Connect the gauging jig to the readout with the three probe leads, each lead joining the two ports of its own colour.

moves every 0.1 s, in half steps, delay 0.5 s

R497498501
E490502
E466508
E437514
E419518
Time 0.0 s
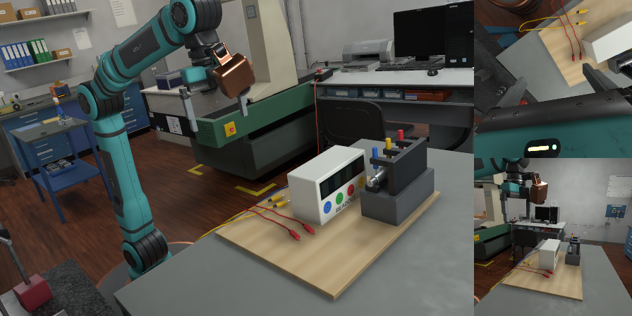C521 R480553446500600500591500540110

E424517
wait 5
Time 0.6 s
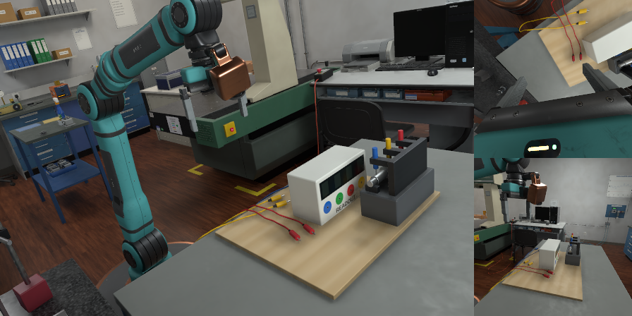C521 R480553446500600500591500540110

hold
hold
R514500508500496500500
R535504515500490500500
R565520527500464500500
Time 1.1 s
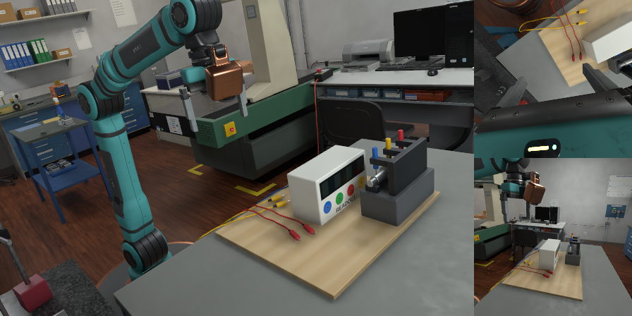C521 R480553446500600500591500540110

R585538535500438500500
R595550538500416500500
R596552539501404498500
R594552538501400498500
R593552538500398497500
R592552538501400497500
R593552539501400497500
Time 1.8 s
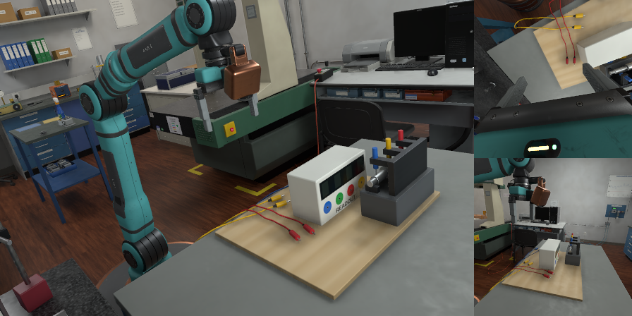C521 R489556449499600500584500555110

R592552537500398500500
R592552537500398500500
R592552536500400500500
R590550536502404498500
R584550534501420498500
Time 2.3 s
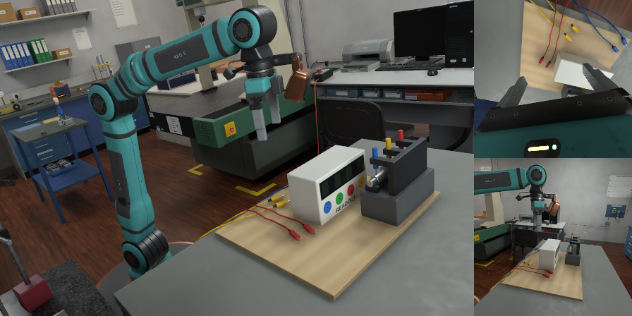C521 R509567457500600500528500596110

R574548530501440498500
R552542523501464498500
R532536514
R512522507
R503512503
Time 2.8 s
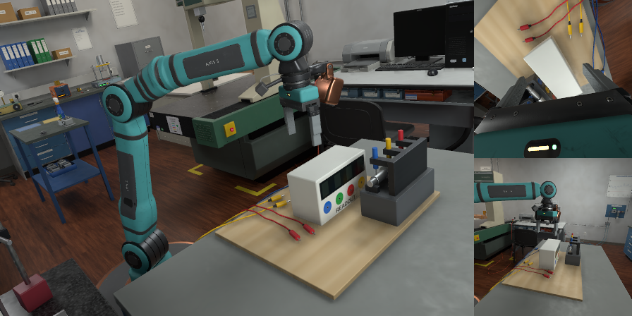C521 R529579465499600500458500591110

hold
hold
hold
hold
hold
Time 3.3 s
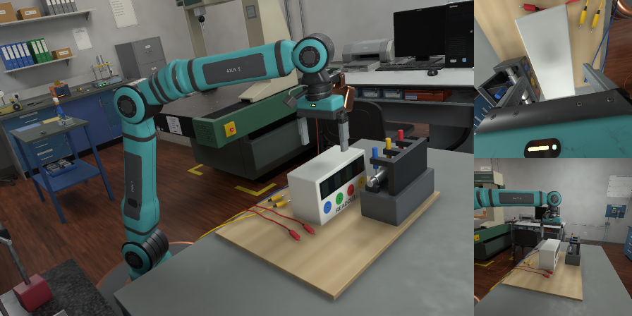C521 R540588469500600500434500575110

R497496503
R495494503
hold
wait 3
R499516502
R500536503
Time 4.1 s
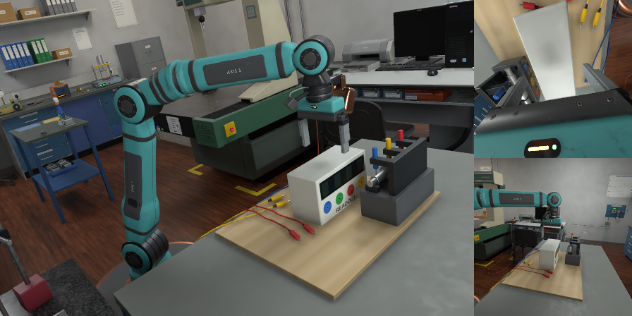C521 R540589469500600501434500575110

R502560501
R502570501
R499566502
R499556502
R496538502
R496522502
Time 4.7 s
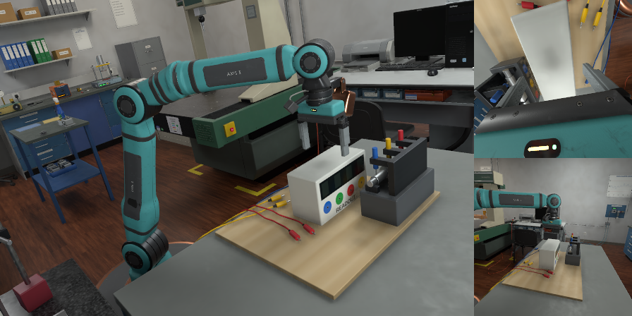C521 R540592469500600501434500575110

hold
hold
hold
R499498502499500502460
R499498502499500502460
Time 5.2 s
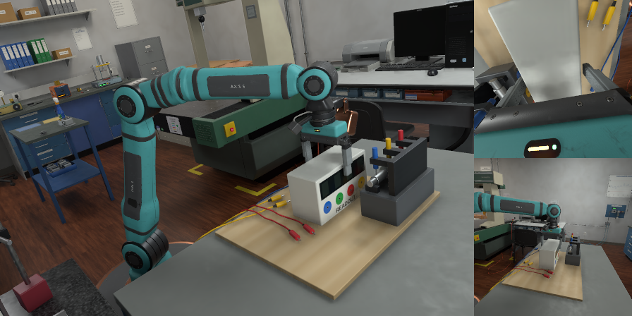C521 R540605469500600501434500575110

R499498502500500500460
R499498502500500500490
R497494500500500500490
R496486502500500500490
R496478502
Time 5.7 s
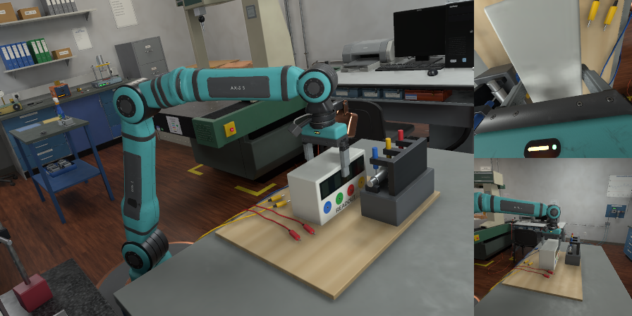C521 R540605469500600500434500575095

R497470503
R497462503
R497456503
R496452502
R496452502
hold
R497446500
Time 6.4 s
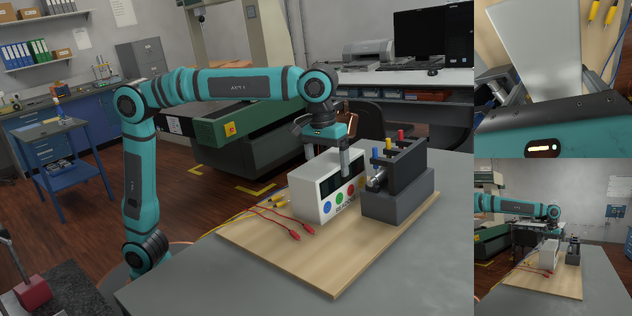C521 R540605469500600500435500576095

R497452500
hold
hold
hold
R503476508498506499500
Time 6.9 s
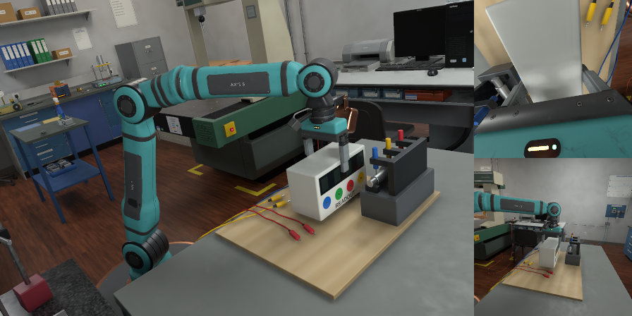C521 R540602469500600500434499575095

R508474518498514499500
R523474535500528500500
R532474549500538500500
R543476559500548500500
R549476565498552499500
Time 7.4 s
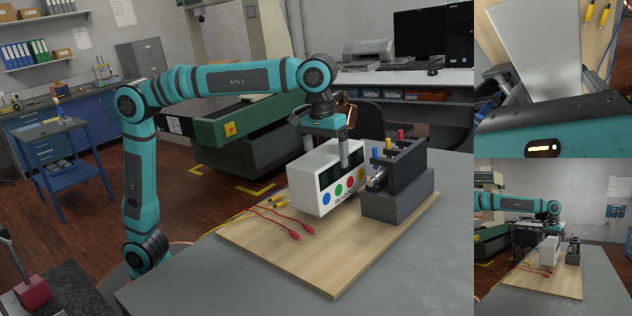C521 R540599469500600500434500575095

R550474568500554500500
R551474568500554500500
R548476569501554498500
R549476570499554498500
R548476568498554500500
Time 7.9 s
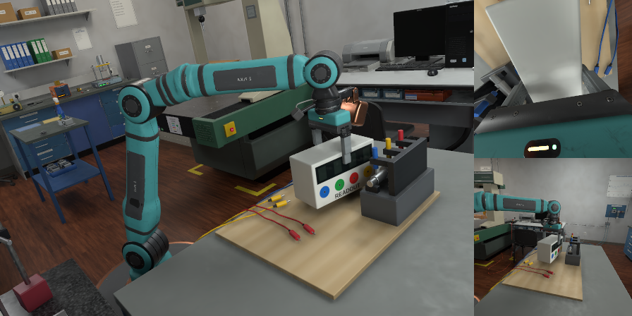C521 R547599477500600500456500590095

R549476568500554500500
R551476567500554500500
R551476570500554498500
R549474568500554500500
R548474570500554500500
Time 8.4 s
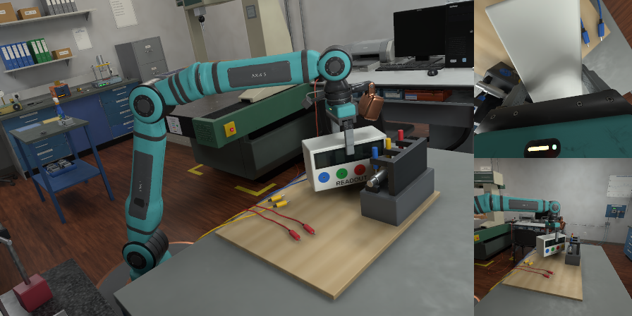C521 R558599491500600500497500600095

R548474568500554500500
R548476566498552501500
R543476559499546498500
R535476551500538500500
R523476535500528500500
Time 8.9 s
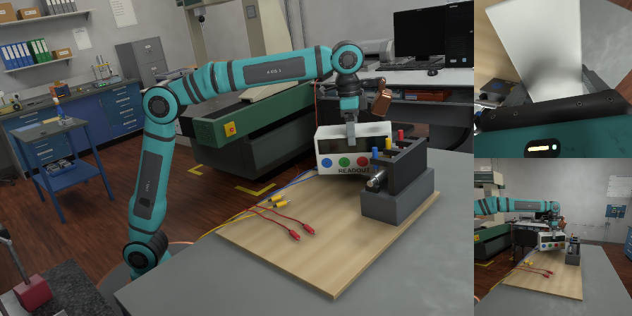C521 R569599506500600500538500592095

R513476523500518500500
R506492511
R501506504499504499500
R496514502
R496516502
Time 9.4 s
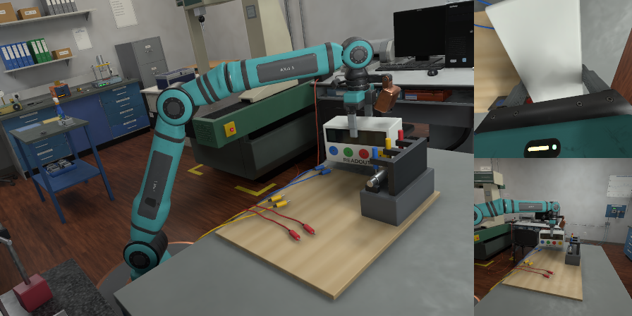C521 R578599518500600500569500573095

R496512502
R494504500
R496492502
hold
hold
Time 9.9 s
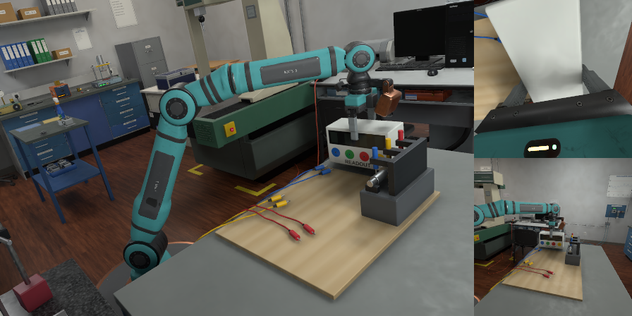C521 R580604520500600500573500568095

hold
R497476500
hold
hold
hold
R496496502500500500511
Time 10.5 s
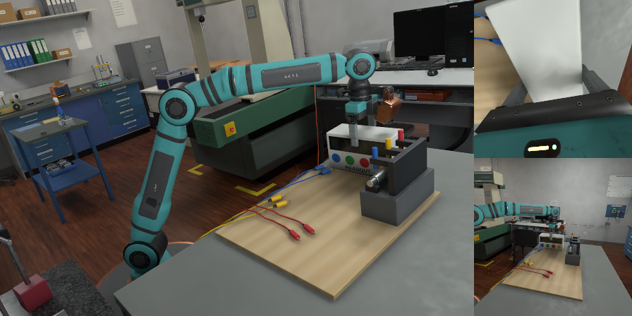C521 R580608520500600500573500568095

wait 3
R501500501
R499478501
R497452500
R497426500
R492410500500504500500
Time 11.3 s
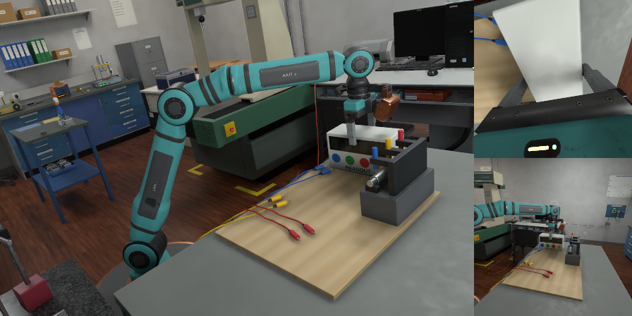C521 R579607520500600500573500568106

R476414502501516501500
R459434506503534503500
R442464508507558504500
R434488509509576505500
R429504508511588505500
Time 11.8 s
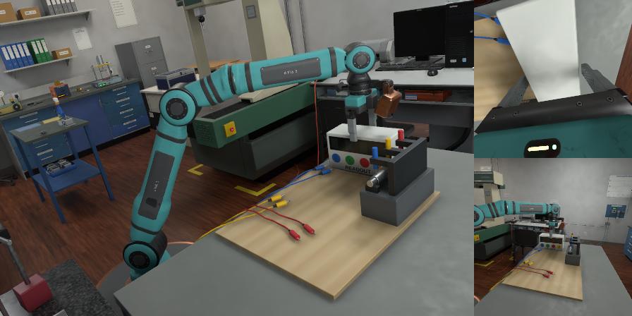C521 R580602520500600500573500568106

R430510509512594504460
R431512509514594503460
R433514508514594501460
R435516507514594499460
R436520506512594497464
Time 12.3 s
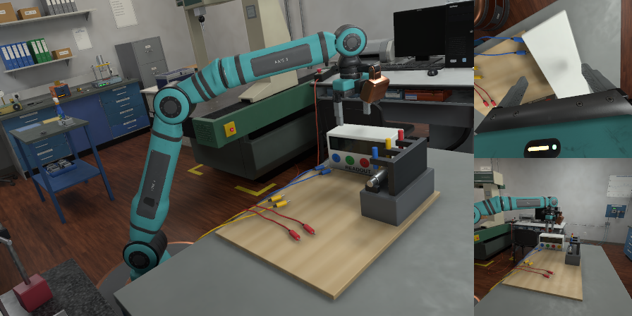C521 R572590521499600503589500546106

R438524508511594494500
R441532508510594492500
R447538507509594491500
R453546506509594492500
R463550504507594490500
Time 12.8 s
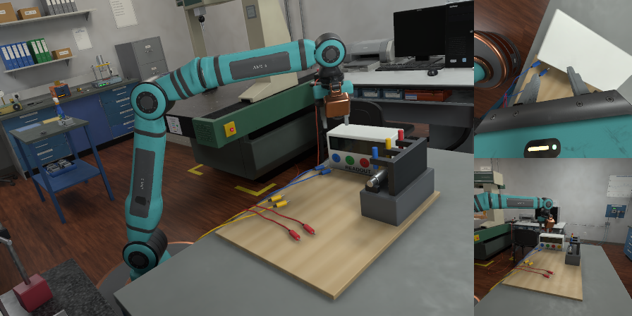C521 R559594522503599513598500480043

R471554504506588489500
R479556503505574489500
R484556501503554493500
R489548501502532494500
R494536501500516498500
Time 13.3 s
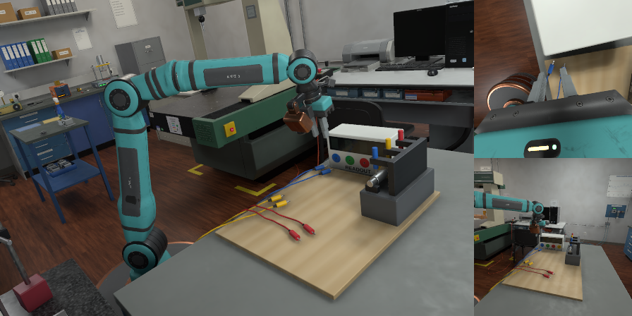C521 R547601523517598514564499423028

R496520501
R498508502
hold
hold
hold
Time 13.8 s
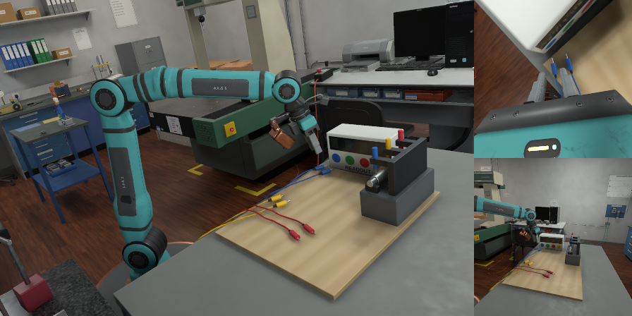C521 R543613524529596506519500402028

R503500484500492500500
R510506467500484500500
R517518452500476500500
R516530450500474500500
R513542462500480500500
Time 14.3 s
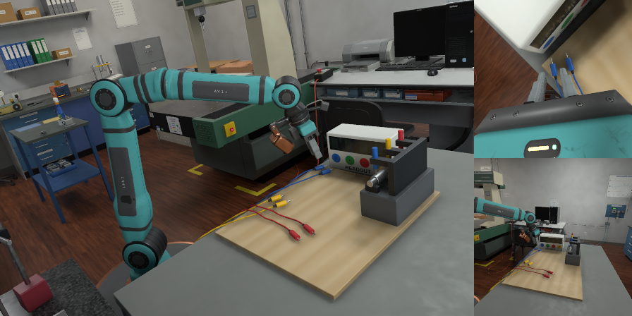C521 R543616524529596505517500401028

R507548477500488500500
R501544490500494500500
R499534497
R496518499
R497508501
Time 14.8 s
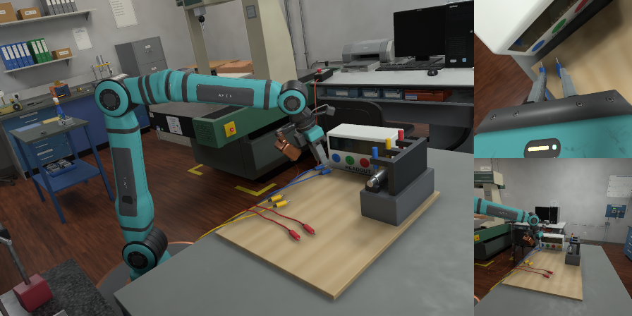C521 R546620517528596509529500404028

hold
R497498501498500499472
hold
hold
hold
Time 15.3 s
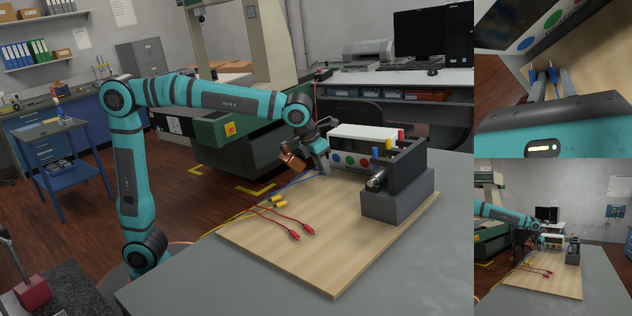C521 R547628515527596510533500406028

R497494501
R497484501
R497470501
R497456501
R497452501
R497464501
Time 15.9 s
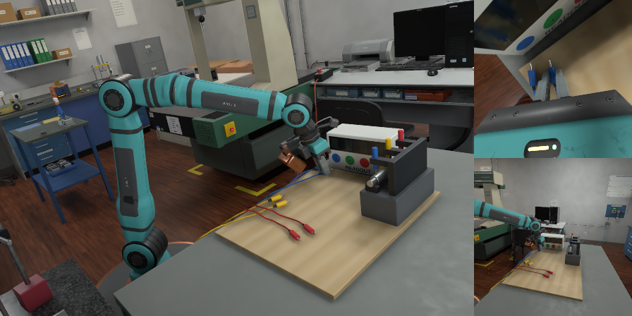C521 R547628515527596509533500406012

hold
hold
hold
hold
hold
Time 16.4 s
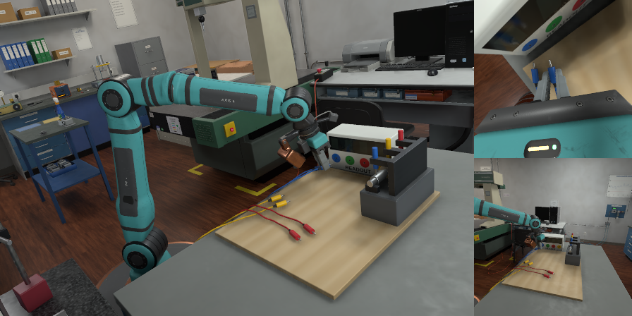C521 R546623515527596509533500406012

hold
hold
hold
hold
hold
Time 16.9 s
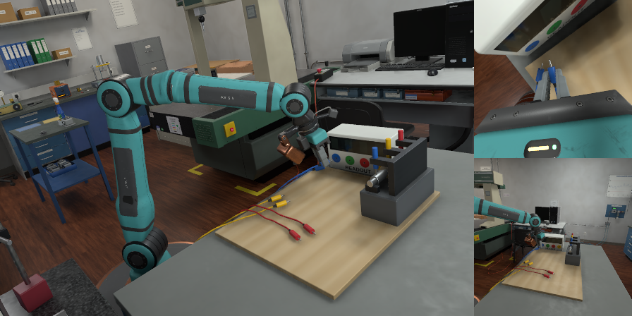C521 R547620515527596509533500406012

hold
hold
hold
hold
hold
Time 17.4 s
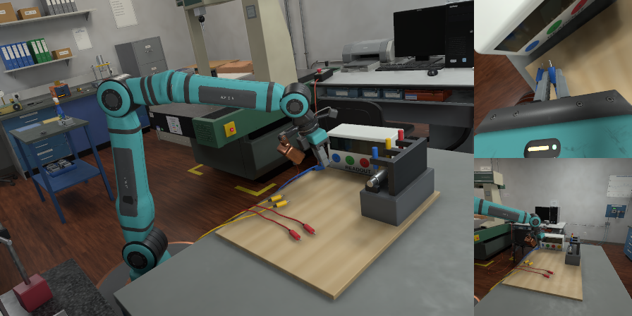C521 R547620515527596509533500406012

hold
hold
hold
hold
hold
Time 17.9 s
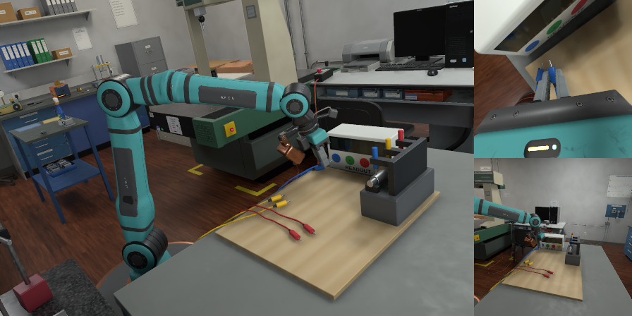C521 R547620515527596509533500406012

R497492501500494500500
R497488501500484500500
R497498501500462500500
R500512504500446500500
R507516510500440500500
R514512517500448500500
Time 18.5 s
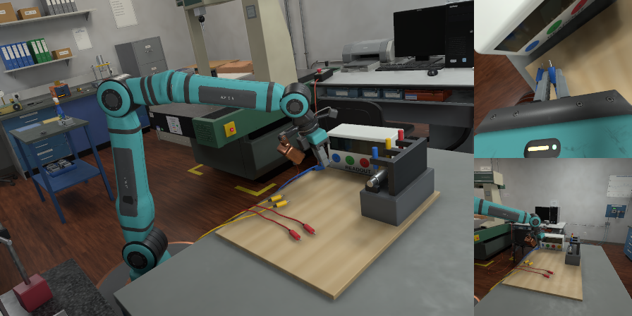C521 R547620515527596509533500406012

R517504521500466500500
R518500522
R512498516
R507498510
hold
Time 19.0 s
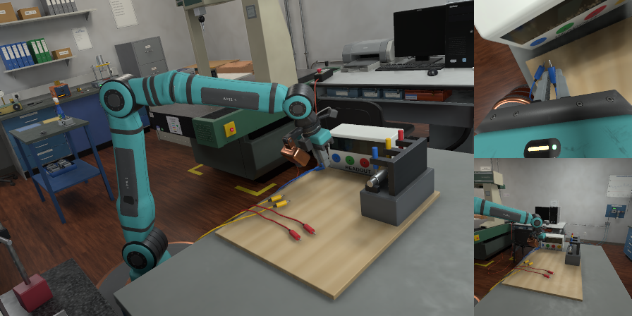C521 R547622515524596516556500417012

R500498503500500500500
hold
hold
R497496500
hold
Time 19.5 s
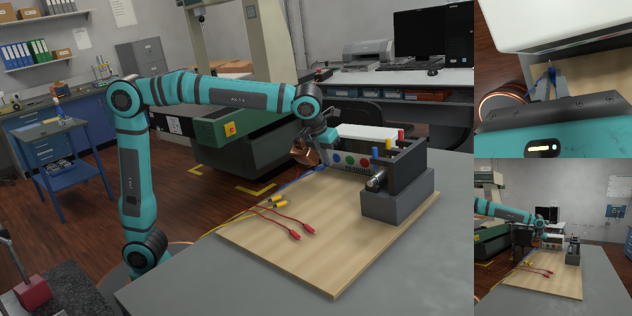C521 R550623519521596519568500427012

R499496501
R503496506
R506496508
R509496511
R509498511
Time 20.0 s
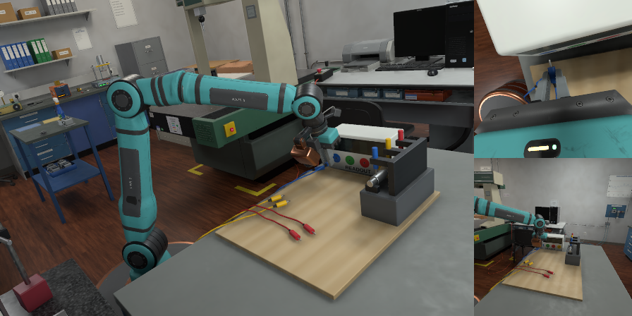C521 R551623519521596519568500427012

R509498511
R509498511
R508496512
R508496512
R510496512500500500500
R510498512
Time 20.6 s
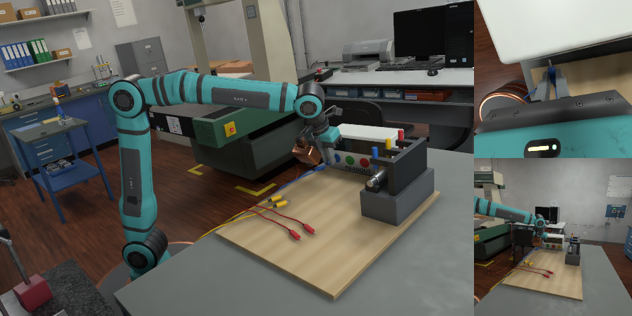C521 R552622520521596519568500427012

R510498512
R509498511
hold
hold
hold
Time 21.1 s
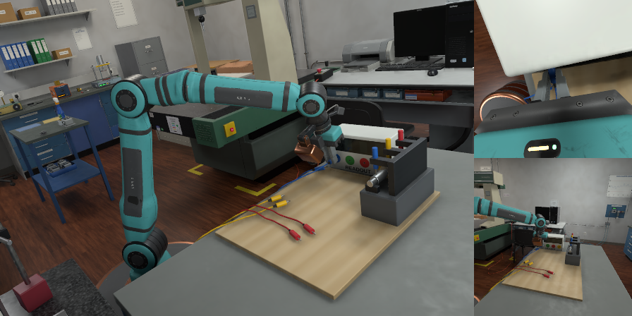C521 R554623522520596519568500427012

hold
hold
hold
hold
hold
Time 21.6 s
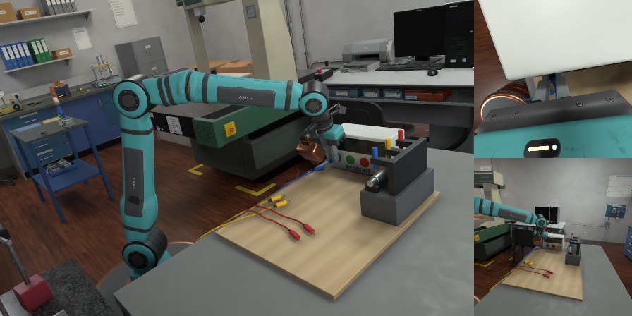C521 R556623523520596519568500427012

R502496504510500507500
R502496504517500514500
R503496503509500505500
R501496501493500490500
R501496501475502477500
R501496501474502472500
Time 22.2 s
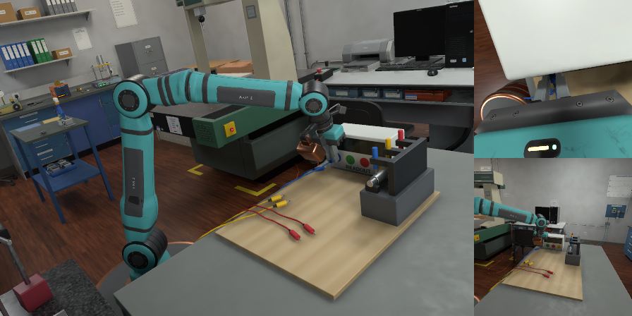C521 R556623523520596519568501427012

R500496503490500488500
R500496503507500504500
R499496501515498511500
R499496501510500510500
hold
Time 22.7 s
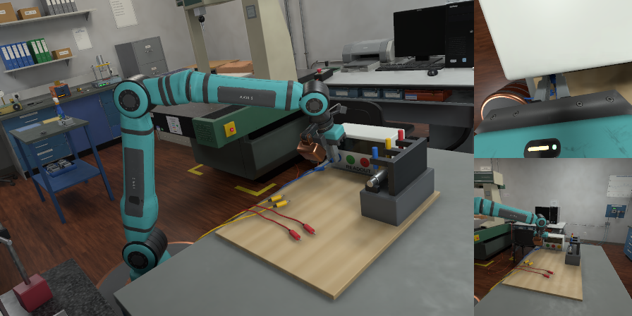C521 R556623524522596517568498427012

hold
hold
R500496503512504508500
R499496504520508516500
R500496506510508507500
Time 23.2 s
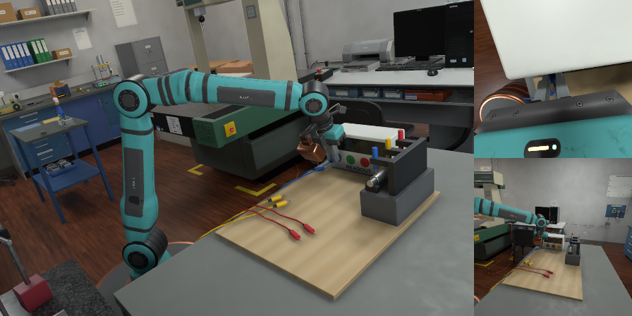C521 R556623524520596519568500427012

R502496504491504489500
R502496504473502473500
R502496504470500471500
R500498503488500487500
R502496504509500508500
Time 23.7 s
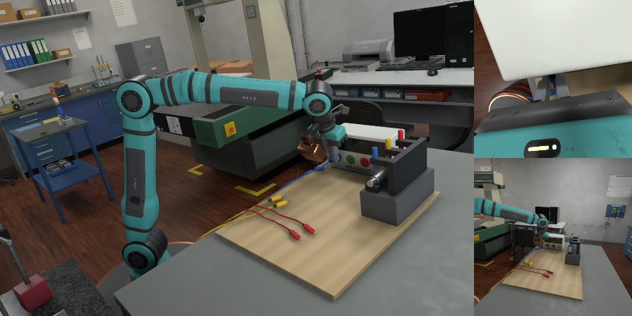C521 R556623524515596525566509426012

R502496504527500523500
R502496504533500526500
R502496504515500510500
R502496501494500492500
R502496501483500483500
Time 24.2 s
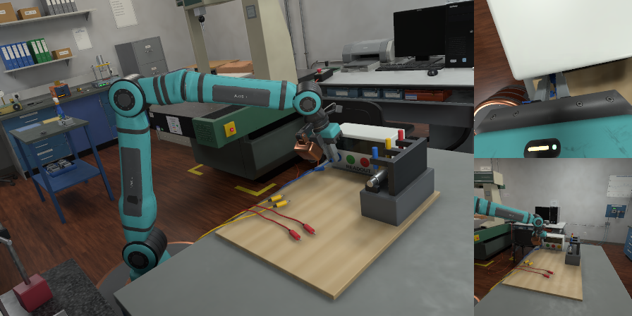C521 R556623524527596512565491424012

hold
R500496503497500495500
hold
hold
hold
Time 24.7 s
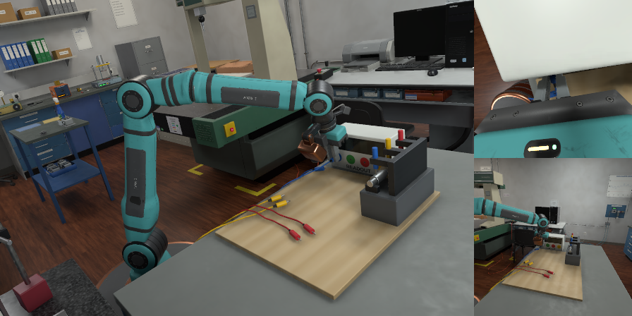C521 R556623525517596522566505425012

R500496503492502491500
R500496503482504481500
R500498503473504474500
R500498503467502471500
R500496503468500470500
R500496503472500474500
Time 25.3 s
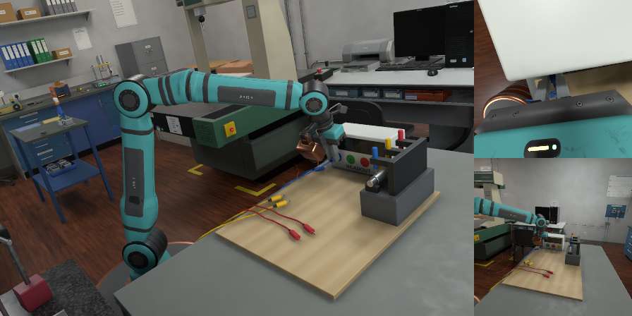C521 R556623525520596518566500425012

R499496504489498488500
R499496504508498506500
R499498504525498520500
R499498504532500527500
R500498503536500528500
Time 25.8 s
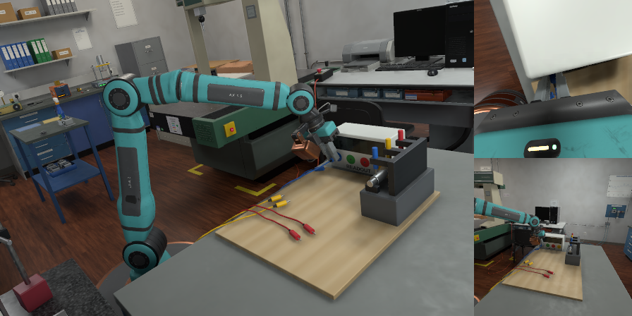C521 R557623525537593499562474426012

R500498503538500529500
R500496503538500529500
R499496504538500529500
R499496504535500530500
R500496503535500527500
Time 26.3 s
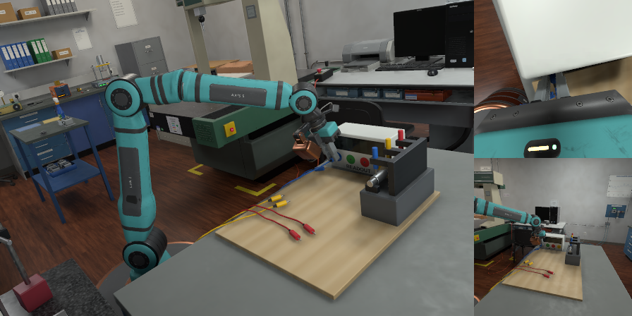C521 R556623525530595507564485424012

R500496503529502522500
R500496503521502515500
R500496503503502503500
R502498501488500490500
R502498501475500477500
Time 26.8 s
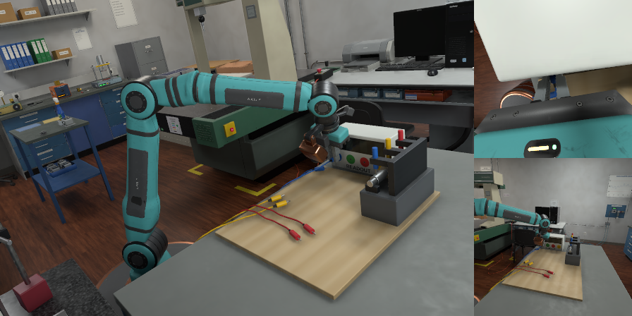C521 R556623525509594532563519425012

R502498501469500471500
R502496501468500470500
R502496501471500473500
R500496503480500480500
hold
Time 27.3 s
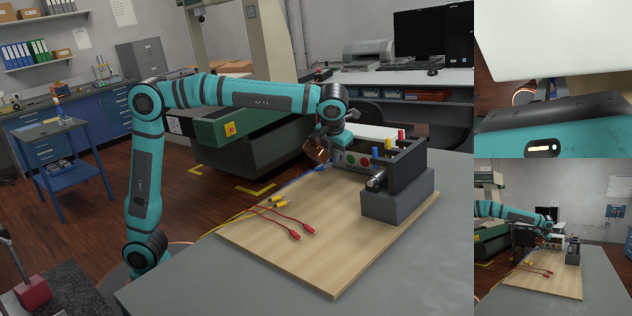C521 R556623525504593538562527426012

hold
hold
hold
R500498503498502499500
R499500504502504501500
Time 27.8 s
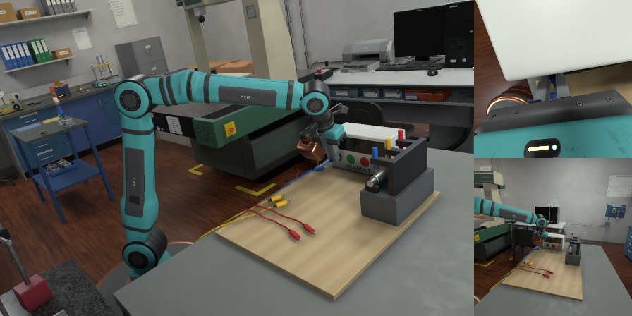C521 R557623525520596519564501423012

R500502506511504509500
R501502506521502515500
R503504505511500506500
R502504504489500491500
R503504503471500476500
R502502504467500473500
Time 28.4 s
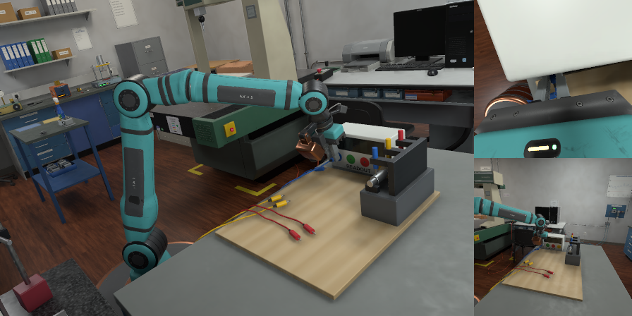C521 R557623525521596518563501423012

R502502504488500490500
R502502504508500506500
R502502504517498514500
hold
hold
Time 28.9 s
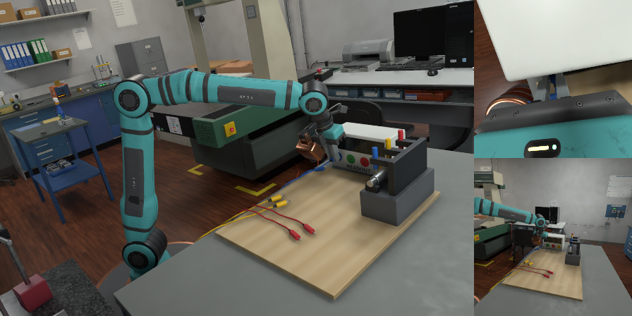C521 R557623526524596515563497422012

hold
hold
R502506504500504500500
R501510506502506501500
R502512507511506509500
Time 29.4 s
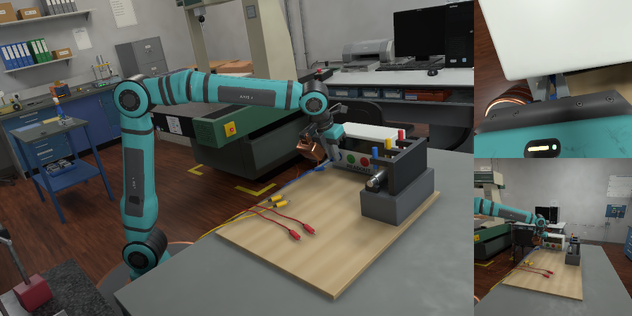C521 R557623526521596518564500423012

R502512507520502516500
R504512505508500509500
R505512504488500493500
R505512504469502478500
R503510505467502474500
R504510505486498489500
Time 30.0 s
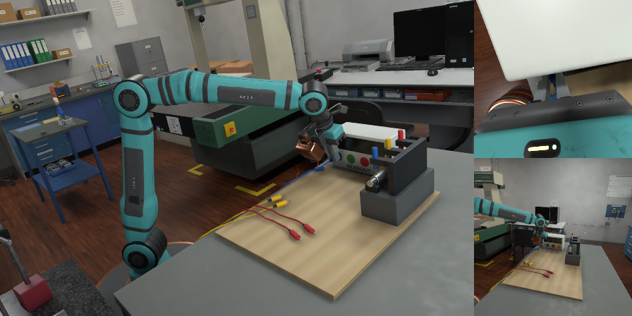C521 R557623526522596519562502421012

R502510507508498506500
R502510507518498513500
hold
hold
hold
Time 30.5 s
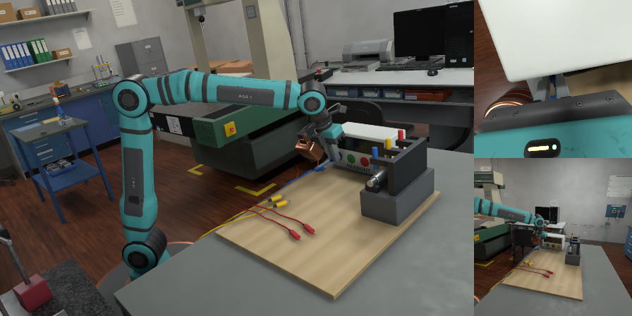C521 R557623526526596512561494421012

hold
hold
hold
hold
R500502503500500500500
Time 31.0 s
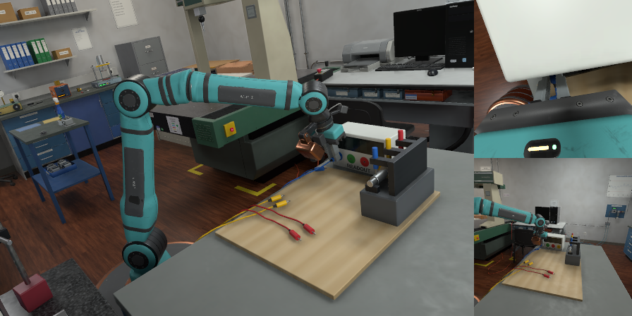C521 R558623527522596517561500421012

R498498503500502500516
R496496502500504500500
hold
hold
R494492498
R489478494
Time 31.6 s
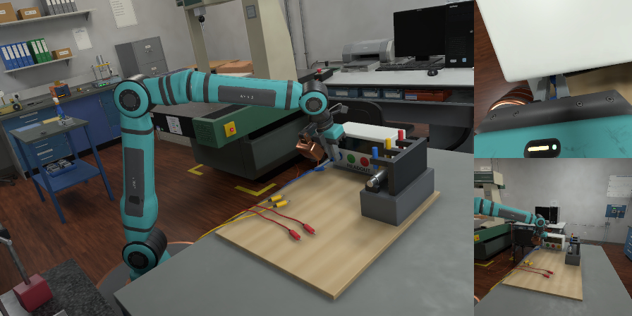C521 R558623527522596517561500421012

R480462487499496502500
R470450483491478508500
R468450483481456518500
R471464488471434528500
R477478493462420530500
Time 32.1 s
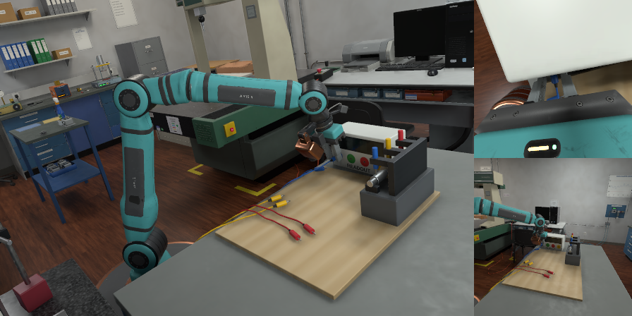C521 R557623527522596516559500420028

R479490495453414529500
R478492496450412523500
R478492496446412518500
R477494496444412511500
R479496497443412503500
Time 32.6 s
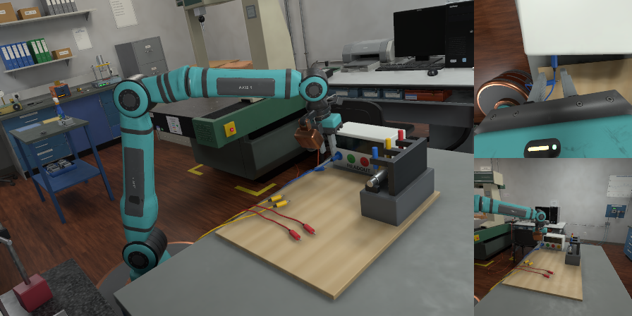C521 R552615524509599510578499437028

R479494496445412496500
R480494498446412487500
R480494497448412480500
R480494496451412474500
R479496498454414470500
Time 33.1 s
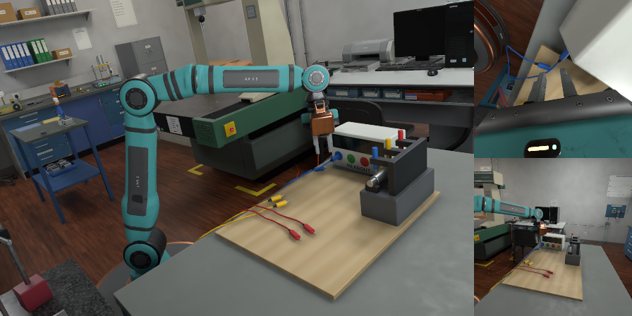C521 R548614522499597474600500496028

R480498498463424469500
R482502501472438471500
R486508500484456479500
R490514501491474487500
R493514500497486492500
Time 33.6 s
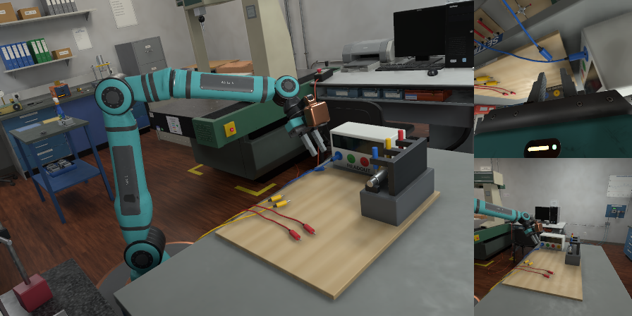C521 R545613521534580450583500556028

R496510501
hold
hold
hold
R495512503499502498495
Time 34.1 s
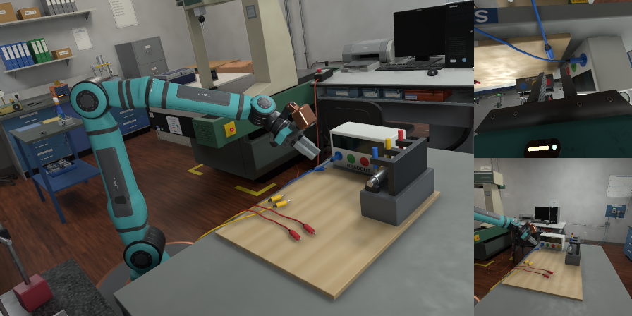C521 R542615521563564456557501582028

R493526507497504495500
R493542507497504495500
R493546505497504495500
R495542503
R496532501
R502518499
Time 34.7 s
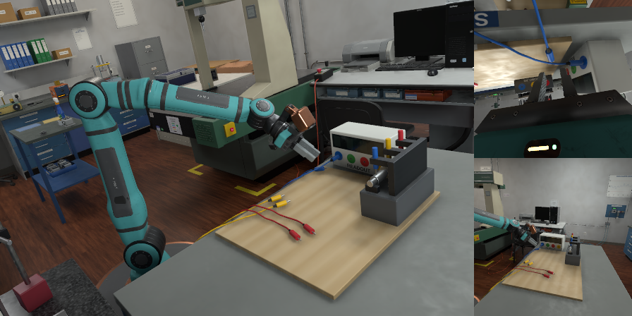C521 R542616521565563456556500583024

R504508495
R507502493
R507498493
hold
hold
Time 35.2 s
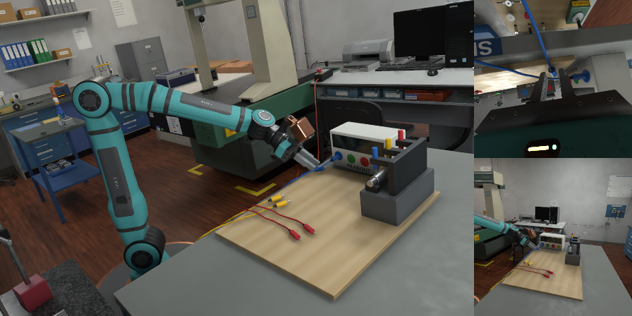C521 R541625522565560454558500582023

hold
R498496501500500500477
hold
hold
hold
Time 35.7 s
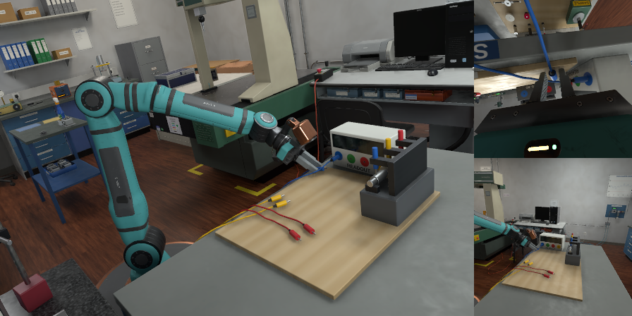C521 R543627521565560454558500582023

R497498502
R490496507
R482494513
R476492517
R474488516
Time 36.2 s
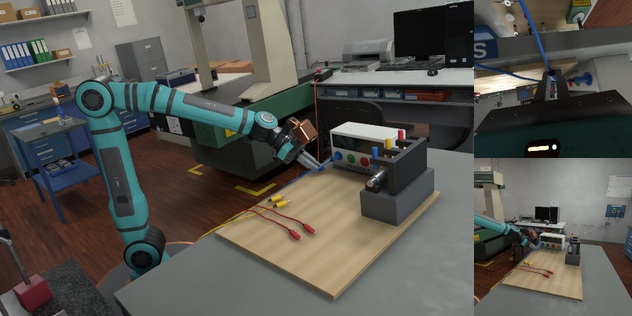C521 R543627521565560454558500582012

R479480512
R487470509
R493462505
R497460502
R498470501
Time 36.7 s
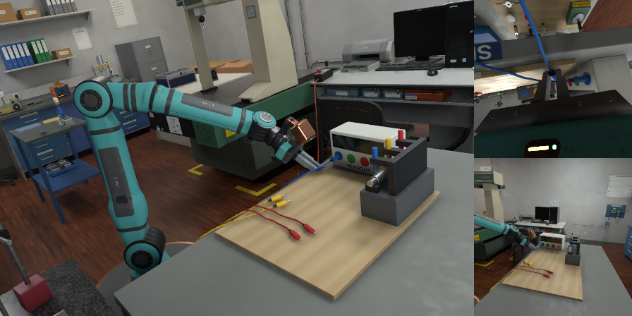C521 R541626522565560454558500581012

hold
R498492501
hold
hold
hold
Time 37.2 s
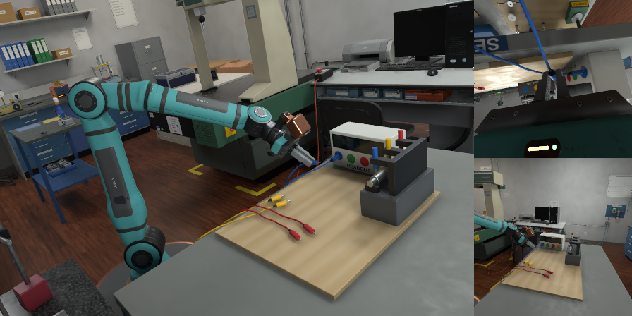C521 R538621524565560454558500582012

R501484487
R502470469
R508454428502506503500
R510448393506512508500
R512454361508518511500
R510466346510520513500
R510484342510520513500
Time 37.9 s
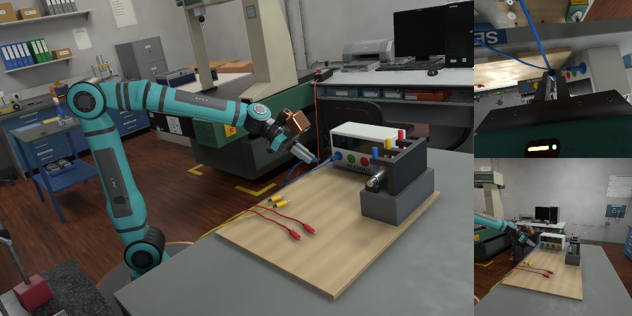C521 R539619523565560454558500582012

R513502341510520512500
R524524348511522512500
R536540357510520510500
R543544379507516507500
R544538404504512504500
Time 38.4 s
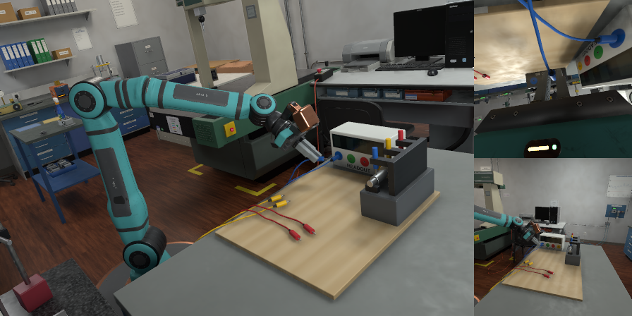C521 R541611502558566452564500577012

R535524435503506503500
R527512457
R515504476
R508500488
hold
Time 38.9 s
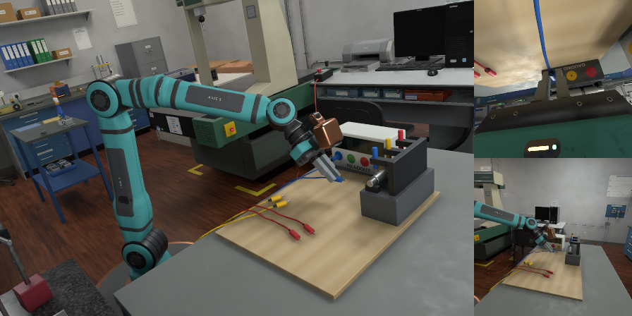C521 R547615471545574451574500567012

hold
hold
hold
R500496500
R503496497
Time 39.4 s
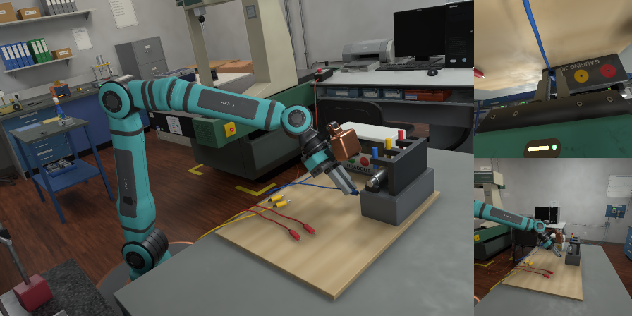C521 R553619461543576450576500565012

R507498492
R506498490
R508496488
R506496490
R506496490
R506498490
R508498488
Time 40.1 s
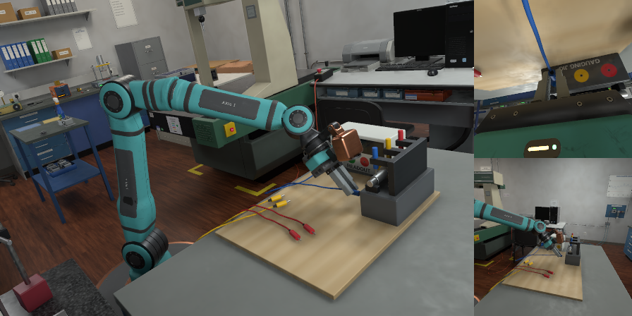C521 R554619461543575450576500565012

R509498489
R510498488
R509500489
R509500489
hold
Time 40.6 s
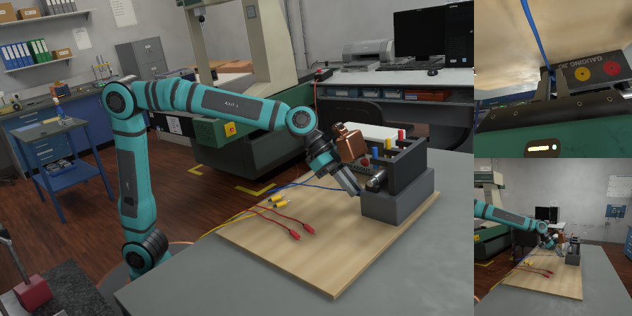C521 R555619458543576451576500565012

hold
hold
hold
hold
hold
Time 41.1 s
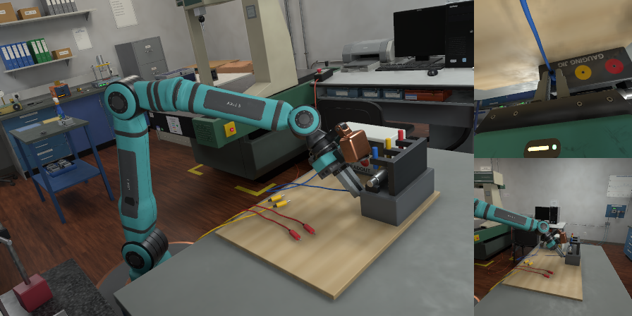C521 R557619457543576451576500565012

hold
hold
R497498500
R495498503
hold
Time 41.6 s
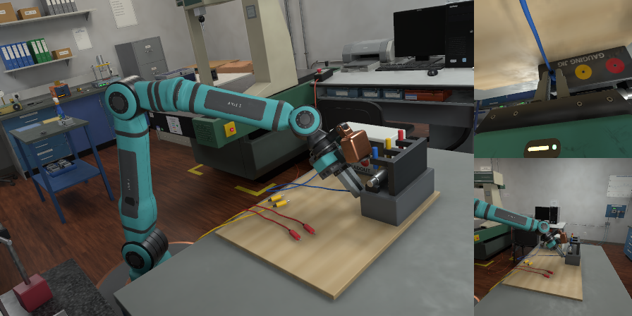C521 R557619456543576451576500565012

hold
R495498503500502500500
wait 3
R497496500500500500500
hold
hold
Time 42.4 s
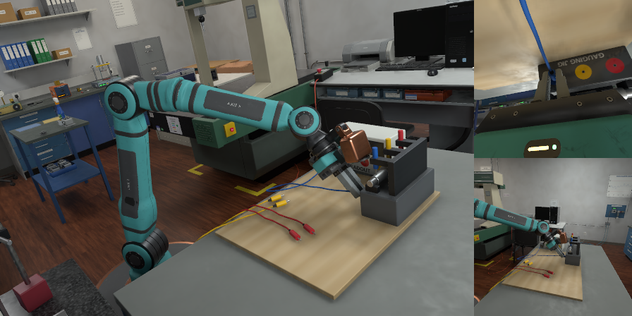C521 R557619456543575450576500565012

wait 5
R497496500500500500516
hold
hold
hold
R496494505
R485480514
R468466528500496500500
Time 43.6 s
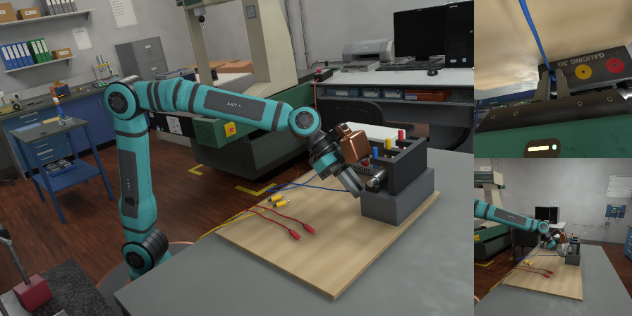C521 R557619456543575450576500565023

R436454540500474500500
R411458547498452499500
R404470542499440499500
R414486533497438497500
R424498526498442497500
R429502522498444497500
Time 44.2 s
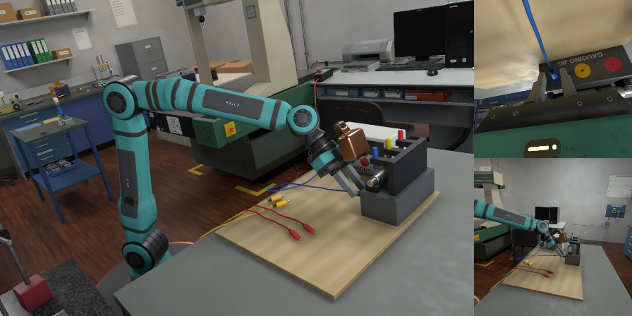C521 R556617458544575450576500565028

R428498522498444496500
R429498522500444496500
R427500523501442496500
R420500524501436496500
R414500529499430496500
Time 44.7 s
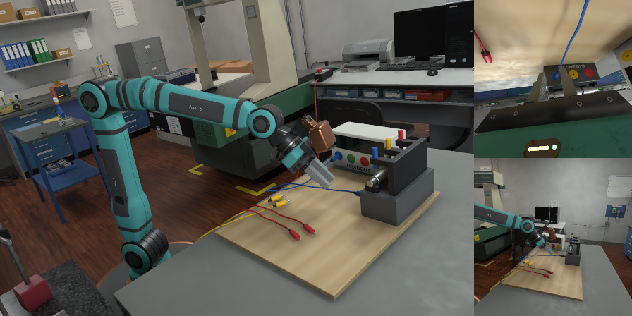C521 R539612466559574469547500588028

R410500529500432496500
R413502530500440496500
R429508523500458498500
R449514518500474498500
R470518510
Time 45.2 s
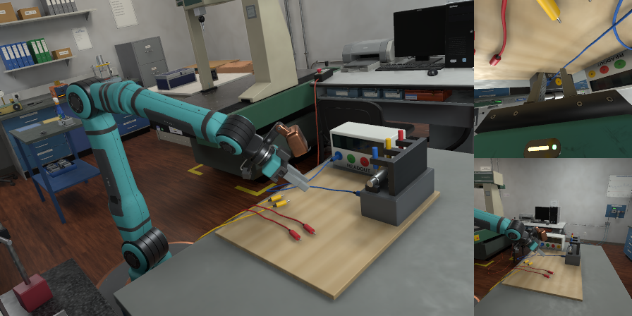C521 R524613470569572495508500600028

R486514506
R493506502
hold
hold
hold
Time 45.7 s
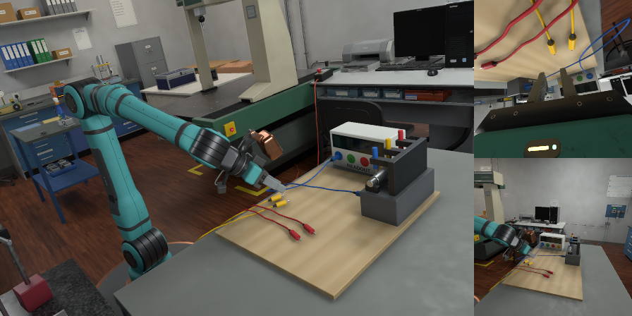C521 R508614475568570521471501596028

hold
hold
R499498502
hold
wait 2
R501512503
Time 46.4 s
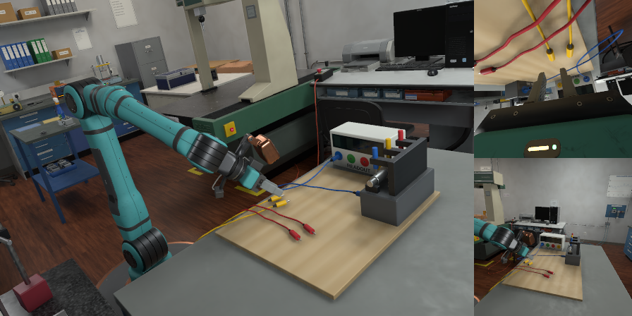C521 R506617476567570522469500595028

R501528504500502500500
R501544504
R501548504
R499542504
R499532504
hold
R497506501
hold
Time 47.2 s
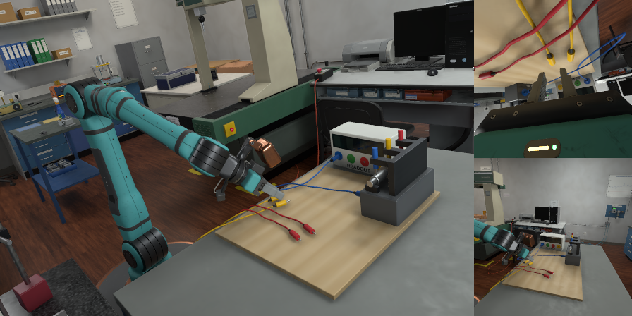C521 R507620476568570522469500595028

R497498501500500500472
hold
hold
hold
R497496501
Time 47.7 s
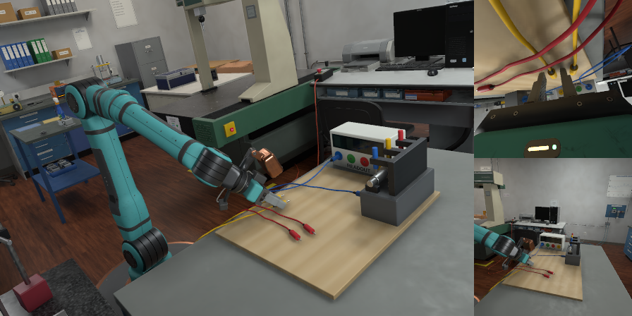C521 R507627476568570522469500595028

R498484499
R498470499
R499458502
R499454502
R499466502
R497480501
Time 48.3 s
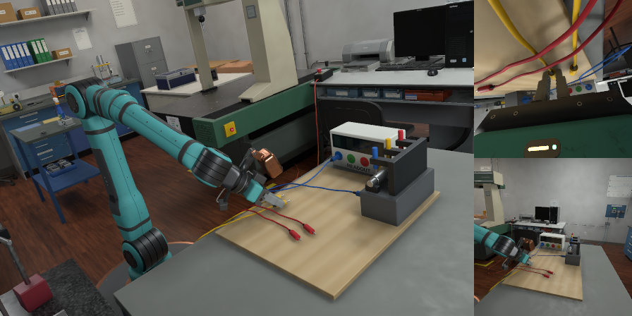C521 R507627477568571522469500595012

hold
hold
hold
hold
hold
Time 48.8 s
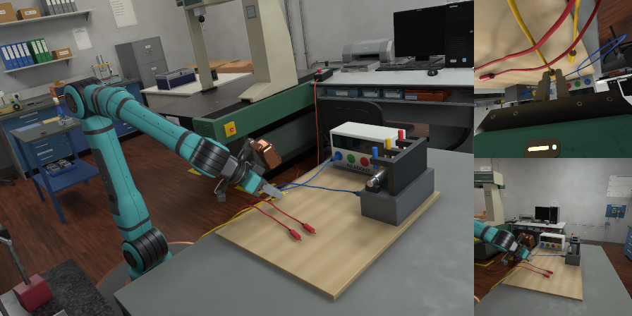C521 R507620476568571521469500595012

hold
hold
hold
hold
hold
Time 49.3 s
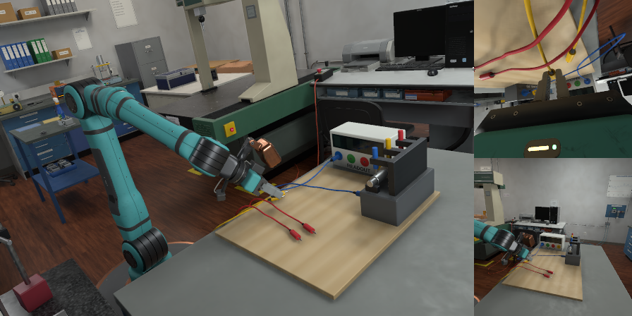C521 R507620477568571522469500595012

hold
hold
hold
R513484500500502500500
R534472500500510500500
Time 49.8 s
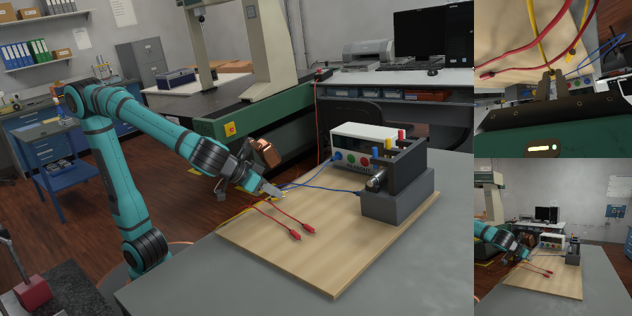C521 R507620477568571522469500595012

R570466499499532502500
R599472499499556502500
R606480499500566500500
R598488499498564498500
R584490500498560496500
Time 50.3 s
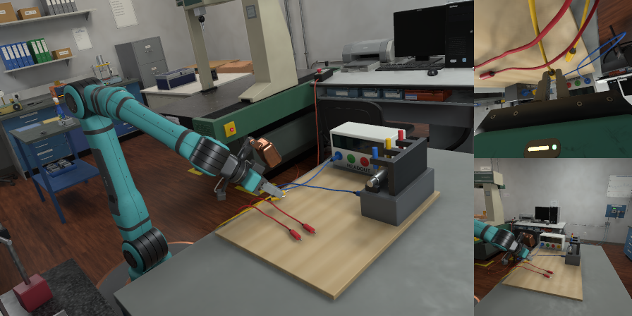C521 R508619476568571521470500595012

R576494500498554498500
R572494500500552498500
R569496501500548498500
R568498501499548498500
R568500500499548498500
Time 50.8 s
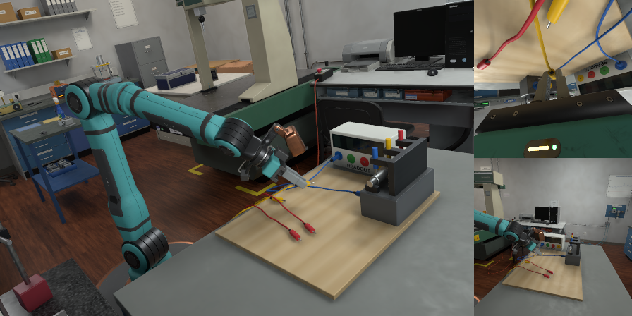C521 R527615476569572496506500600012

R571504499499550498500
R572506498499552498500
R576508495499552498500
R577512488499548498500
R575514481499538498500
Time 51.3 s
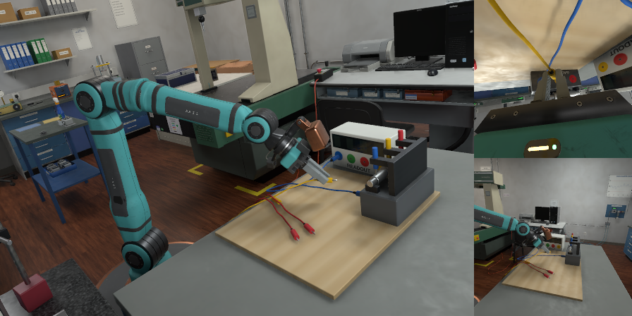C521 R542615476564572471541500591012

R560514477499524499500
R539508477
R520500483
hold
hold
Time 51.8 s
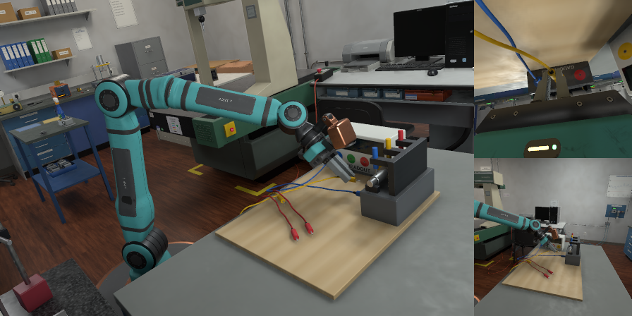C521 R558617474550571451570500571012

hold
hold
R500496497
R502496494500502500500
R506496490
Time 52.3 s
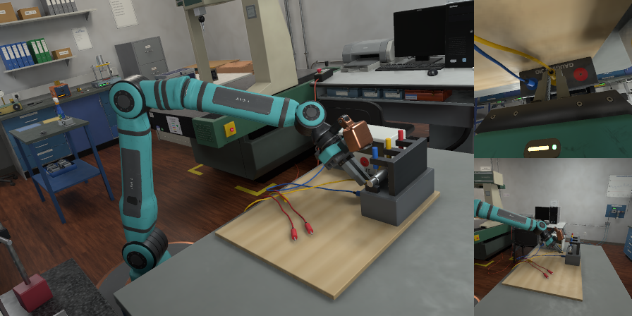C521 R565619471546571447576500566012

R506496490
R506498490
R506498490
R508496491
R509496489
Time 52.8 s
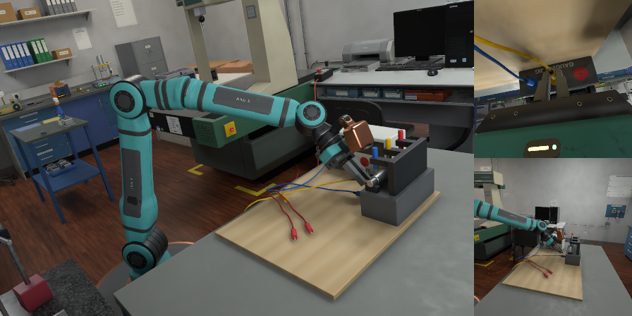C521 R565619470546571447576500565012

R509496489
R508498488
R509498487
R508498488
R509498487
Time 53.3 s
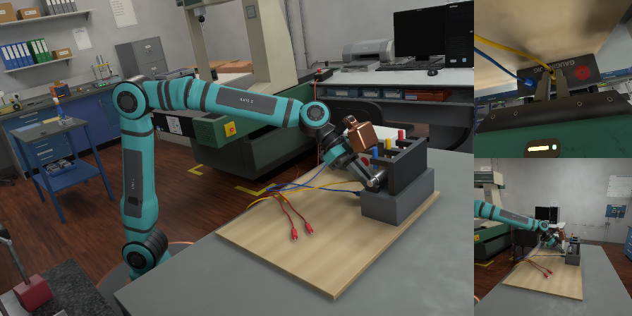C521 R567619468546571446576500565012

hold
hold
hold
R500498500
R497498503
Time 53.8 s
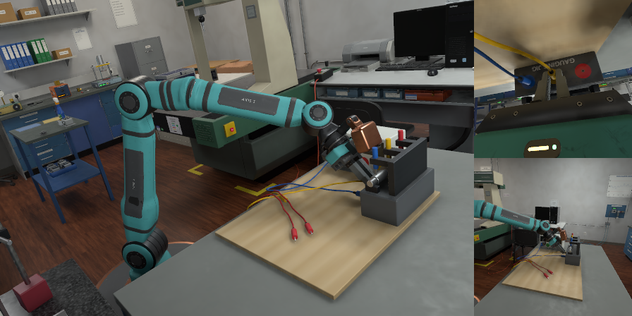C521 R569619466545571447576500565012

hold
hold
R496498502500500500516
hold
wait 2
R495494503
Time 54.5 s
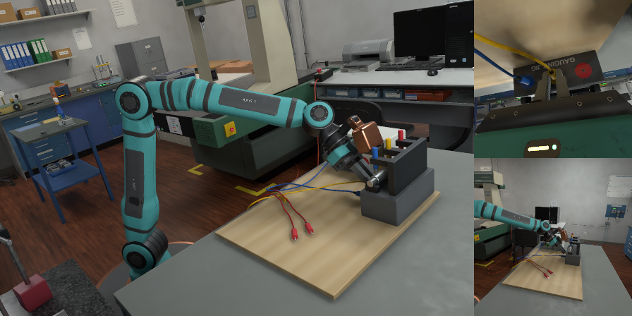C521 R569619466546571446576500565012

R487478510
R470462514500502500500
R432454497498516499500
R393458469498532499500
R366474436500550500500
R354488414500558500500
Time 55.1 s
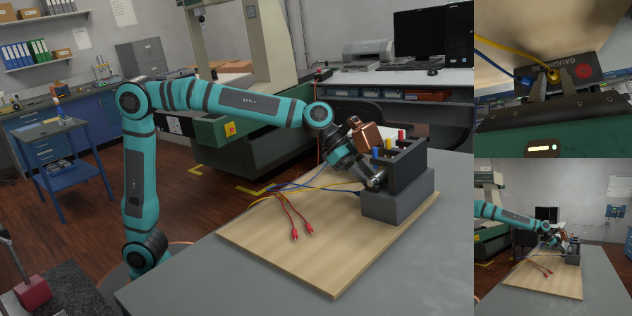C521 R569619466546571446576500565028

R354500402500564500500
R355504402499564502500
R370506411499554502500
R391506426499542502500
R423512450500526502500
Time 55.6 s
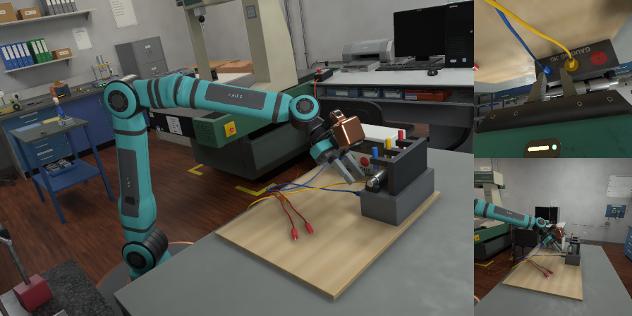C521 R555612463538571440584500554028

R451516467
R476516485
hold
hold
hold
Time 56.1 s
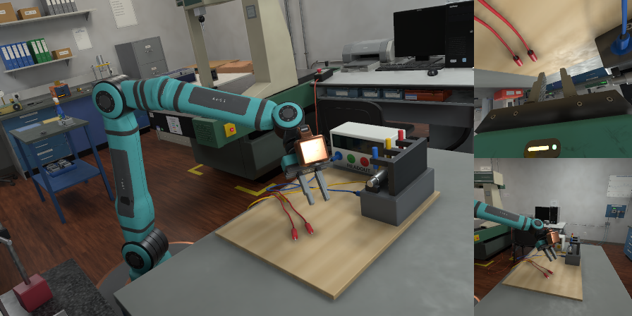C521 R527613444512571431599500517028

hold
R494514503
R491530505500502498500
R491546507
R491548505
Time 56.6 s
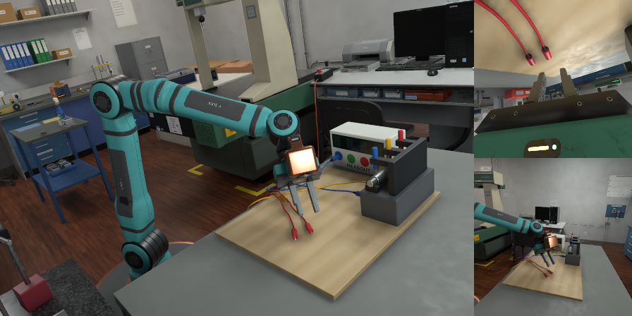C521 R521616440507571430599500511028

R494542503
R496530502
R498518502
hold
R498500502
R498498502500500500472
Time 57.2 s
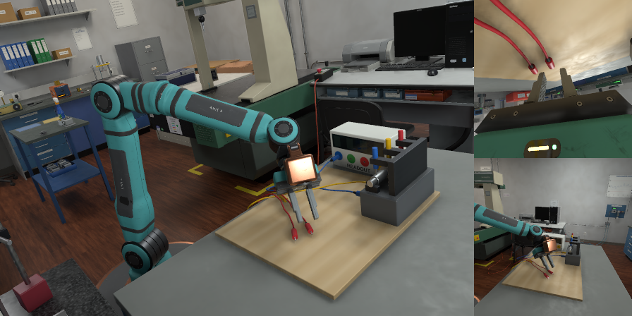C521 R520623441507571430600500510028

hold
hold
hold
R498496500
R498484500
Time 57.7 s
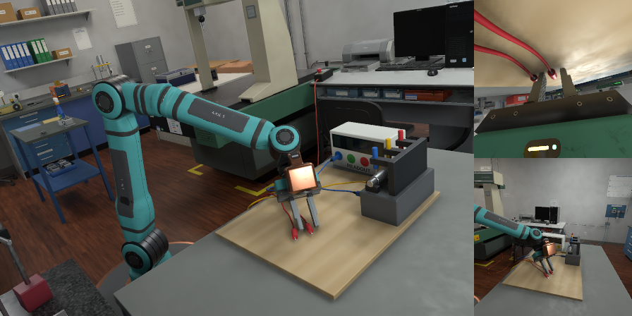C521 R520627441507571430600500510028

R498470500
R498456502
R496454502
R498464502
hold
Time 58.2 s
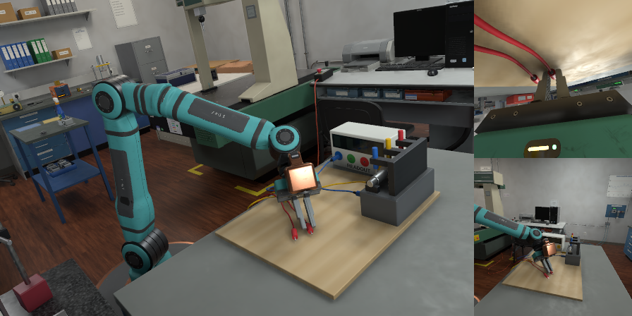C521 R520627441507571430600500510012

hold
hold
hold
R507480509
R522462522500496500500
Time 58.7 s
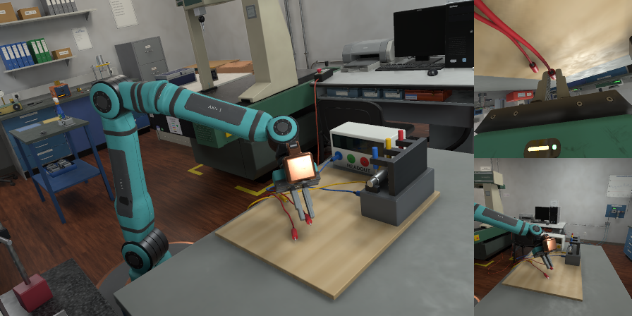C521 R520620441507571430600500510012

R557446550500484500500
R589446577498470500500
R617456601498458500500
R629470611500452500500
R635486616500448498500
R636498617501448498500
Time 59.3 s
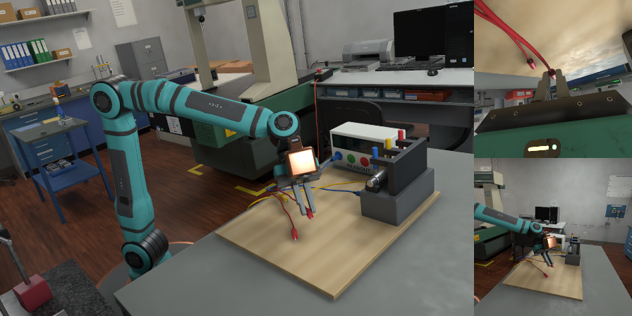C521 R522617443508571430599500511012

R633514616501448498500
R629526610501450498500
R615540586501460498500
R596542559501472498500
R571536526
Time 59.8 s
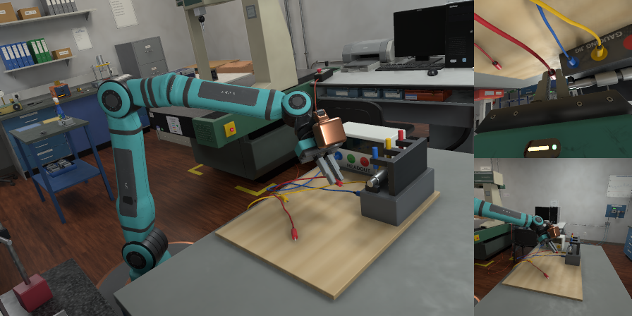C521 R547610463527571435592501539012

R547524502
R526510491
R511502491
hold
R498496499
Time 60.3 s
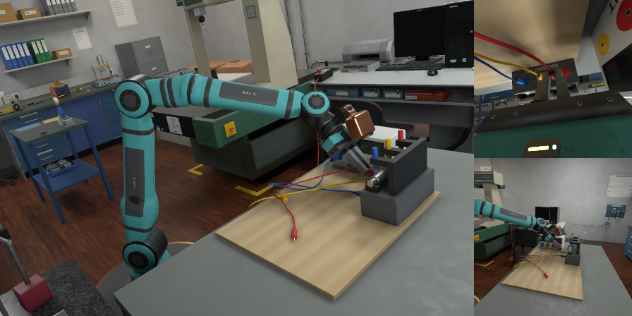C521 R571616481545571445577501564012

hold
hold
R498496499
R504496495
R507496492
R508496491
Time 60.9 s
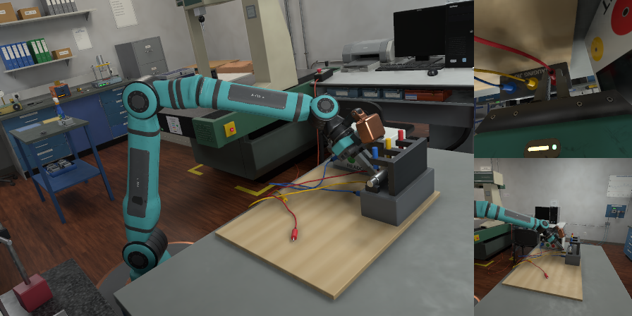C521 R576619480546571446576500565012

R506496490498498499500
R506496490
R508496488
R509498489
R509498489
R508498488
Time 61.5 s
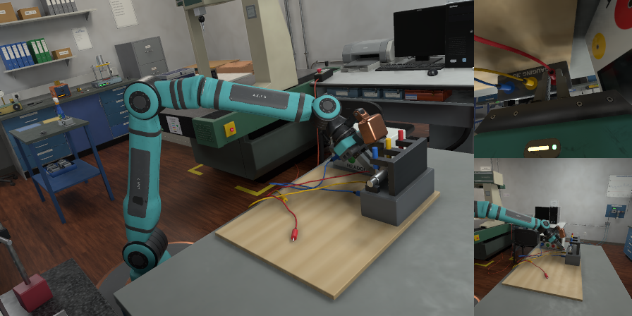C521 R578619479546571446576500565012

R508498488
R508498488
R509500487
hold
hold
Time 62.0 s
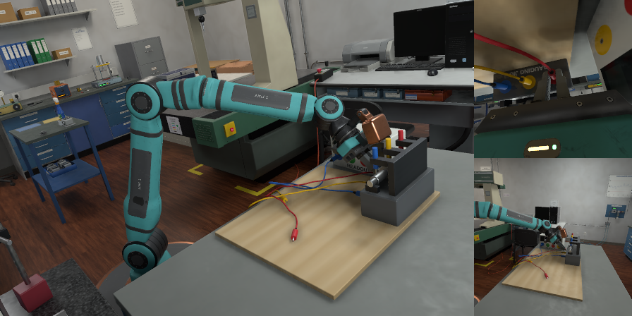C521 R579619477546570446575500566012

hold
R500498500
R497498503
R495498503
hold
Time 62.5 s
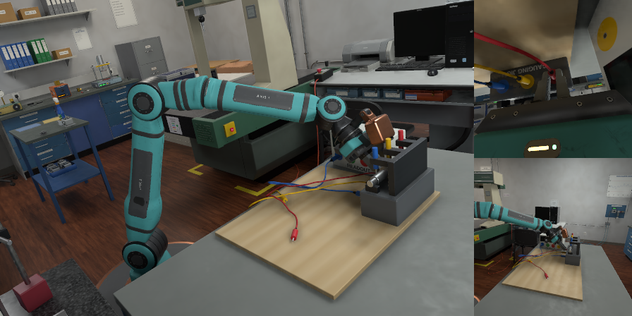C521 R581619475546571447575500566012

hold
R497496500500500500500
hold
hold
hold
R497496503500500500516
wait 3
R497494500
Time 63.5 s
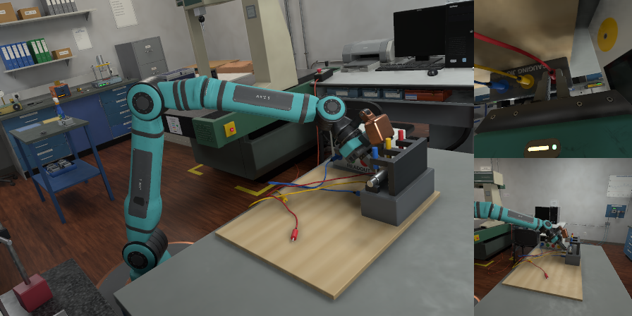C521 R580619475547570446575500566012

R490482505500502500500
R481464513502502501500
R471426517509502508500
R469388521520504517540
R479368537535506527540
R494372566545506536540
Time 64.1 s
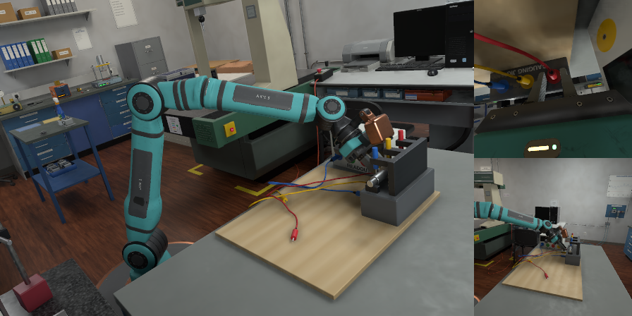C521 R580619476547570446575500566028

R514400602552506541540
R526432630553506543528
R532460646553506543500
R531480652553506542500
R521492640546506535500
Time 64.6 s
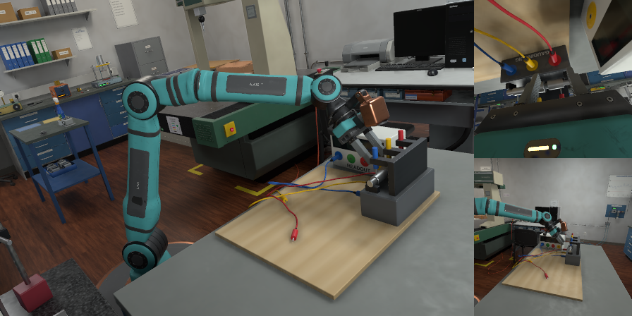C521 R576604479540578452577500564063

R509500620535504527500
R498508586522504517500
R493516557
R494518528
R496514512
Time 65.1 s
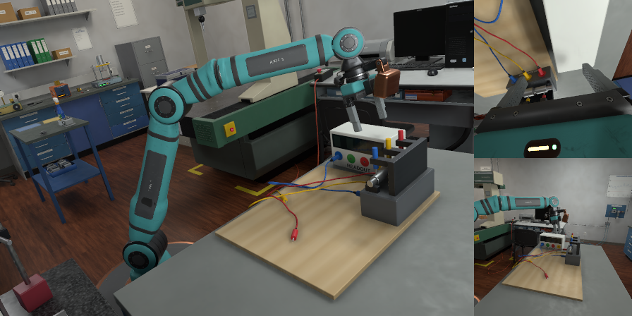C521 R581589503513598483580500560109

hold
hold
hold
hold
hold
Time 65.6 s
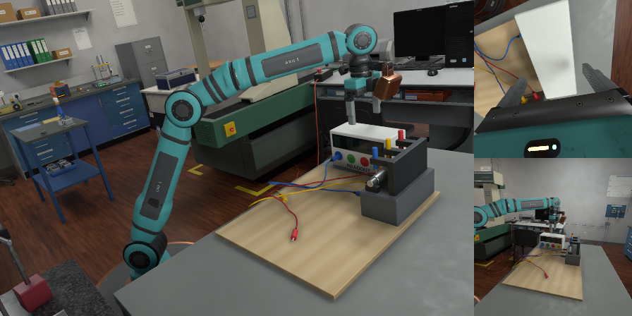C521 R582592521500600500581500559109

hold
R496496499
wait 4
R499516502
R499536502
R499558502
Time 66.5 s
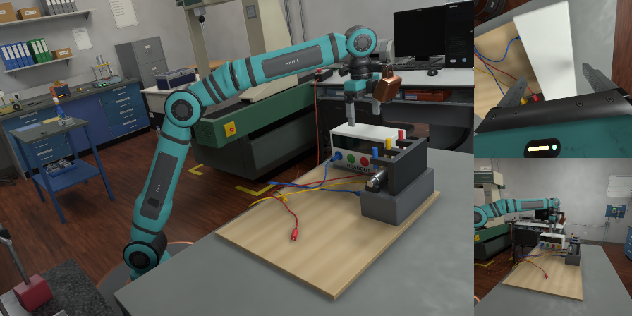C521 R582593521500600500581500558109

R497566500
R497564500
R497556500
R499538502
R497522500
hold
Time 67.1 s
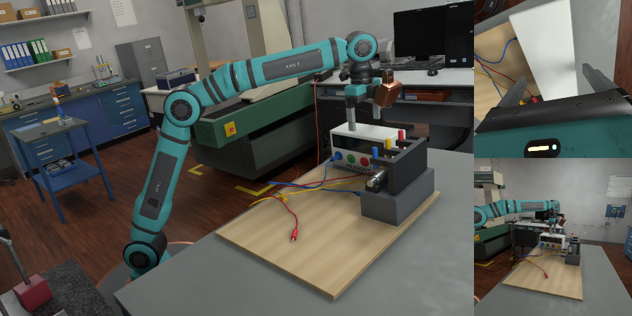C521 R582597521500600500581500558109

R497500500
hold
R499496502500500500460
R497496500500500500460
R497496500500500500460
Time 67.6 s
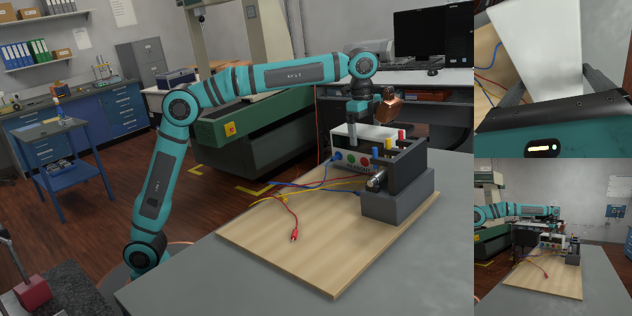C521 R582609521500600500581500558109

R497496500500500500490
R497496500500500500490
R497490500500500500490
R497484500
R497476500
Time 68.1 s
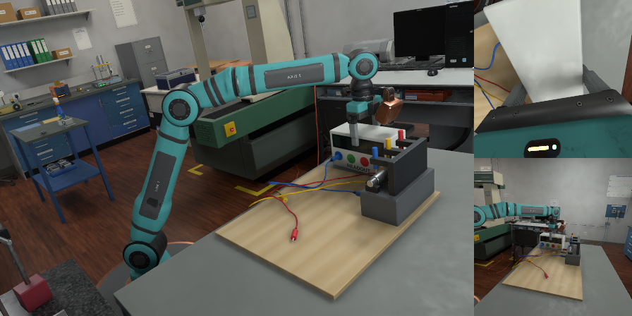C521 R582609521500600500581500558095

R497468500
R496462502
R494458501
R494456501
R494456501500500497500
hold
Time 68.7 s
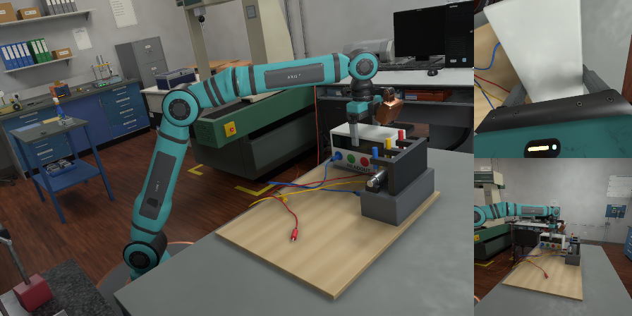C521 R582609521500600500581500558095

R496448502
hold
hold
hold
hold
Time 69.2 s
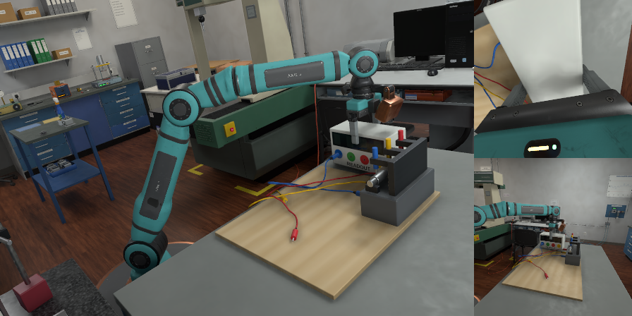C521 R582607521499600500581500558095

hold
hold
hold
R490474497500498500500
R481476492500496500500
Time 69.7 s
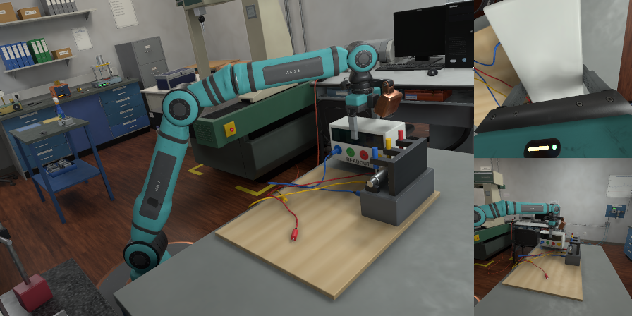C521 R582603521500600500581500558095

R465476484500492500500
R451478479500488500500
R438478473500484500500
R435480469500484500500
R433482468500484500500
R431482469500484500500
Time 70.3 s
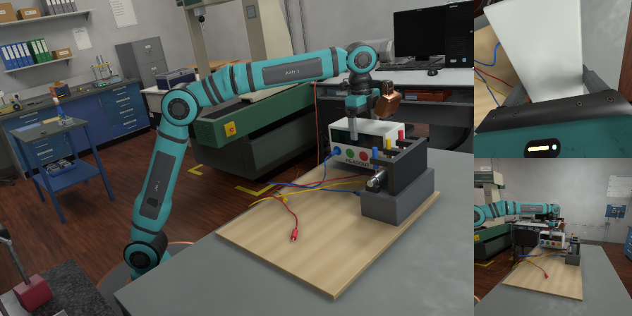C521 R581604520500600500580500560095

R431480469500484500500
R433476469500484500500
R439474473500486500500
R451474477500488500500
R464474484500492500500
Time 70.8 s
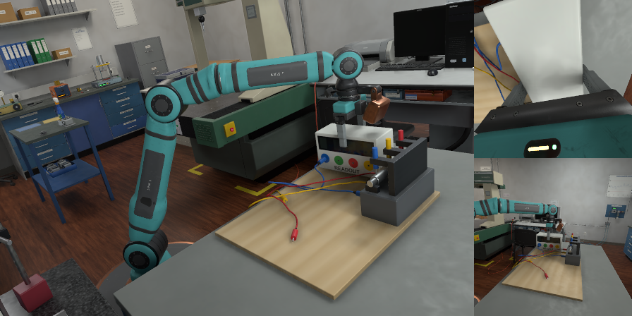C521 R569605514500600500573500569095

R474474488
R485478494500498500500
R492482499
hold
hold
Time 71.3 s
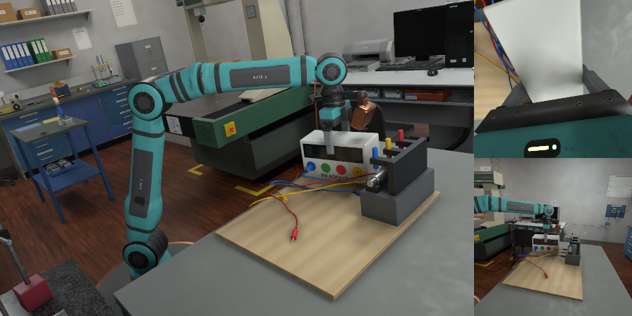C521 R557606508500600500564500577095

hold
hold
hold
R498480501
R497482500
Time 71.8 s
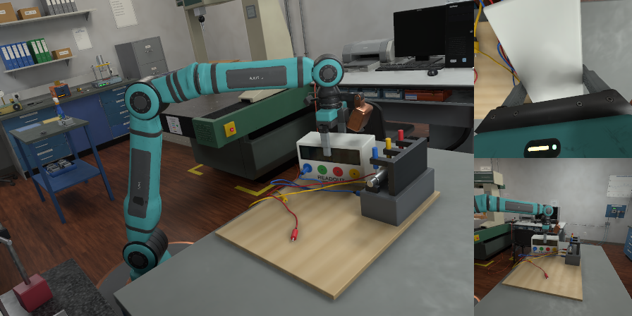C521 R555606507500600500563500578095

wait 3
R497476500
R498476501500500500500
hold
R497476503
hold
R496476501500500500512
R496496501
hold
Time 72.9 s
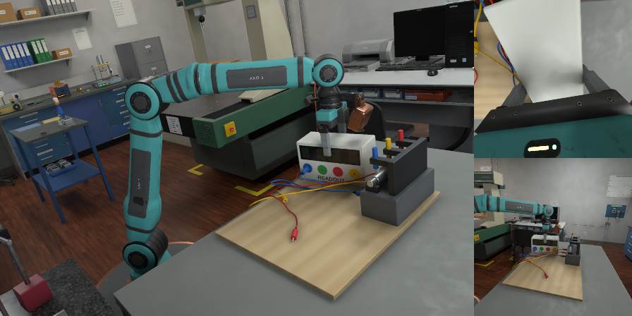C521 R555606507500600500563500578095

R503514500
R500484500
R497448500
R497422500
R492412491500508500500
R484420474501518502500
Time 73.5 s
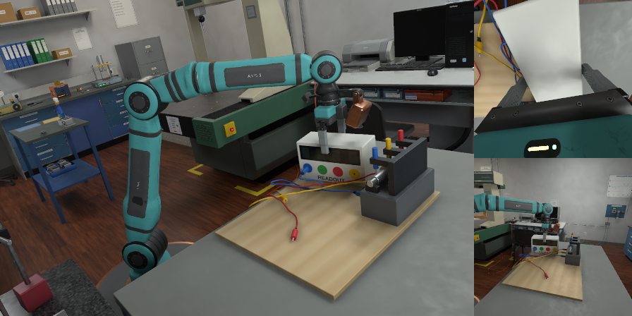C521 R554605507500600500563500578107

R468448464504540505500
R449478463509562508500
R432502474514582509500
R423514482516590509460
R418518489517592507460
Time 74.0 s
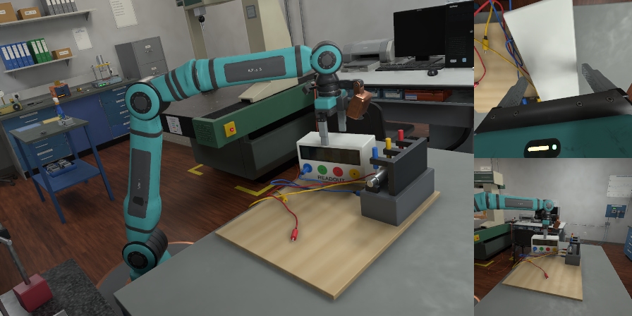C521 R554595507500600500564500577107

R419520493517592506460
R422524496516594503460
R425528499516594501470
R432538503516592497500
R444548507518590494500
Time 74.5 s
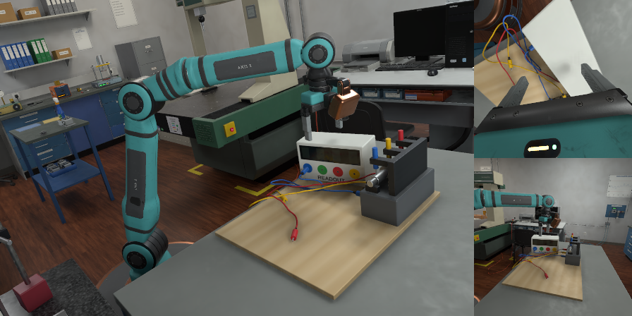C521 R545590500497600508590499543094

R466558512515582494500
R487562516511568496500
R504556516507546496500
R510544515
R508528511
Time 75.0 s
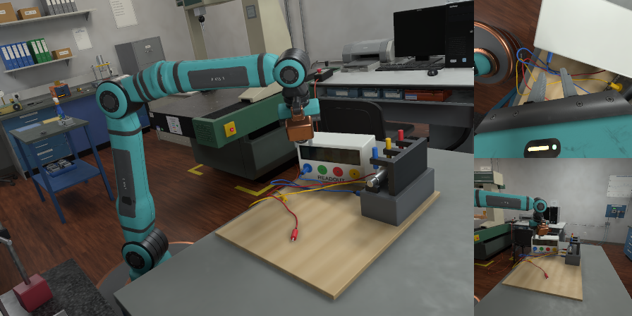C521 R529596499505598520597500477029

R503516507
hold
hold
hold
hold
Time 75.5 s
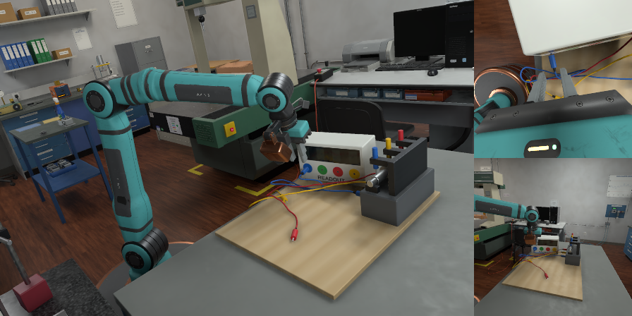C521 R526608502518596523578500437029

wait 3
R502512509
R506528513
R510540518
R510542515
R507532512
R505522509
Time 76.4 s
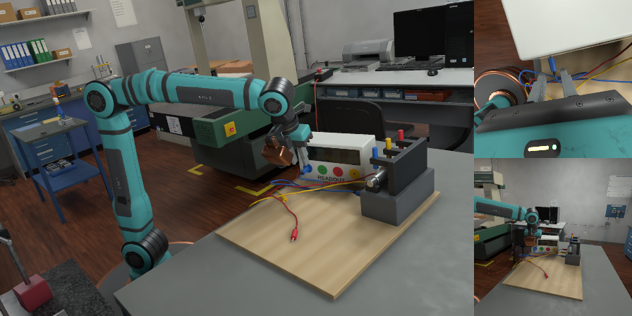C521 R527611503518596523578500437029

R502510506
hold
hold
R496498501500500500471
hold
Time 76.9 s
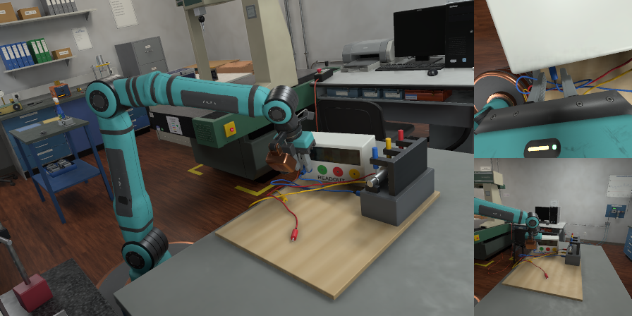C521 R529618506518596523578500437029

hold
hold
hold
hold
R502498506
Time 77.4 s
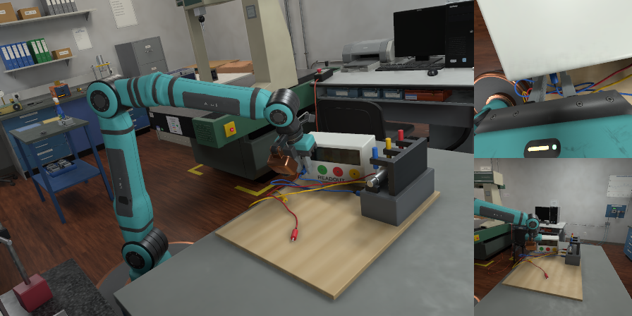C521 R530620506518596523578500437016

R507498512
R509498514
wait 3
R502498506510502510500
R501498507517504517500
R501498507509504508500
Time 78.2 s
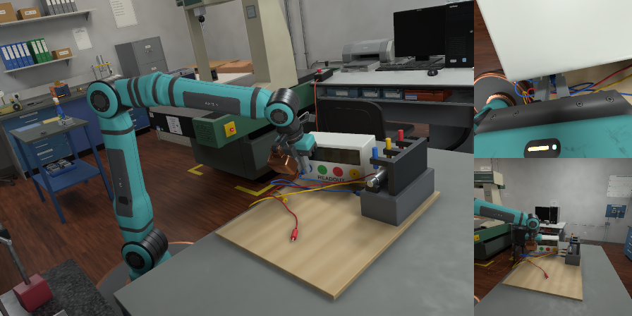C521 R530620507518596522578500437012

R502498506493502488500
R504498507477502469500
R504498507475500467500
R504498507491498484500
R504496507510498505500
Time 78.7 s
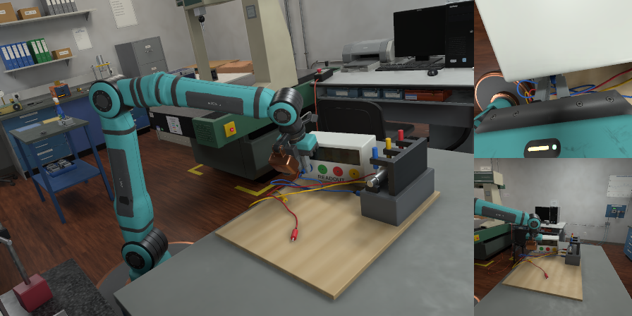C521 R530620507513596526577507437012

R502496506517498514500
R502496506512500511500
hold
hold
hold
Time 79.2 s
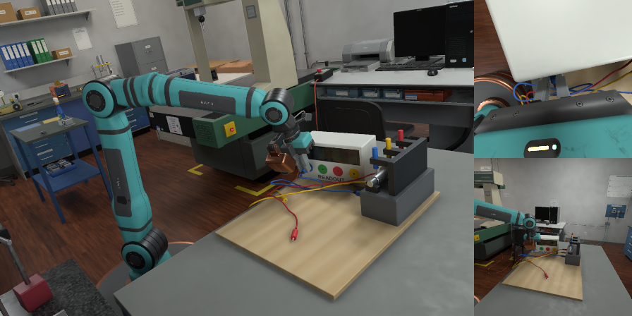C521 R530620508525596515576490435012

R498498501500500500500
hold
hold
hold
R497496500
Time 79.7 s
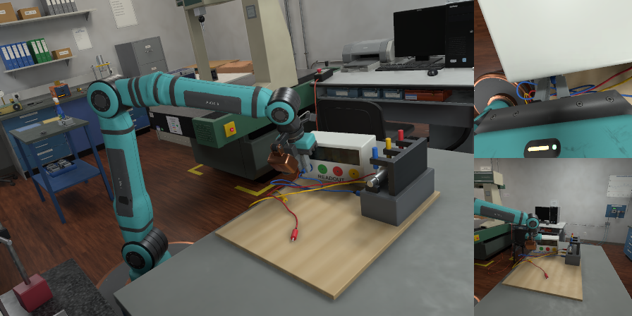C521 R530620508518596521577500436012

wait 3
R497496500500500500516
hold
hold
R498498501
hold
R495488497500500497500
R488474489502500496500
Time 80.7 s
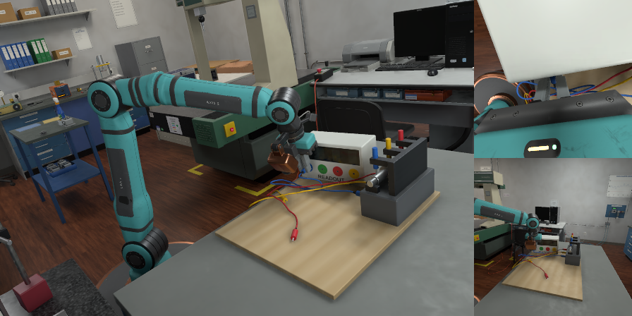C521 R530620508517596521577500436016

R476460478493488504500
R467454467477470516500
R463462458458450527500
R461478454446440531500
R461490454437434528500
R460496453433434523500
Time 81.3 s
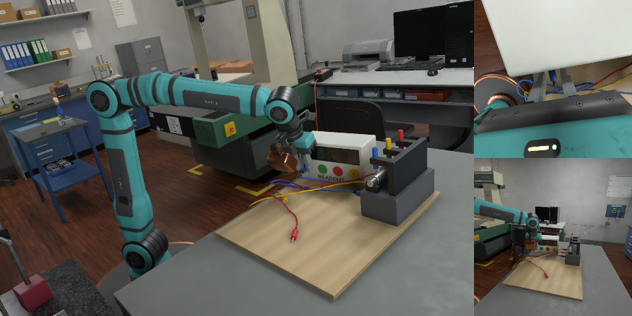C521 R530618507518596522577500436028

R462498453429434518500
R461500453428434511500
R462500452427432504500
R462500455429432497500
R464500458436438492500
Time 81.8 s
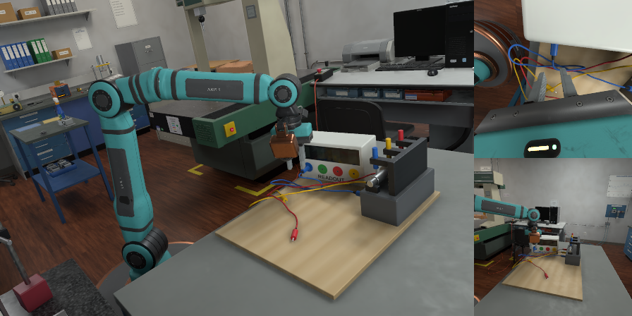C521 R522613498498600493595499467028

R466502462447448489500
R473508470461462489500
R479516478477476492500
R487518487489488496500
R494514493
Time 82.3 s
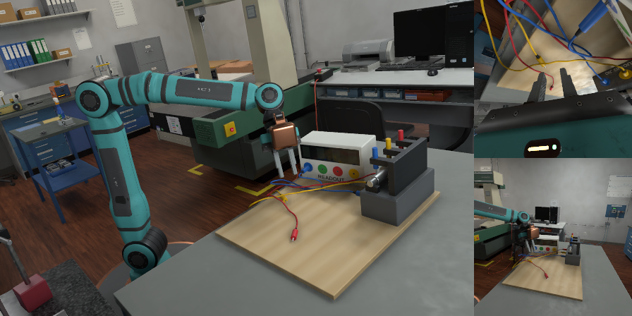C521 R515613488508584447599500515028

hold
hold
hold
R497498503500502500495
R494500510500508500500
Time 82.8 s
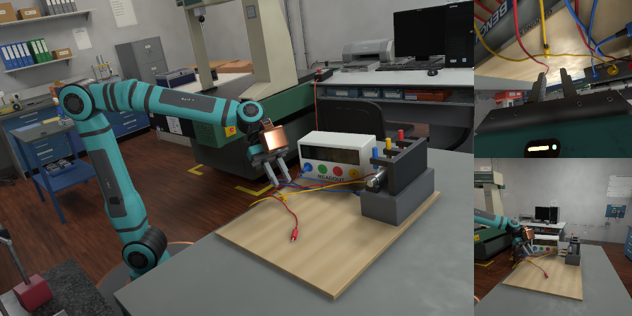C521 R511616482526570433593500536028

R490504520498514499500
R488514527498520499500
R486524529500522500500
R489536522500518500500
R492542514
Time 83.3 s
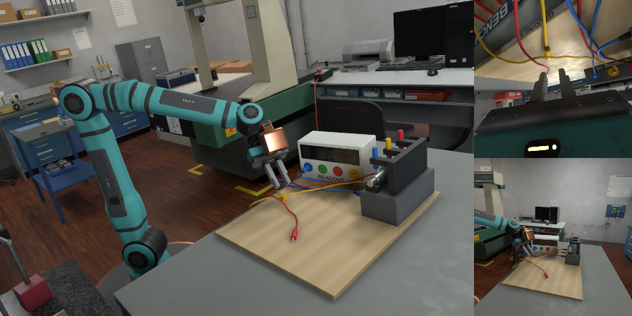C521 R511616482525570433593500536023

R494540507
R496532501500502500500
R499518494
R501508486
R503502480
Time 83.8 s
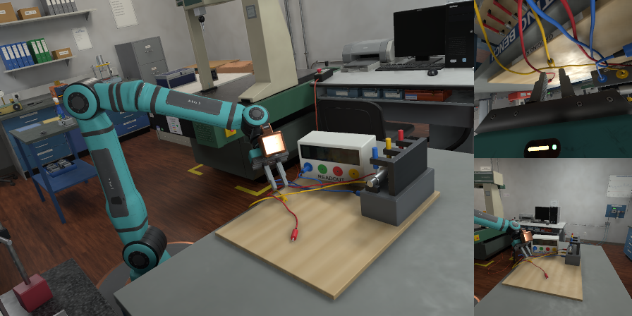C521 R509621487517569430597500524023

R501498480
R501498486
hold
hold
R498496500500500500477
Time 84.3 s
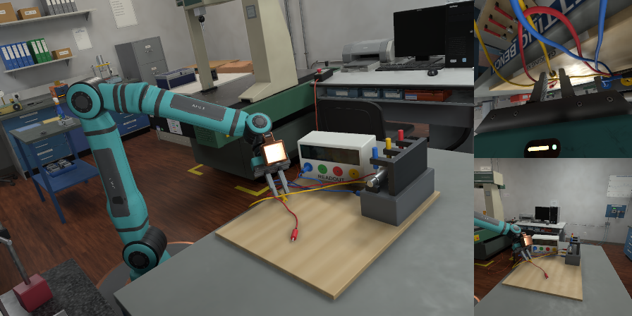C521 R509627486516569430598500522023

hold
hold
hold
R497498503
R494496517
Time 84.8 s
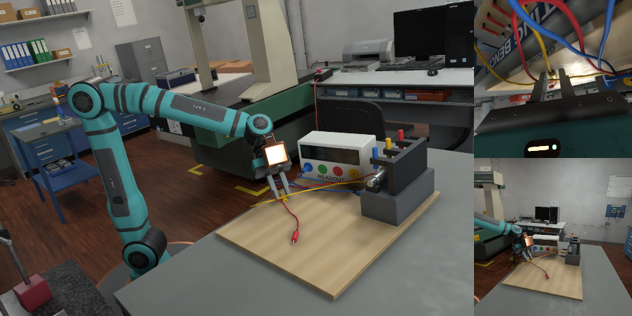C521 R509627484516569430598500522023

R490494533
R488492544
R488488544
R490480533
R493472521
R496464509
R497462503
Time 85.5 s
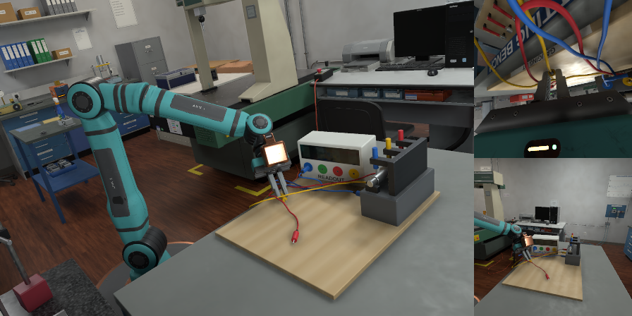C521 R509627486516569430598500522012

R498470502
hold
R498492502
hold
hold
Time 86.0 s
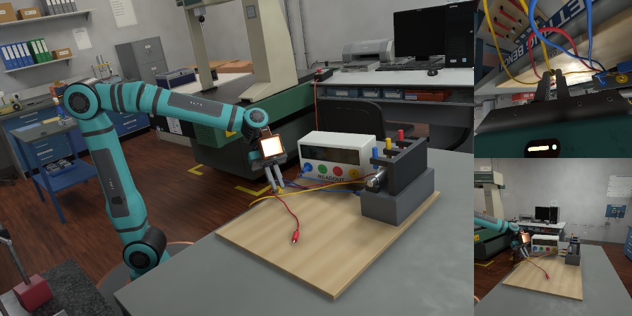C521 R507623492516569430598500522012

R505480497500494498500
R516464493500486498500
R532452485500460498500
R547452479500434500500
R553462477500418500500
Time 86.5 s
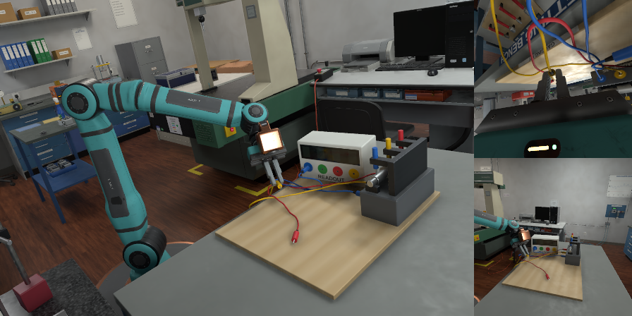C521 R507619492516569430598500522012

R552472479500414500500
R548480481499420497500
R542486484500430497500
R538490484500440497500
R534492484500444497500
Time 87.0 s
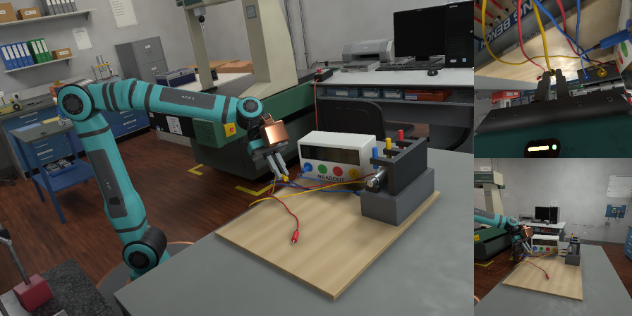C521 R513613489532570436590500545012

R532492487499448498500
R531494486499448498500
R531496486500450500500
R531496487500450500500
R532496487500448500500
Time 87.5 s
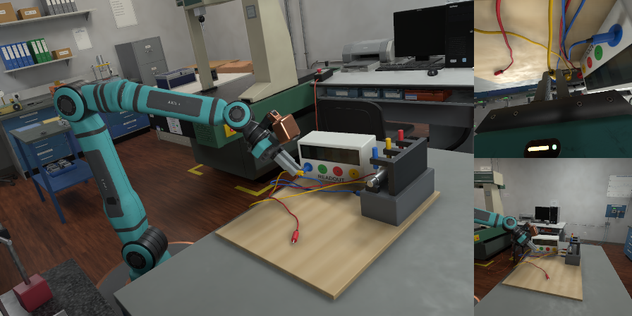C521 R523610486559570460556500583012

R536498486499442498500
R540500484500436498500
R544502483500428498500
R552506481500416498500
R558512479500406500500
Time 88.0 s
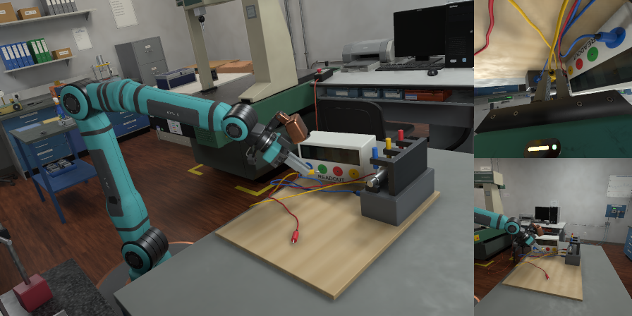C521 R530610483569570484523500597012

R560520478502400500500
R559528483502408501500
R557534491503422499500
R551532504501446498500
R541524515500468500500
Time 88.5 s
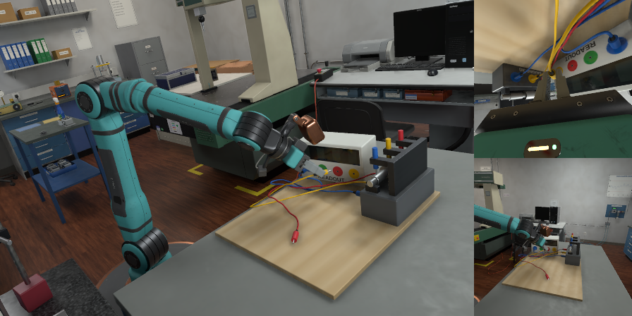C521 R539611479569570518474501596012

R526512519
R515504517
hold
hold
hold
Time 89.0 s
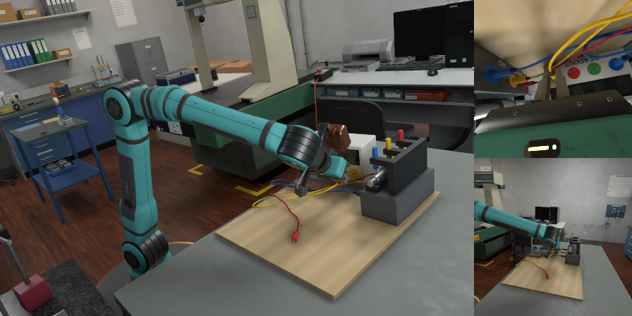C521 R552617476548570553426500567012

hold
R500498503500502500500
R502498506
R505498509502504499500
R508496512
R508496512
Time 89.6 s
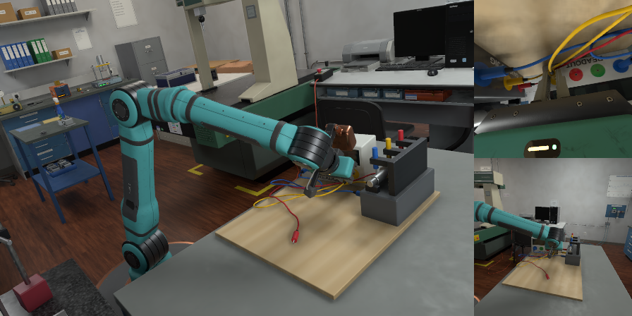C521 R554619479546570554424500565012

R508496512
R508496512
R508498512
R508498515
R510498515
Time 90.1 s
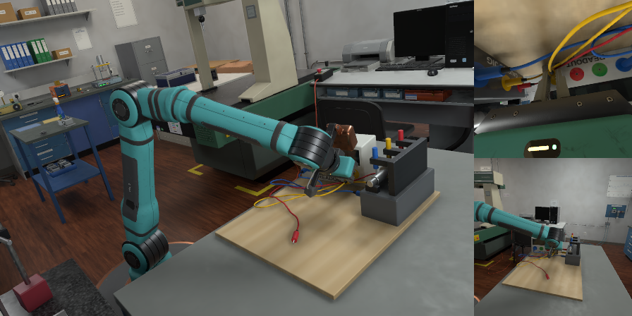C521 R556619480547570554425500566012

R510498515
R510498515
hold
hold
R502498509
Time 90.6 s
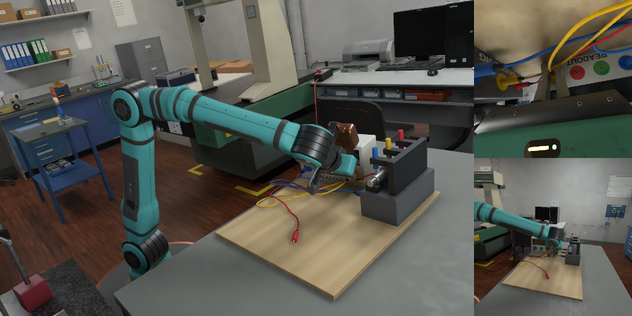C521 R557619482547570554425500566012

hold
hold
R504498507494498490500
R505498509488496484500
R505498509495496491500
R505498509505496506500
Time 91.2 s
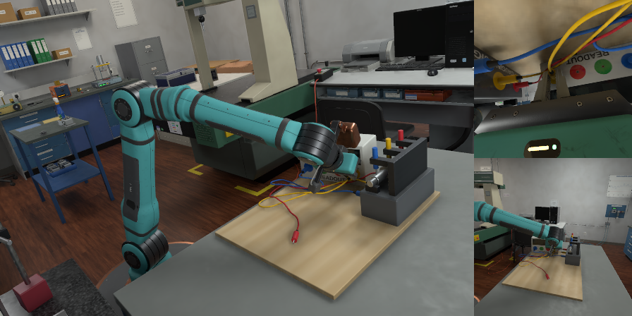C521 R559619483547570553425500566012

R504498507511498512500
hold
R501500507504500502500
hold
hold
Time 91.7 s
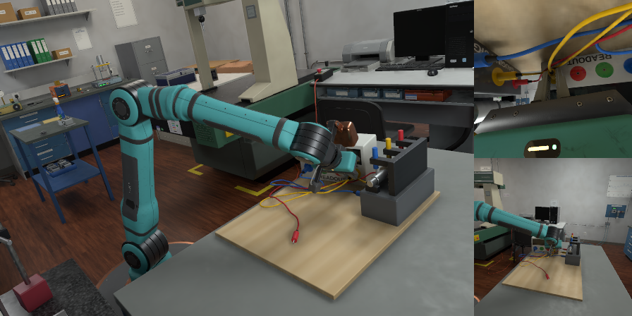C521 R559619483550570551425507566012

R504498507511498509500
R505498506514496517500
R505498506508496509500
R504498507494498490500
R502498506481500474500
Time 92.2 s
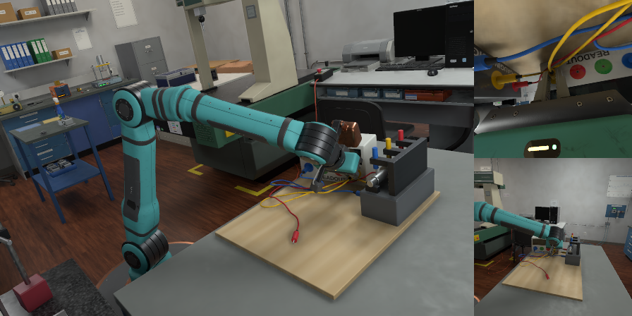C521 R559619483546570554424500565012

R502498506476502471500
R501498504490500488500
R501498504506500508500
R501498504522500523500
R502498506524500526500
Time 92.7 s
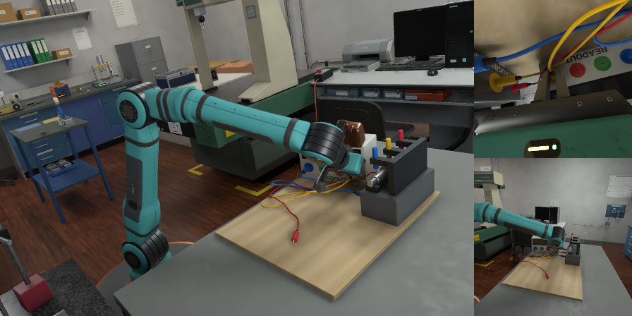C521 R560619484543570557423496563012

R502498506509500511500
R502498506494502492500
R502498506487502484500
hold
hold
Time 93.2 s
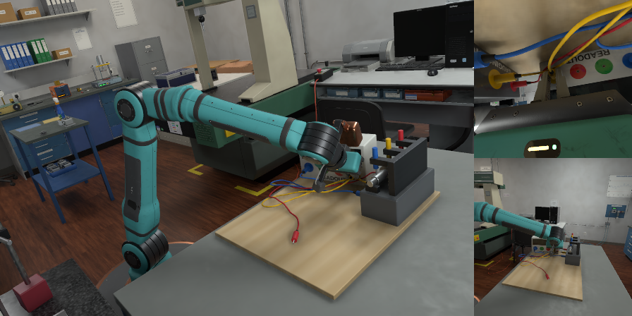C521 R560619484544570556423497563012

hold
R498498501
R496498498
hold
hold
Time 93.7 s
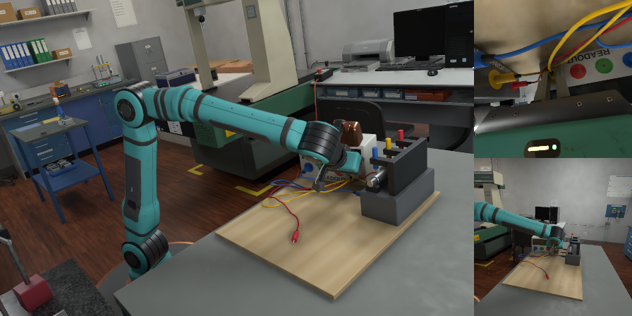C521 R560619484545570555423500564012

R497498500500500500516
hold
R497496500
hold
R496492498
R488480489
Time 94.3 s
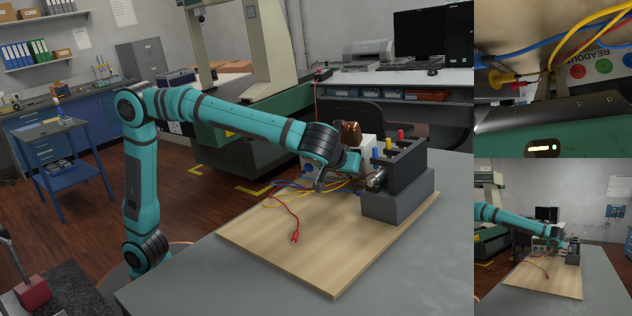C521 R560619484546570555423500564014

R477466475499504498500
R457456457499526498500
R443456444500554500500
R436468442500578500500
R438482443500594500500
R444494448498600499500
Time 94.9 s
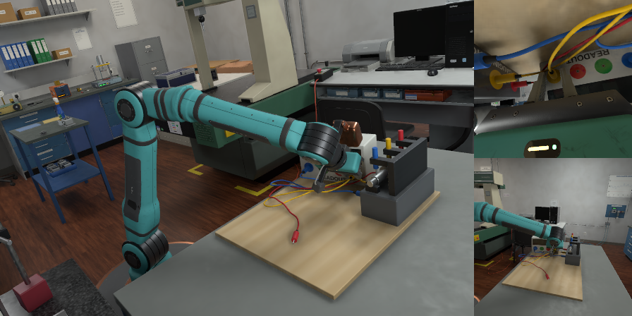C521 R560618484545570555423500564028

R445500451498602499500
R449500454499594497500
R454500459498586498500
R459500462498576498500
R465500467498568500500
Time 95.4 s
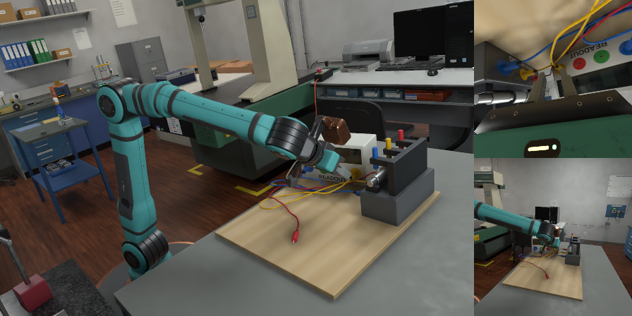C521 R550611473562570536451499587028

R468498472498560500500
R471498474498556499500
R471498476497556499500
R470498476499556498500
R471498474500556500500
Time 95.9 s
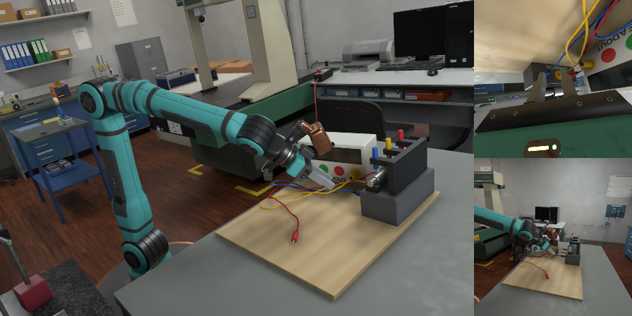C521 R540612463571569490514499599028

R470498474500556500500
R466498468500562500500
R462496464499572498500
R456498459497584500500
R451498456497592500500
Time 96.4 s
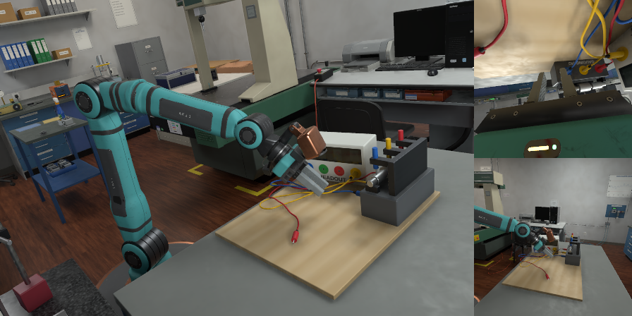C521 R534612458561569462553500585028

R448500451497598501500
R446500449497602501500
R444500450498596501500
R444504452498582502500
R448508456500562500500
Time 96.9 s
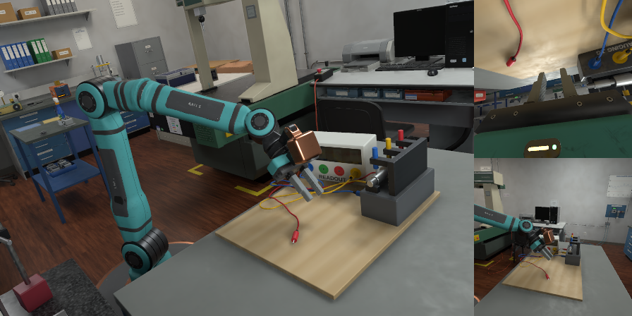C521 R527613451538569439585499553028

R458514465500538500500
R471516477
R482512488
R491506496501502502500
hold
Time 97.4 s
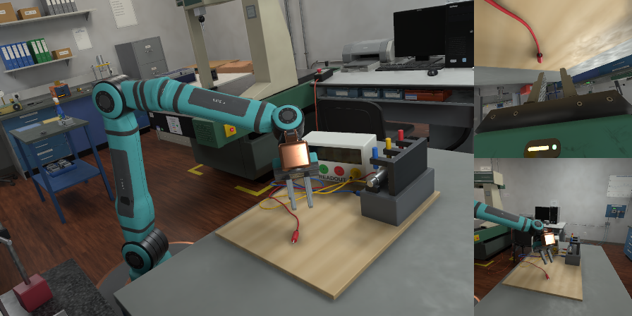C521 R517613441492568427599499488028

R498500501
hold
hold
R496512499500504500500
R493528496500506500500
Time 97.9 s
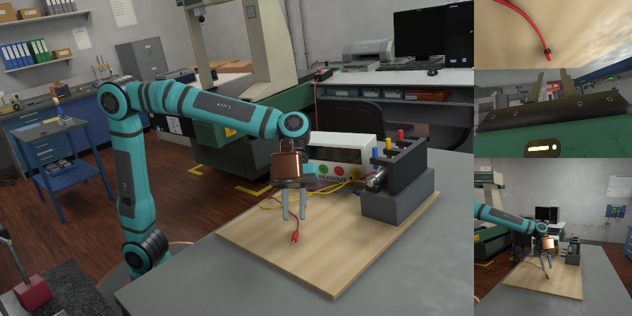C521 R511616436480568430596499472028

R492544494500508500500
R494546494500506500500
R495540497
R496532499
hold
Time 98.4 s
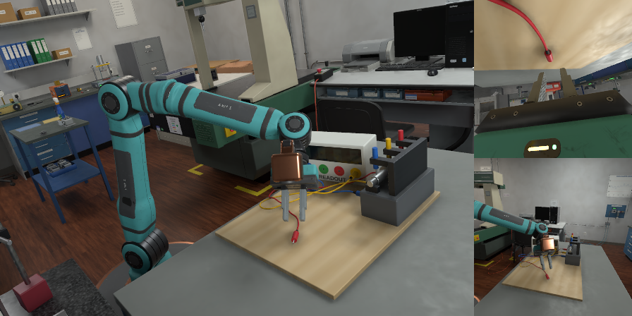C521 R511617435479568430596500471028

hold
hold
R498498501500500500472
hold
hold
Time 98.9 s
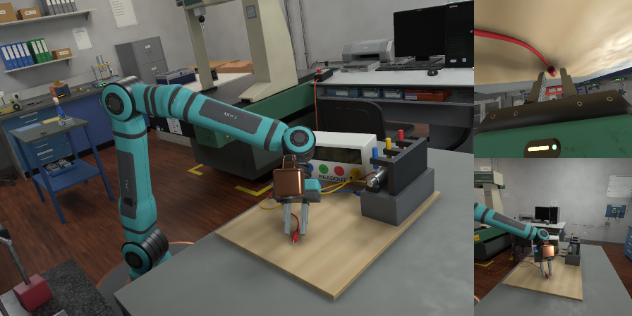C521 R510626434476568431595500468028

hold
R498496501
R498484501
R498470501
R496456501
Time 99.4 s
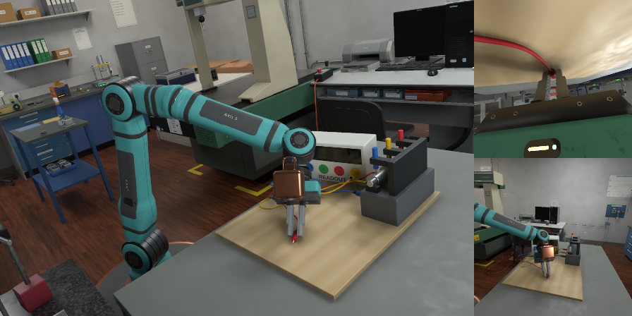C521 R510627434476568431595500468012

R496454501
R498464501
R498480501
hold
hold
R503480509499496498500
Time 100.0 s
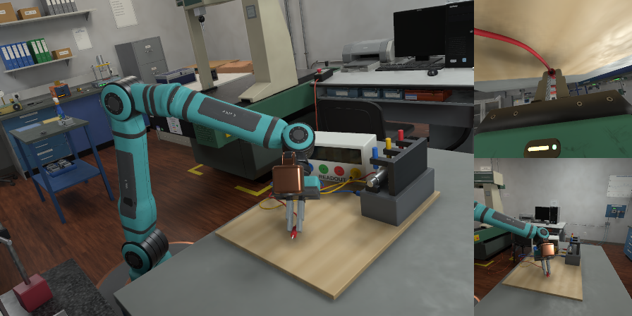C521 R510623434476568431595500468012

R511464520499488498500
R521452537499462498500
R531454551500434500500
R534462559500412500500
R536472561500402500500
R536480561500398498500
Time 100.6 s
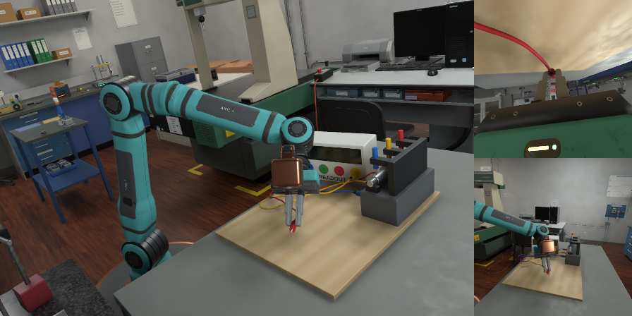C521 R511619434476568431595500468012

R536486560500398498500
R534488554501406498500
R530492547501416498500
R526494543501426498500
R521496539501434498500
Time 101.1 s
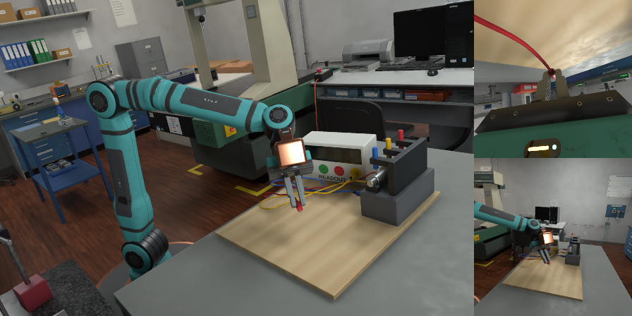C521 R517611444507568427599501511011

R519496535500440497500
R521496532500442497500
R518496531500444497500
R518496533500444500500
R519498533500444500500
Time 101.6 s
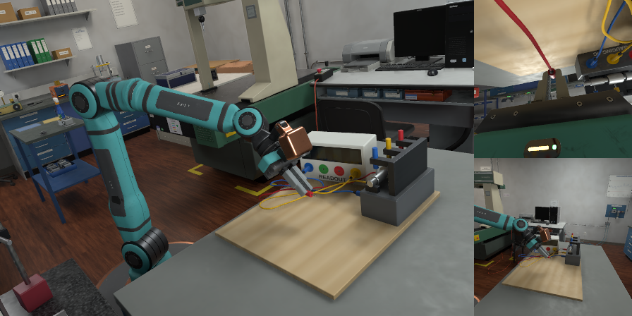C521 R524610455549569447573501568011

R521498534500442500500
R523500539501434497500
R527502543501424498500
R532506550500414498500
R534510553500406500500
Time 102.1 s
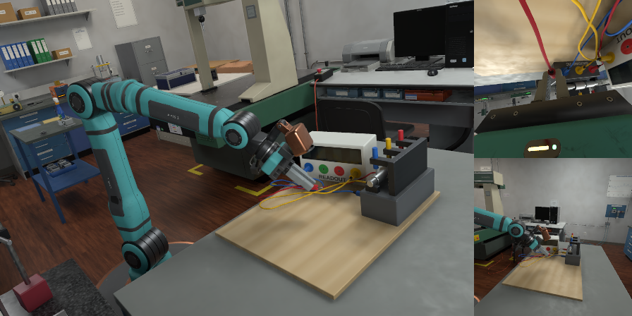C521 R528610461567569471539500592012

R536516557500400500500
R535522557502398500500
R534526557502406501500
R535530558502422501500
R534528555502446501500
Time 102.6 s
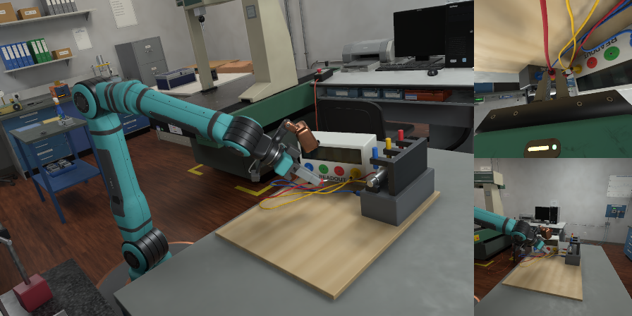C521 R534611469573569505492501600012

R529522546501470501500
R521512532
R513502521500496500500
hold
hold
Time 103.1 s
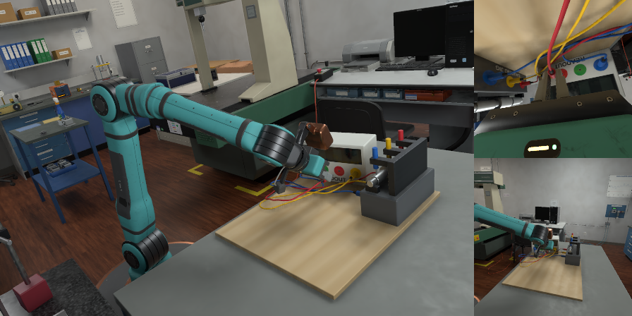C521 R542615481554569549432501574012

hold
hold
R500498503500498500500
R502498506500496500500
R505498509500492500500
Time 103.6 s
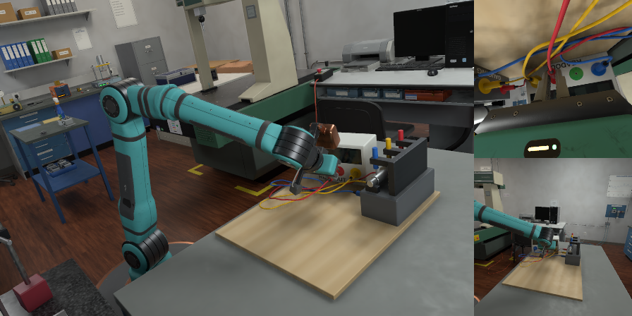C521 R547618487546569556423500564012

R507498512500492500500
R507496512
R507496512
R507494512
R507496512
R507496512
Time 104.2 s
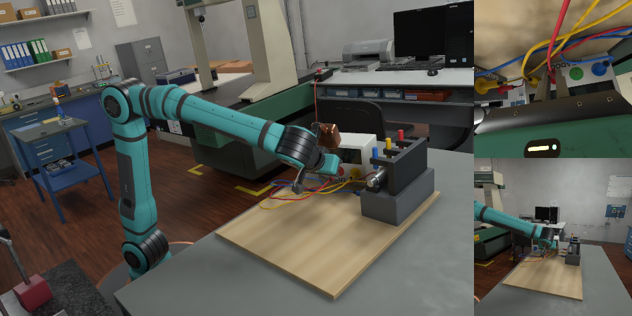C521 R547619488545569557421500562012

R507498512
R508498514
R509498516
R509500516
hold
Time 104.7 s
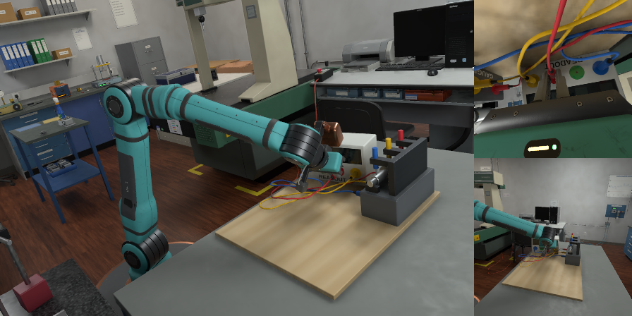C521 R549618490544569558420500560012

R507500512
hold
hold
R498498501
R496498498
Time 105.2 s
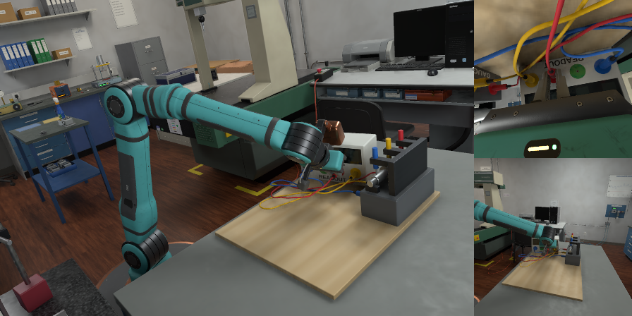C521 R551618492544569557420500561012

hold
hold
R496498501500498500516
hold
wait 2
R496494498
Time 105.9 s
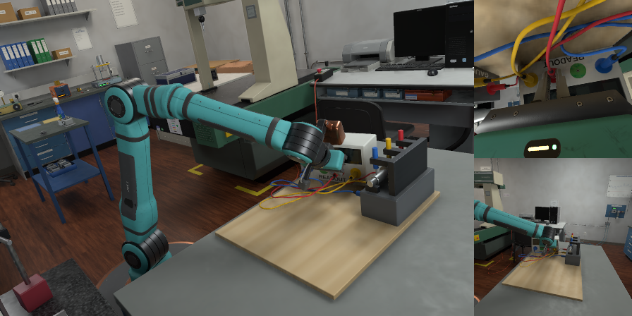C521 R551619493544569558420500561012

R487478490
R472460486
R436450508499502498500
R403454540497504500500
R390470567498506501500
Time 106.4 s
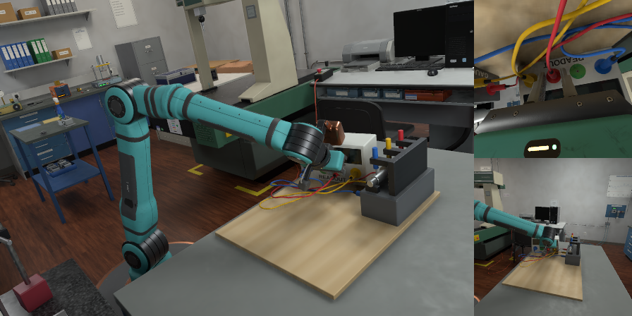C521 R551619492543569558420500560028

R400484573498506501500
R430502559
R457510542
R479510525
R492508512
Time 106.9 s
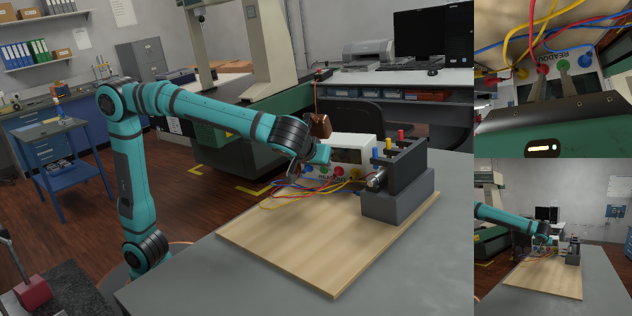C521 R540612494544569557421501561028

hold
hold
hold
hold
R501508507
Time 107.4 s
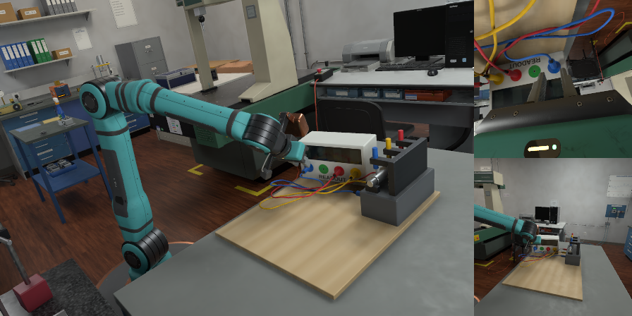C521 R529612504545569556422500563028

R504522512
R507530515
R507530512
R505520509
R502512506
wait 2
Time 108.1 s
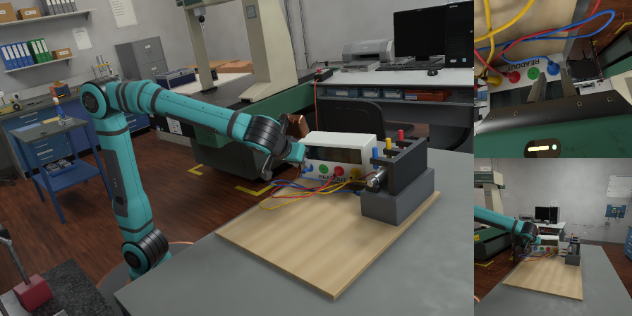C521 R529614505545569556422500563028

R498498501
R498498501500500500472
hold
hold
hold
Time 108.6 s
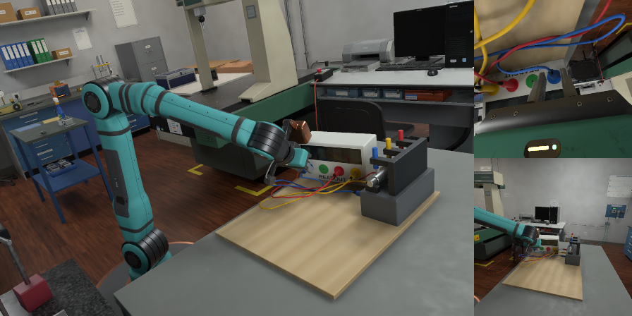C521 R531619507545569556422500563028

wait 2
R500498503
R502500506499500498500
R503500507491500489500
R503500507485502481500
R503500508493502491500
R502500506507502509500
R502500506520500525500
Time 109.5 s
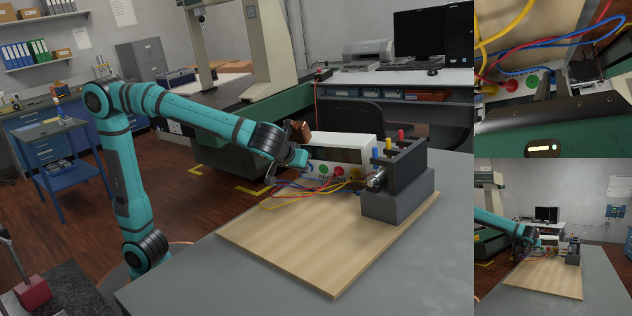C521 R531619507545569556422500563012

R502500506523498528500
R502500506509500511500
R502500506494500492500
R502500506480502475500
R502500506478502472500
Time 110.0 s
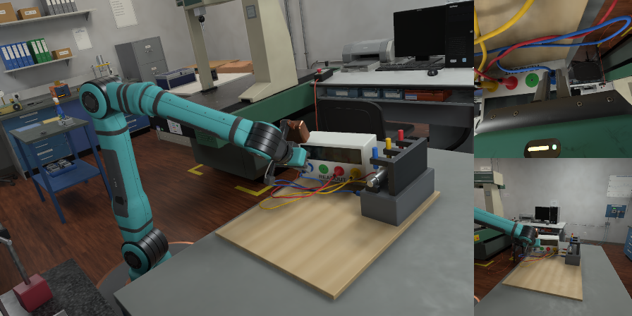C521 R531619508547569554422504563012

R502500506490500488500
R503500507505500506500
R504500507511498514500
R503500507509500511500
hold
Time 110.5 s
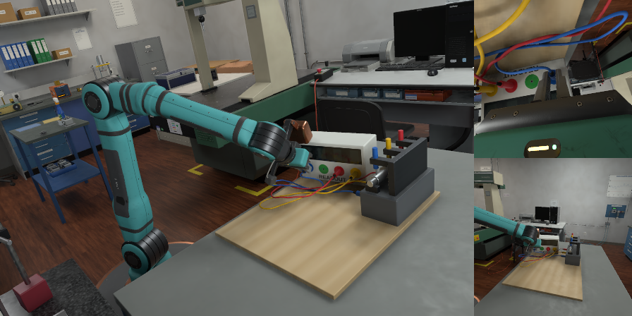C521 R531619508547569555422503563012

hold
R502500506
hold
R501500504
R498498501
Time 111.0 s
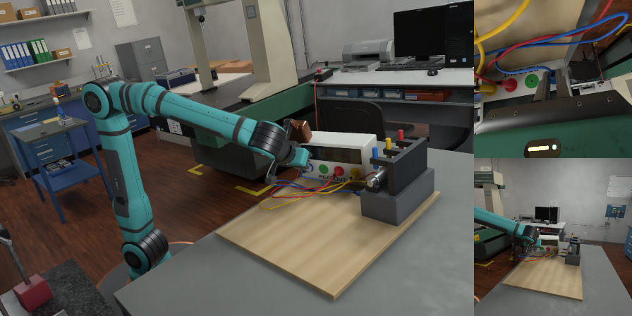C521 R531619508545570556422500562012

R496498498
hold
hold
R497498500500500500516
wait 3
R496494501
R489480493
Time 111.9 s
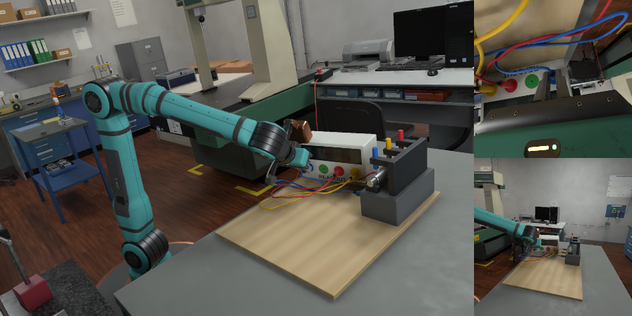C521 R531619508545569556422500563012

R482460484498504501500
R474428474492522506500
R472406471484544515540
R476394475478564524540
R485398481477576531540
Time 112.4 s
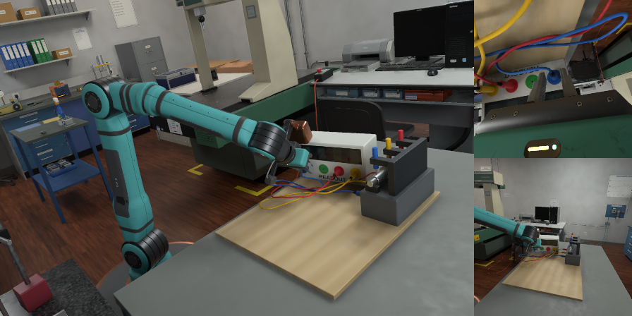C521 R531619508545570556422500563028

R502404486479580534540
R517410490482584538530
R539420493486584540500
R561432497490588543500
R578450500498588545500
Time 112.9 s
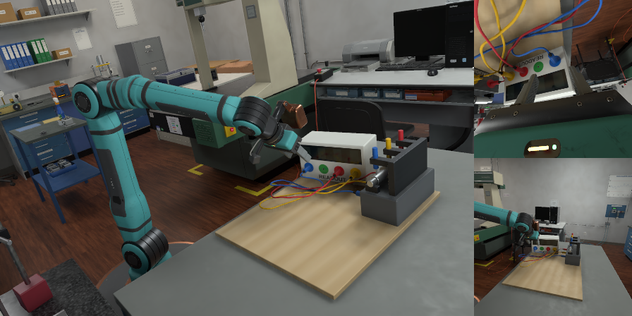C521 R527604503549578538440499580071

R588466504503588545500
R590482510509588542500
R589492515512586541500
R580502528514574536500
R566512538513558527500
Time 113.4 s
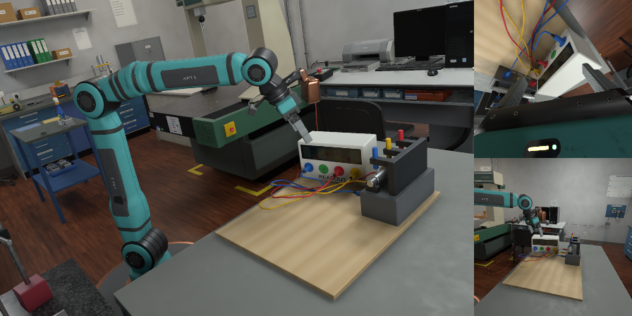C521 R533587501536593502495499600109

R539520538510538517500
R516524530
R500520517
R497512510
R498504504502500499500
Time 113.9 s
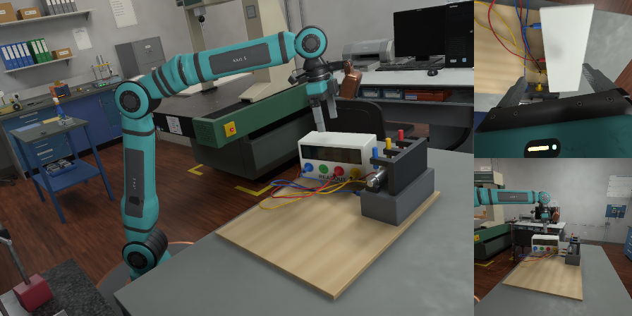C521 R552585503506600497553500585109

R498500501
hold
hold
hold
R498516501
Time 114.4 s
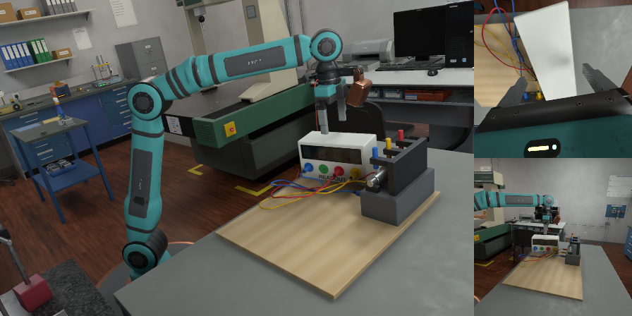C521 R556589508500600499563501578109

R498536501
R500558500
R500566500
R497564500
R497554500
R496538501
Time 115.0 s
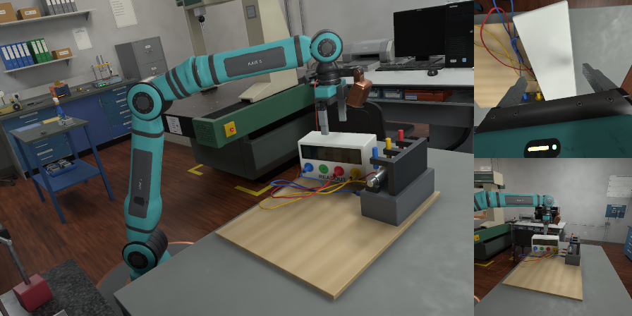C521 R556590508500600500563500578109

R497520503
R498508501
hold
hold
R497498500500500500460
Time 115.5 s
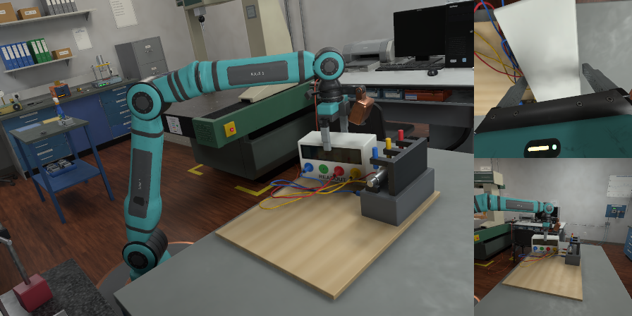C521 R556603508500600500563500578109

R497496503500500500460
R497496503500500500460
R497496503500500500490
R497494503500500500490
R497488503500500500490
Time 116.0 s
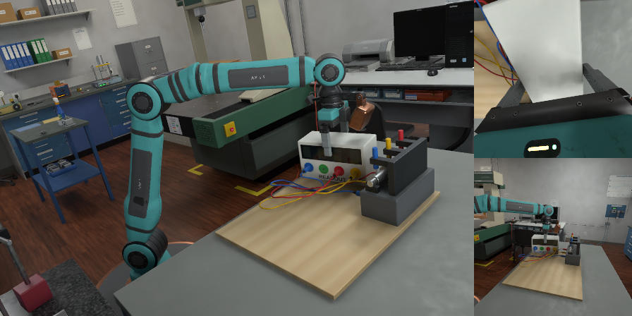C521 R556606508500600500563500578109

R497482503
R497476503
R497472503
R498468501
R496464501
R496462501
R496462501
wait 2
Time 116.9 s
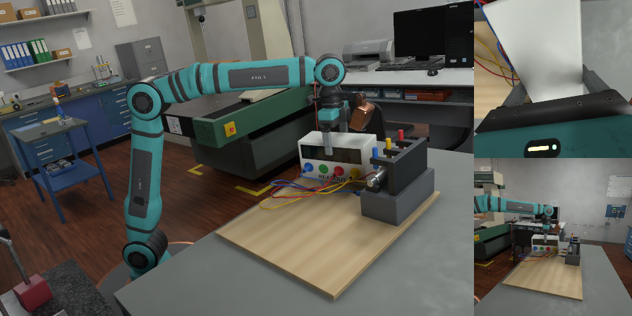C521 R556606508500600500563500578095

hold
R497452500
hold
R497454500499500498500
hold
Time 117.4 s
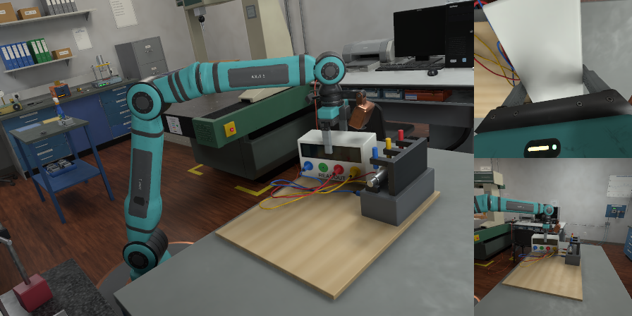C521 R556605508500600500563500578095

hold
hold
R497484503
R497492503
R497498503
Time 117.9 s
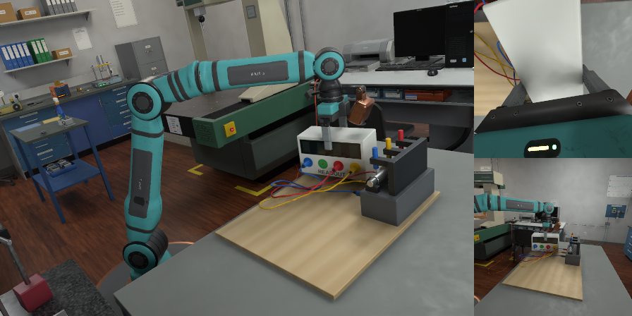C521 R556601508500600500563500578095

R496494501
R494486499500494500500
R489478496500490500500
R483474491500478500500
R476474485500470500500
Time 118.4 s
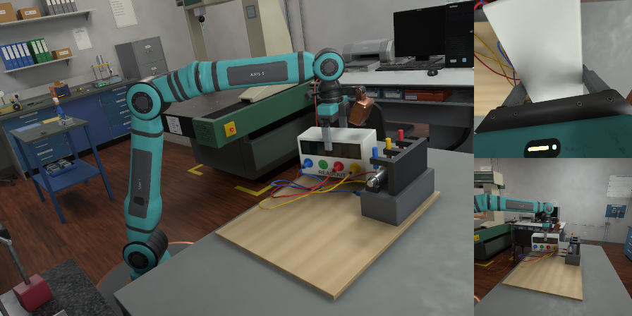C521 R556603508500600500563500578095

R473474480500458500500
R468476476500452500500
R467474470499446498500
R467474467499446498500
R466474465500446500500
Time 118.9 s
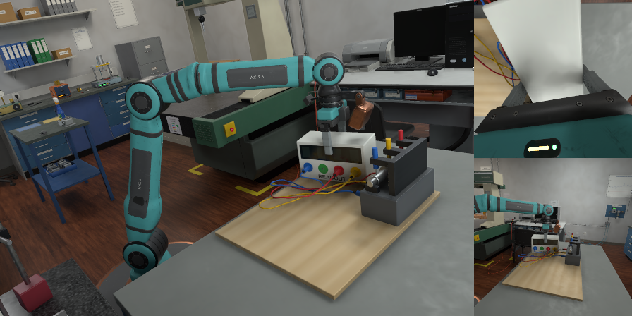C521 R555605508500600500559500581095

R468474467500446500500
R471476463500444500500
R472474461498444498500
R473476456496442498500
R475476458498444500500
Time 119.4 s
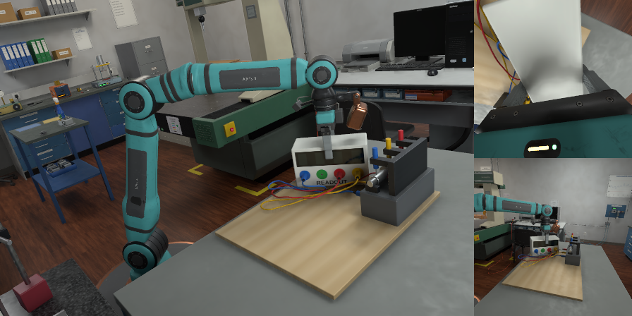C521 R549605502500600500526500597095

R476476458500444500500
R478474457500446500500
R479476457500446500500
R479476454498446499500
R480476457498450499500
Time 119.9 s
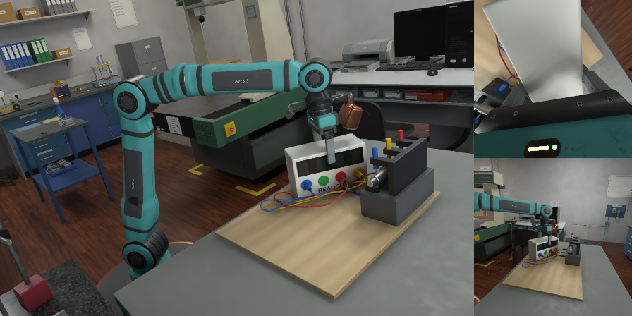C521 R544605494500600500484500599095

R482476462498456499500
R486476466498464499500
R487476475499470499500
R493476482499480499500
R493478487497488500500
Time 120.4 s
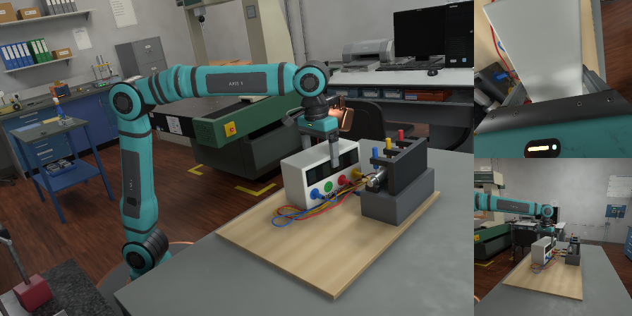C521 R539605485500600500445500583095

R496480493497494500500
R497482497
R497484500
hold
hold
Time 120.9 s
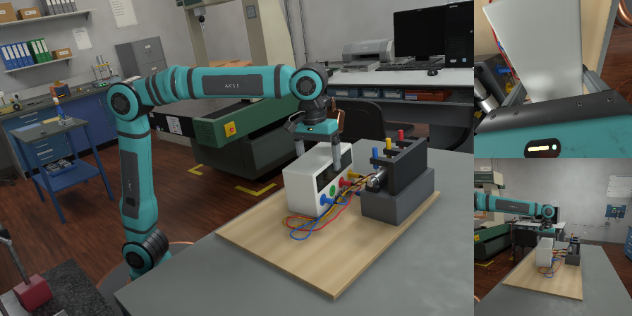C521 R537605479500600501424500565095

R499480498
hold
hold
hold
hold
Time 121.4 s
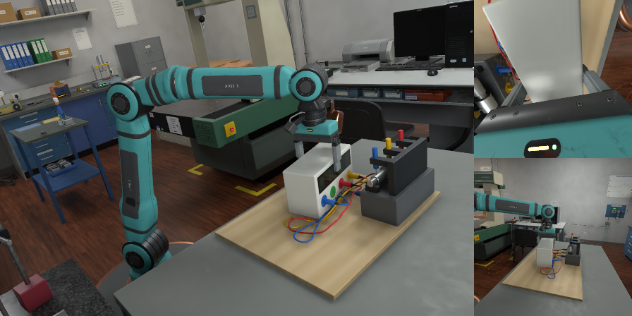C521 R536606478500600500423500563095

hold
hold
hold
hold
hold
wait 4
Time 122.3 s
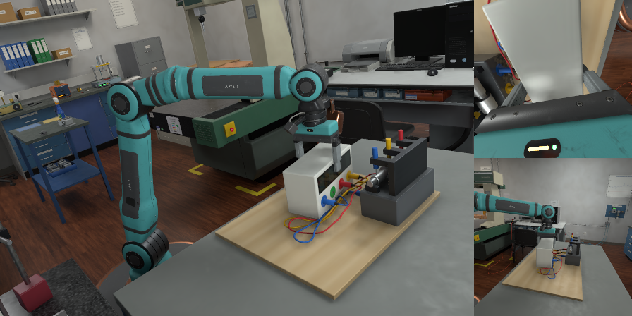C521 R536606478500600500423500564095

hold
hold
hold
hold
hold
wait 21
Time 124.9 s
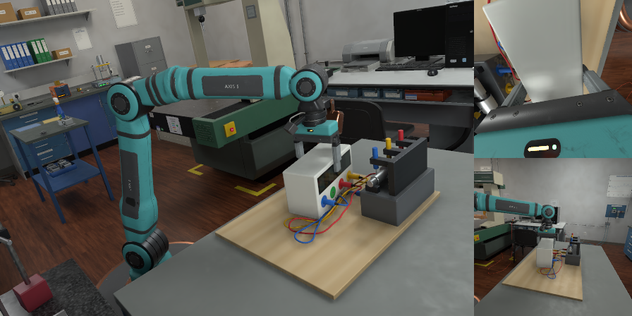C521 R536606478500600500423500564095

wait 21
R496476501500502500500
hold
hold
hold
hold
hold
hold
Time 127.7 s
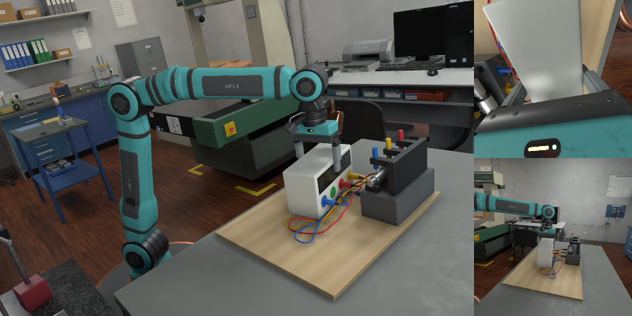C521 R536606478500600500423500564095

hold
hold
R497496503500500500512
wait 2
R502508499
R502496499500498500500
R500476500
R498448501
R500420503
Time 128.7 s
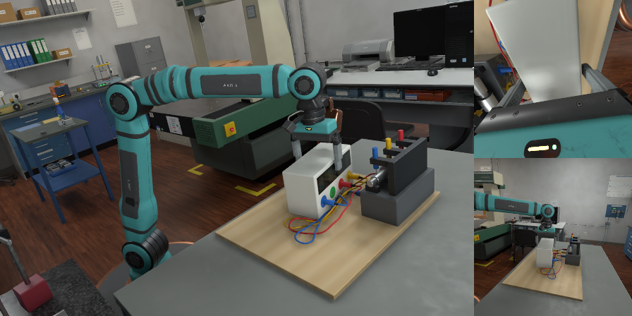C521 R536604478500600500423500564107

R498406501
R498402501
R496412501
R497424503
R497440503
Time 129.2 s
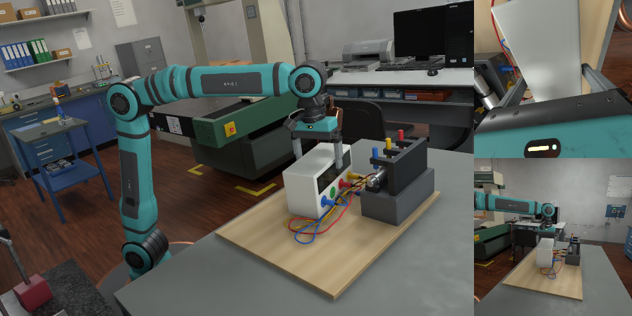C521 R536602478500600500422500563107

R498458501
R497474500
hold
R496492501
hold
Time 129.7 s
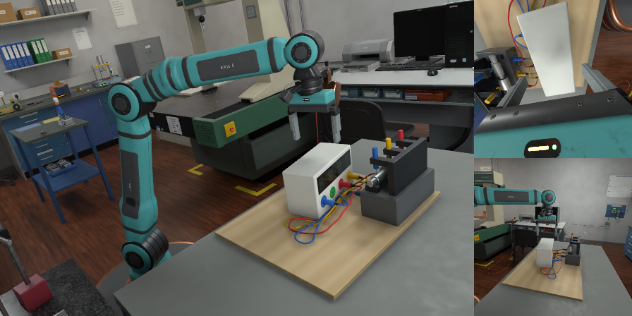C521 R536584478500600500422500563107

hold
hold
hold
hold
hold
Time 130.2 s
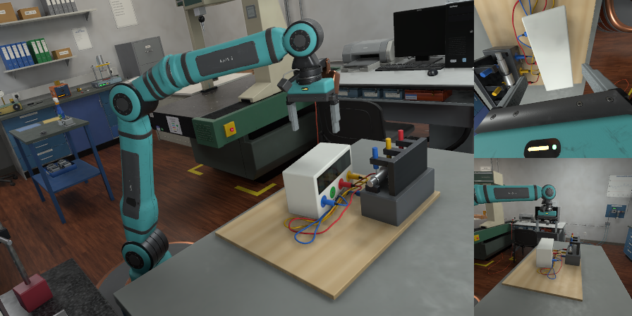C521 R537579478500600500422500563107

hold
hold
hold
hold
hold
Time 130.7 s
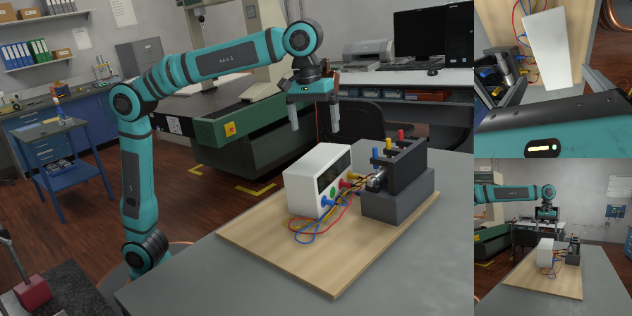C521 R536579478500600500422500563107

hold
hold
hold
hold
hold
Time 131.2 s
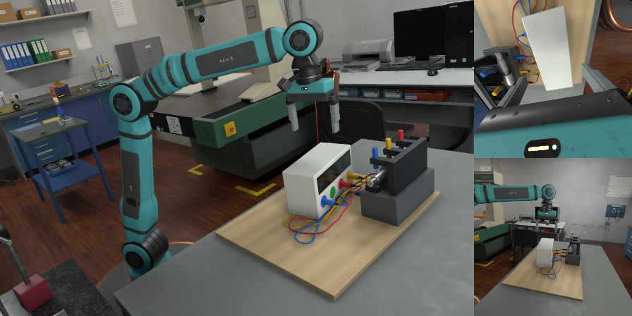C521 R536579478500600500422500563107

done
